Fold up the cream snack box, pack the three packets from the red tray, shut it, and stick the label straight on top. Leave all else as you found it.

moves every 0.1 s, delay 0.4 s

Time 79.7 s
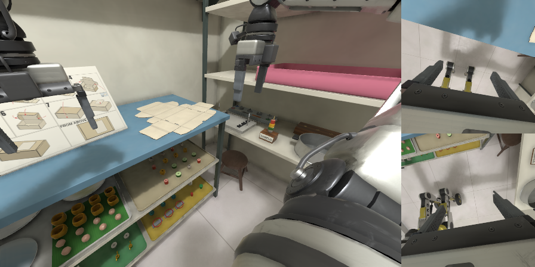C532 R535526347500600500571500571110e586484297 L429535305500600500571500571110e418492235 E455532

hold
R500498500 L500498500
R500494500e500493500 L500494500e500494500
R500487500e500486500 L500487500e500486500
R500481500e500481500 L500481500e500481500
R500477500e500479500 L500477500e501479500
R500474500e499478500 L500474500e502478500
R500477500e499479500 L500476500e501479500
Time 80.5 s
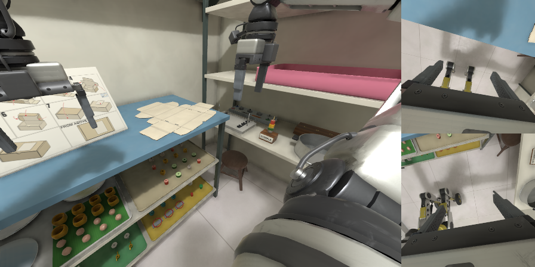C532 R535525347500600500571500571110e586484297 L429535305500600500571500571110e418492235 E455532

R500480500e500480500 L500480500e500480500
R500480500e500480500 L500481500e500480500
R500481500e500480500 L500481500e499480500
R500480500e500479500 L500479500e500480500
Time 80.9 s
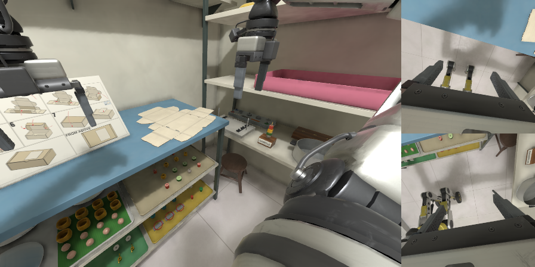C532 R535524347500600500571500571110e586485297 L429533305500600500571500571110e419493235 E455532

R500479500e500480500 L500479500e500480500
R500480500e500480500 L500480500e500480500
R500481500e500480500 L500481500e500480500
R500481500e500480500 L500481500e500480500
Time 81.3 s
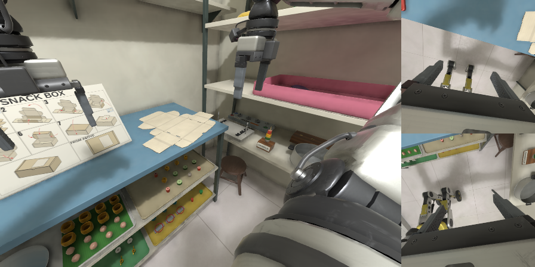C532 R535524347500600500571500571110e586484297 L429533305500600500571500571110e419491235 E455532

R500480500e500481500 L500481500e500480500
R500481500e500481500 L500481500e500481500
R500483500e501482500 L500482500e499482500
R500487500e502483501 L500487500e498482500
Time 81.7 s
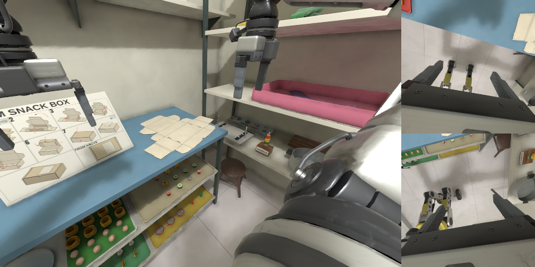C532 R535524347500600500571500571110e586485297 L429533305500600500571500571110e419492235 E455532

R500493500e502489501 L500494500e498488500
hold
hold
L500499500
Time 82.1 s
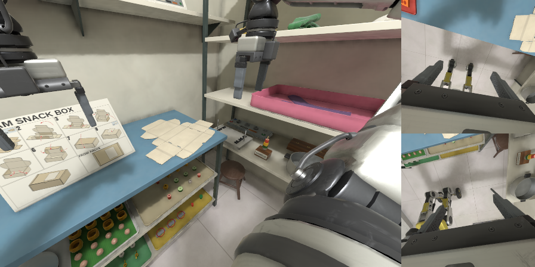C532 R535524346500600500571500571110e586485297 L429534305500600500571500571110e419493235 E455532

hold
R500500500500500500460 L500499500500500500460
R505516505499503500460 L514503509504495491460
R512540513497507501460 L536507523511488477460
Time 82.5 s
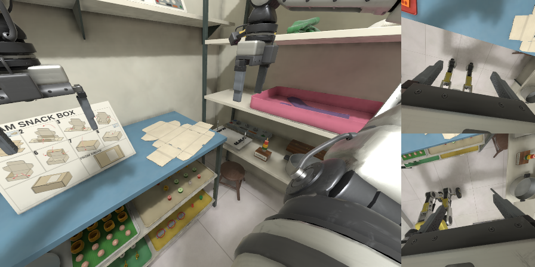C532 R535526346500600500571500571110e586485297 L429536305500600500571500571110e418492235 E455532

R510557518496508501460e508520515 L548504530514483469460
R500562516496506501460e502518520 L549496529513480466460
R486560511497504500468e495516525 L544487526510479464471
R474557508499503500500e489515529 L538479523506479464500
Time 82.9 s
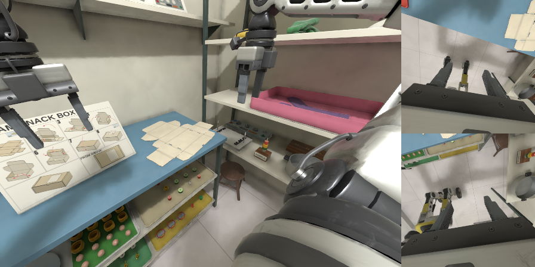C532 R538534349499600498574502567062e588488300 L436537310516598509563483576059e416495235 E455532

R462552505502501501500e483514530 L532473521503480463500
R453544501504499501500e475508530 L525469519502480463500
R445535497506498502500e467501528 L517466517499480463500
R440526494507497503500e459492524 L509463516497481462500
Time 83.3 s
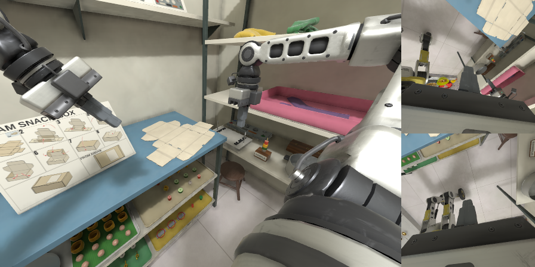C532 R534558354499600493579505561000e588494307 L453534320552580531526451583000e410501234 E455532

R437518490508497505500e453486518 L502463514495482462500
R434510486509496506500 L495464513494483462500
R434503481510496507500e452485508 L488465511493484462500
R434496478510496508500e459494508 L482467510492485462500
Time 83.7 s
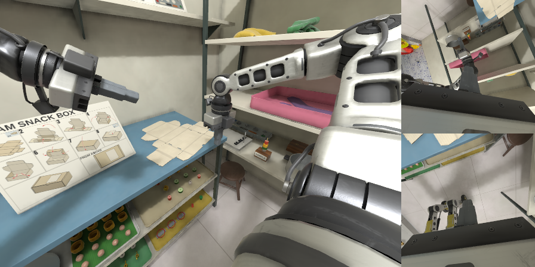C532 R510577354497600500577502563000e572496323 L464518329575539553465455582000e403510232 E455532

R436490475511496509500e467503510 L476471510491486462500
R438486472511496511500e471508510 L472476509491487462500
R455487477508497509500e479506506 L467480507490487462500
R479492489e491503502 L462484505490488462500
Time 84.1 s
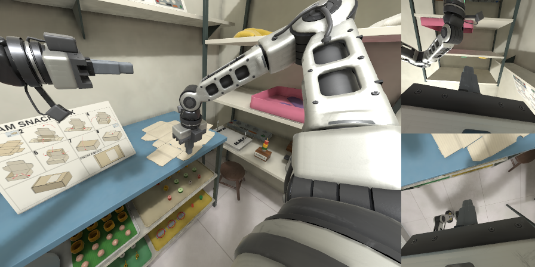C532 R486580347489599512574500567000e555491326 L460504334573506568433489573000e400516230 E455532

L460489504490489462500
R499499500 L457495504490489462500
L455501501490489461500
L455507499490490461500
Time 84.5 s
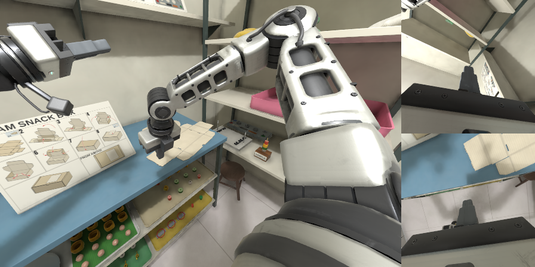C532 R464576337477594524571500570000e542493330 L447494338553480582428541557000e396522226 E455532

L455512497490490462500
L455517495490490462500
L456524492490489461500
L458529489490489461500
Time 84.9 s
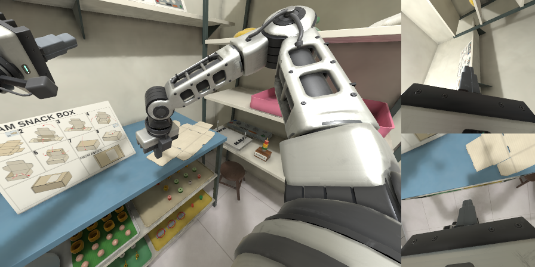C532 R463575337476594524571500570000e542493330 L427493338523470593459583537000e393530223 E455532

L460534486490488462500
L463538483490487463500
L467542480490487463500
L471546476490486463500
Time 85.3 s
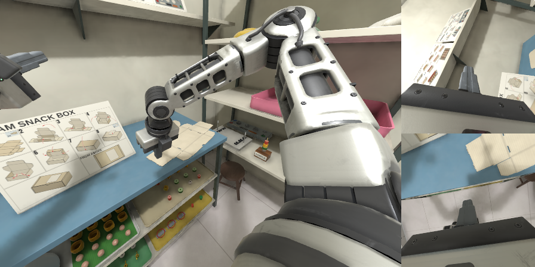C532 R463575337476594524571500570000e542493330 L405503335489483598517597519000e392542218 E455532

L476549472489485463500
L480551468488483464500
L485552462488482465500
L491553458487481466500
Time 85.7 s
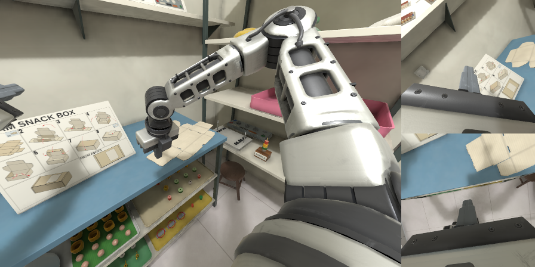C532 R463575337476594524571500570000e542493330 L391522325468511594565575514000e392551213 E455532

L495552453486480467500
L500551448484478469500
L505547443483477471500
L509543440482477474500
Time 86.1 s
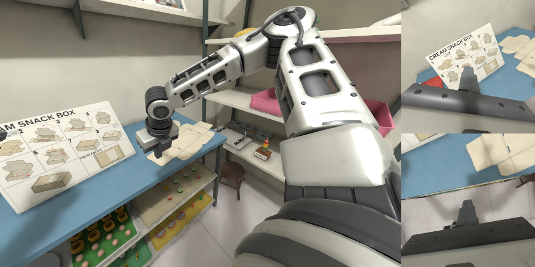C532 R463575337476594524571500570000e542493330 L384542311460542581589539523000e392557209 E455532

L511538437481478477500e496497476
L513532435479478480500e490483469
L510521450484483486500e491480474
L505509478492492494500e495488488
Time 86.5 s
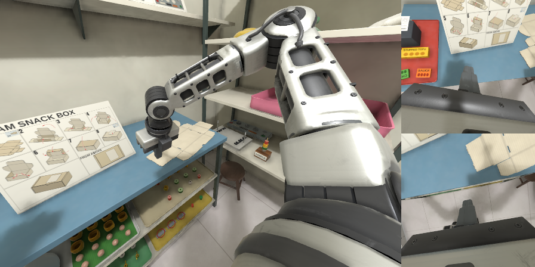C532 R463575337476594524571500570000e542493330 L386565284466580550585503552000e392564199 E455532

L501501496e499497500
Le500500501
hold
hold
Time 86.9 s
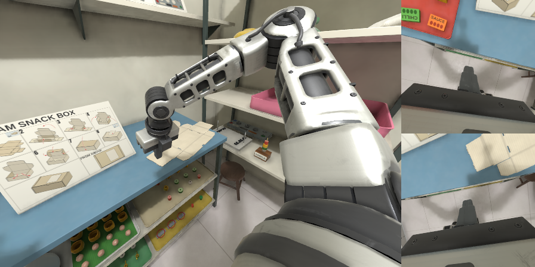C532 R463575337476594524571500570000e542493330 L390575264475594525571500571000e390559190 E455532

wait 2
R502498502501500501500
R505496506
R508494510501500502500
R511492514502500503500
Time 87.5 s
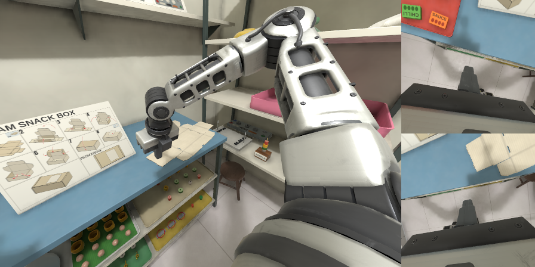C532 R463576337476594524571500570000e542493330 L390575264475594524571500571000e389558189 E455532

R515490516503500503500e524501496
R518489517504500504500e528502495
R520489517503500505500e533506495
R522490518502502506500e536510494
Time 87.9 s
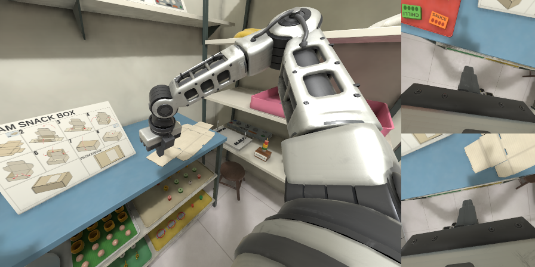C532 R466574340474593526571501570000e548494330 L390575264475594524571500571000e389558189 E455532

R525491518502504506500e537515493
R527494517500507506500e538520493
R529499516497510507500e538524492 L500500500
R529505514494513508500e535529492
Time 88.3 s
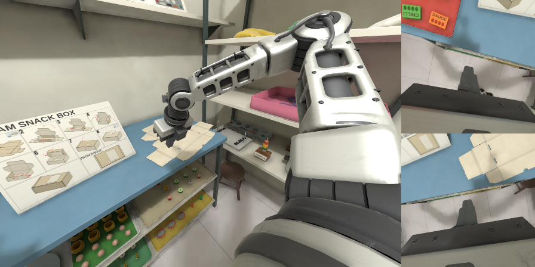C532 R474569348467590530571502570000e562497328 L390575264475594524571500571000e389558189 E455532

R526510509491515508500e530535494
R521514505490514507500e526539495
R516516502490511506500
R511518500492508503500e512544499
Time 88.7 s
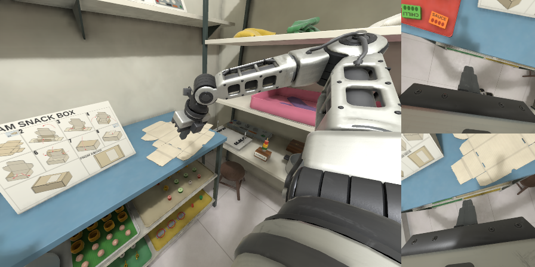C532 R485567355462587532577510563000e575504325 L390575264475594524571500571000e389558189 E455532

R507518498494505501500e504543501 Le501499500
R502518497495502499500e497544503
R496517494495500497500e488543507
R489516491496497496500e482541509
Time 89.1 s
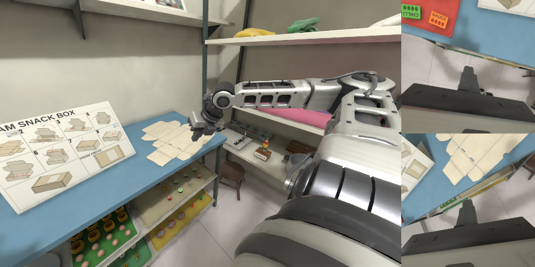C532 R495573357458587527586529543000e588527323 L390575264475594524571500571000e389558189 E455532

R481512489498495496500e476538511
R477509487499493496500e470531512
R474505486500492495500e466525513
R473501485501491495500e463520513
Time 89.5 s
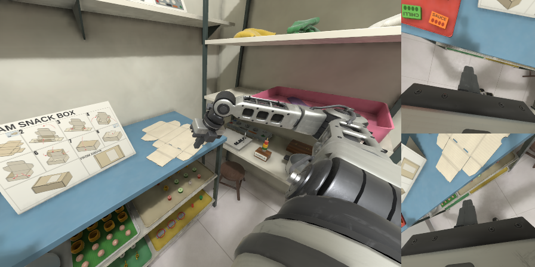C532 R494581355461590520587530538000e583546326 L390575264475594524571501571000e389558189 E455532

R473497485502491495500e462515512
R474494485504491495500e462510511
R475492486505491495500e463504510
R477491487505491495500e465500509
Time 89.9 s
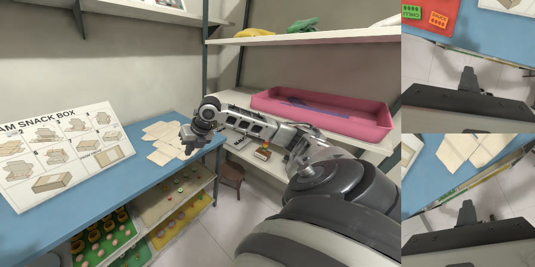C532 R485584350464592516585525546000e573555330 L390575264475594524571501571000e389558189 E455532

R480489488506492495500e469497508
R483489490506493496500
R486490492505495496500
R489492493504496497500
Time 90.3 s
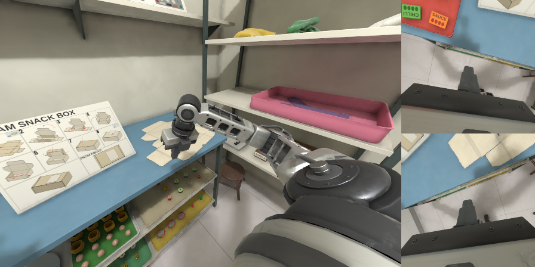C532 R474582344470594516579516559000e556560335 L390575264475594524571501571000e389558189 E455532

R491493494504497498500
R494495496503497498500
hold
hold
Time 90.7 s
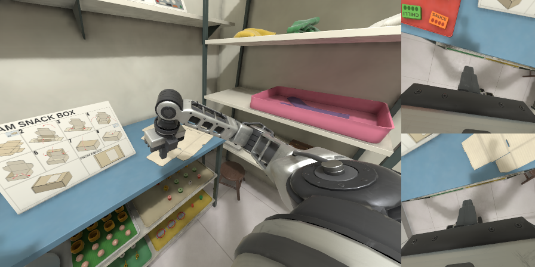C532 R465577339475594522573504568000e542558338 L390575264475594524571501571000e389558189 E455532

R500500500
B500500496
B500500488
B500500478
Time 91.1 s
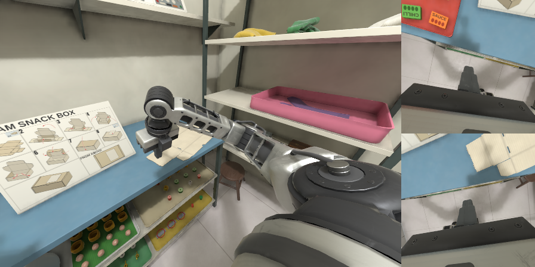C532 R463575337476594524571500571000e539558338 L390575264475594524571501571000e389558189 E455532

R501500500 L501500501 B500500467
B500500457
B500500448
B500500440
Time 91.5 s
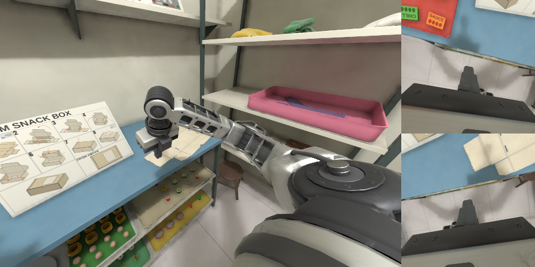C532 R463575337476594524571500571000e538558338 L390575264475594524571500571000e390558188 E455532

R501500500 B500500434
L500500501 B500500429
B500500425
B500500422
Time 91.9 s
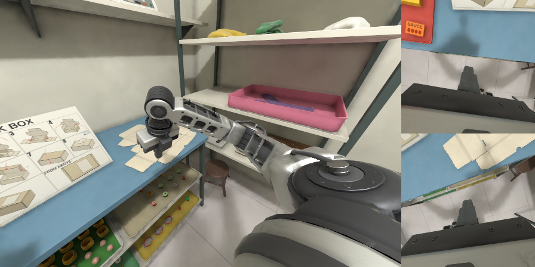C532 R464575337476594524571500571000e539558338 L390575265475594524571500571000e389558189 E455532

B500500422
R500500501500501500500 B500500423
B500500425
R500500500 B500500429
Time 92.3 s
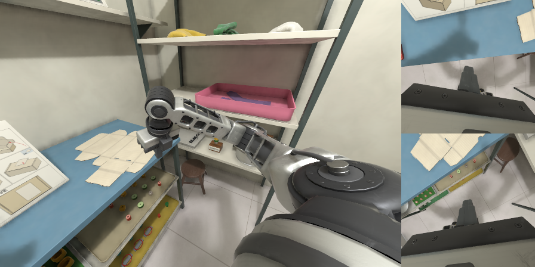C532 R464575337476594524571500571000e535558339 L390575265475594524571501571000e390558186 E455532

B500500434
B500500441
B500500449
L500500499 B500500458
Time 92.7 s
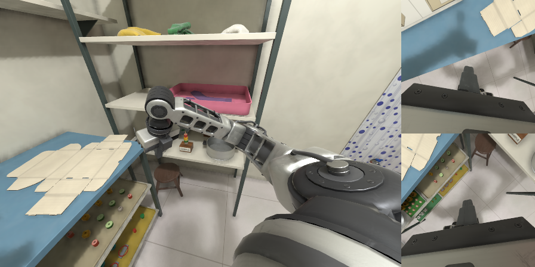C532 R464575337476594524571500570000e539558338 L390575265475594524571501571000e389558190 E455532

R499500499 B500500467
B500500477
R499500500 B500500488
R499500500500499500500 L499500499 B504500497
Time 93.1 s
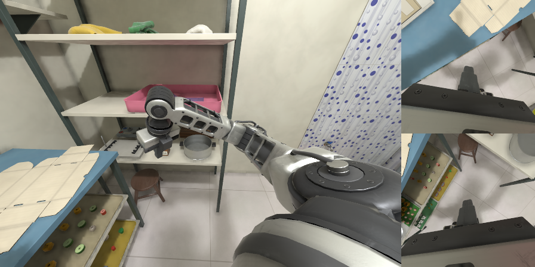C532 R464575337476594524571500570000e537558338 L390575265475594524571501571000e390558188 E455532

B514500500
B528500500
B542500500
B552500500
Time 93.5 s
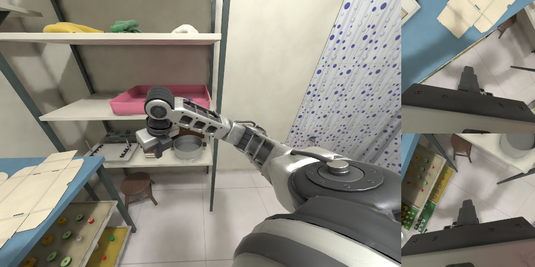C532 R463575337476594524571500570000e539558338 L390575264475594524571501571000e389558189 E455532

B558500500
B558500500
B554500500
B546500500
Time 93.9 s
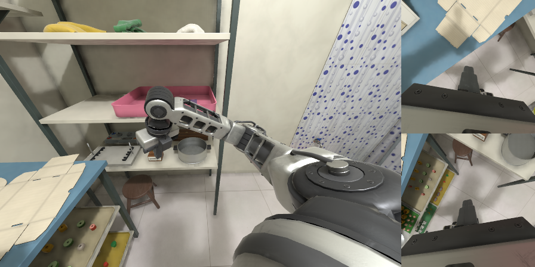C532 R463575337476594524571500571000e539558338 L390575264475594524571501571000e389558189 E455532

L501499499 B535500500
B521500500
B507500501
B500500507
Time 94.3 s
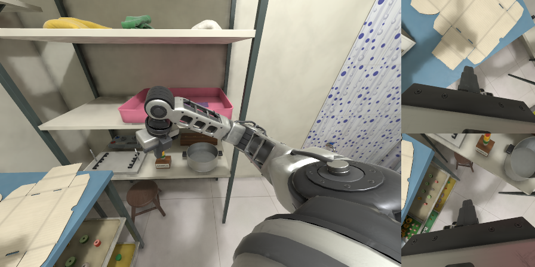C532 R464575337476594524571500571000e541558336 L390575264476594524571500571000e391558187 E455532

B498500518
B499500529
R499500500 B500500539
R499500499 L500500499 B501500549
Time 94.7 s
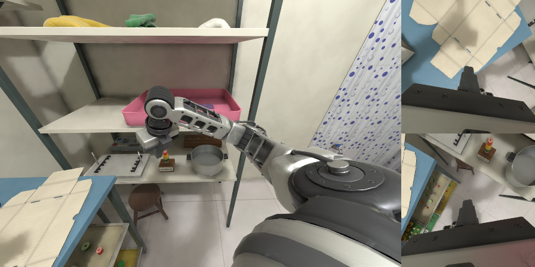C532 R463575337476594524571500571000e539558338 L390575264476594524571501571000e389558189 E455532

B501500558
R499500500 B501500564
L500500499 B500500570
B500500574
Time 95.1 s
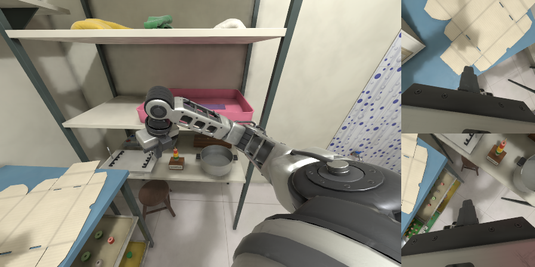C532 R463575337476594524571500571000e541558337 L390575264475594524571501571000e389558191 E455532

B500500577
B500500577
B500500576
B500500574
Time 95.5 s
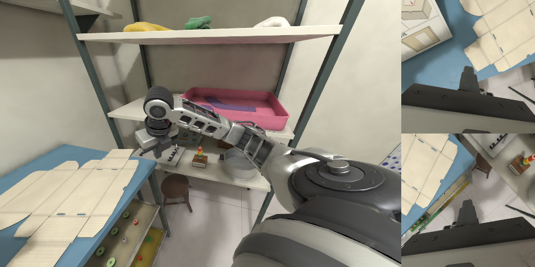C532 R463575337476594524571500571000e542558337 L390575264475594524571501571000e388558192 E455532

B500500571
B500500565
B500500557
B500500549
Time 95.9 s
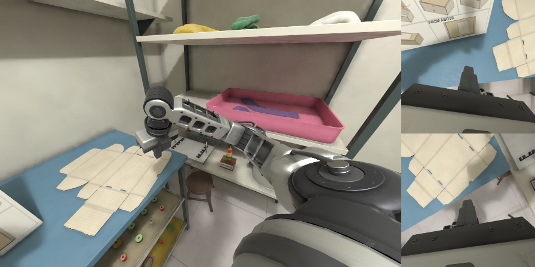C532 R463575337476594524571500571000e542558337 L390575264475594524571500571000e388558192 E455532

L500500501 B500500540
B500500530
R501500500 B500500519
B500500508
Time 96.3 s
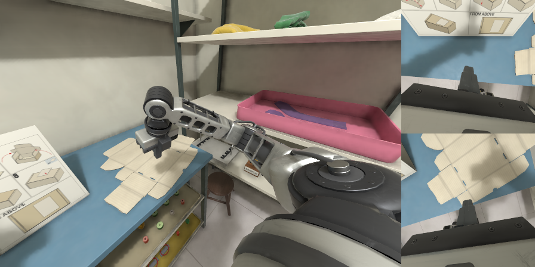C532 R463575337476594524571500571000e538558338 L390575264475594524571500571000e389558189 E455532

R501500501 L501500501
hold
hold
hold
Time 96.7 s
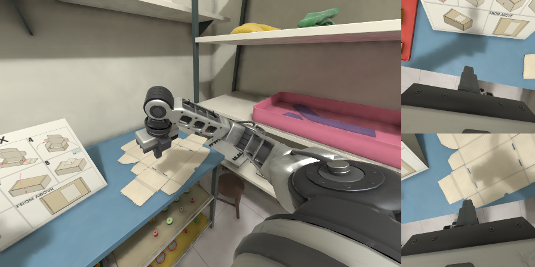C532 R463575337476594524571500571000e538558338 L390575264475594524571500571000e389558189 E455532

E501501
E517508
E545522
E576538
E594547
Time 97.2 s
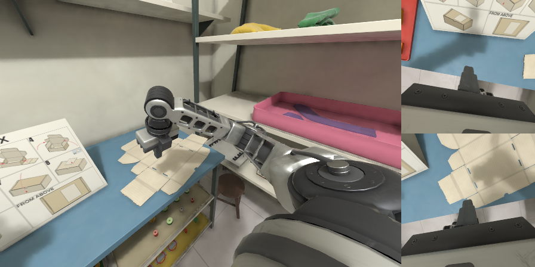C532 R463575337476594524571500571000e539558338 L390575264475594524571501571000e389558189 E455532

E592546
E567533
hold
hold
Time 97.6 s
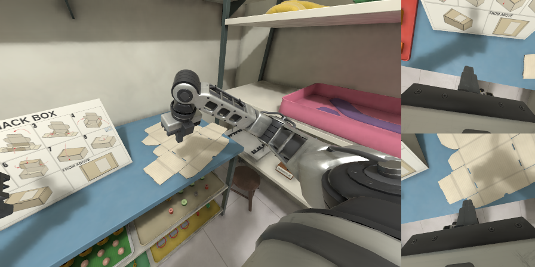C538 R487573344481594528584500555000e561555329 L401573287481594529584501554000e384555214 E467538

hold
hold
hold
hold
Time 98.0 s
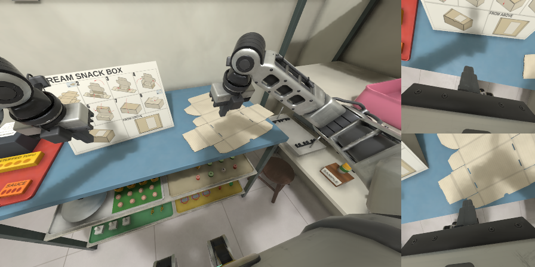C546 R520570345490594532596500529000e587552310 L421570315490594533596501529000e385552249 E483546

R502501503 L503501502
R512506518503500498500e513491496 L516506513502500498500e504495510
R524512535506500497500e520489492 L530512526503499496500e508491519
R530515542507499497500e519495490 L537515531504499495500e515497524
R530516542507499497500e514498491 L538515531504499494500
R529514542507500497500e509502493 L537515531504499494500
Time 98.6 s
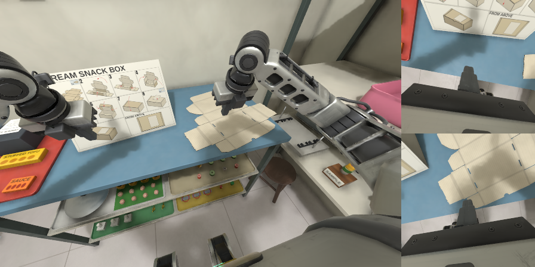C546 R521570345490594533596500528000e588552309 L422570316490594533596500528000e385552251 E484546

R529514543507500497500e505505494 L537515531505499494500
R529515543507499496500e503504496 L538515531505499494500
R530514542507499496500e501503498 L538515531505499495500
R530515542507500497500 L538515532504499495500e532513519
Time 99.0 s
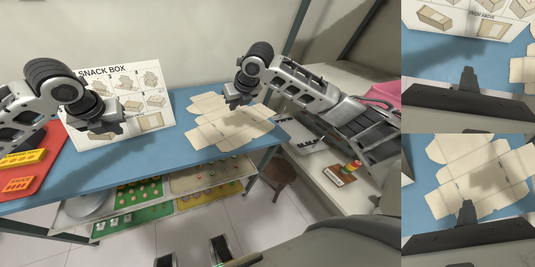C546 R534576364495590542595492529000e596549305 L439576330497592538595491529000e394552263 E484546

R529515542508500497500 L538514532504499494500e534513517
R529514542508499497500 L538515531505499494500
R528514542507499496500 L537515531505499495500
R528514543507500496500 L537515531505499495500
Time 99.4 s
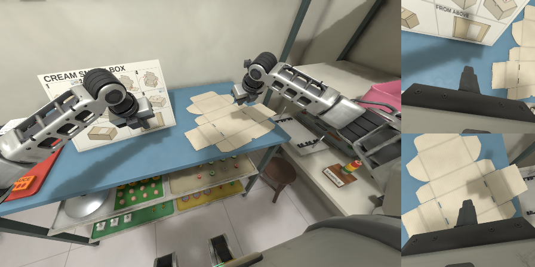C546 R546582381499587550595485528000e596551304 L453582342503590543594483530000e403556270 E484546

R528515543507500497500 L537515531505499494500
R528516542507499497500 L537516530504499494500
R526519539507499497500 L535520529504499495500
R519530528506500498500 L525530521504499496500
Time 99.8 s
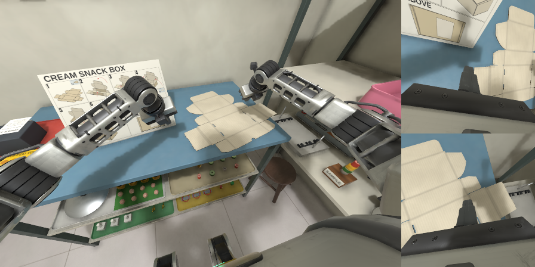C546 R558588399503581559593477527000e594552305 L469589356509587549592474530000e418560277 E484546

R511538517504500498500 L514538511
R504530507 L505529505
R500516502 L501515501
R499509500 L500509500
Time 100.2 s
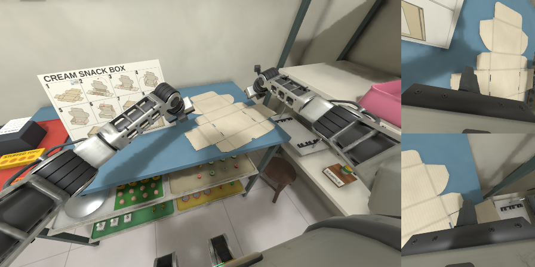C546 R571596417506575566592470526000e584553311 L485596369515583554589465530000e435560282 E484546

R499508500 L500508500
L500505500
Le497498501
hold
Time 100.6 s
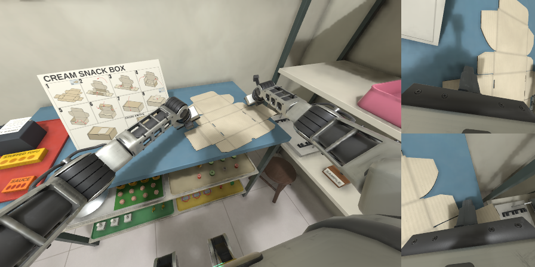C546 R574607422507572569591468525000e575555313 L489608372516582555588463530000e441564281 E484546

R500501500
R500502500
R500504500 L500505500
R500506500 L500507500
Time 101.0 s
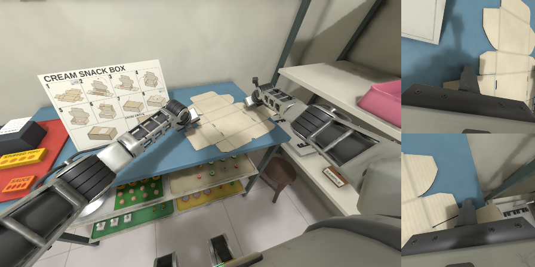C546 R574609422507572569591468525000e574555314 L489609372516581556588462529000e441564281 E484546

hold
hold
R495504493497500501500 L497505497498500501500
R490502485495500502500 L493503493496500502500
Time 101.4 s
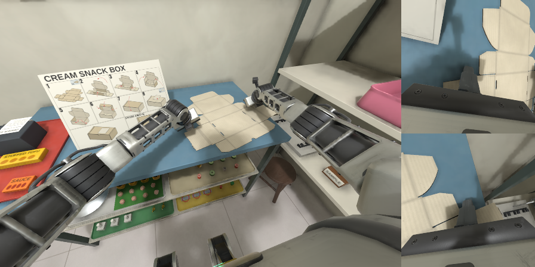C546 R574609422507572570591468524000e574556314 L489610373516581556588462529000e441564282 E484546

R490502474493500502500 L489503487494501504500
R494502468491500503500e530502485 L488503482494501506500
R497502467490500503500e528497486 L488503481494501507500
R497502467490500504500e524498486 L489503480493501507500
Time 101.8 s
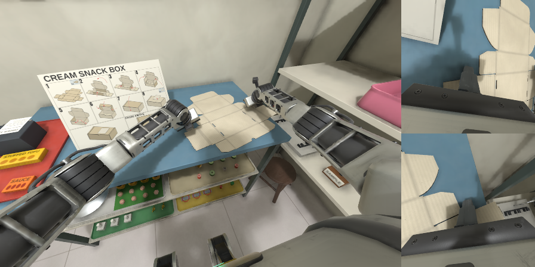C546 R572609419506574567592470525000e578557311 L488609371515582555588464529000e439564281 E484546

R497502466490500504500 L489503480493501507500
R498502467491500504500 L490503480494501507500
R497502467491501505500 L490503481494501507500
R497502467491501505500 L490503481494501507500
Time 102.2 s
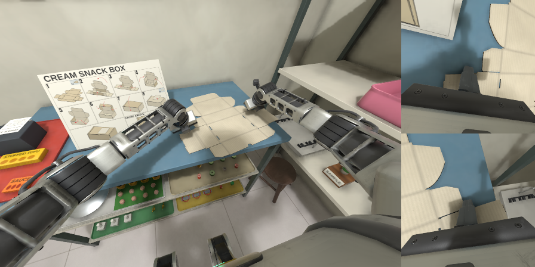C546 R570609407504581559593476528000e587557307 L484610365510587549591473530000e436564280 E484546

R497502466491501505500 L490503480494501507500
R497502466490501505500 L490503480494501507500
R496502466490501505500 L490503480494501507500
R496502468492501505500 L492503480495502507500
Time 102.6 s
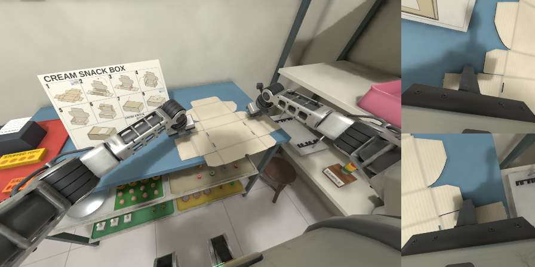C546 R569610391498589546595487529000e599557299 L480610356500591541594486530000e432564279 E484546

R500502474495501504500 L496503481496501505500
R503502482 L501503483
R502501491 L503503489
R501502497 L502503495
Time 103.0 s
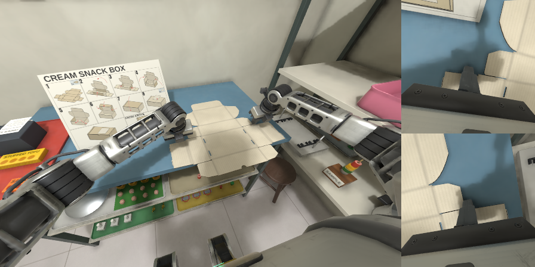C546 R568610378492593536596497529000e604555295 L476610348493593536596496529000e430565278 E484546

hold
hold
R495485493499500500540 L500490503494492490500
R489470483499500499540 L498479509490484479500
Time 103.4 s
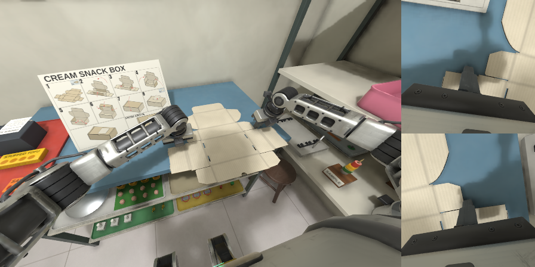C546 R568611371490594533596500528000e609553290 L476611344490594534596500528000e428566277 E484546

R481474471500500499540 L498478512490480476500
R476489459499501500540 L499487509490480476500
R474497454499501500535 L500493508491480476500e497502498
R473498453 L499497508491480476500
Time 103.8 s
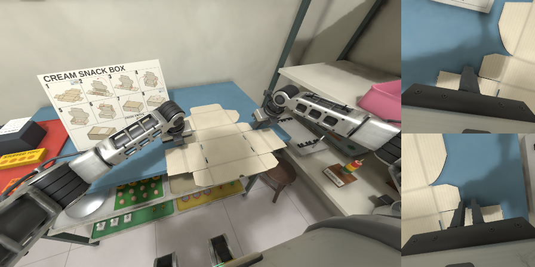C546 R567606369490594532596501528031e609552290 L476608344497596528593492537000e428566277 E484546

R473499453499500500500 L499499508491481477500
R474499453 L500499508490481477500
R473499453 L500499509490480476500
R473503454499500500500 L499499509491480476500
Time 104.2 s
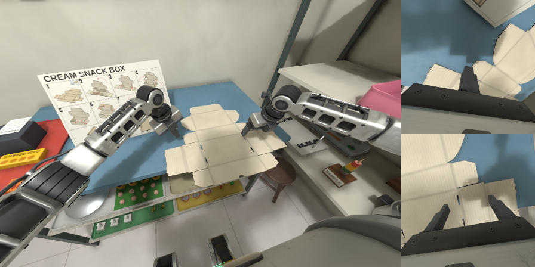C546 R555601348491594532596500527090e615547284 L475602349530594516566467568000e427566277 E484546

R474515460e491516505 L499500509491480477500
R476524468 L500500509490481477500
R485517482 L500500509490481477500
R495508494 L500501509491480477500
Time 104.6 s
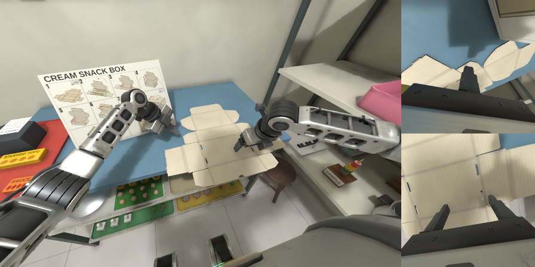C546 R545601330492595531596500527090e615548283 L475602352554582516533462586000e427569275 E484546

R500510500499500500500 L501502509491480476500
R500516501 L501504508491480476500
R500519501 L502506507490480477500
R500518501 L506507506491483478500
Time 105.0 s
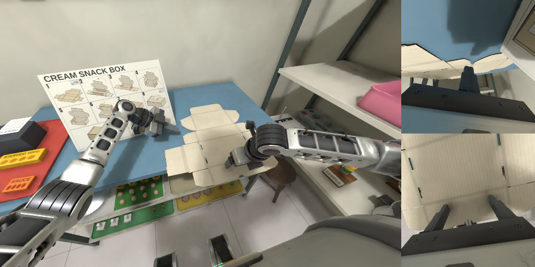C546 R537608318492595530596500527090e611556285 L475602356574562524493471595000e428574272 E484546

R500511500 L518505506496494485500
L529503507500505492500
L535500507501508496500
L535500506501506498500
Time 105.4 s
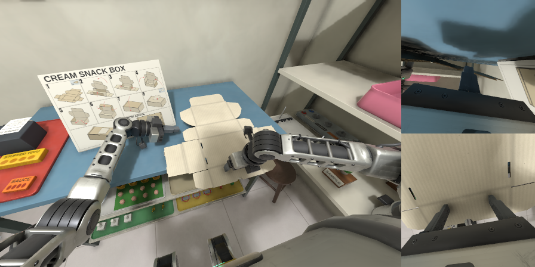C546 R537615318492595530596500527090e611558284 L476604360583538541458494591000e432581266 E484546

L534500506501504499500
R500497501 L531500506501502499500
R499480504501500500500 L519500504
R497463511503500501500 L506500501
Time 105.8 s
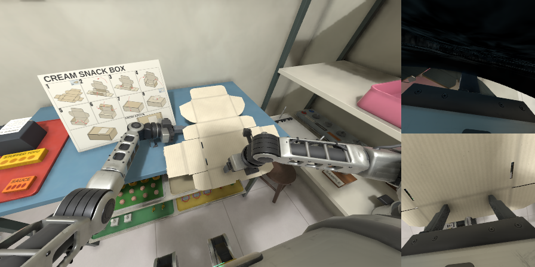C546 R537617318492595530596500527090e611559284 L490605363589527536463500593000e442577272 E484546

R492470528508500502500
R488486544513500504500
R486496552516500505500
R486500549516500504500 L500500500
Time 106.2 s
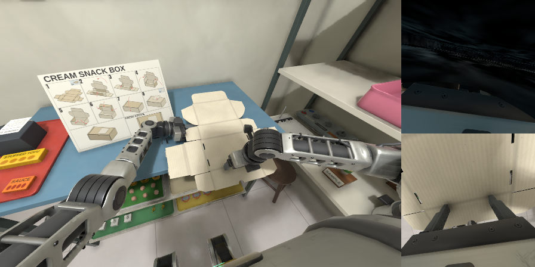C546 R536611320491595531596500527090e611558284 L499605364590526534464500593000e447573275 E484546

R491507531511500502500
R497514511
R500517501
R501518498
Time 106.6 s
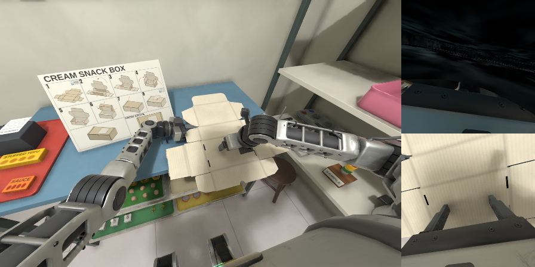C546 R530605341486585551596500527090e606561289 L499605364590526535464500593000e447573275 E484546

R501516498
R501514497
hold
hold
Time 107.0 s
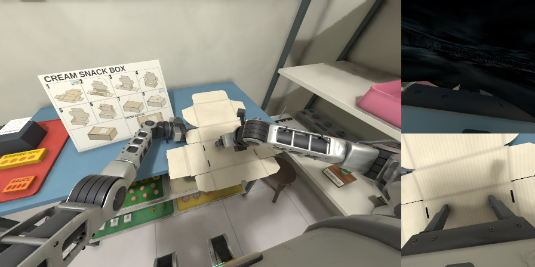C546 R529608345484582555596500527090e605563288 L499605364590527535464500593000e447573276 E484546

hold
R501511497500500500500 L501494492501501498500
R501511496504500501500 L503490481502503495500
R501510497505500501500 L506488475501507494500
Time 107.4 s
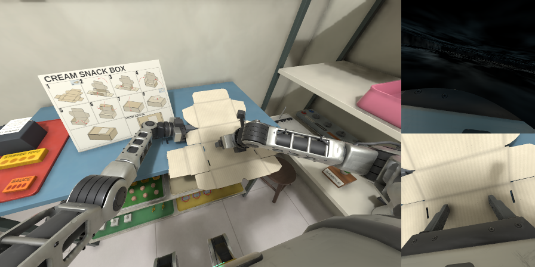C546 R529609345484581556596500527090e605563288 L499606364590527534464500593000e447573275 E484546

R502510498504500501500e503500496 L509487473501511495500
R501510499502501501500 L510490473500510497500e495512488
L509495473499506499500
R501510500498501499500 L509499472
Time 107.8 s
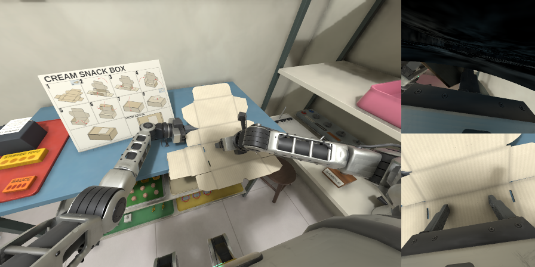C546 R529609344482577561596500528090e607563286 L500601358593520531468499595000e446580270 E484546

L508502474
L505503484
L502503496
L498503510
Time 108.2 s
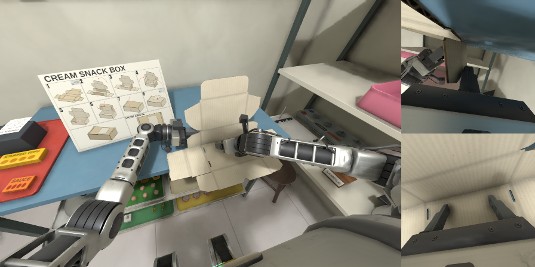C546 R529609344481574564596500528090e608563285 L503596349596518523477499597000e445584266 E484546

L495504522
L493508528500498500500
L490513527499495501500
L477520523496490510500
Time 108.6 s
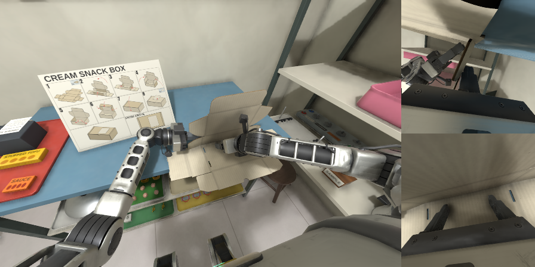C546 R529609344481574564596500528090e607563285 L504597345596518523477500597000e445587261 E484546

L462523520493486520540
L453521519491487524540
L455515519491491523540
L472508513494495515536
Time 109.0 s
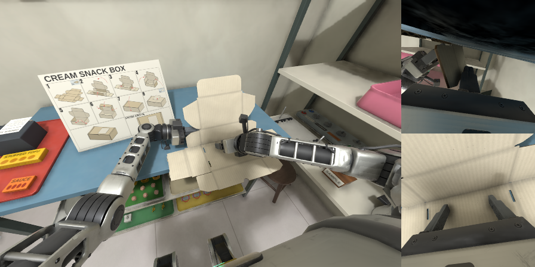C546 R529609344481574564596500528090e607563285 L500600355594520527472500596000e445581269 E484546

L490503505497498506500
hold
hold
hold
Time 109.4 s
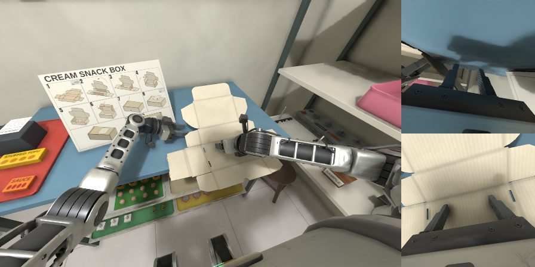C546 R529609344481574564596500528090e607563285 L482607363577552537457500590057e436578270 E484546

hold
hold
hold
L501502501
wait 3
R501510500498501499488 L501492490502499496500
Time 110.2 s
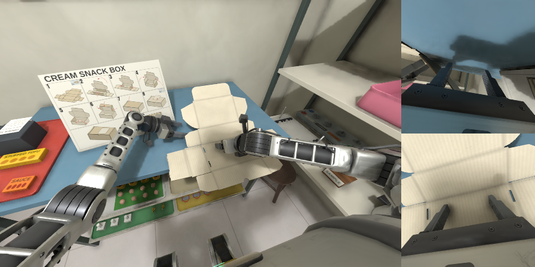C546 R529609344481574564596500528090e607563285 L481608363575555537456500590070e435577271 E484546

R501510500498501499472 L503484479504498492507
R502510499 L509486475505502490500
L518491478505507489509
L525496484504510490500
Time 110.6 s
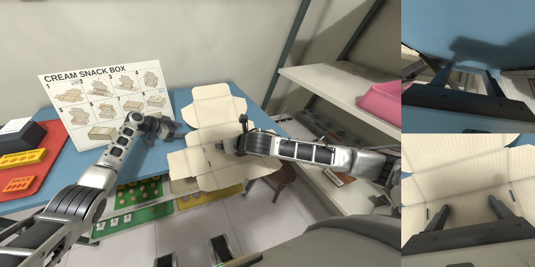C546 R529609344481574564596500528086e607563285 L481607363576554537456500590070e435577271 E484546

L530499490503511491500
L532501493502509492500
L531501495501506494493
L529501502501502496500
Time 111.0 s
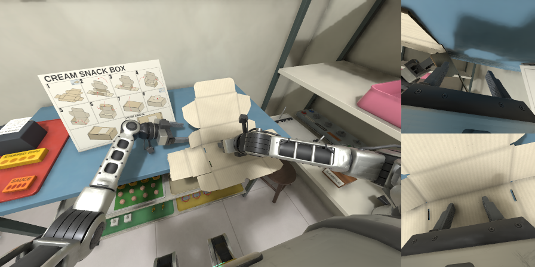C546 R529609344482574564596500527064e607563285 L488601352586537535462499593085e436586261 E484546

L526501508501500497464
L519501501501500497500
L512500491501500498463
L509502485500500499500
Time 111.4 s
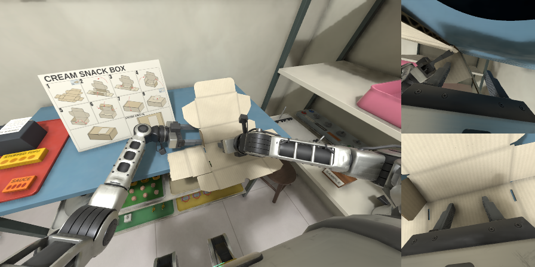C546 R529609344482574564596500527063e607563285 L500602350592528527471500596078e441586263 E484546

L507507484499500500482
L505508491
hold
L501508501
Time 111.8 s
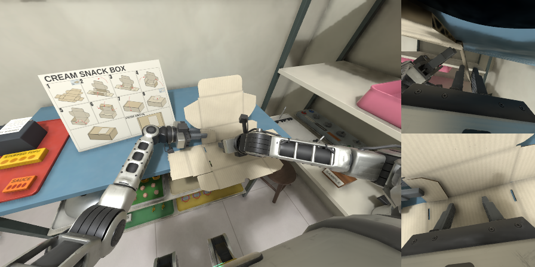C546 R530609344482574565596500527063e608563286 L506600349593523528471500596015e446586263 E484546

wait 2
R501503498 L501505501
R499497497496500499500 L499502501
R492496491492499498500 L491502499500499502500
R482497485489499497528 L480502496
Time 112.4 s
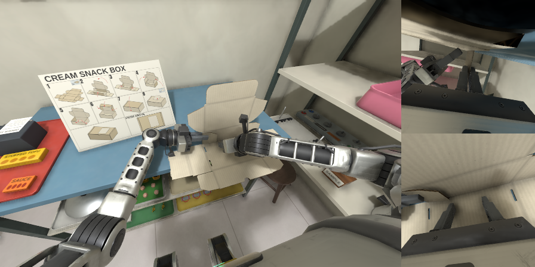C546 R530609344482574565596500527062e607563286 L508600346594523527472500596005e446589260 E484546

R470500484491499497500 L467502493e478504491
R460501487 L458502491
R456501489 L454502489
R455500490 L454502489
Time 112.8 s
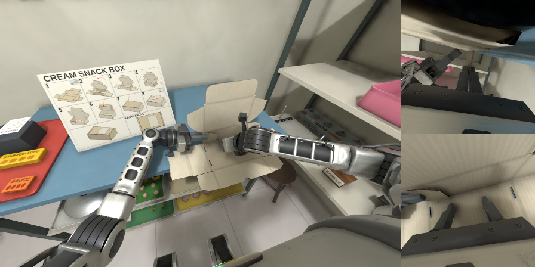C546 R527608341483580558596500528062e603564288 L505599345593523528472500596005e444590257 E484546

R456500490e457516513 L454502489
R456500490e457512511 L454502489
R456500489e456511508 L454502489
R455500489e455510506 L454502489
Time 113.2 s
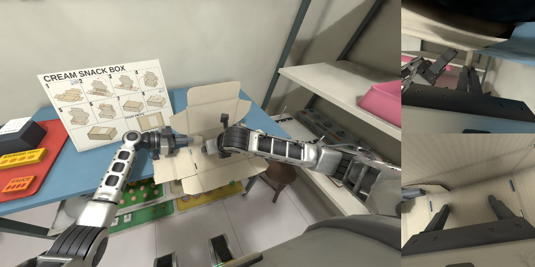C546 R512608336484583553596500528090e591573294 L490600341593524528471500596005e436591254 E484546

R455500489e455507504 L454502489
R457500490e458505502 L456502490
R465500492e466503500 L463501492
R476501494e477501499 L473501494
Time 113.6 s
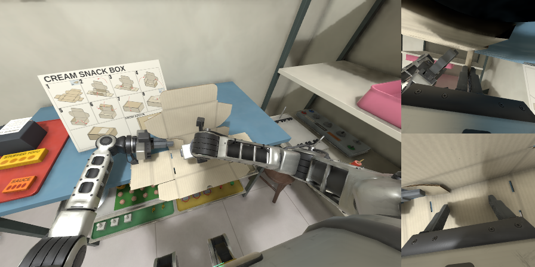C546 R490608331485583553596500528090e566580299 L468600336593524528471500596005e423591248 E484546

R488504497 L486501496
R496507499 L495501498
R500509500
R501509500
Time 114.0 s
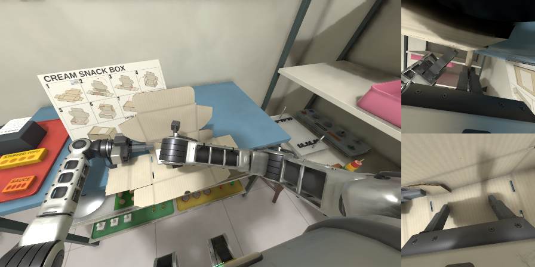C546 R475608327485583553596500528090e553581299 L453600332593524528471500596005e417589246 E484546

R501510500
hold
hold
L499501501500500500527
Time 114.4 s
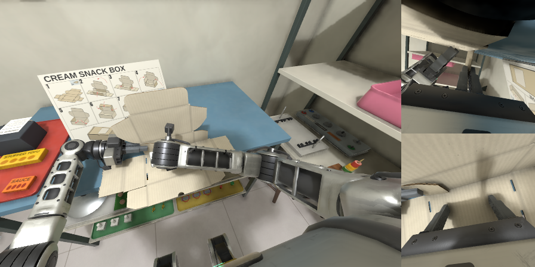C546 R471610326484583554596500528090e550582299 L449600331593524528471500596005e416589246 E484546

hold
hold
L500500500
L488499500500499501500
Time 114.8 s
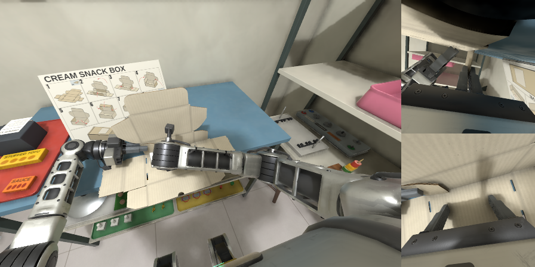C546 R471610326484582555596500528090e550582299 L449600331593524528471500596007e416589246 E484546

L466497499500498501500
L464497487500496501468
L488499467499495501500
R501510500495499499500 L511502453499495501500
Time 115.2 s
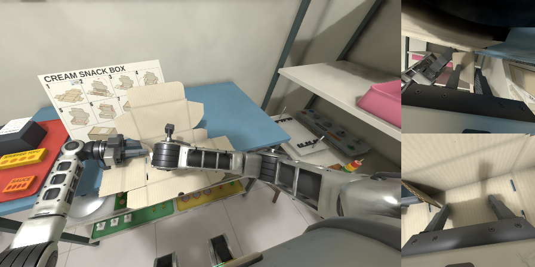C546 R471609326484582555596500528090e550582299 L447600331593524528471500596032e415588246 E484546

R501510500489497497500 L518503450499495502500
R501511500485497495500 L519503451499496502500
R501511501483498494500 L520502451499496502500
R502511500482498494500 L521503451499495501500
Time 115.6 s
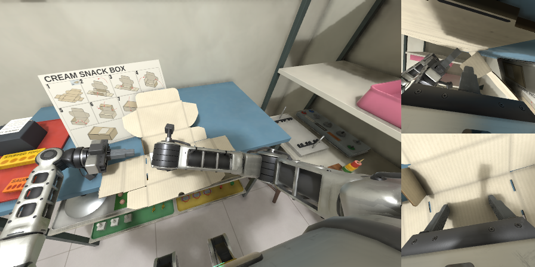C546 R471610326484583553596500529090e550582299 L440599318590527535464500593000e411592231 E484546

R502511500483498494500 L522506452499495500500
R502511500483499494500 L525510455500496499500
R502511500483499494500 L529515459501496498500e534493449
R502511500486499496500 L527525470503496495500
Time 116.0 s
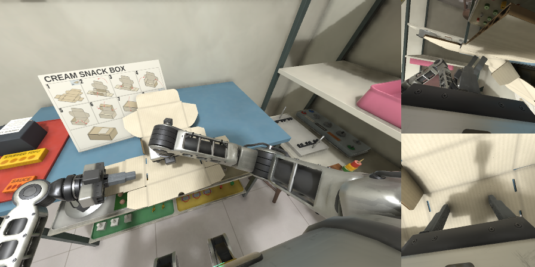C546 R471610326490594532595500530090e545579301 L449600296586530541457500590000e416594204 E484546

R502510499493499498500 L519537484505497491500
L507537505505499490500
L496524530503500493500
L494504532
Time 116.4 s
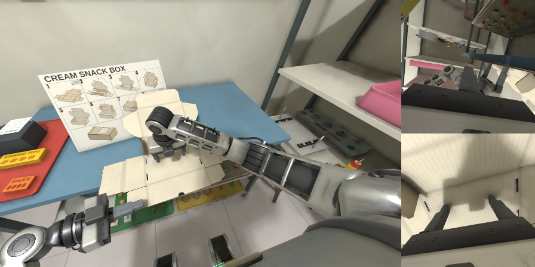C546 R471611326496599512595500531090e540577302 L460605280584528547451499587000e425592186 E484546

L498485513499500502500
L500474499497500506500
L500470500495500509500
L498470507494500510500e482498506
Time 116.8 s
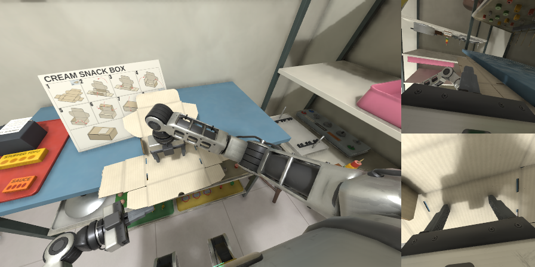C546 R471611326497600509595500531090e539576303 L462618285585515550449500586000e434595187 E484546

L496471514494500510500
L496475520495500509500
L496480525495500509500
L494487529495501510500
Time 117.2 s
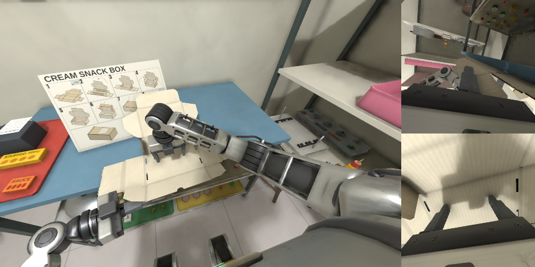C546 R471610326497600509595500532090e539576303 L461607287583526549450500586000e429595189 E484546

L493494531494503512500
L494500531493504513500
L494507530493505514500
L494511526495504511500
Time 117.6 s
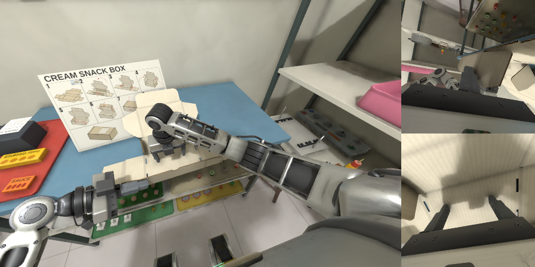C546 R471610326497600508595500532090e539576303 L459598295578543545450500587000e419595199 E484546

L495513517498503506500
L497513510
L498517507
L498518505
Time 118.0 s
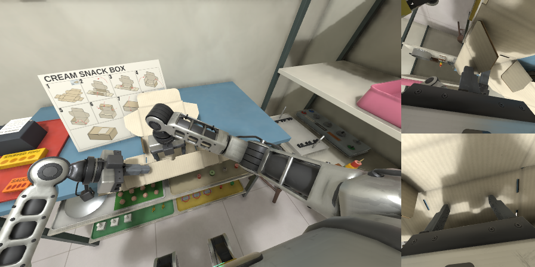C546 R471610327497600509595500531090e539576303 L457599307571562534457501590000e411593220 E484546

hold
hold
hold
hold
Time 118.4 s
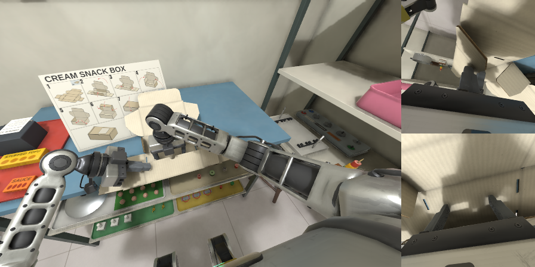C546 R471611327497599510595500531090e539576303 L456601310570563532459499591000e410592226 E484546

hold
hold
hold
hold
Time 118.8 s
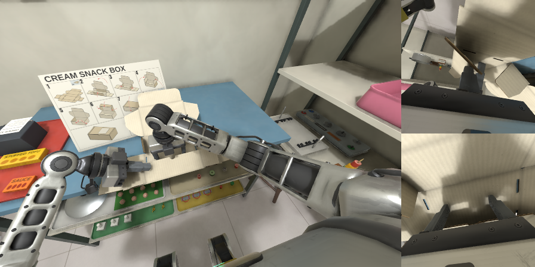C546 R471611327497600509595500531090e539576303 L456602310570563533458498591000e410592225 E484546

hold
hold
L500511500
hold
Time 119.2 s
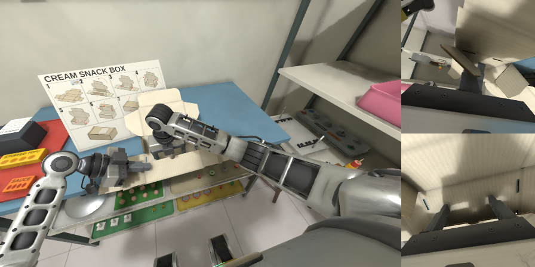C546 R471610327497600509595500531090e539576303 L456602311570563533458498591000e410592225 E484546

hold
hold
hold
hold
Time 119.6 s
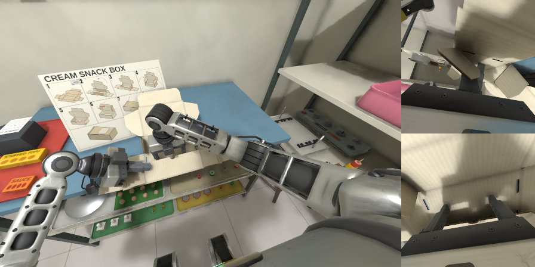C546 R471610327497600509595500531090e539576303 L456602311570563534458498591000e410592225 E484546

hold
hold
hold
hold
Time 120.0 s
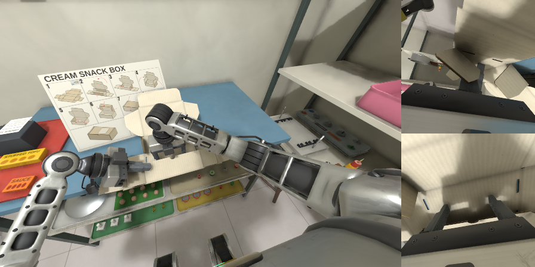C546 R471610327497600509595500531090e539576303 L456603311570563534458498591000e410592225 E484546

hold
hold
hold
hold
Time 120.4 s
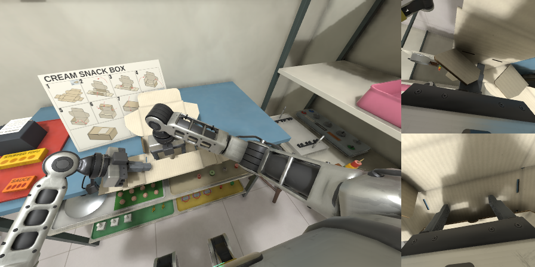C546 R471610327497600509595500531090e539576303 L456603311570563534458498591000e411593225 E484546

hold
hold
hold
R507490503498501500480e508491509
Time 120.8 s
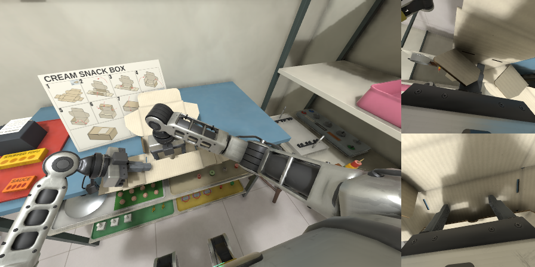C546 R471610327497600509595500531090e539576303 L456603311570563534458498591000e411593225 E484546

R515472508496503501500e517478521
R527470514494508504500e533474523
R540482515492513506500e548479517
R547490515490515507500e556480511
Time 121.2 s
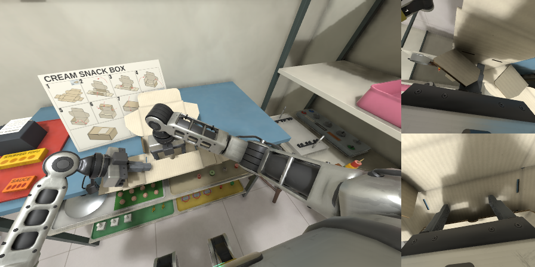C546 R472609327498600508595500531079e540574304 L456603311570563534458498591000e411593225 E484546

R547492515489515506500e554484504
R546492516489516506500e547491496
R545493517489517507500
R538496517487520509500
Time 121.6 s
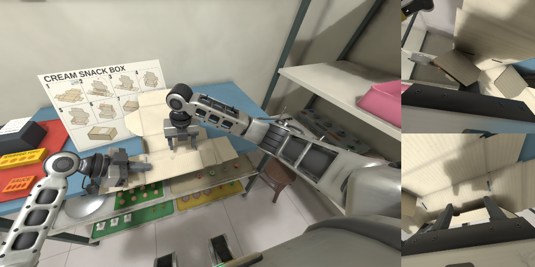C546 R488600333490599498599510514070e559565312 L456603310570564534458498591000e411593225 E484546

R529499518485523510500
R522500519484524510500
R518501519484524509500
R513501520484524509500
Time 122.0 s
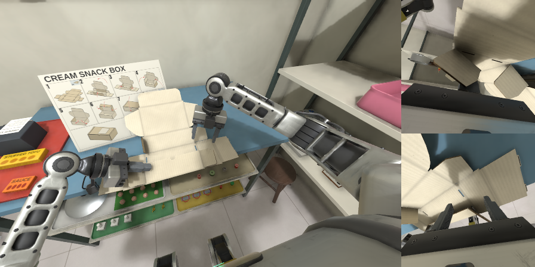C546 R505597339479597487597520489070e574562310 L456603311570564534458498591000e411593225 E484546

R509502523484524510500
R502503527484524510500
R496505529484524510500
R491505532485524510500
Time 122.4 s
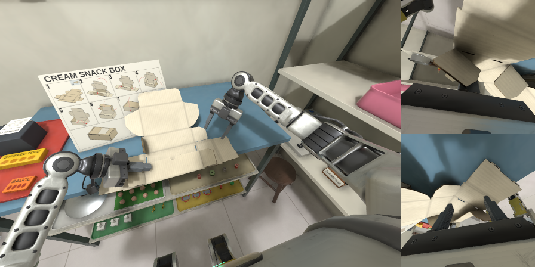C546 R515596348455586475579526445070e582564306 L456603311570564534458498591000e411593225 E484546

R488506535485524510500
R484508536485524510500
R480512535486524509500
R471519526489519507500
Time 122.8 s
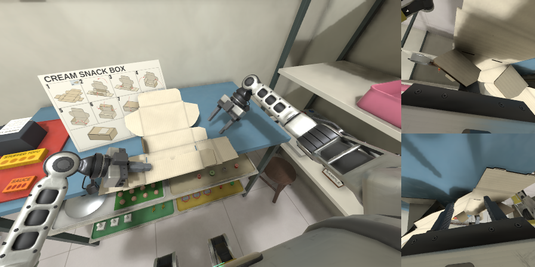C546 R514598361433571476549518415070e577565307 L456603311570564533458498591000e411593225 E484546

R466525514493512504500
R479518498497506502500
R497506485499502501500
R506493482500500504500
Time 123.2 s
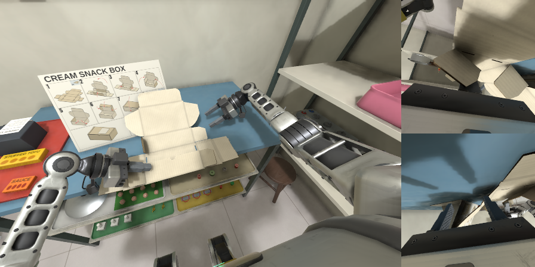C546 R507602374419557487519504402070e568565311 L456603311570564533458498591000e411593225 E484546

R504484483500499509509
R501485480499496511500
R496490475498492511513
R487495475498489511500
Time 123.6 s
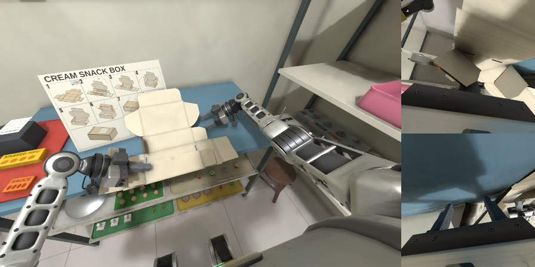C546 R501606371415552490511500401070e566571307 L456603310570564533458498591000e411593225 E484546

R479499476498489509500
R477501477498491507500
R477502479498494506493
R475501486498498505500
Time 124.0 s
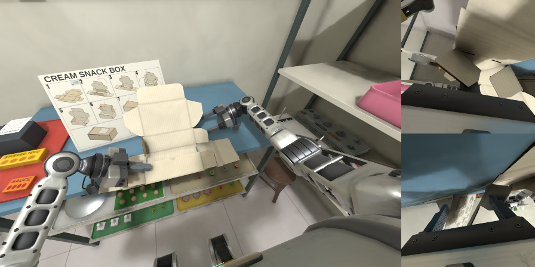C546 R500601362410539483519500402092e570575303 L456603310570564533458498591000e411593225 E484546

R474500493499500504460
R484500489499500503460
R497500483499500502460
R504501481500500501467
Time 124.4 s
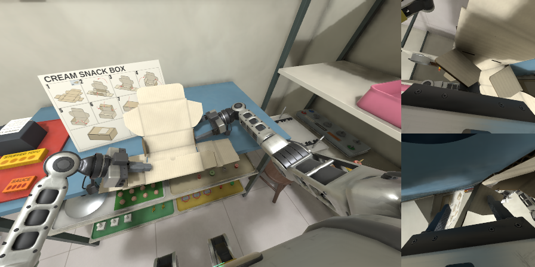C546 R489601352408528471530500405085e563579301 L456603310570564533458499591000e411593225 E484546

R504502484500500500472
R502503493
R501503499
R500504500
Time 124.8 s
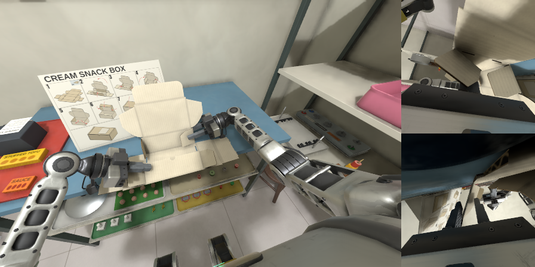C546 R486601347408524470530500405017e563582298 L456603310569564533458499591000e411593225 E484546

R500505500
hold
hold
L500495494499500498500
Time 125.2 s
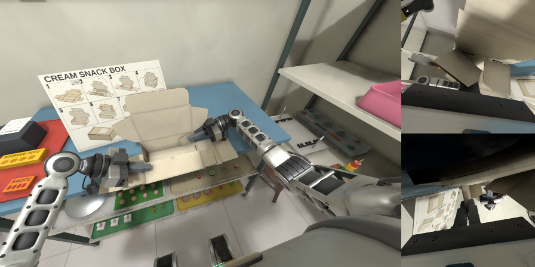C546 R487601344408524470531500405006e566584294 L456603311569564533458498591000e411593225 E484546

L500484487501500495500
L502484476505497488500e508507466
L504492466508495482500
L505503462507497484500
L502510461505501489500
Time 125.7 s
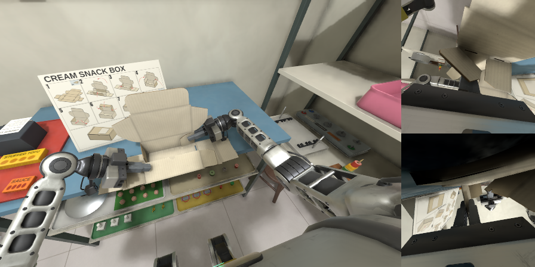C546 R487601344407524470530500405006e566584294 L456600308572561534458499591000e410593222 E484546

L496511460502506496500
L488509460499511501540
L481506463498513503540
L477504469498512503540
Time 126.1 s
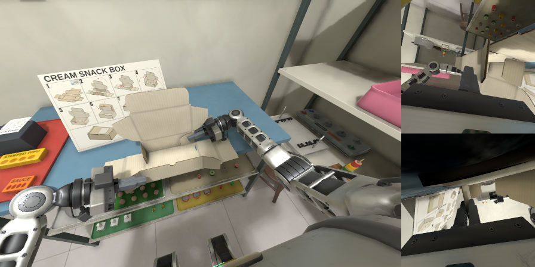C546 R487600344407524471530500405006e567584294 L458598294580542542454500589000e416595204 E484546

L480502491499507502540
L484501514499503501530
L487501526500501500500e494506528
L489501528500500499500
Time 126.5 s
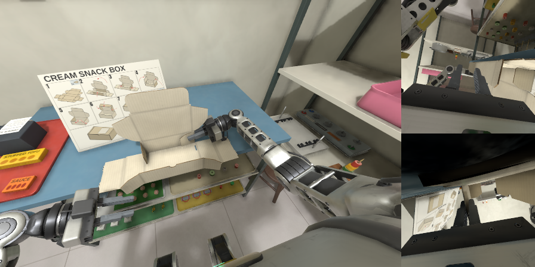C546 R487600344407524471530500405006e567584294 L452601277585543530467499595040e413589191 E484546

L496500527501500496500
L502500528502500494500
L509500527502500493500
L515500524502500493500
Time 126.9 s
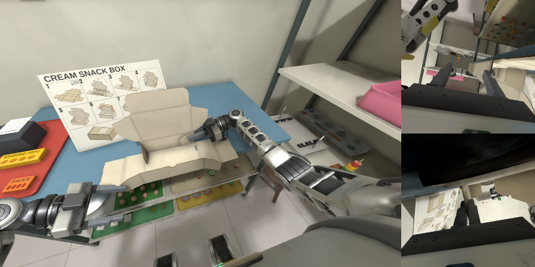C546 R487601344407524471530500405006e567584294 L445602284587543526472500596070e408589200 E484546

L519500522502499494500
L521501520502499495500
R500505500 L523500511501500496500
L524500502501500497468
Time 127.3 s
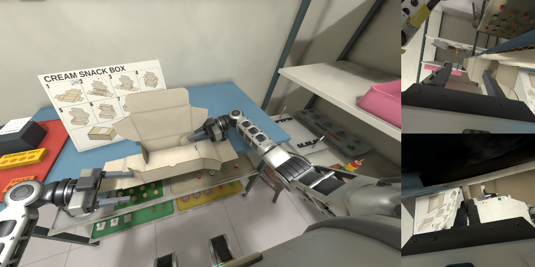C546 R487601344407524471530500405006e567584294 L448602296591533526472500596070e410593211 E484546

L517500500501500497500
L507501502500500498460
R500505500500500499500 L501501503500500499500
L500501503500500499494
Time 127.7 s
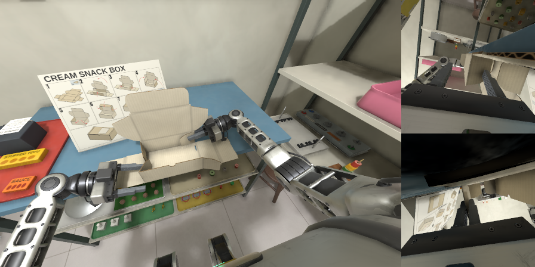C546 R487601344407523471530500405006e567585294 L456602301592527527472500596068e415595215 E484546

L500501502500500500494
hold
hold
hold
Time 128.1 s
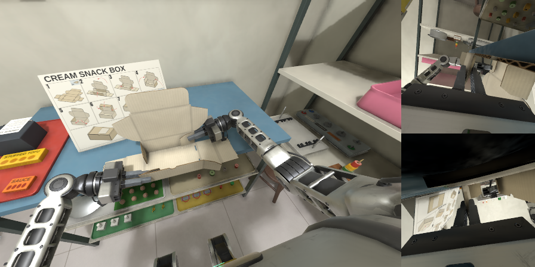C546 R486601344407523470530500405006e566585294 L459602302593524528471500596007e417596215 E484546

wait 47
L499500501500501500510
L498500502500501500527
L497500505
L497500508500501500516
L497500510
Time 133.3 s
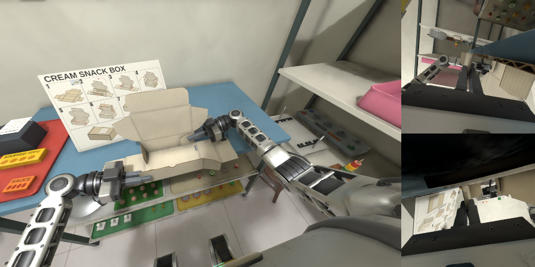C546 R486601344407523470530500405006e566585294 L459602302593524528471500596007e417596215 E484546

L494500508
L477498498501499500500
L459497488503498501500
L455499478510494504500e490495470
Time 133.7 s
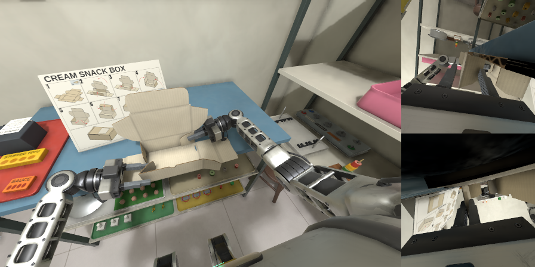C546 R486601344407523470530500405006e566585294 L458602305593524527473500596050e416596219 E484546

L458502473518490507460e501498456
L462505470523488509460
L464506470526487510460
L466512474527487511483
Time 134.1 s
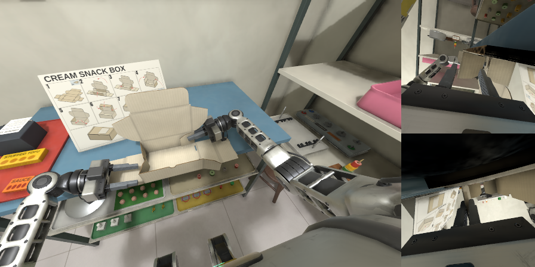C546 R487601344407523470530500405006e566585294 L446601302592524530470495595050e413594217 E484546

L469521480527487511500
L473531489526487510500
L479536500525487509500
L495528520517491506500
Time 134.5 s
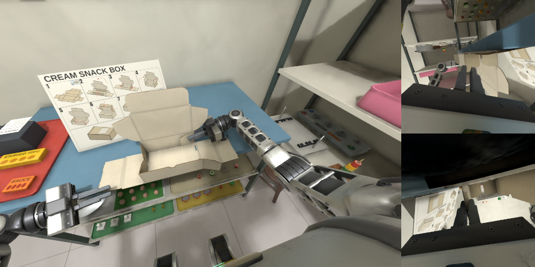C546 R486600344407523470530500405006e566585294 L429603289581522555457458580010e416593197 E484546

L511515536508495504500
L511506527503498502500
L504502509
hold
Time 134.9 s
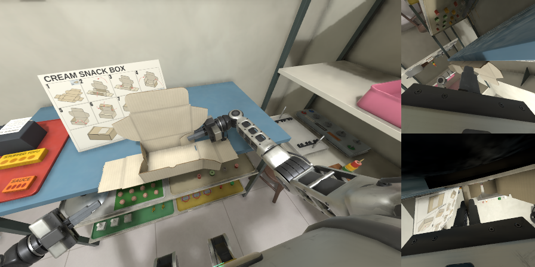C546 R486600344407523470530500405006e566585294 L419616286566507575453427549000e429596192 E484546

hold
hold
hold
hold
L499500500
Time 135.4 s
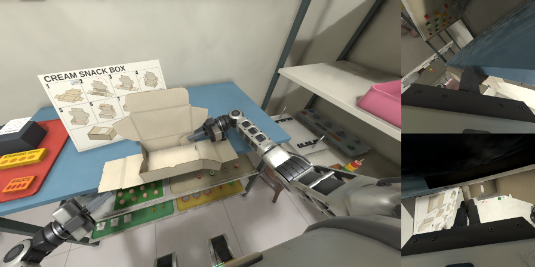C546 R486600344407523470530500405006e566585294 L422618295564505577453423544000e432599199 E484546

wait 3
L499486500501502507500
L497473500502504514500
L498472500503505519500
L500476501505506523500
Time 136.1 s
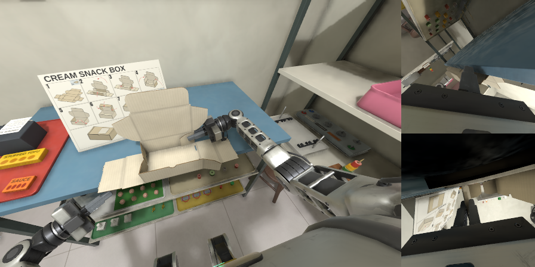C546 R486600344407523470530500405006e566585294 L422618295564505577453423544000e432599199 E484546

L500477507505506525500
L500477515505506525500
L500477522505506524500e478497518
L501479525505506524500e477496523
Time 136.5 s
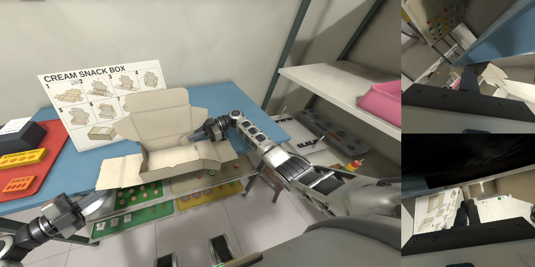C546 R486600344407523470530500405006e566585294 L421609295566515574470415544000e428597196 E484546

L502479527505506524500e476494526
L503479528505506525511
L504482528504506525500
L504485527504506524522
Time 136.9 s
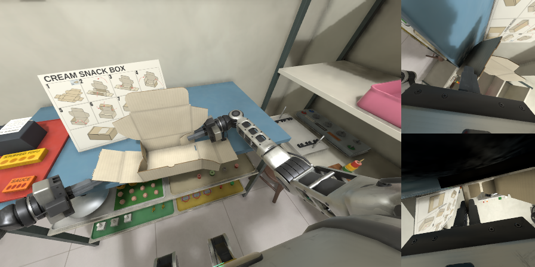C546 R486600344407522471529500404006e567585294 L421599300563535569509408538000e419595199 E484546

L507489521505506524500
L511491514505505522522
L516493509503503513500
L520495507501501505520
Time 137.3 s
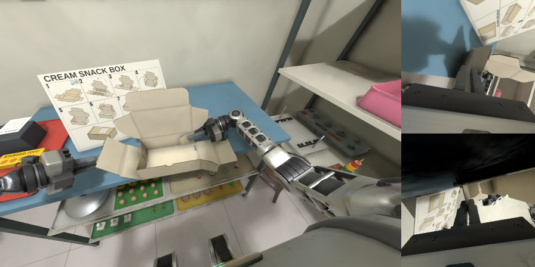C546 R486600344407522471529500404006e566585294 L422590314551555566550418528025e406590215 E484546

L524499507
L526501508500500500506
L527504511
L527507513499500502500
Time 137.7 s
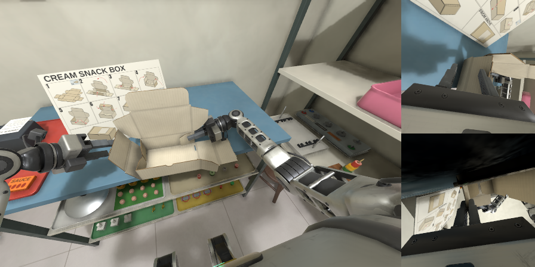C546 R486600344407522471529500404006e566585294 L427586319540563567571433520050e403588220 E484546

L524511513498500503500
L521514511498500505489
L517515508498500510500
L513515504496500514490
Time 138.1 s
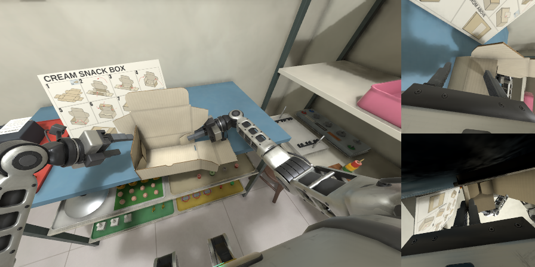C546 R486600344407522471530500404006e566585294 L439587324539563567572434520076e408591228 E484546

L508513502495500516500
L504512501495500517496
L502513501495501517500
L502514501494501516494
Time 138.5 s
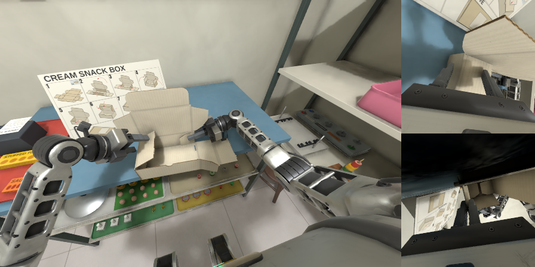C546 R486600344407522471529500404006e566585294 L447592327533569565578442522064e412591233 E484546

L501514500494500516500
L501515500494500516491
L499515500494501516500
L500515499494501515494
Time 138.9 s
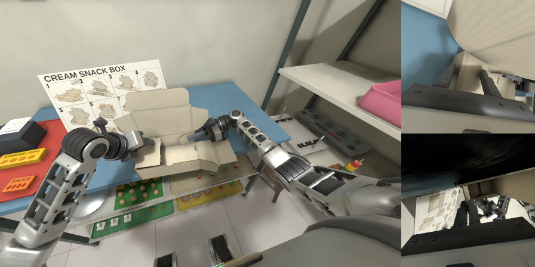C546 R487600344407523471529500404006e566585294 L449597328510580559591469526052e413589242 E484546

L496512498495501513500
L494510498496501510490
L493508498498500503490
L495507499500500496490
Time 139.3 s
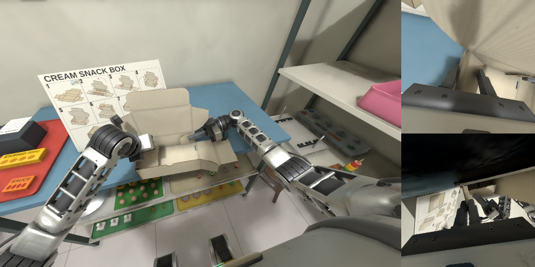C546 R487600344407523471529500404006e567585294 L448601328491584553596492528044e415588247 E484546

L494505498501500494490
R499505499 L494505498500499496490
L495505499499499499490
L495506499498498502490
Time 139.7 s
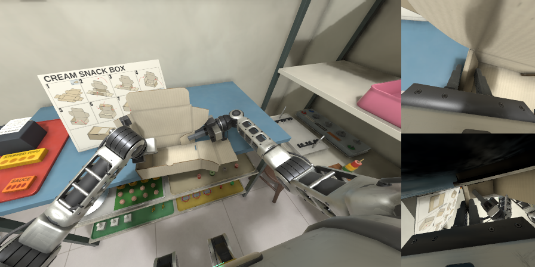C546 R487600344407523471530500404006e566585294 L446603327481584550596506527028e414587248 E484546

L495510499498498502500
L496516499
L496522499
L496528499
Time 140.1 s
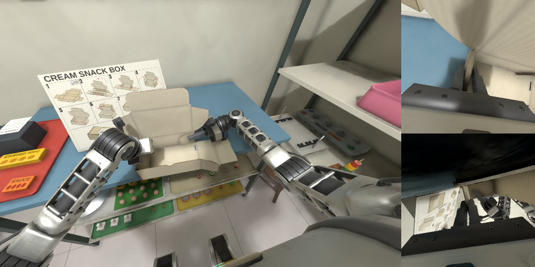C546 R487600344407523471530500405006e566585294 L445603327488584553597498526018e413587246 E484546

L496533499
L498530499
L498523499
hold
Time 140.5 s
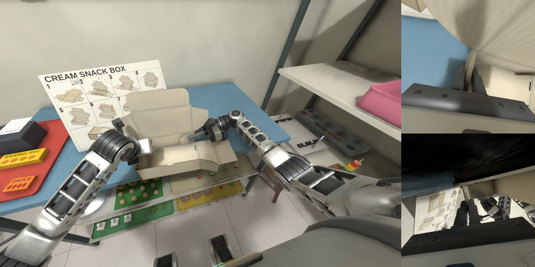C546 R486601344407523471530500404006e566585295 L445603327488583554597497526016e412588245 E484546

L498521500498498502496
L498520500
hold
hold
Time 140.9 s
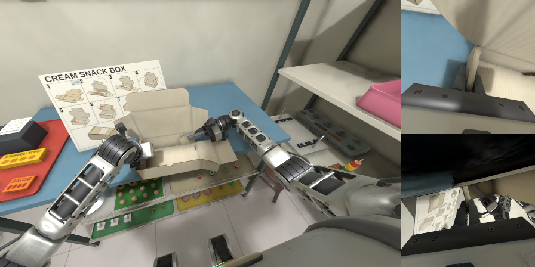C546 R486601344407523471530500404006e566585295 L444608327487584553597498526013e413589244 E484546

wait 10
L498520500499499502490
hold
hold
hold
hold
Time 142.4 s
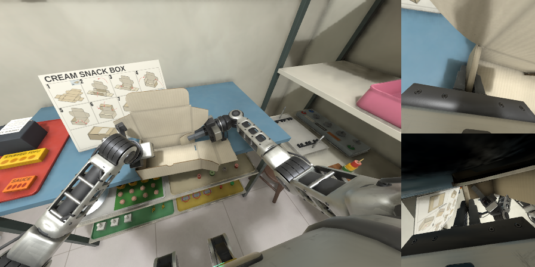C546 R487600344407523471529501404006e566585294 L444608327487585552596498526012e413588244 E484546

hold
hold
hold
hold
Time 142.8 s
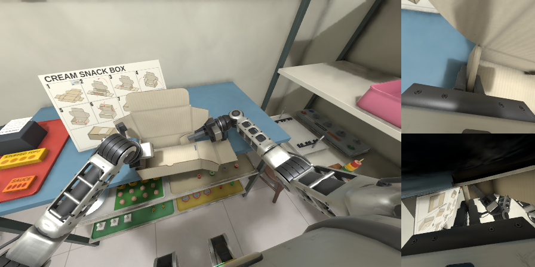C546 R487600344407523471529501404006e566585294 L444608327488585551597499525010e413588244 E484546

hold
hold
hold
hold
L499519501500497501508
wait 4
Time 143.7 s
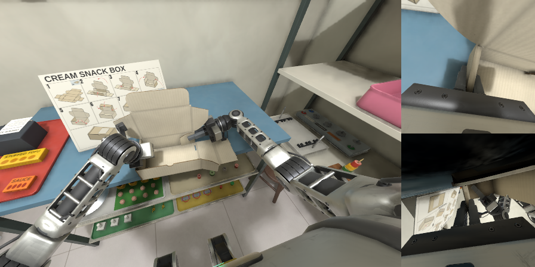C546 R487600344407523471529501404006e566585294 L444608327488585551597499525010e413588244 E484546

hold
hold
hold
hold
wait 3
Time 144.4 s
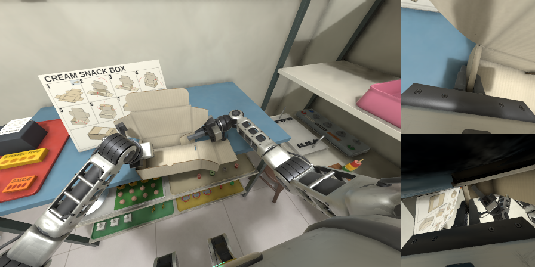C546 R487600344407523471529501404006e566585294 L444609327488586550597499525010e413588244 E484546

hold
hold
L498506501501498502510
L498496501501498502506
L499494502
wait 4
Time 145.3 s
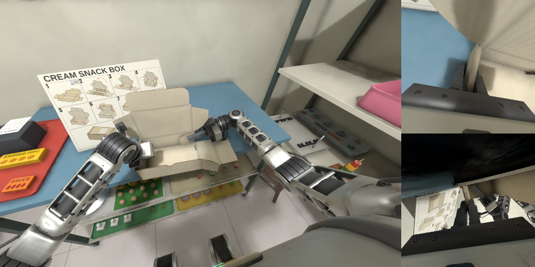C546 R487600344407523471530500405006e567585294 L444608326487586549597500526016e413588244 E484546

R500505499500500499526 L499500500500500500484
hold
hold
L500501501
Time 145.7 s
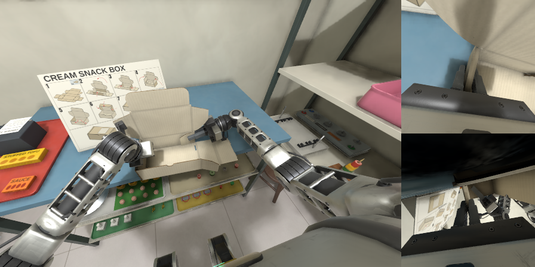C546 R487600344407523471530500405006e567585294 L444607327486585551596500527016e413588245 E484546

R503499502
R521495507500501499500
R540491510501502498500
R548493500502502495500
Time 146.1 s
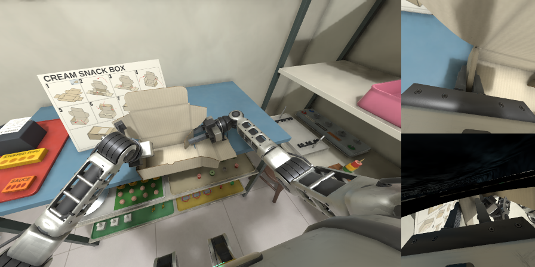C546 R487601343407523471530500405032e567585293 L444607326486585551596500527009e413588244 E484546

R547496485502501492500e543494483
R543498473502500491500e546494476
R538500466502500491500
R530502459502499493500
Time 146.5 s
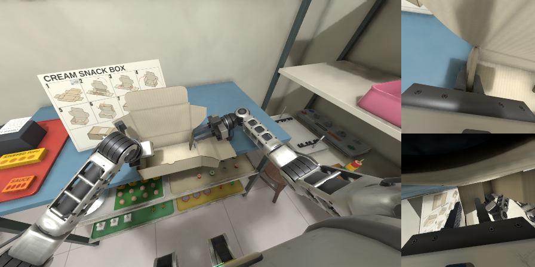C546 R496599346407525473528500404032e572583293 L444607327486585551596500527009e413588244 E484546

R523502453501499496538
R518502451
R516503450500500499500
R514503450
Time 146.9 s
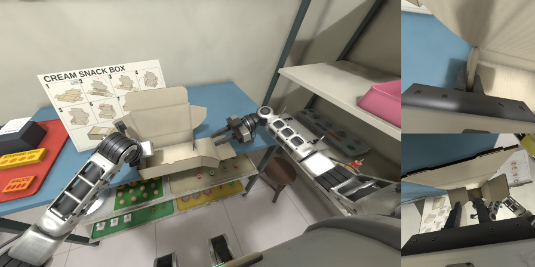C546 R516598333412540475527500404032e596580279 L444607327486585551596500527009e413588244 E484546

R510503451500499499500
R492505458
R475505469
R478503494 L500501500500500500500
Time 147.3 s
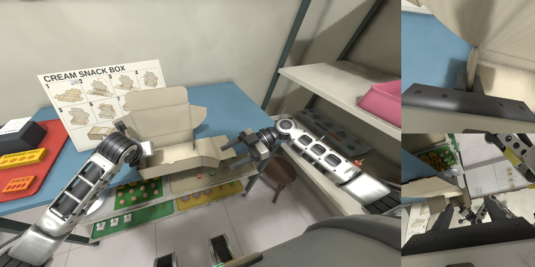C546 R524599312413543476527500404070e610575260 L444607327486585551596500527009e413588244 E484546

R490502518
R495501528
R495500528500500501500
R490500526499500504500
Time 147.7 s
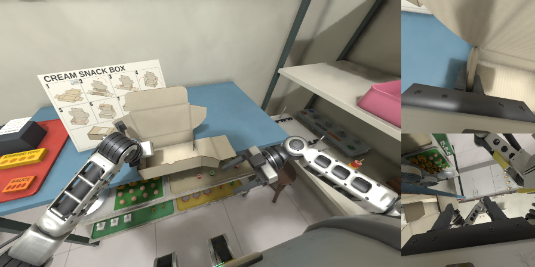C546 R521601296413543475528500404070e612574253 L444607327486585551596500527009e413588244 E484546

R484500523498500506500
R478500518498501507500
R474500512498500507500
R472501508499500506500
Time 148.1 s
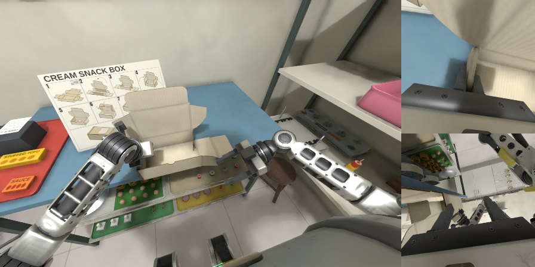C546 R517601306413543475528500404070e607578261 L444607326485585551596500527009e413588244 E484546

R472501505499500506500
R474500496499500505500
R478499489499500503468
R485500490499500502500
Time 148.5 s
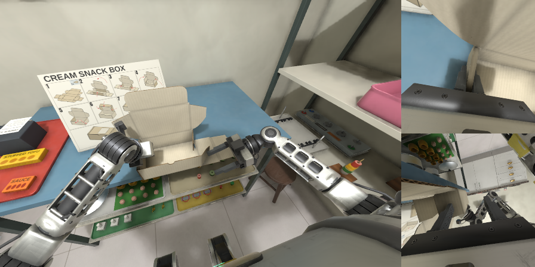C546 R508601314409533474528499404070e597584268 L444607326485585551596500527009e413588244 E484546

R494501496499500502500
R498501500
hold
R500500500
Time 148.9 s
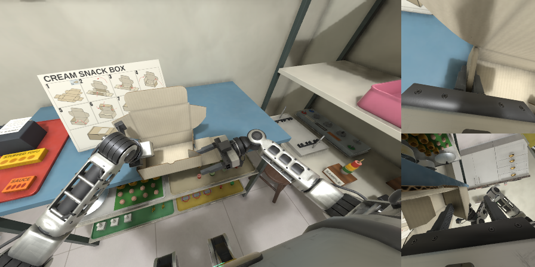C546 R497601313407526473528500404059e590589269 L444607326486585551596500527009e413588244 E484546

R500500500500500500474
hold
hold
hold
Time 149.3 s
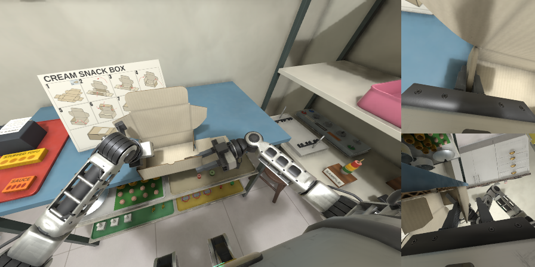C546 R495601312407524473528500404038e589590269 L444607326486585551596500526009e413588244 E484546

R501501498500500500488
hold
hold
hold
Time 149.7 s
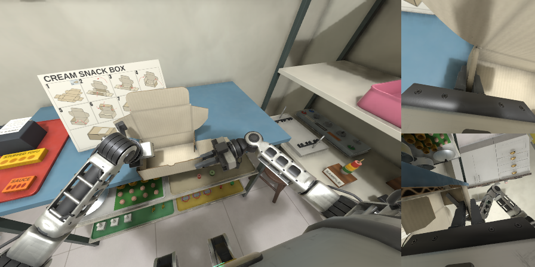C546 R495601312407524473527500404012e589590269 L445607326487585551597500525009e413588244 E484546

R500501499499497499510
R500501501499496499527
R499500506499497500500
R498500508499499500517
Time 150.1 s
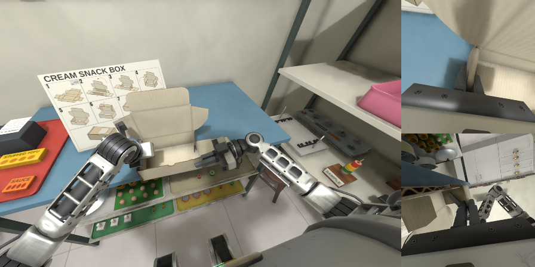C546 R495601313406524476525501403006e589590268 L445607326487585551597500525009e413588244 E484546

R497500508
R501499509
R520498511501500500500
R541497512504501501500
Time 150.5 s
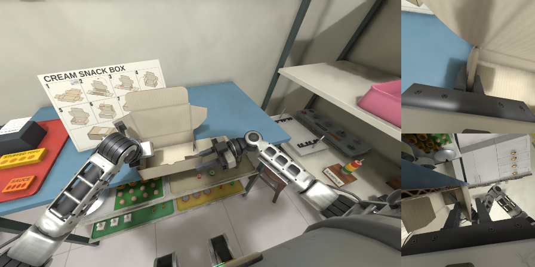C546 R495601314407524473527500404047e587590270 L444607326486585551596500527009e413588244 E484546

R550499505511505502500
R550502499519510504460e528493458
R548504494525512505460e522496446
R547506493527513505460
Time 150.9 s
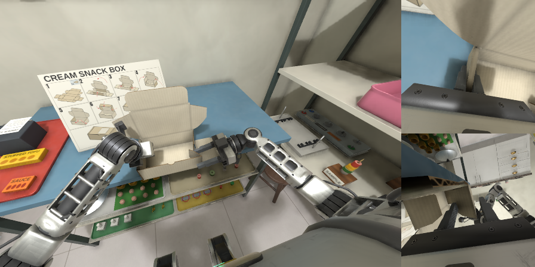C546 R501600319407524474527501404050e591588271 L444607326486585551596500527009e413588244 E484546

R542512495528513505485
R537520500528513505500
R529531506528514506500
R518537511526513506500
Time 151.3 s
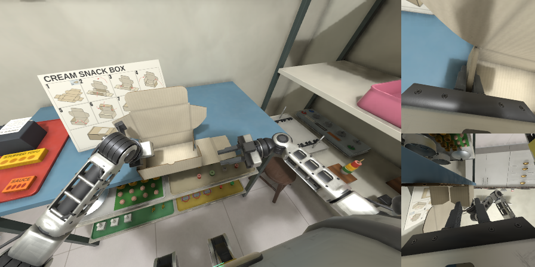C546 R522601318403523496512532406010e601585250 L444607327486585551596500527009e413588244 E484546

R493528518518509504500
R472515523509505501500
R476506517
R491502506501500500500
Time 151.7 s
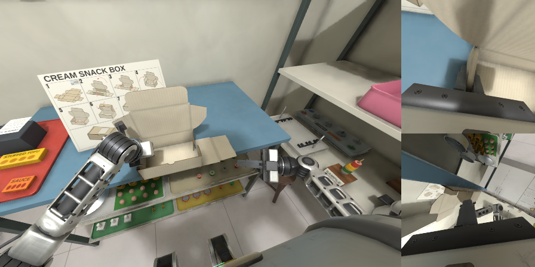C546 R537609318403513520493564424000e595589237 L444607327486585551596500527009e413588244 E484546

R499500500500500500500
hold
hold
R501487502504500495500
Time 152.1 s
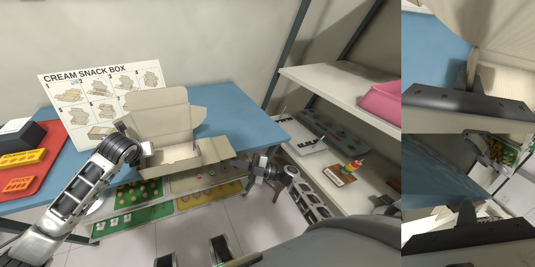C546 R531617326405505531484576437000e584595240 L444607326486585551596500527009e413588244 E484546

R502474503509499489500
R501473502513496485500
R500476502516494482500
R497477507517494481500
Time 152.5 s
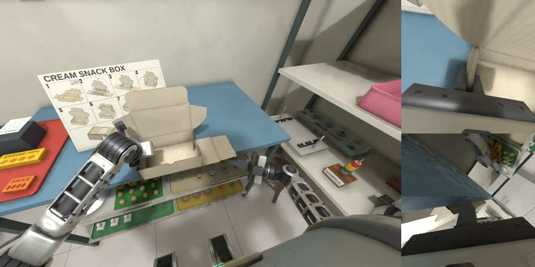C546 R530617326405506531485577438000e585595239 L444607326486585551596500527009e413588244 E484546

R493477513517494481500
R489477519517494482500
R486478522516494482500
R484479524516494481500
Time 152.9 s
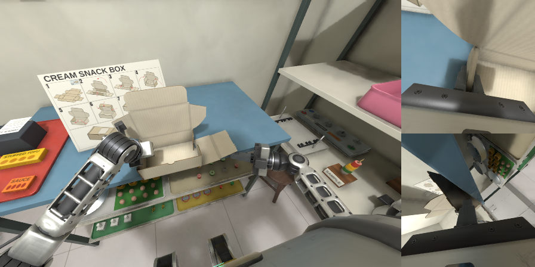C546 R530607327406520528505588453000e592591240 L444607326486585551596500527009e413588244 E484546

R482480523517494481511
R482482523517494481500
R483485522516494482525
R484488515516494482500
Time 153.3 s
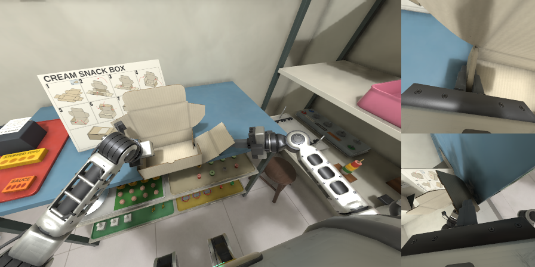C546 R526597335412539527534591478000e598587253 L444607327485585551596499528009e413588244 E484546

R484491506515495483522
R482493500509497490500
R479495496503499497521
R476498494
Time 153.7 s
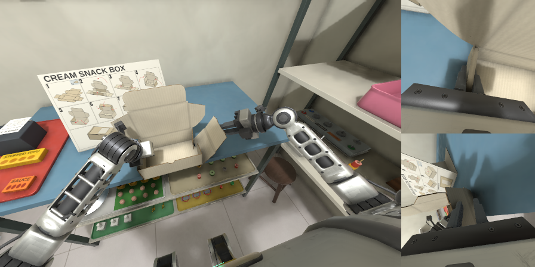C546 R517588345425558532563577508027e598581274 L444607326485585551596500528009e414588244 E484546

R474501493500500500506
R471503495500500499500
R470506497500500498500
R473511498501500497500
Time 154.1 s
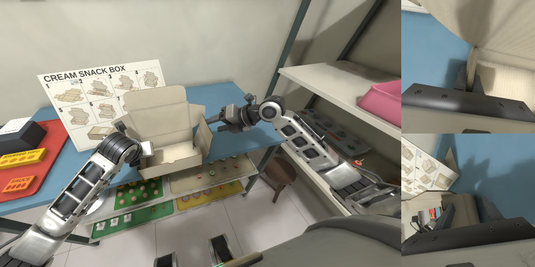C546 R510586345432563537572567519070e595581279 L444607327485585551596500528009e413588244 E484546

R476515498502500495488
R481515498502500490500
R486514498503500485487
R492513499504500484500
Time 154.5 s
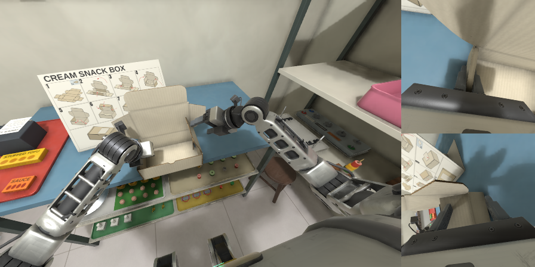C546 R497587343433565537573565520076e584585284 L444607327485585551596500528009e414588245 E484546

R497512499505500483495
R499511499505500483500
R499512499504500483494
R500513500503500483500
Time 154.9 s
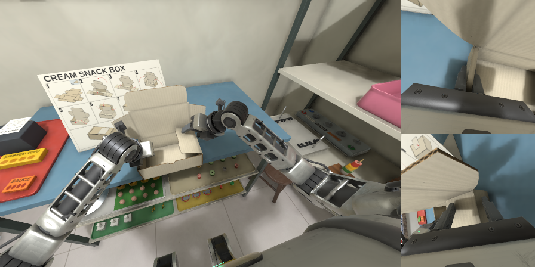C546 R489594342445573540583551522062e575586289 L444607327485585551596500528009e413588245 E484546

R500514500503499483491
R502515501504500482500
R502514500504500483495
R506511501503500486500
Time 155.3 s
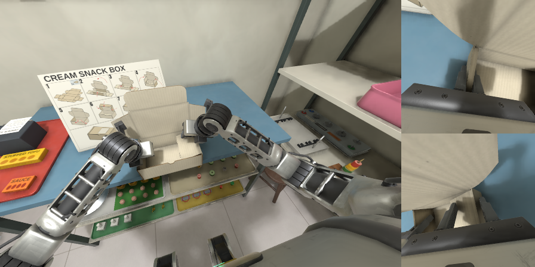C546 R489597342463581546593529525051e570584293 L444607326485585551596501528009e413588245 E484546

R508508502501499490487
R508506502500500497500
R506506501498500503490
R507505502498500504490
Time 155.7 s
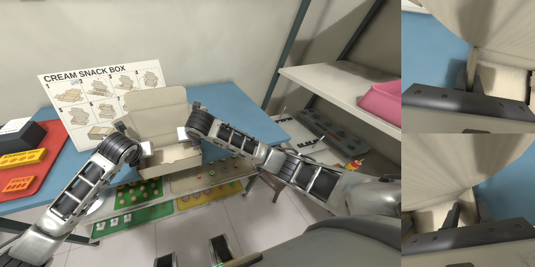C546 R490602343487584552597499525039e562582298 L444607326485585551596501528009e413588245 E484546

R507505502498501502490
R505504502499502500490
R504505502499501498491
R504510502
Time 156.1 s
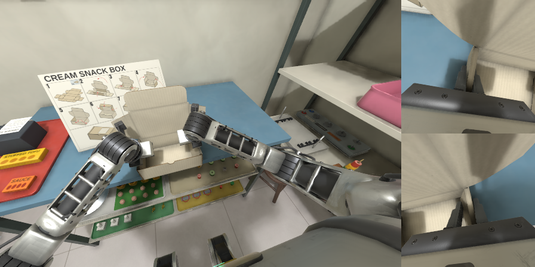C546 R492603343487584552596498527023e565582297 L444607327485585551596500528009e413588245 E484546

R503515502
R503521502
R504526502
R504531501
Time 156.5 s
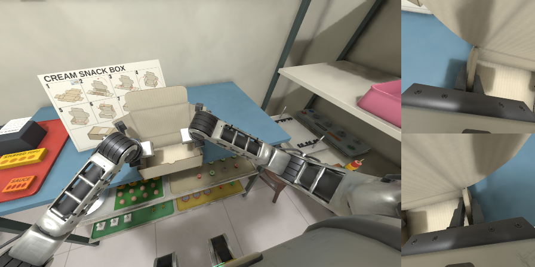C546 R493603343484584551596502527016e567582297 L444607327485585551596500528009e413588245 E484546

R503533501
R502524500
R502519500498501498496
hold
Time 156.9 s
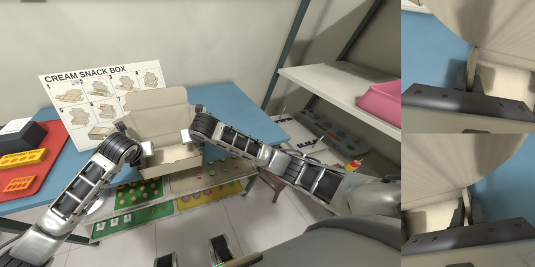C546 R493604344484583553596502527016e567583296 L444607327485585551596500528009e414588245 E484546

hold
hold
hold
R502519500498501499490
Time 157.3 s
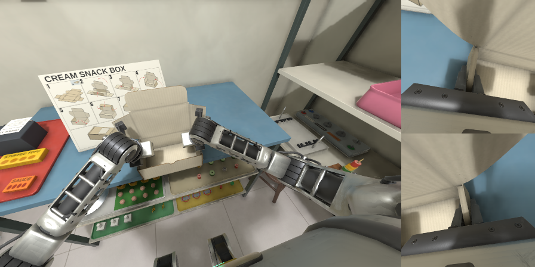C546 R493608344485584552596501527012e567584295 L444607327485585551596500528009e413588245 E484546

R502520500
R501521500499501498495
R501520500499501498495
R500520500499501499495
R500519500499501500508
hold
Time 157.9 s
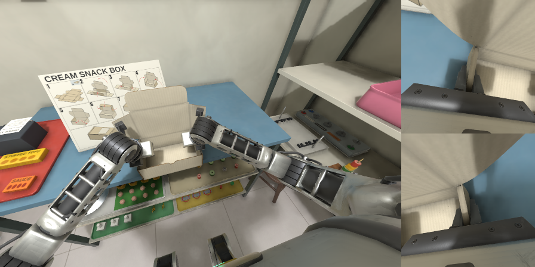C546 R494608344484584552596501527009e568584295 L444607327485585551596500528009e413588245 E484546

hold
R500518501
hold
hold
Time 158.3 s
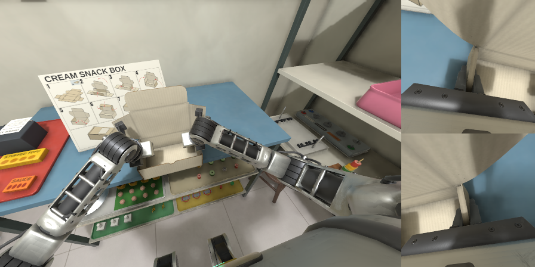C546 R494608344485584552596500527009e567584295 L444607327485585551596500528009e413588245 E484546

hold
R500518501501501500500
hold
hold
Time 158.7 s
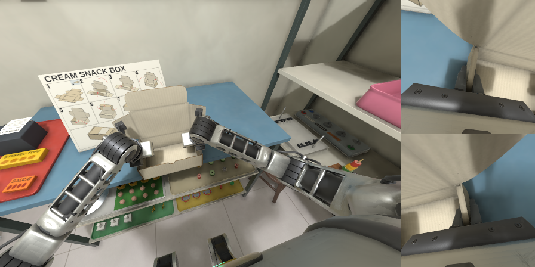C546 R494608344486585550596500527010e567584295 L444607327485585551596500528009e413588245 E484546

E502500
E519500
E549500
E580500
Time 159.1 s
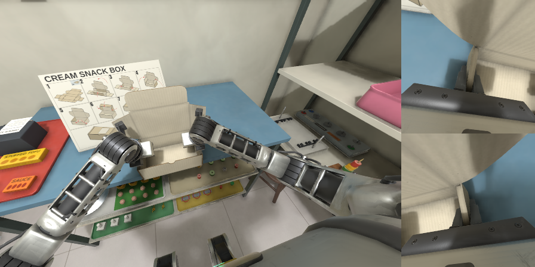C546 R494609344486585550596500527010e567584295 L444607327485585551596500528009e413588245 E484546

E600500
E600500
E579500
hold
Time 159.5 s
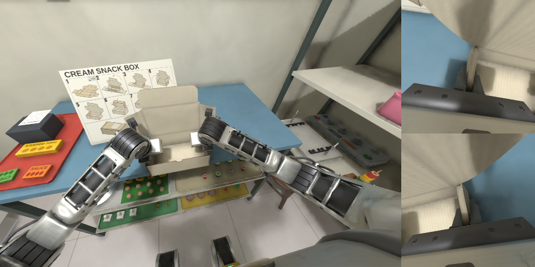C546 R513609343494585552599500510010e577584283 L461607335494585553599500512009e417588259 E494546

hold
hold
hold
hold
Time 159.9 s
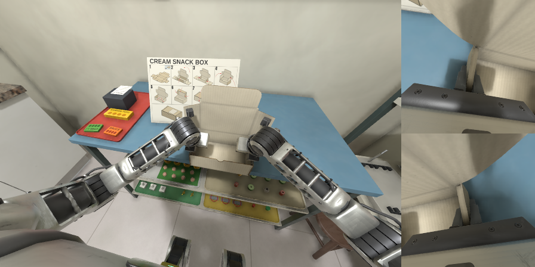C546 R551609332512585551597500476010e591584254 L500607342512585552597500477009e433588286 E514546

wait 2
R501508500501501499490 L500499501
R498500502 L498498502
R486497511 L486497511
R473495522501501500500 L473496521500500500500
R467497527 L467498525
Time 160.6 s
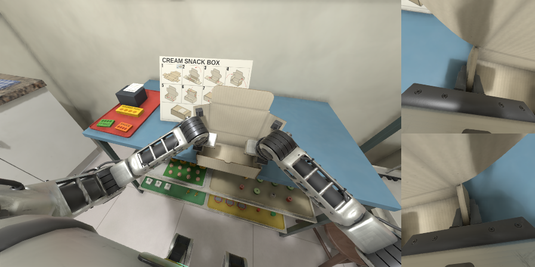C546 R556609330515585550596500472010e592584250 L504607342514585551596500473009e435588289 E516546

R467499528e471493527 L467499526
R468500527e471491526 L467500525
R468500527 L467500525
R468502526 L467503525
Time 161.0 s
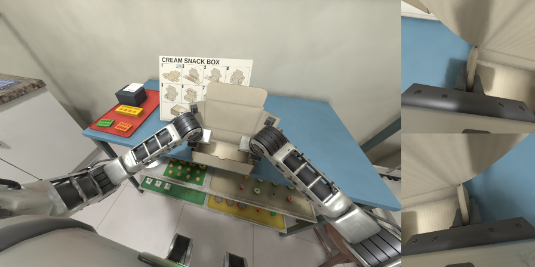C546 R549607334515585550596500471009e586583255 L498606346515585551596500472009e430586289 E516546

R470504524 L470504523
R482504515 L481504514
R495503506501501500521 L494503504500500500521
R501502501 L500502499
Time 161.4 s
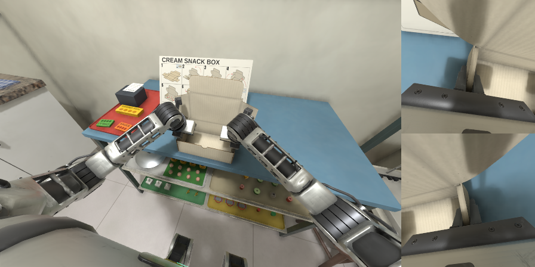C546 R534607346515585550596500472009e573580267 L483605358515585551596500472009e420582289 E516546

hold
R500502500
hold
hold
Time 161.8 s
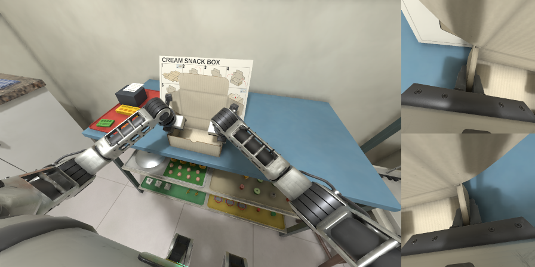C546 R526608353515585550596500471009e564577272 L475607365515584551596500472030e416580289 E516546

R500500498 L500498500
R498483494 L499480495
R497463489 L496461490
R497452484500497500500 L491454488499503502500
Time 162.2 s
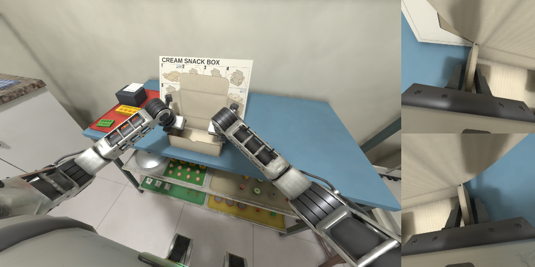C546 R526608353515585550596500471030e564577272 L475607364515585551596500472030e416580289 E516546

R500455481499493499500e511489507 L485458490498507504500
R506461476497485499500 L472471495498515506500
R510467470496477499500 L460484500497523509500
R513471467495472498500 L455492504497527511500
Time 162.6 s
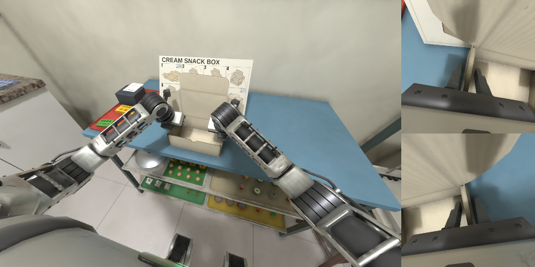C546 R525600350515585551596500471030e564576273 L474598362515584551596500472030e415578290 E516546

R514474467495470498510e540484496 L455495506497527511540
R515475466494470498500e549472497 L456498511496527511540
R515475466494471498500e549465495 L457500515496527511540
R514475469494471499500e545462493 L457503518497527511540
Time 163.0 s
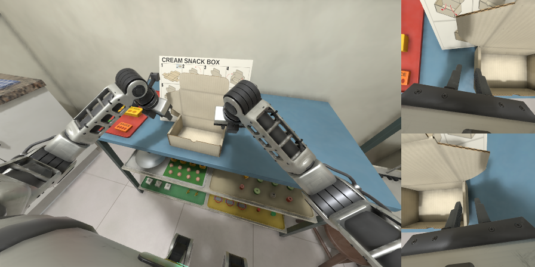C546 R527582340505586550600499492030e572573274 L462585359517588545587508452030e405569291 E516546

R512476475494470499500e539460492 L457504520497527511540
R508479493494470498500e526459498 L458504521497527511516
R503482513494470499500e506468508 L458504521497527512500
R500484528494470499500 L458505521497528512500
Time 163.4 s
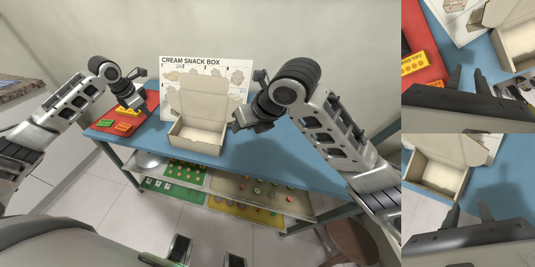C546 R534571325487590542593497536040e591562272 L443584364519593533558516420030e396559290 E516546

R498485537495471499500 L458504521498528511500
R497487539495472499500 L459504521498526511500
R498488537496474499500e471467523 L461504520498524511500
R500492525498483499500e481472514 L475502514499516508500
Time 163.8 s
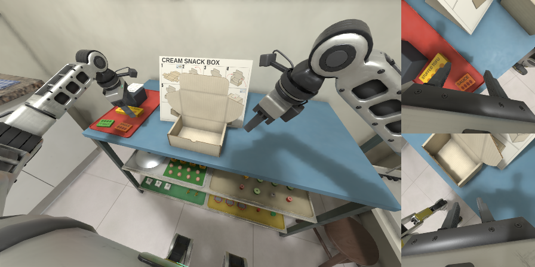C546 R537561322474593526569499573040e602546272 L424585373514597521519518403076e397553295 E516546

L491500505500507504500
R500499501 L499500501
hold
hold
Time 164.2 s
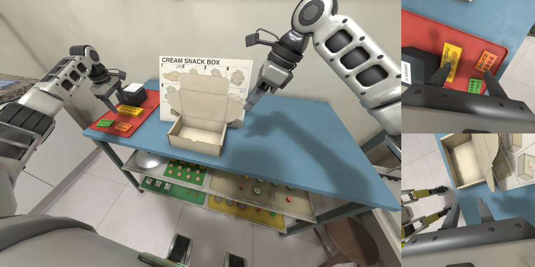C546 R536554340468595504529506595040e588532283 L405587382505599512474513404076e405545305 E516546

B508500500
B522500500
R501502502 B535500500
B540500500
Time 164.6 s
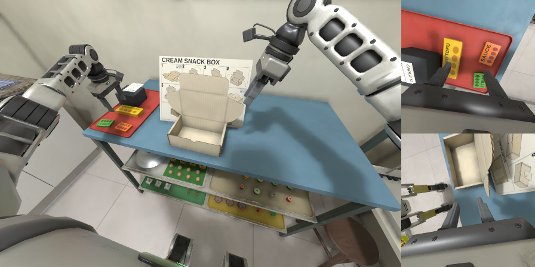C546 R536554341469595503527506596040e588532283 L404587383504599512471513405076e405545305 E516546

R500501500500499500500 B534500500
B518500500
hold
hold
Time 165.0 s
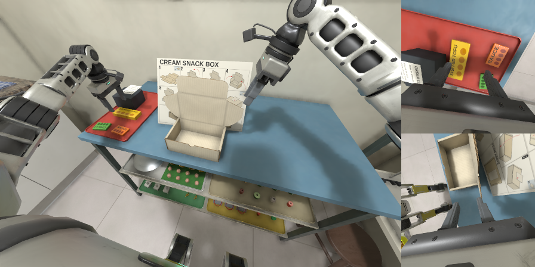C546 R536554341469595504527505596040e589532285 L404587383504599512471513405076e406545307 E516546

hold
hold
hold
hold
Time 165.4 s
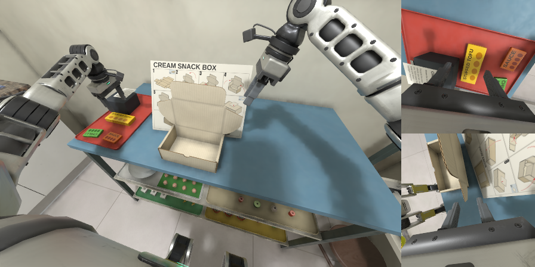C546 R536554341469595503526505596040e588532283 L404587383503599512471512405076e405545305 E516546

L489505501500499500490
L480512502
L485523501500499500500
L495532500
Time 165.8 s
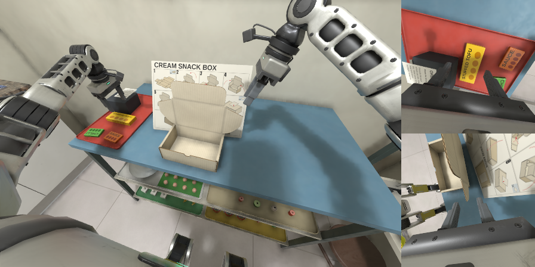C546 R536554341469595503527505596040e588532283 L404587383504599512471513405076e405545305 E516546

L499536500
L500535500
L500526500
L500515500
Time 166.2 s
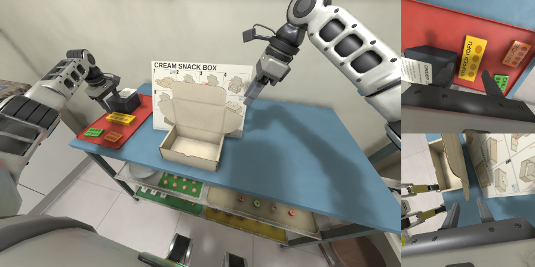C546 R536554341469595504527505596040e588532283 L398593383504599512472513405066e406545306 E516546

L500506500
hold
hold
L500500500500500500484
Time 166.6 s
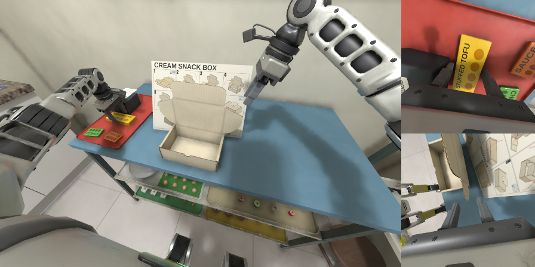C546 R536554341469595503527505596040e588532283 L398607383503599512472513405066e409551306 E516546

hold
hold
hold
L500489500
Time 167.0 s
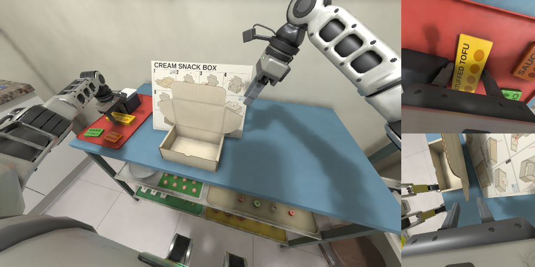C546 R536554341469595503527505596040e588532283 L398608383503599512472513405066e409551306 E516546

L500470500
L500454501
L500450500
L500462500
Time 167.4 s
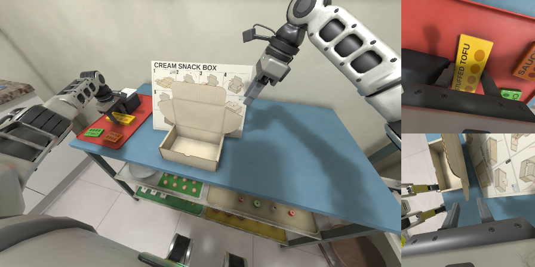C546 R536554341469595503527505596040e588532283 L398608383503599512472512405059e409551306 E516546

L500483499
L500497500
L500500500
hold
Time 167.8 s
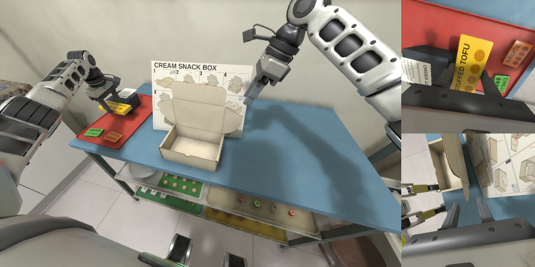C546 R536554341469595503527505596040e588532283 L398589384503599512472513405059e406545306 E516546

L508499494
L521499483
L531499474
L536499470
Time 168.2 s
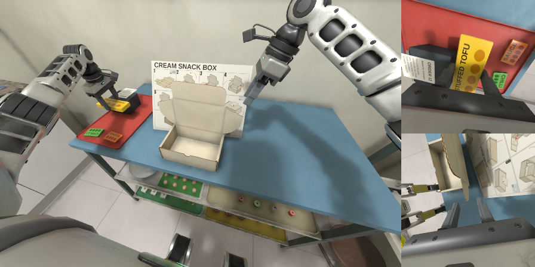C546 R536554341469595503527505596040e588532283 L398587383503599512472513405059e406544306 E516546

L539499468e482505480
L541499466
L541499466
L540499467
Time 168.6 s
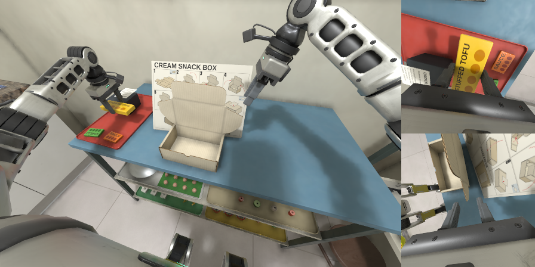C546 R536554341469595503527505596040e588532283 L410587374503599513472513405059e398550297 E516546

L540499467
L541499468
L542499469
L545500474
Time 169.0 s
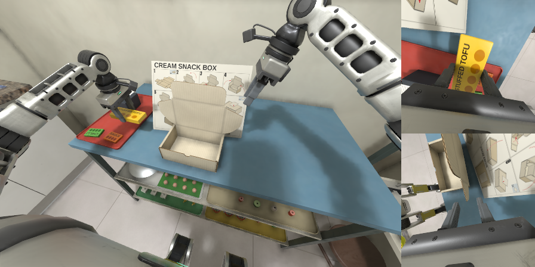C546 R536554341469595503527505596040e588532283 L426586361503599513472513405059e393550292 E516546

L547500480e516504516
L549499484e519498521
L550499486e524497524
L551500487e526495525
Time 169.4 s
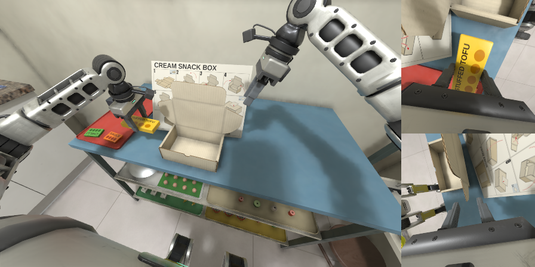C546 R536554341469595503527505596040e588532283 L444586347503599512472513405059e393553291 E516546

L550500488e530494525
L550499488e532494524
L548503488e533492522
L540516490e527499514
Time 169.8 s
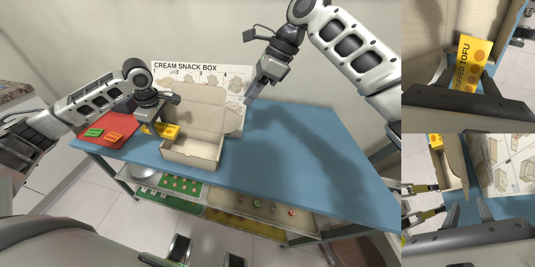C546 R536554341469595503527505596040e588532283 L465586340503599512472512405059e402554299 E516546

L530530492e521511505
L517542494e511517498
L506546497e502519493
L501534499
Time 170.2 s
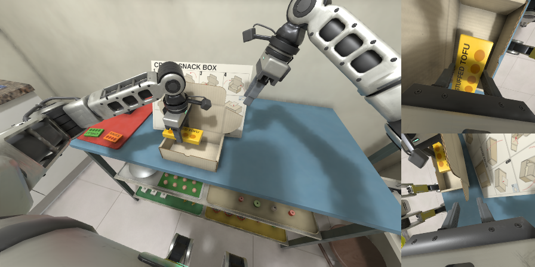C546 R536554341469595503527505596040e588532283 L488589335503599512472512405059e419551311 E516546

L500520499500500500511
L500508500
hold
hold
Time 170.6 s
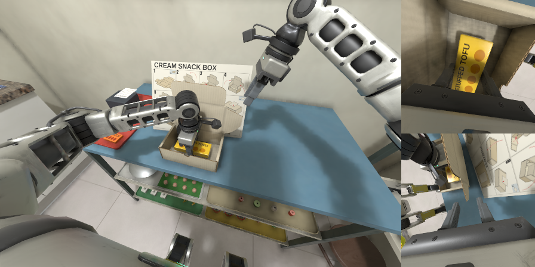C546 R536554341469595503527505596040e588532283 L493606333503599512473512405059e422557310 E516546

L499495500
L499476501
L497458502
L492452503
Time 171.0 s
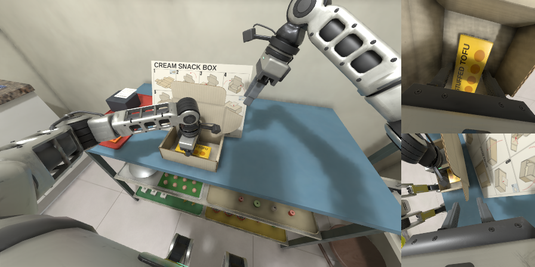C546 R536554341469595503527505596040e588532283 L493609333503599512472512405070e422559309 E516546

L484457504
L470473507
L457489510
L451498511
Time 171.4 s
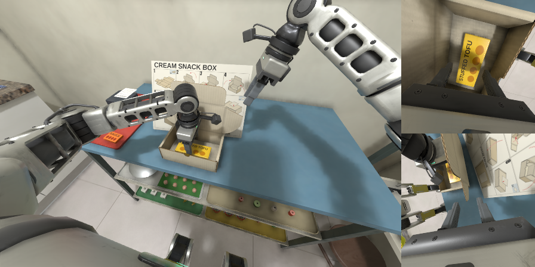C546 R536554341469595503527505596040e588532283 L492596334503599512473512405070e421555311 E516546

L451500512500500500489
L451500511
L450500511
L450501511
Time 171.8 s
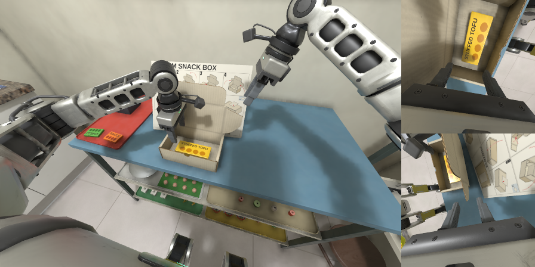C546 R536554341469595503527505596040e588532283 L477586337503599512473512405070e412549308 E516546

L451502511499500500500
L451504510498501501500
L451507509497502501500
L451509509497503501500
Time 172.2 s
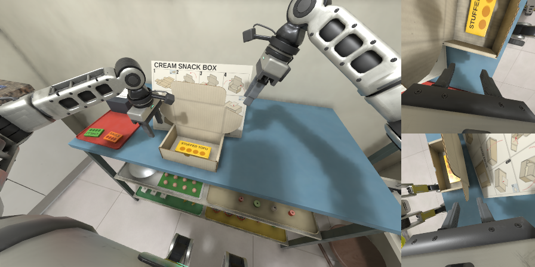C546 R536554341469595503527505596040e588532283 L453586342503599512472512405059e393543294 E516546

L450509510497503502500
L450508509496502502500
L451508509496502501500
L451509509497503502500
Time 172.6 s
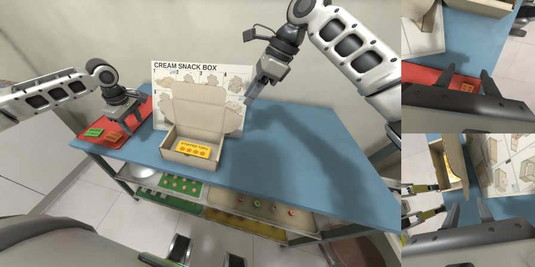C546 R536554341469595503527505596040e588532283 L431589347503600508469508405059e385538285 E516546

L456508508497503502500
L474504505
hold
L500500500
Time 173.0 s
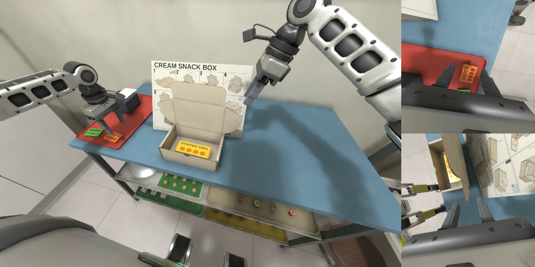C546 R536554341469595504527505596040e588532283 L412592350501600503466503406059e383536282 E516546

hold
L500503500
L501514500500499500500
L500525499
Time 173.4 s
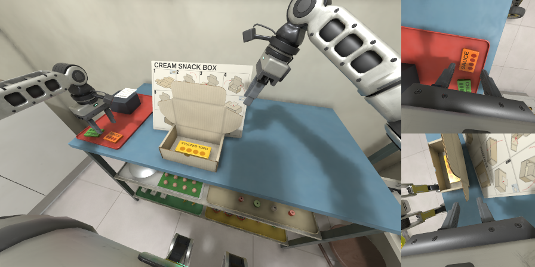C546 R536554341469595504527505596040e588532283 L402594352500600500464500407059e383536282 E516546

L500530499
L500528500e502504502
L500521500
L500512500
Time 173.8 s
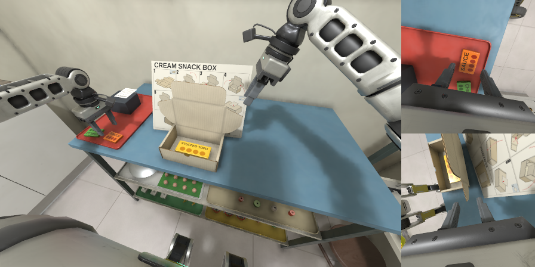C546 R536554341469595503527505596040e588532283 L402600352500600500465500406059e383538282 E516546

L500506500
hold
hold
L500500500500500500481
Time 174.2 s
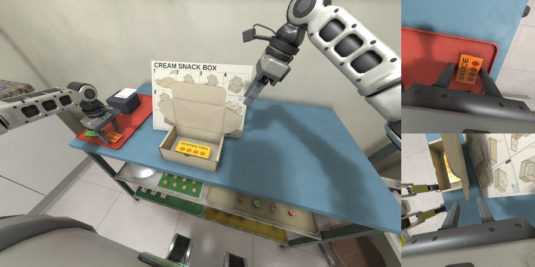C546 R536554341469595503527505596040e588532283 L402609351500600500465500406059e384539283 E516546

hold
hold
hold
L500495500
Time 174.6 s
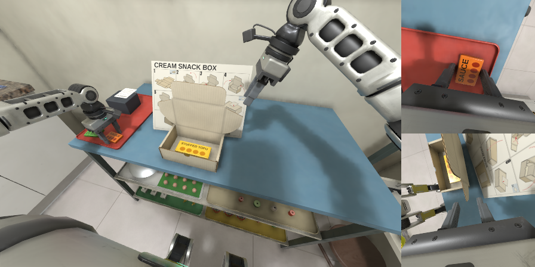C546 R536554341469595503527505596040e588532283 L402610352500600500465500406058e384540283 E516546

L500476500
L500461500
L500473499
L500492500
hold
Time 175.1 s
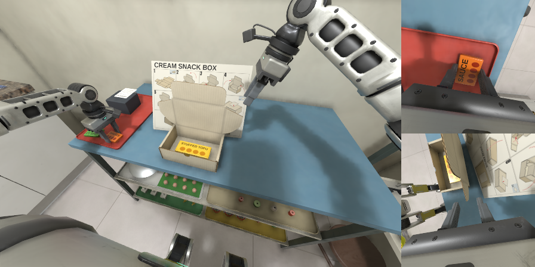C546 R536554341469595503527505596040e588532283 L402605352500600501465500406047e384538282 E516546

hold
L511480497500499500500
L523464493
L536471489500499500500
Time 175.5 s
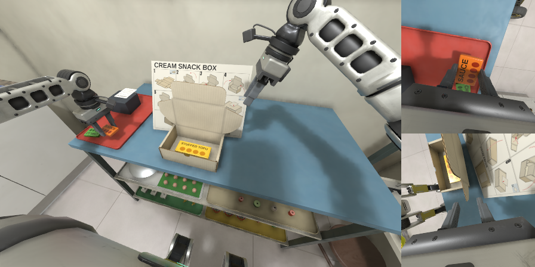C546 R536554341469595503527505596040e588532283 L402599352500600500465500406047e383537282 E516546

L546489486499498500500
L552498485499498500500
L552499485500498500500
L552499485500498499500e512509516
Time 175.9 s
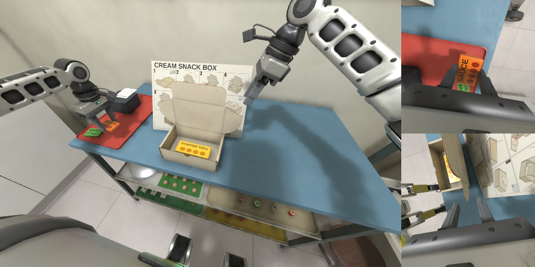C546 R536554341469595504527505596040e588532283 L411588349500600501466501406047e383535282 E516546

L552500485500497499500e515509519
L553500486e520511523
L553500487499498500500e525513526
L553500489
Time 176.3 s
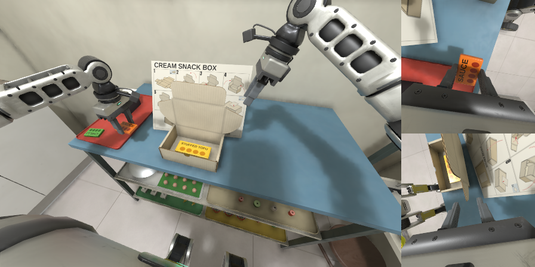C546 R536554341469595503527505596040e588532283 L434587342500600501470500405047e387539288 E516546

L553500491
L554500491
L554500492
L554500493e539500524
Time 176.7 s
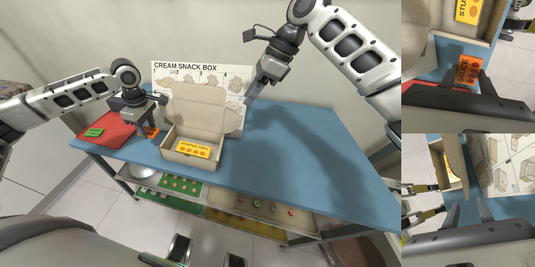C546 R536554341469595503527505596040e588532283 L455587337500600500473500404047e394543296 E516546

L553501493e541495522
L552504492
L549511493
L534528496
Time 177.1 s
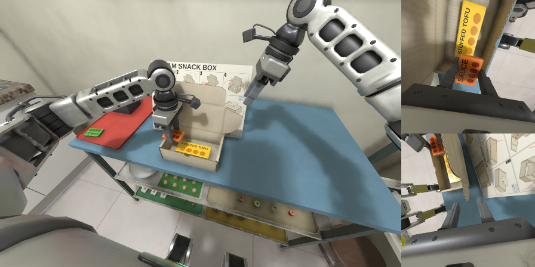C546 R536554341469595503527505596040e588532283 L479587333500600500473500404047e411549308 E516546

L518542498
L507537499
L501522500501500500510
L500509500
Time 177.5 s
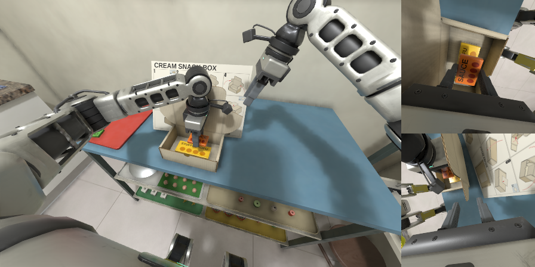C546 R536554341469595503527505596040e588532283 L500591331499600500473500404047e430549316 E516546

hold
hold
L499497500
L498478500
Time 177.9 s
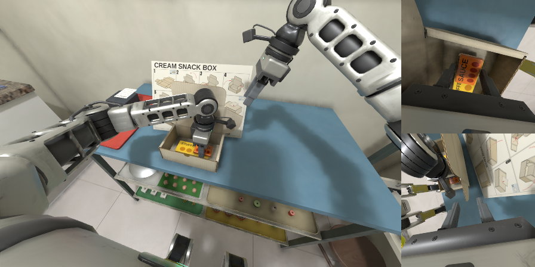C546 R536554341469595503527505596040e588532283 L503605330499600500473500404057e434556314 E516546

L495458500
L482457503e484478504
L468468507e470474500
L457483510499500500500e460480493
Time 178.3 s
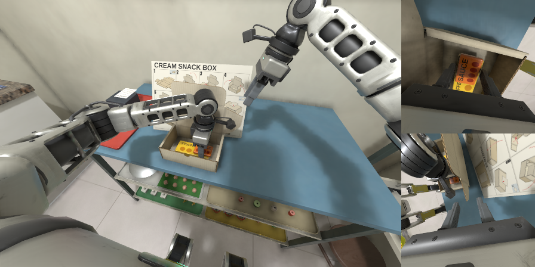C546 R536554341469595503527505596040e588532283 L503601330500600501473500404057e433554315 E516546

L452495511e456488486
L449500512
L448500512
L448500512
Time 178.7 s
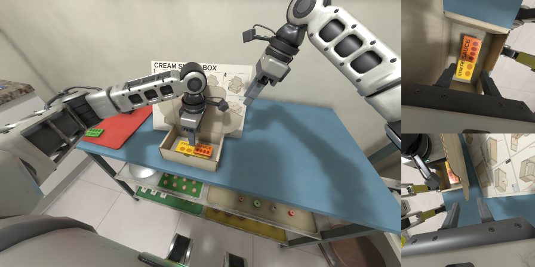C546 R536554341469595503527505596040e588532283 L493587332500600501473501404057e427546316 E516546

L449500512500500500503
L449500512
L448500512
L448502512500498500500
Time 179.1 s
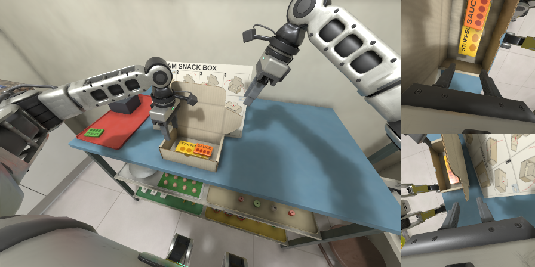C546 R536554341469595503527505596040e588532283 L471586337500600500473500404057e408542308 E516546

L449504512500497500500
L449505512500496500500
L449506512500496501500
L449506512501496501500
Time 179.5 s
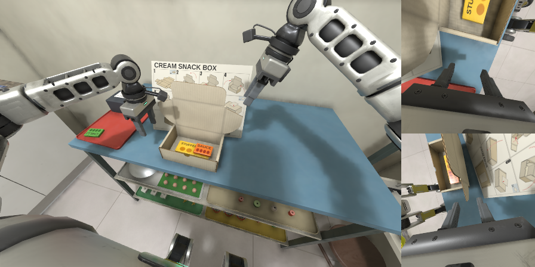C546 R536554341469595503527505596040e588532283 L448587343500600500473500404060e394539297 E516546

L449506512501495501500
L448506512500495500500
L449506512500496500500
L449506512500496500500
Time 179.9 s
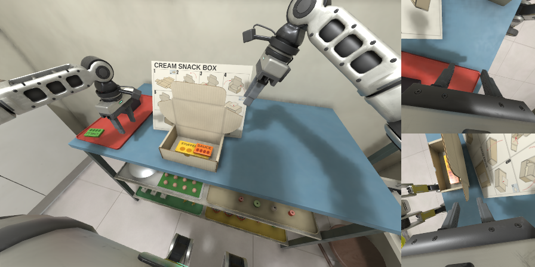C546 R536554341469595503527505596040e588532283 L425589348500600500478500402060e387536288 E516546

L449506512500495501500
L449507513501495501500
L453506512501496500500
L471504507500498500500e504499507
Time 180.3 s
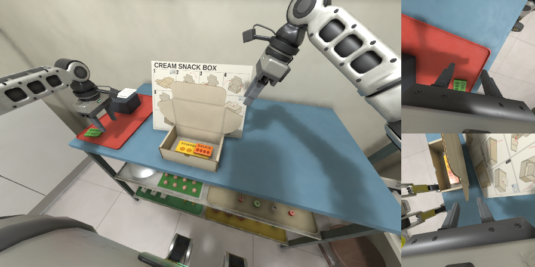C546 R536554341469595504527505596040e588532283 L400592354501600500486500401060e383535283 E516546

hold
hold
hold
L499512500
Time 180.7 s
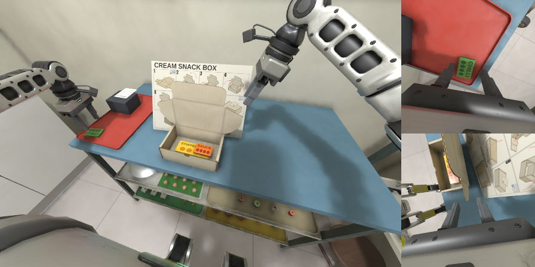C546 R536554341469595504527505596040e588532283 L381594358501600500492500400060e385535286 E516546

L499525501
L500530501
L500528500
L500521500
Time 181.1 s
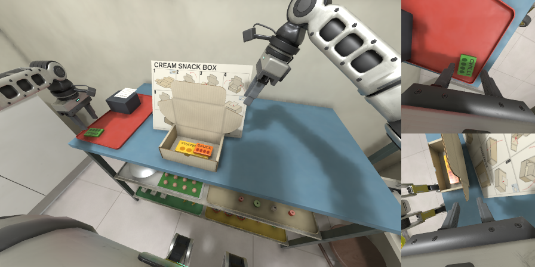C546 R536554341469595503527505596040e588532283 L381594358500600500492500400060e385535286 E516546

L500514500
L500507500
hold
hold
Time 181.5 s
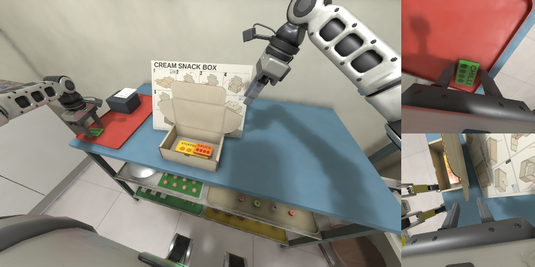C546 R536554341469595503527505596040e588532283 L380607358500600500492500400060e386538287 E516546

L500499500500499501480
hold
L500500500500500500500
hold
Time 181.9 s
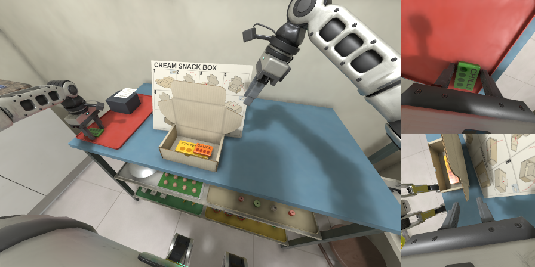C546 R536554341469595503527505596040e588532283 L380610358500600500492500400060e387539288 E516546

L500497500500500500492
L500478500
L500462500
L500471500
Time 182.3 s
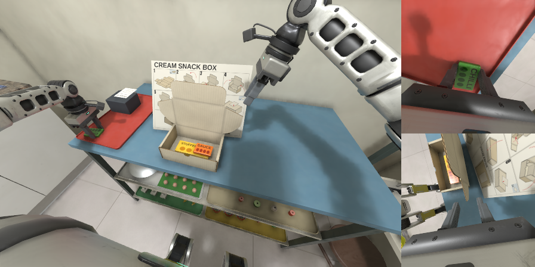C546 R536554341469595503527505596040e588532283 L380609358500600500492500400047e387539288 E516546

L500490500
hold
hold
L510481497500501500500
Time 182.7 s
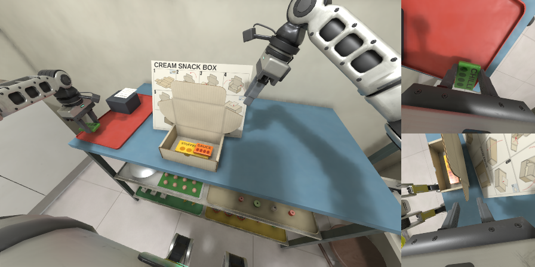C546 R536554341469595503527505596040e588532283 L380599358499600501492501400047e386537287 E516546

L521465494
L534472490500502500500
L545488487500503499500
L549497486499504499500
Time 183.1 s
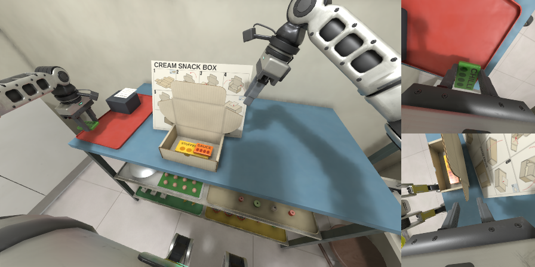C546 R536554341469595503527505596040e588532283 L382595358500600500492500400047e385535286 E516546

L550500485499504500500
L550501485499504500500
L550500485500505499500
L550500486500505499500e506501510
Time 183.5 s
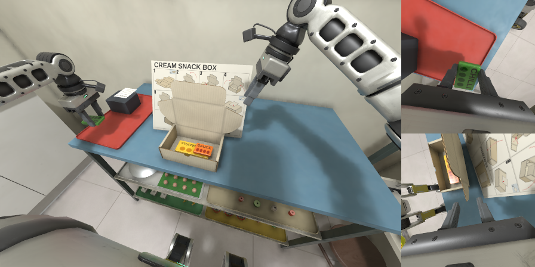C546 R536554341469595503527505596040e588532283 L397587354499600501488501401047e383533283 E516546

L550500486499504499500
L550500486499504499500
L550501485500504500500
L550500486500504500500
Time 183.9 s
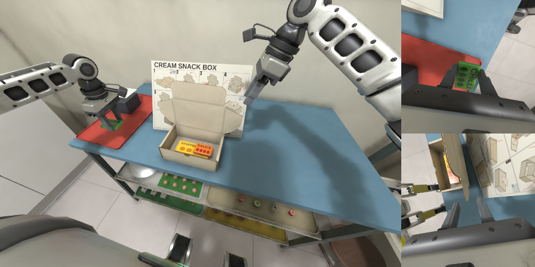C546 R536554341469595503527505596040e588532283 L422587346499600501481501402047e384534285 E516546

L550500487500504500500
L550500490
L551500493e529508527
L552500494e532507527
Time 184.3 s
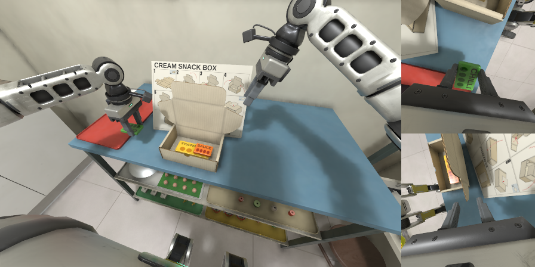C546 R536554341469595503527505596040e588532283 L444588340499600500475500403047e390538293 E516546

L551501495e536507526
L549506496
L546513497500501499500
L532528497
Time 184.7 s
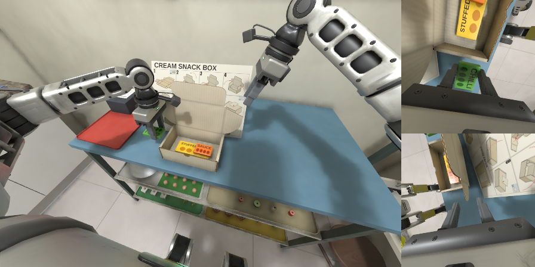C546 R536554341469595503527505596040e588532283 L464587337499600500473500404047e399541301 E516546

L517540499
L506535500
L501522500500500500510
L500510500
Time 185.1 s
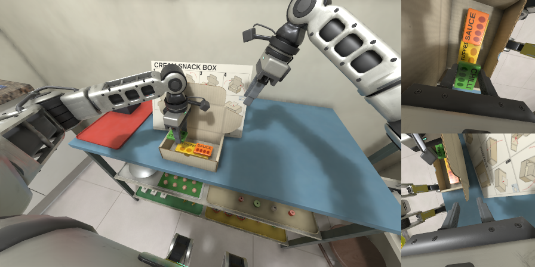C546 R536554341469595503527505596040e588532283 L485594335500600500472500404047e417547312 E516546

hold
hold
L499496500
L498477498
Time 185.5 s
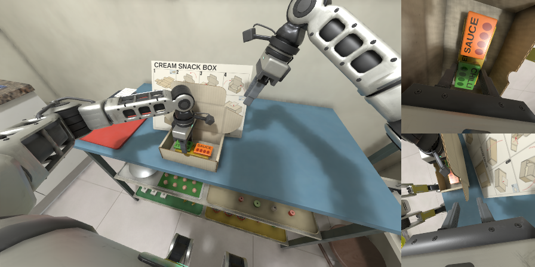C546 R536554341469595504527505596040e588532283 L487605335500600500472500404057e419551311 E516546

L496456497
L489449498500500498500
L481454500499500495500
L470465505497500491500
L460475509496501488483
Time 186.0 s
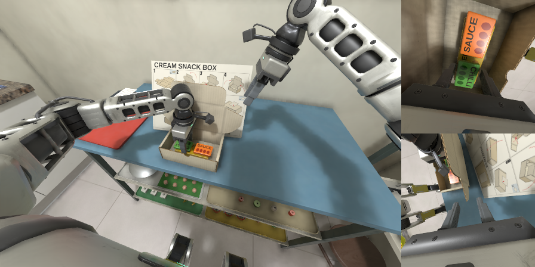C546 R536554341469595503527505596040e588532283 L487601335500600500472500404057e419550311 E516546

L455480510496501486500e455487469
L454481511496501486500
R498504498502501499500 L455481513496501485500
R497508497503501499500 L459482517496501483500
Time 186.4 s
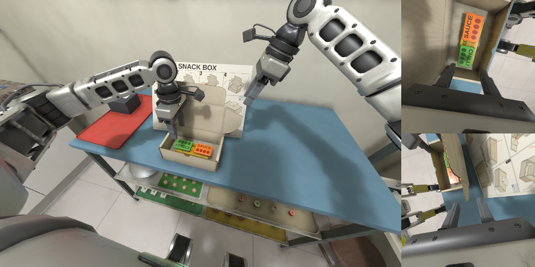C546 R536554341469595503527505596040e588532283 L476580336510599498472500404056e404541306 E516546

R496509497504501499500 L474485528495501478500
R496509497504502499500 L491490539493502473500
R497510497504502499500 L506497545493502474500
R497508497504502499500 L515502543495501479500
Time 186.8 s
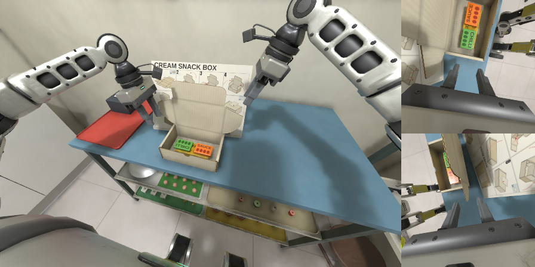C546 R536555341469595505527504596040e589532283 L459572340529595492471501404040e392537295 E516546

R498504497 L513503526497501488500
hold
hold
hold
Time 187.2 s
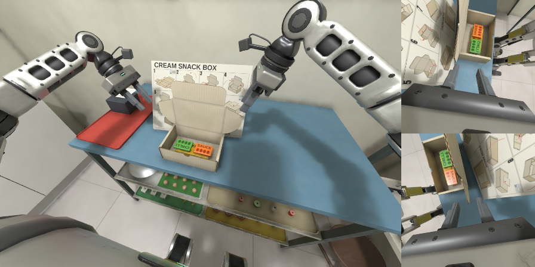C546 R534559339471595511529498596040e591536281 L453567355562577483469503405040e395540298 E516546

hold
hold
hold
hold
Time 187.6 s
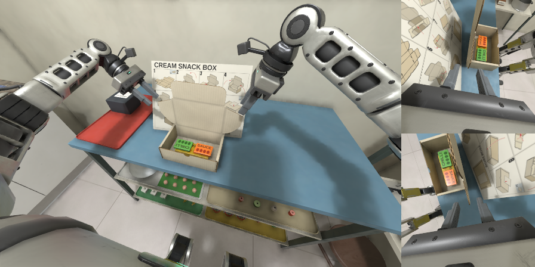C546 R533560338472595513530496595040e592537281 L456568362569569480469504405040e402542303 E516546

hold
R496512502 L508508497500499500500
R492523504 L516517494500498500500
R492528505 L519520494500498500500e497506496
R493525505500499500460 L518518495500499500460
R495515502 L511511496
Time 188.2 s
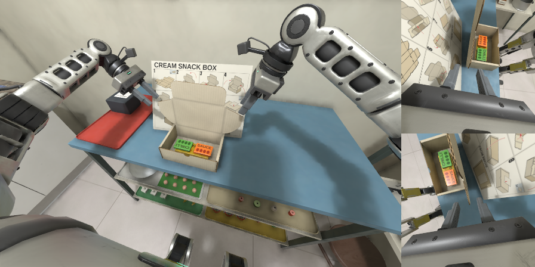C546 R533560338471595513530496595040e592537281 L456568362569570481469504405040e402542303 E516546

R498505501
R500501500
R500501500500502500500 L500500500500498500500
R499501497500510500500 L499500497500489500500
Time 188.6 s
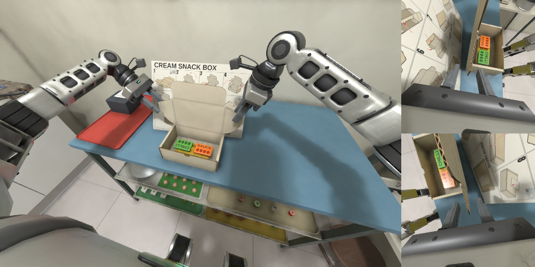C546 R530571340471595513530496595026e590542281 L463576360569570482471504404029e401545302 E516546

R498501495501519500500 L499500493500480499500
R496501494501523501500 L499500490500476499500
R496501494500523501500 L499500490499476499500
R495501494500523501500 L501501491499476499500
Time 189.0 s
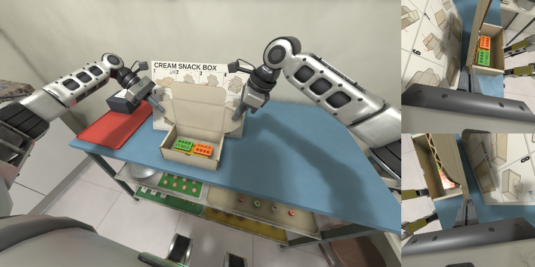C546 R530572340471595513530496595002e589543281 L464577359570570483472504404002e400545301 E516546

R495501495500523501500 L502501491499476499500
R494501495500523501500 L502501490500476499500
R494501495500523501500 L503501491500476499500
R494501495501522501500e495499503 L503502491500477499500
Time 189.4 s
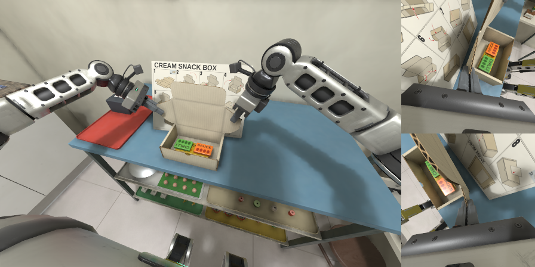C546 R528572338476594523558495581002e591545279 L464577356572568508506505400002e388543289 E516546

R493502495502522501500 L503502491501478499500
R493502495503522501500 L504503491502479498500
R493502495503521501500 L505503492502479498500
R493502496503522501500 L506504492502479497500
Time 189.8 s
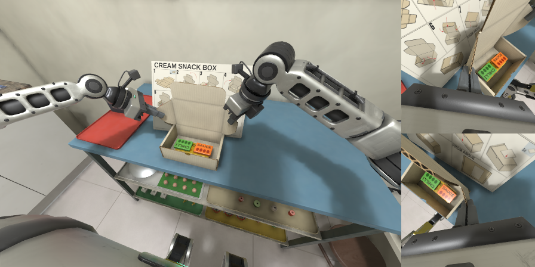C546 R526572336484594531583496556002e590546280 L465577352566567534542505410002e381535278 E516546

R492502497504523502500 L507504493502478497500
R491503496505523502500 L507505493503477496500
R491504496507523502500e488497506 L507506493505477495500
R490505495509522502500e490488507 L507506493506478494500e517533519
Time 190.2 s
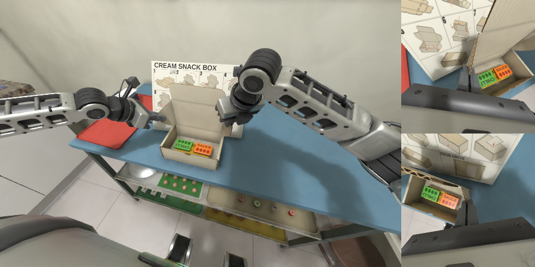C546 R523573333494592539596495526002e587547281 L466578348553563557570506429002e379533275 E516546

R491505495509521503500e489485508 L507506494506479493500e522538518
R492507494512517502500e490486507 L506508494509483492500e520538510
R493510491517510499500e492494504 L502511493515490492500
R495513489520503496500e494503501 L499514493519497494500
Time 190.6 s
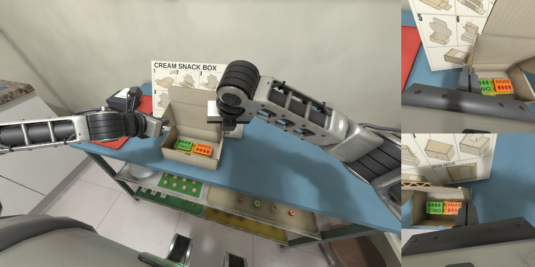C546 R520574332508588548599497490002e581548284 L469579344533555577591504458002e383542280 E516546

R497515488521497493500e495507500 L496515494521502496500
R498513490516496493500e496506500 L497512495516504498500
L498506497507502500500
L500502499
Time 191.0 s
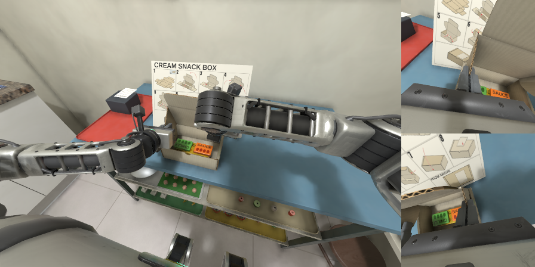C546 R516577328521573564594504465002e576543286 L471582341518533593598496482002e390558281 E516546

hold
hold
R500501500499499500516
hold
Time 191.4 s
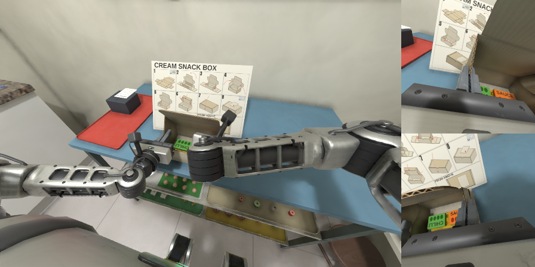C546 R516581325524558578595503469002e575545287 L470586339523513596597497477002e389560278 E516546

hold
hold
R499495493
R497486481e495494503
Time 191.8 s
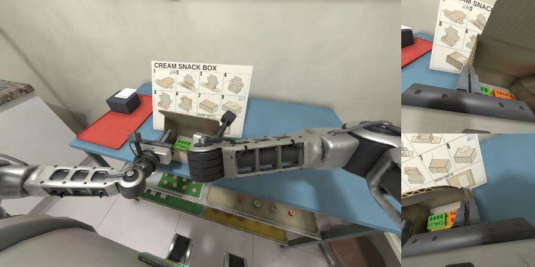C546 R516581325523558578595503469018e575545286 L470586339523513597597497478002e389560278 E516546

R504481476498495496500e504475504
R520482480492485490500e527453498
R527482488488479485500e538452491
R520479495487477483500e535459486
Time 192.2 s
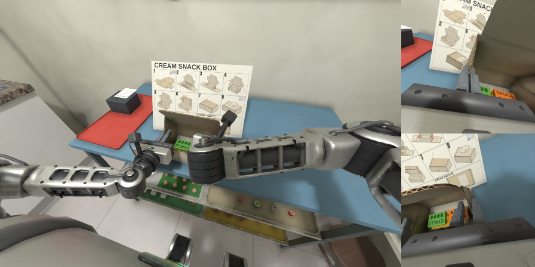C546 R515580323523559578595503470018e575545286 L470586339523513596597497478002e389560278 E516546

R511475501487476483500e526464486 Le500500500
R507471504487476483500
R505470506488477483540
R505472506488477483540
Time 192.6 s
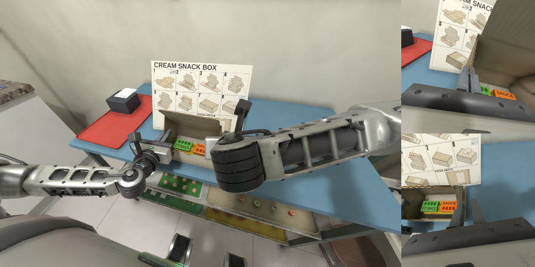C546 R523571315515565575599485493018e583529286 L470586339523513596597497478002e388560278 E516546

R503472508487476484540
R499473510487476484512
R489478515488476483500
R476484523488476483500
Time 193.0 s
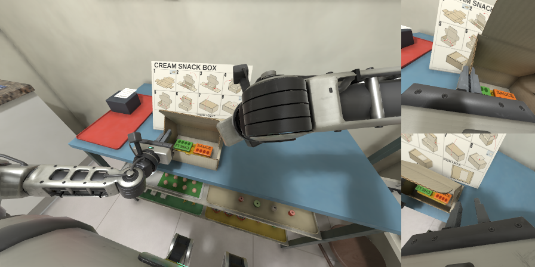C546 R525559317508575565587462533045e593514280 L470586339523513596597497477002e389560278 E516546

R467491529488478484500
R462497530490480485500
R459507526492484489500
R457518519495489493500
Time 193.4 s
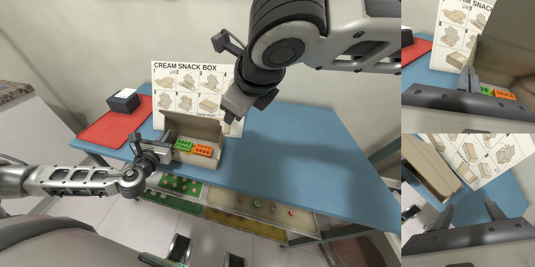C546 R521547324507586550553454571070e587504280 L470586339523513596597497477002e389560278 E516546

R465525506498494496500e464508508
R480525489
R492526483500500501500
R496532488496500502500
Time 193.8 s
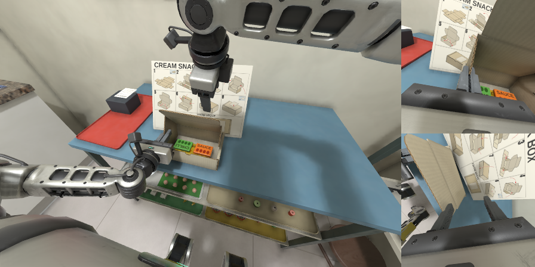C546 R503550335511591540526458587070e564505287 L470586339523513596597497477002e389560278 E516546

R499536498492500502500
R502535509490500503500
R503529511492500503476
R502522506
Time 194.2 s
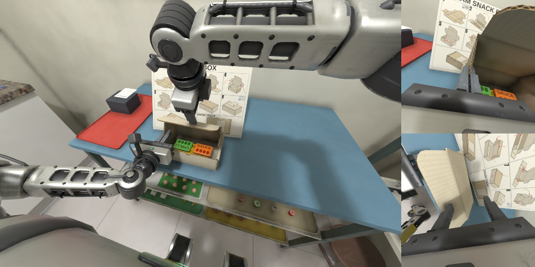C546 R498559331511591539524459588070e561507288 L470586339523513597597497477002e389561278 E516546

R501514502500501500465
R501508501
hold
R500506500
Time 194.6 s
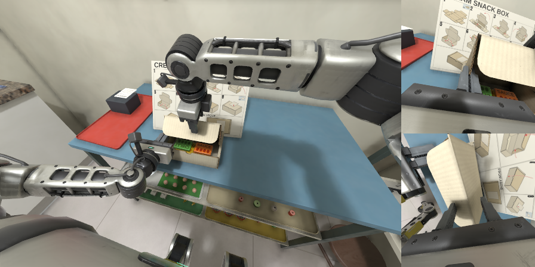C546 R498571332507596527525472593046e561516290 L470586339521514597598499479002e389560278 E516546

hold
hold
L501499499499501499514
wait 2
L500501501
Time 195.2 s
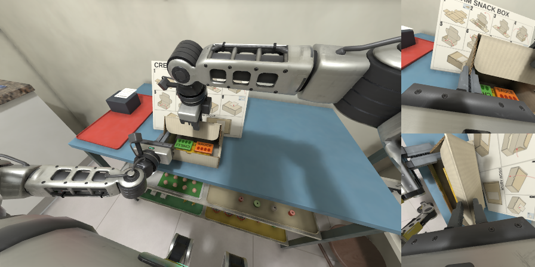C546 R498573333508596528525471592023e561517290 L470587339521513597598498479002e389561278 E516546

Le499502496
Le499508489
Le499512484
Le500513482
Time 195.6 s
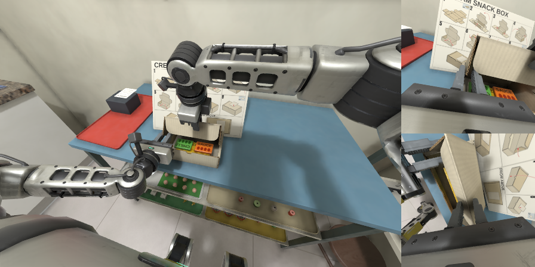C546 R498573333508596527525471593023e560518290 L470586339522514597598497478016e389561278 E516546

Le501514481
Le502516479
L501500500e504518477
Le505517476
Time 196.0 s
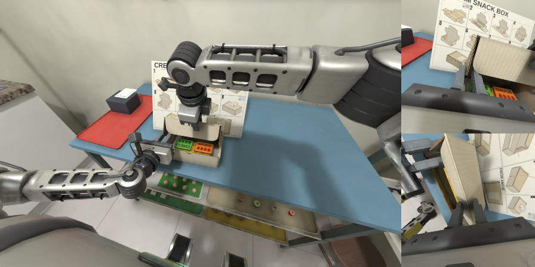C546 R498573333508596527525472593023e560518290 L470587339522514596597497478016e388564274 E516546

Le507517475
Le509519473
Le511520471
Le514519471
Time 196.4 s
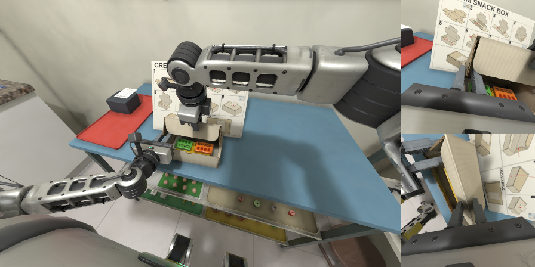C546 R498573333508596527525472593023e560518290 L470587339522514596597497478016e390571265 E516546

Le517518471
Le519518471
L500500500e522517471
Le524516473
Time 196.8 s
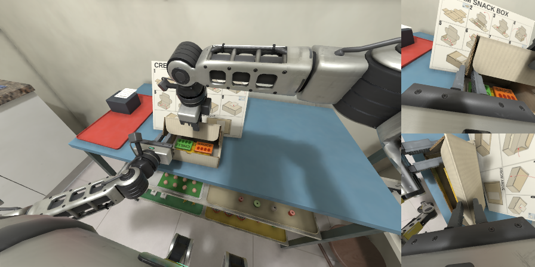C546 R498573333508596527525472593023e560518290 L470587339522514596597497478016e396581250 E516546

Le525514475
Le526512477
Le526511479
Le526510481
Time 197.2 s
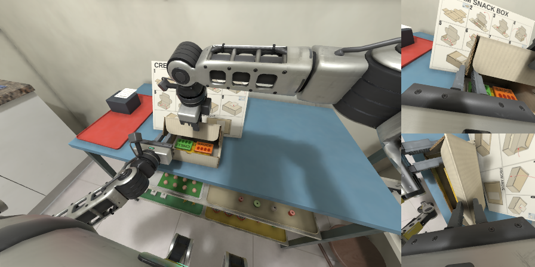C546 R498573333508596527525472593023e561518290 L470587339522514596597497478016e402586241 E516546

Le526508483
Le526506484
Le525505486
L498499496504500499500e525501479
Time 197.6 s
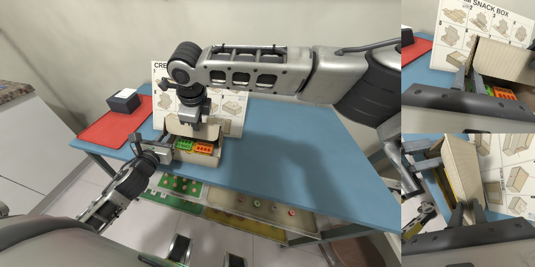C546 R498573333508596527525472593023e560518290 L470587339522514596597497478016e416593229 E516546

L495497487511500497500
L493495479516500495500
L492495476518501495500
R501507501502501499500 L487494482514505496500
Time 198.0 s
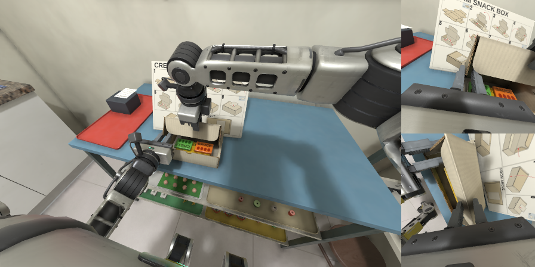C546 R498573333508596527525472593023e561518290 L470587339522513597597497478016e427595221 E516546

R500510498507501498500 L480494495506513498500
R500512496510501497500 L476492506502520499500e422488523
R499513494512500497500 L476490508497522496500
R499515493514500496500e496498500 L477487507490521491500
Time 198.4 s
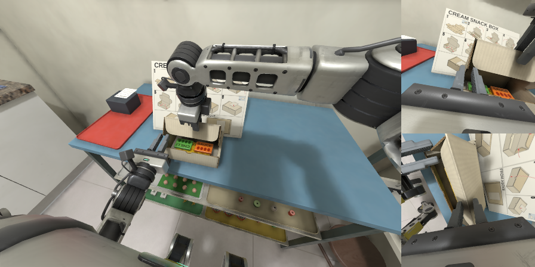C546 R498573333507596528525471593023e560518291 L467585330524490597597496476016e437589206 E516546

R499516492516500495500e491497500 L481484506484519486500
R499517493517500495500e487501501 L488484504480515482500
R500517494516500496500e486503501 L494486502478511481500
R500517494516500496500 L495486502477509482500
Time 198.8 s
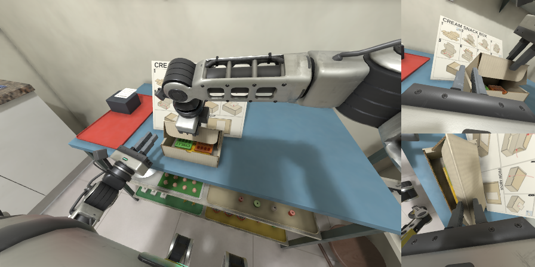C546 R497576330511591540524459588023e561517290 L458581331547487587588494452016e411583214 E516546

R499514495506500499505 L496486501476508482514
R499509495488500504500 L497486501476508481500e481464517
R499507494475500507522 L497486501477508481500e487471515
R498509492472500507500 L496486501477508481500e491478511
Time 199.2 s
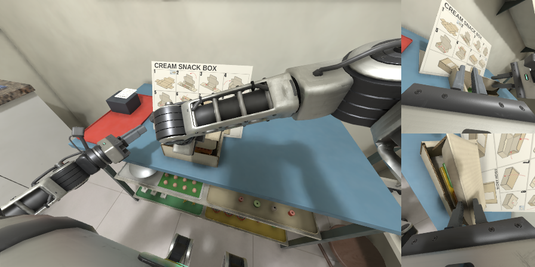C546 R497583327517577561520437575023e555517290 L452575332564496576568458440016e387565226 E516546

R497510491476500507522 L496485500476508481500e495487506
R497512490480500506500 L495485500476509481500e498495505
R498512492486500504500 L495484500476509481500e499498507
R499512494491500502500 L496484500476508481500e498496507
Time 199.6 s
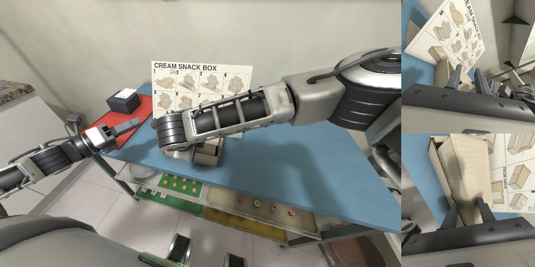C546 R496588325514584552522446581050e557520291 L450568333574503568544422455030e377548234 E516546

R499512497495500501500 L497488500482506485500e498496506
R500512499 L498494500492503493500e500501503
R500509499500500500503 L500499500498501498500e500501501
L500500500
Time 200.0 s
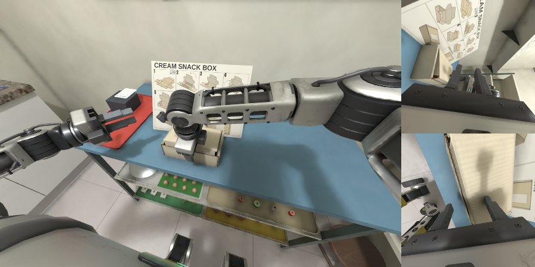C546 R495592321506597525526475593073e560525291 L448561333583503556514402483030e376544237 E516546

R500497500497500501500
R500485499493500502500
R500474498492501502500
R499470498491500502500 L500500500
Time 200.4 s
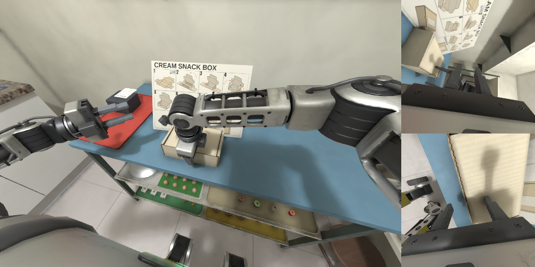C546 R495596320506598521526478594076e560528291 L447558333586500551500400500030e376543239 E516546

R499477498493500502500
R500489499
hold
hold
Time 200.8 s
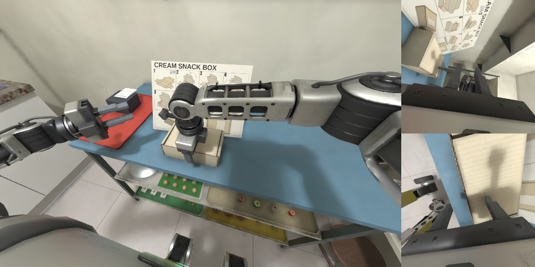C546 R495590320504599513526486595076e561526291 L447558333586500551500400500030e375543238 E516546

hold
B500500502
B500500506
B500500513
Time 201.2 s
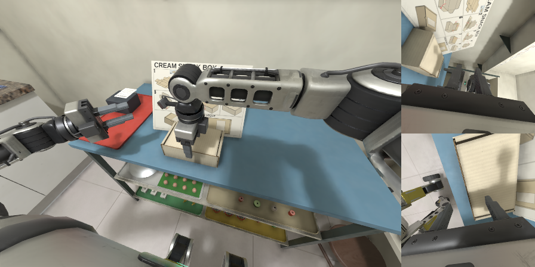C546 R495584319502600507527493596076e561524291 L447558333586500551500400499030e376543238 E516546

B500500520
R499500500 B500500527
B500500533
L499500500 B500500540
B500500546
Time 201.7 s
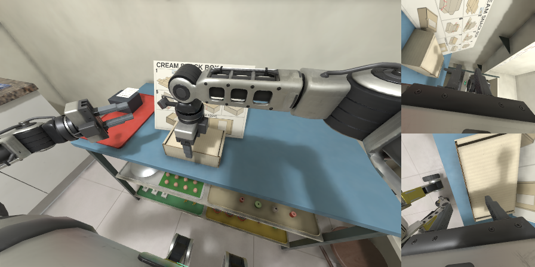C546 R495584319502600507527493596076e561524291 L447558333586500551500400499030e375543237 E516546

B500500551
B500500556
L500500499 B500500562
R499500500500499500500 B500500566
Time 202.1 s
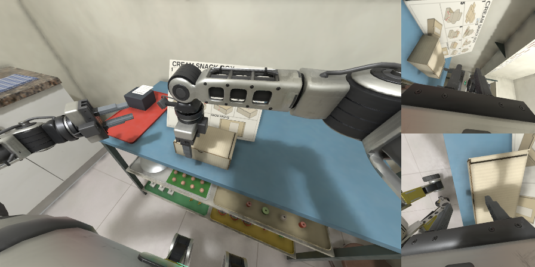C546 R494584319502600507527493596076e561524291 L447558333586500551500400499030e375543238 E516546

L499500500 B500500570
B500500574
L500500500 B500500577
B500500579
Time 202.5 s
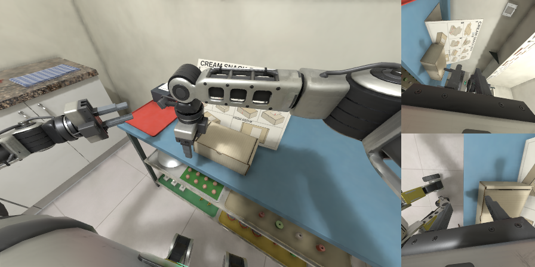C546 R494584319502600507527493596076e561524291 L447558333586500551500400500030e375543238 E516546

B500500580
B500500582
B500500583
B500500583
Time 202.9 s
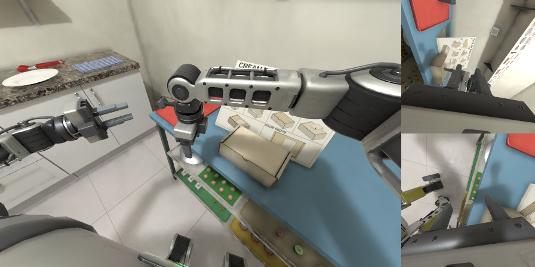C546 R494584319502600507526493596076e561524291 L447558333586500551500400500030e376543238 E516546

B500500582
B500500581
B500500580
B500500578
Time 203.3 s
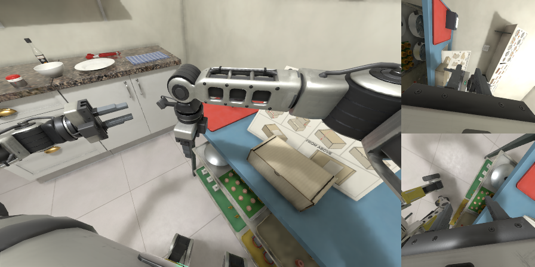C546 R494584319502600507526493596076e561524291 L447558333586500551500400500030e376543238 E516546

B500500575
B500500572
B500500568
B500500563
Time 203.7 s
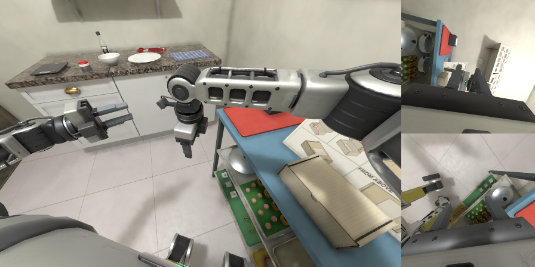C546 R494584319502600507526493596076e559524293 L447558333586500551500400500030e375543234 E516546

B500500559
B500500554
B500500548
B500500542
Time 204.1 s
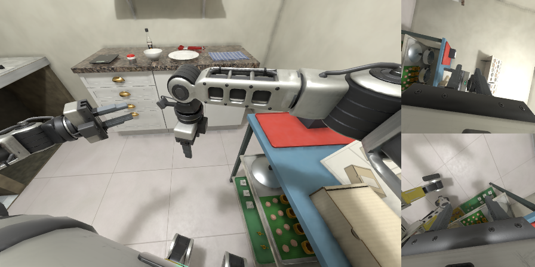C546 R494584319502600507526493596076e561524291 L447558333586500551500400499030e376543238 E516546

R501500500 L501500500 B500500537
B500500530
B500500523
L501500501 B500500516
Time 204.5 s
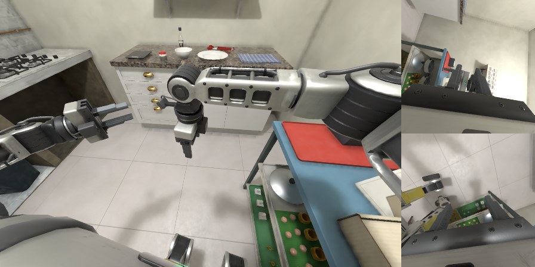C546 R494584319502600507526493596076e561524291 L447558333586500551500400499030e376543238 E516546

R501500500500501500500 B500500510
B501500504
B505500500
B513500499
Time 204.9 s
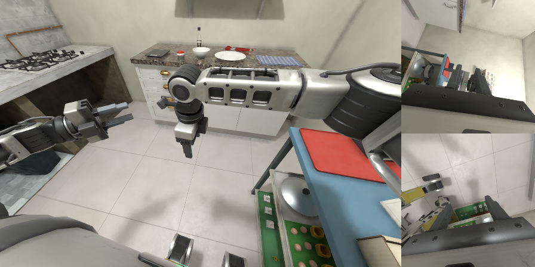C546 R494584319502600507526493596076e561524291 L447558333586500551500400499030e375543238 E516546

B522500500
B530500500
B537500500
B544500500
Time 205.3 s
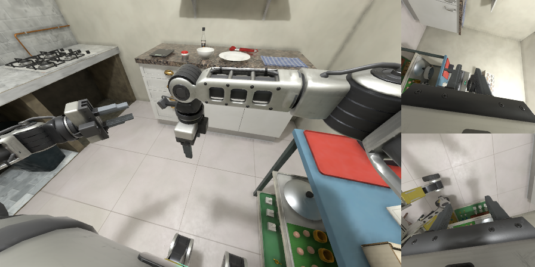C546 R495584319502600507527492596076e562525292 L447558333586500551500400499030e376543240 E516546

B550500500
B556500500
B560500500
B564500500
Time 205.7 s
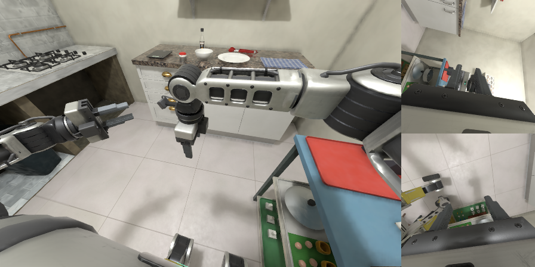C546 R495584319502600507527492596076e562524294 L447558333586500551500400499030e376543241 E516546

B566500500
B568500500
B569500500
B570500500
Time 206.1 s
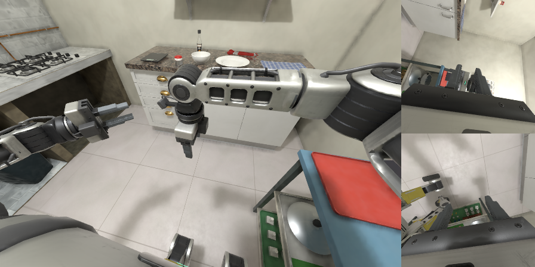C546 R495584319502600507527492596076e561524291 L447558333586500551500400499030e376543239 E516546

B568500500
B566500500
B563500499
B559500499
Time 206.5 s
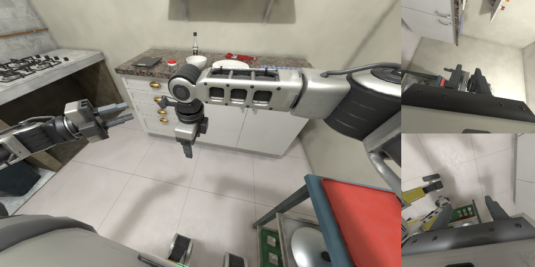C546 R495584319502600507527493596076e561524291 L447558333586500551500400499030e376543239 E516546

B554500500
B548500500
B542500500
B535500500
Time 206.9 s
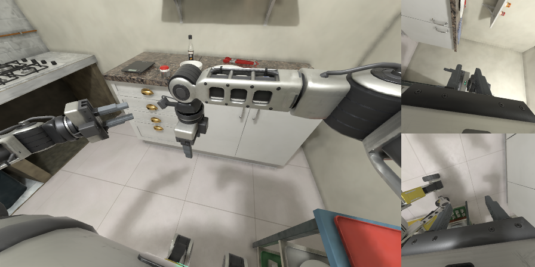C546 R495584319502600507527493596076e562524294 L447558333586500551500400500030e376543241 E516546

B527500500
B519500500
B511500500
hold
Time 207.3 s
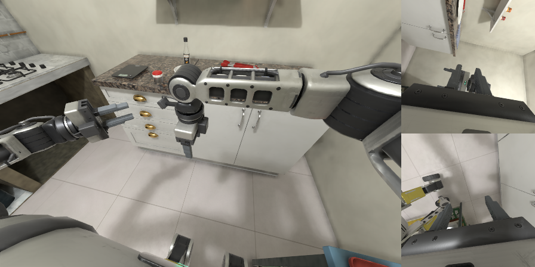C546 R495584319502600507527493596076e562524292 L447558333586500551500400500030e376543240 E516546

B501500496
B500500491
B500500486
B500500481
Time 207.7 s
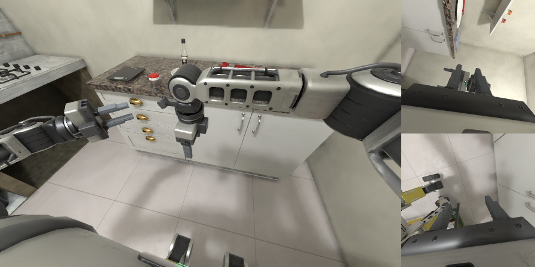C546 R495584319502600507527493596076e561524291 L447558333586500551500400500030e375543238 E516546

B500500475
L501500500 B501500469
B501500464
L501500501 B500500460
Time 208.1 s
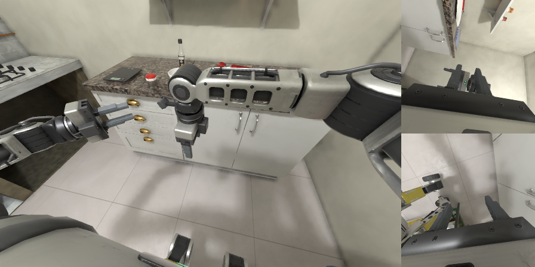C546 R495584319502600507527493596076e561524291 L447558333586500551500400500030e375543238 E516546

R501500500 B500500456
B500500451
B500500446
B500500442
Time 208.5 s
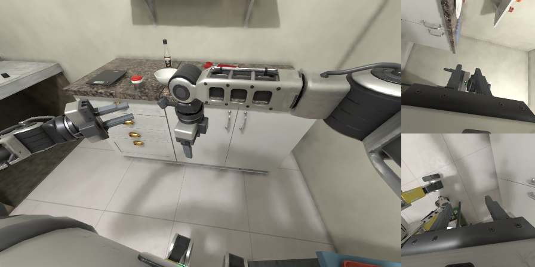C546 R495584319502600507527493596076e561524291 L447558333586500551500400500030e376543239 E516546

B500500438
B500500435
L501500500 B500500431
B500500428
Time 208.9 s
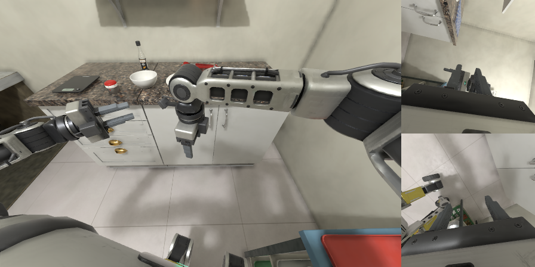C546 R495584319502600507527493596076e563524289 L448558333586500551500400499030e376543242 E516546

B500500425
B500500423
B500500421
B500500419
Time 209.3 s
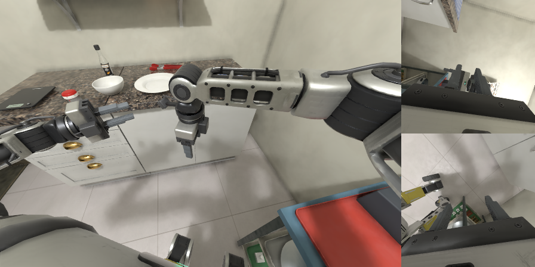C546 R495584319502600507527493596076e563525289 L448558333586500551500400499030e376543242 E516546

R501500500 B500500418
B500500417
B500500416
B500500415
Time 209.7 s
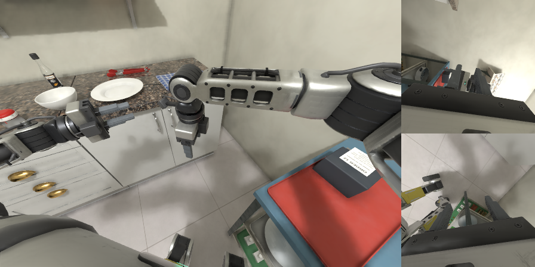C546 R495584319502600507527493596076e561524291 L448558333586500551500400499030e375543239 E516546

B500500415
B500500415
B500500416
B500500417
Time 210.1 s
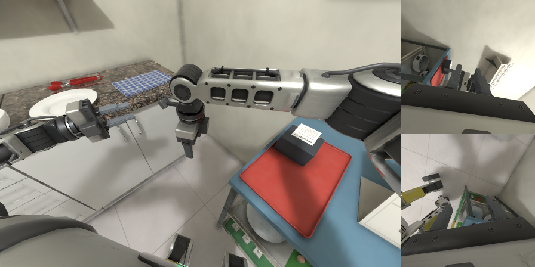C546 R495584319502600507527493596076e562524291 L448558333586500551500400499030e375543239 E516546

B500500419
B500500420
B500500422
B500500425
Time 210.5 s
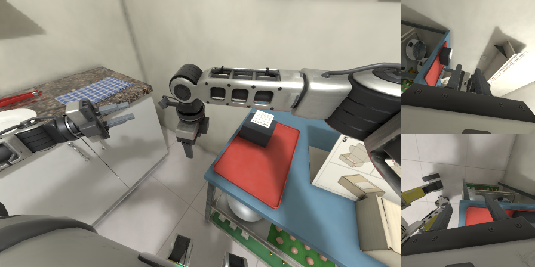C546 R495584319502600507527493596076e562524291 L448558333586500551500400499030e375543239 E516546

B500500428
B500500430
B500500433
B500500437
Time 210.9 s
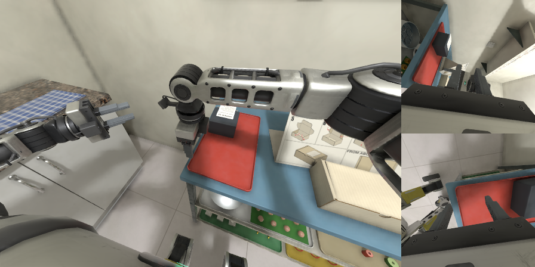C546 R495584319502600507527493596076e564525289 L448558333586500551500400499030e376543242 E516546

R499500500 B500500441
B500500445
B500500449
B500500453
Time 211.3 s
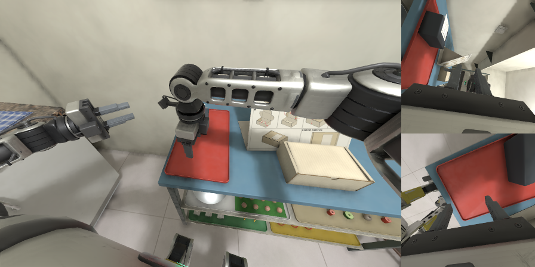C546 R495584319502600507527493596076e563524289 L448558333586500551500400499030e376543242 E516546

L499500499 B500500458
B500500463
B500500468
B500500473
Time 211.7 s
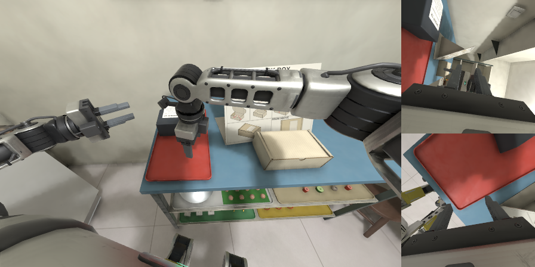C546 R495584319502600507527493596076e563525290 L448558333586500551500400499030e376543241 E516546

B500500478
R499500500 B500500484
L499500500 B500500489
hold
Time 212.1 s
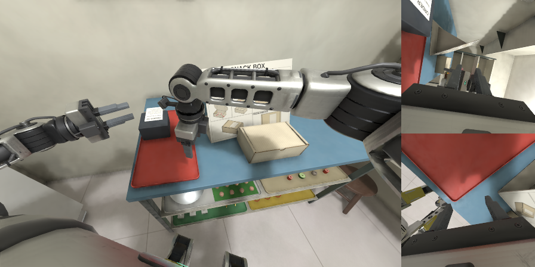C546 R495584319502600507527493596076e562525290 L448558333586500551500400499030e376543240 E516546

hold
R503500501500499500460 L498501502
R521500507500496500460 L487508515e501508511
R540499514499494500462 L476515529500501500500e500508523
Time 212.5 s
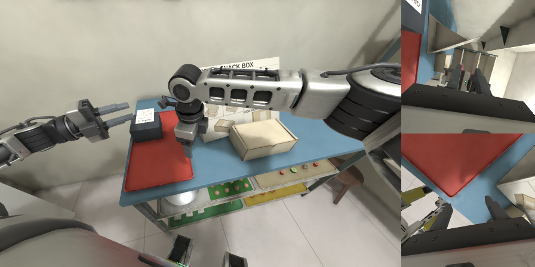C546 R495584319502600507527493596076e561525291 L448558333586500551500400499030e375543239 E516546

R549499518498492500500 L472519535e500503533
R548499517498492500500 L472519534500501500500
R541500514499493500500 L475516530500501500500
R535500512499494500500 L480513526500501500500
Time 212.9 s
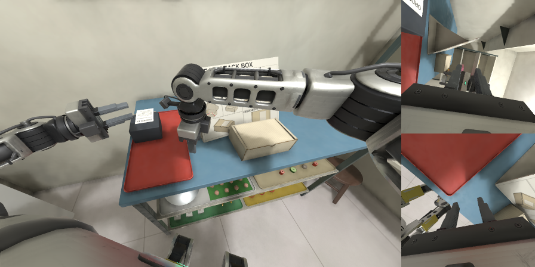C546 R498584321502600507524492597035e565525291 L445559336586500551500400499030e376544241 E516546

R531500511499495500500 L483512523
R527500510500496500500 L484510519e504491526
R522500508500496499500 L485509516e505502518
R520499507499496499500 L487508514e506514512
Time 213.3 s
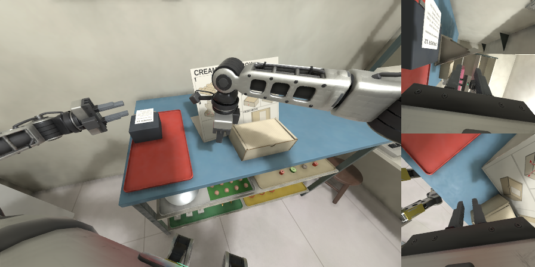C546 R520583329501600505512495599020e582525286 L432568351587500549500400499030e376542259 E516546

R519499507499497500500 L489508514e507521509
R520500507500497500500 L489509515499501500500
R527500509500496500500 L486514519
R535499512499494500500 L483519524
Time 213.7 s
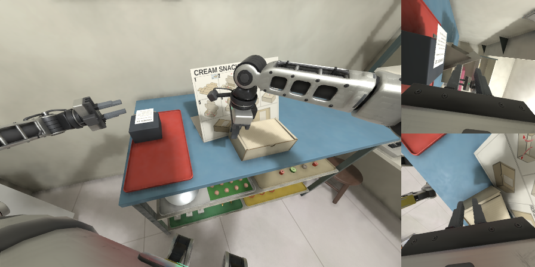C546 R531583333501600504505496600020e587526284 L425572359588500548500400499030e378543268 E516546

R540500515499493500500 L487527523
R545500516499492500500e511498494 L497537517
R548499517499492500500e509496495 L503536510500500500500
R549498518499492500500 L503519504
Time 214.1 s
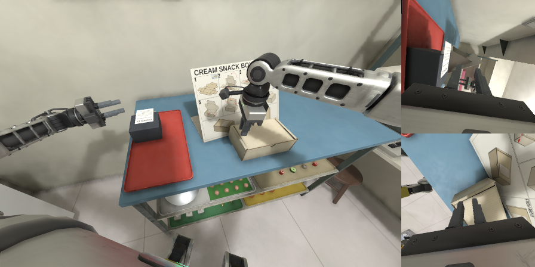C546 R540583336501600504500496600020e591526282 L420576365588500547500400500030e382552272 E516546

R549499517499492499500 L500504501500500501500
R548500516499491499500 L499500500
R539500513500493500500
R519500507500496500500
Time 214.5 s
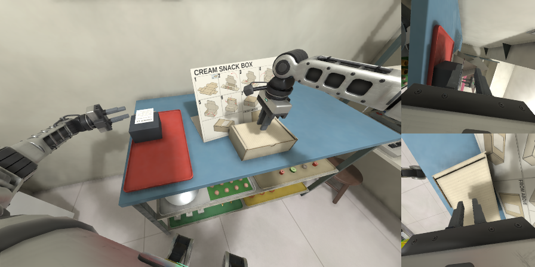C546 R562583344500600502487498599020e596526279 L418591373588500547499400500030e396564286 E516546

R504499502
hold
hold
hold
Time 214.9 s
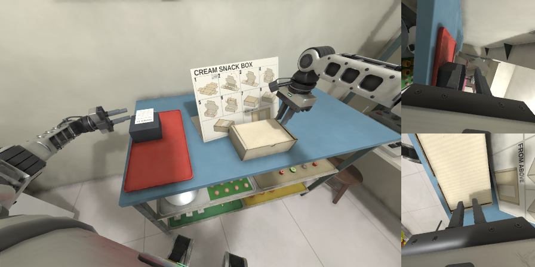C546 R581583350499600500476500597020e595527279 L418591373588500547500400500030e396563286 E516546

L511500506
L522500512
L527500514
L525500512
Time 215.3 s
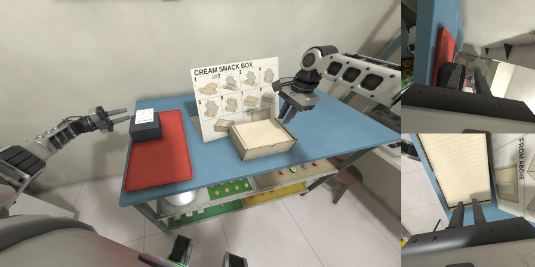C546 R581582350500600500475500597020e595527279 L417591373588500547500400500030e396563286 E516546

R500500500 L515500507
L505500503
hold
L499500500500500500470
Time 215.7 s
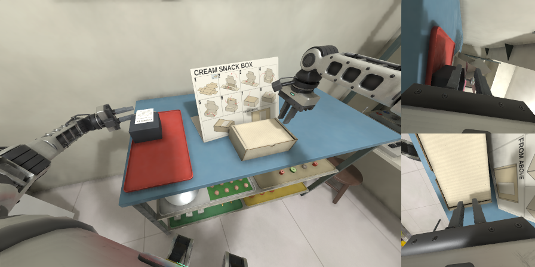C546 R581582350500600500475500597020e595526279 L427591378588500547500400500030e398565288 E516546

hold
hold
hold
L500498500
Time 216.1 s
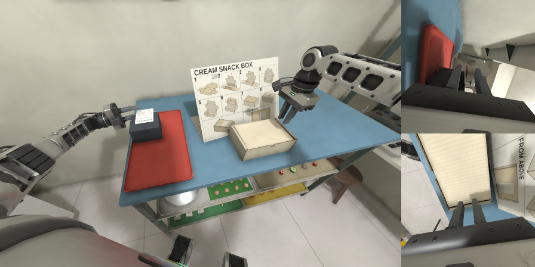C546 R581582350500600500475500597020e595527279 L429591379588500547500400500028e399565289 E516546

L500490500
L500482500
L500477500
L500478500
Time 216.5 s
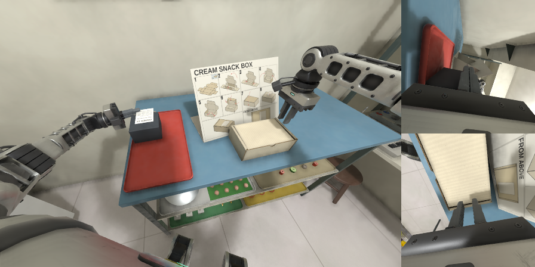C546 R581582350500600500475500597020e595527279 L429591379588500547501400500000e399565288 E516546

L500477500
L500479500
L500488500
L500496500
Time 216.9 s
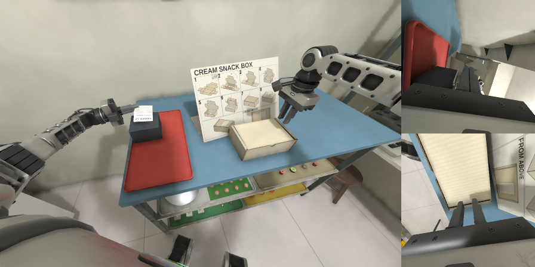C546 R581582350500600500475500597020e595527279 L429585379588500547500400500000e395562286 E516546

hold
hold
hold
hold
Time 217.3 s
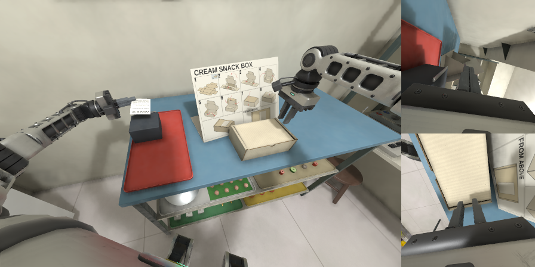C546 R581582350500600500475500597020e595527279 L429576379588501547500400500000e391559284 E516546

L523499497
L546498494
L554497490
L552498486
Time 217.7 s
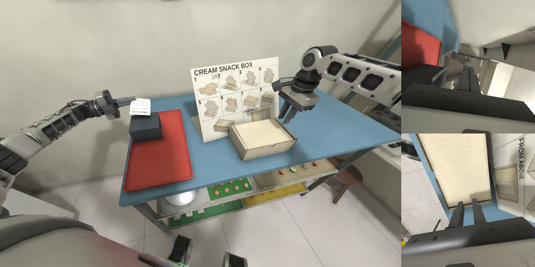C546 R581582350500600500475500597020e595527279 L429576379588500547500400500000e391559284 E516546

L548499477500500501500e491495489
L543499468e486486487
L536500460499500502500e485484485
L531501455498501503500e486486482
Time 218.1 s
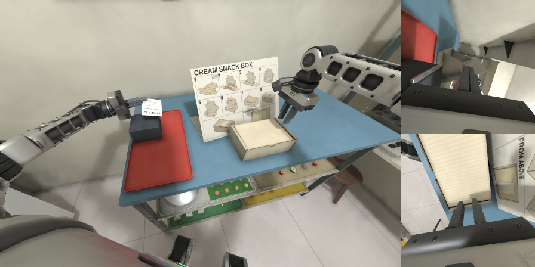C546 R581582350500600500475500597020e595527279 L445575377588500547500400500000e390559281 E516546

L529500454498501503500e488490481
L531499457499501502500e493495486
L539500466499501503500e500504496
L546501476499500503500e508511509
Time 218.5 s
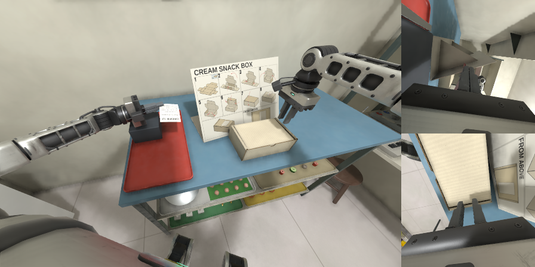C546 R581582350500600500475500597020e595526279 L464575364588502547502400501000e385555275 E516546

L547501490499500502500e514513521
L545501501498501502500e519510531
L546501507498501502500
L550501510499500503500
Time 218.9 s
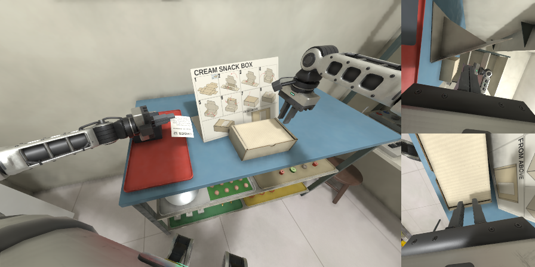C546 R581582350500600500475500597020e595527279 L481575345588508546507400503000e383555271 E516546

L553502511499500503500
L553502511499501503500e540508538
L553502511498501503500
L553502511498500503500
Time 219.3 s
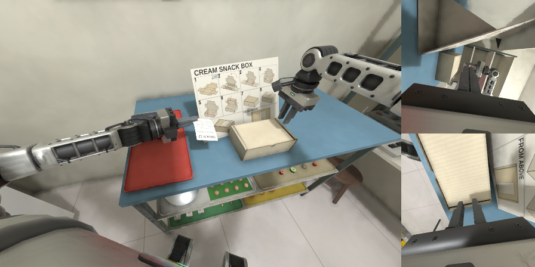C546 R581583350500600500475500597020e595527279 L502576345588512546510401506000e394560286 E516546

L553502512499500503500
L553502512499500503500
L554501512499500503500
L554501512498500503500
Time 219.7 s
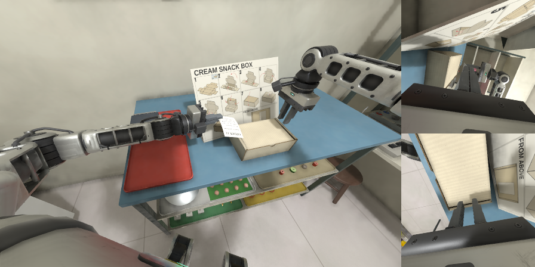C546 R581583350500600500475500597020e595527279 L526577349588516545514401507000e412563302 E516546

L543505510e544494513
L527510508e529500505
L514513505498500504500e517494505
L505516502495500511500e511476512
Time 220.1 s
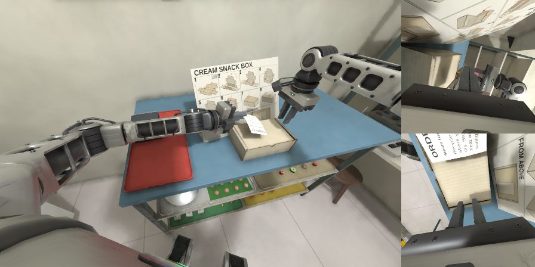C546 R581583350500600500475500597020e595527279 L546577354587520545518402509000e429564309 E516546

R495501495 L501516501494500514500e509466515
R487503487 L500516501493500513500e511466513
R481505482 L499514501493500512500
R480507482500501500500 L499511500495500511500
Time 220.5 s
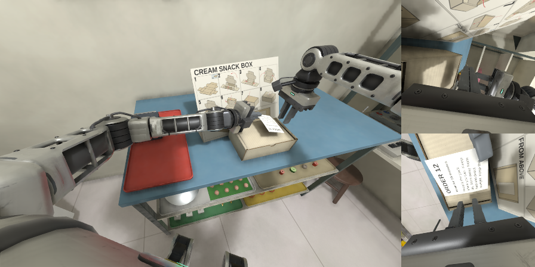C546 R581582350500600500475500597020e595526279 L560581357586525544522403511000e443561313 E516546

R483513486 L499508500497500507500
R487520491
R492522496
R497519499e498505502 L501500500500500500510
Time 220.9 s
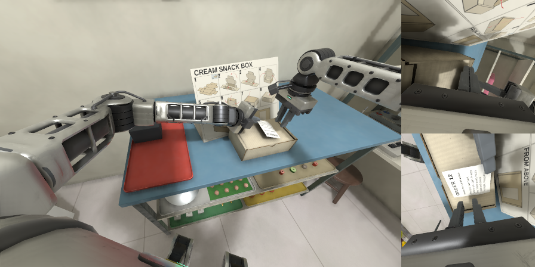C546 R576584345500600500476500597020e599527277 L560588357580545540540411520000e447548319 E516546

R500512500 L501499500500500500509
R500506500 L500498500
L491492496
L479482490
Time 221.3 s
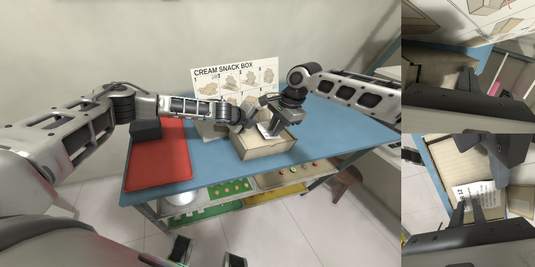C546 R570592341500600500476500597020e600531276 L560590357577551539546414523000e450544320 E516546

R501497499 L472474488
R500488500499500500540 L475470488e471480500
R491486506500500500540 L478469489e476475500
R476494514500500500540 L479468489500500500532e476477498
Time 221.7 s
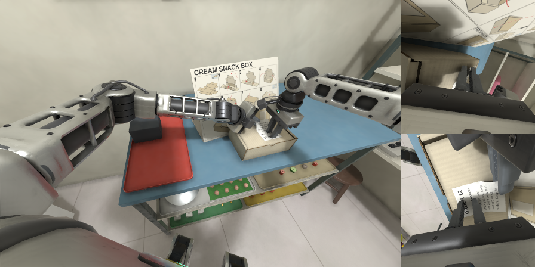C546 R570593341500600501476499597020e600530276 L558588356577551539546414523008e448543320 E516546

R476506514 L478469489
R488515507 L479468489
R499516501 L485478491
L494490497
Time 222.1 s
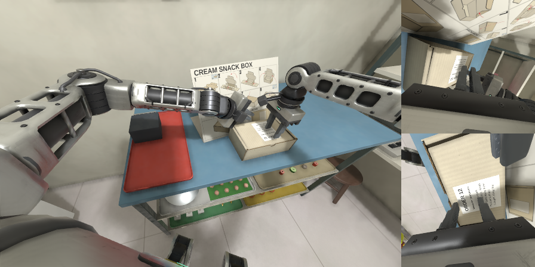C546 R567589343500600501476499597068e596529279 L546574350577551539546414523008e432533320 E516546

R501500499
R502490499 L501501501
R514487503
R533493508
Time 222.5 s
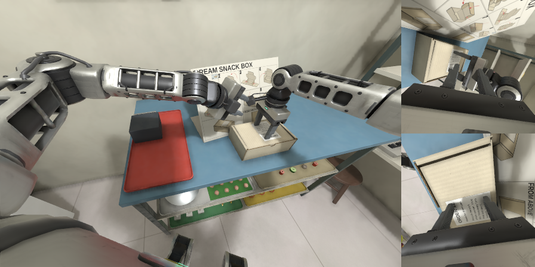C546 R562593346500600501476499597068e593531281 L538563346577551539546414523040e425528318 E516546

R533506507
R516516503
R503515501
hold
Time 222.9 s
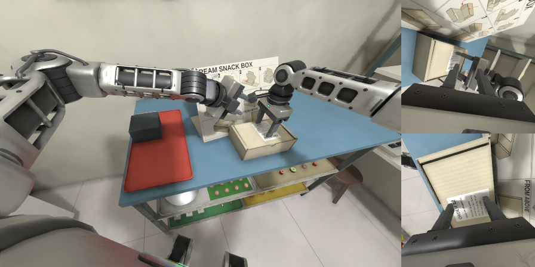C546 R564590346500600501476499597068e594530280 L538563346577551539546414523040e425528318 E516546

R499500500
R499490500
R507474501
R520461502e503479499
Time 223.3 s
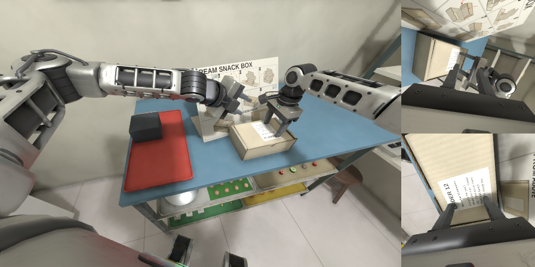C546 R573593349500600501476499597068e595532280 L538563346577551539546414523040e425528318 E516546

R533461503e505478496
R541468502
R546474501
R547476501
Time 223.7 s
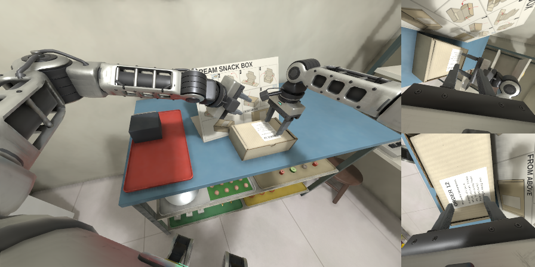C546 R574588349500600500476500597068e595529279 L538563346577551539546414523040e425528317 E516546

R535483501
R515493500
hold
hold
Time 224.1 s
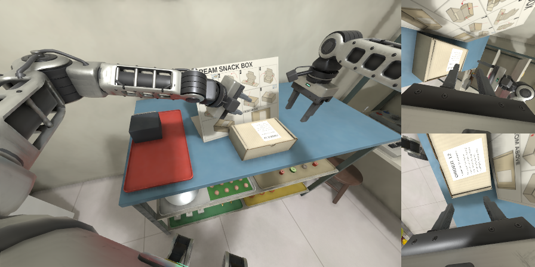C546 R591573350500600500476500597068e597522278 L538563346577551539546414523040e425528318 E516546

hold
hold
hold
L500500501
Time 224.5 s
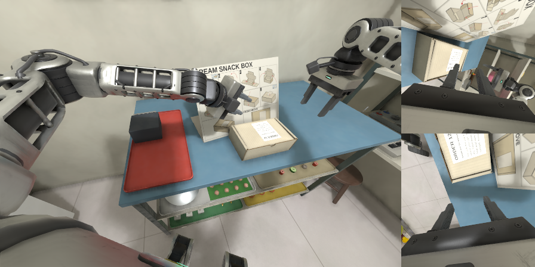C546 R600569350500600500476500597068e597520278 L538563346577551539546414523040e425528318 E516546

hold
hold
hold
L500499500
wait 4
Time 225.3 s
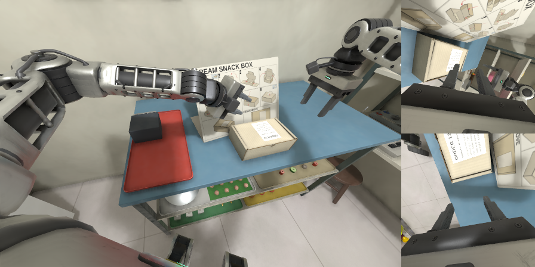C546 R600569350500600500476500597068e597520278 L538563346577551539546414523040e425528318 E516546

hold
hold
hold
hold
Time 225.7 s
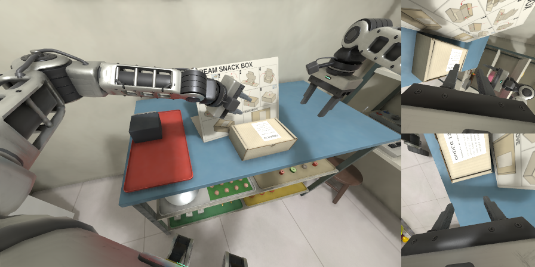C546 R600569350500600500476500597068e597520278 L538563346577551539546414523040e425527318 E516546

hold
hold
hold
hold
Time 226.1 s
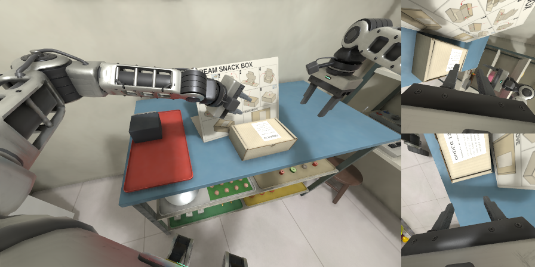C546 R600569350500600500476500597068e597520278 L538563346577551539546414523040e425527318 E516546

done
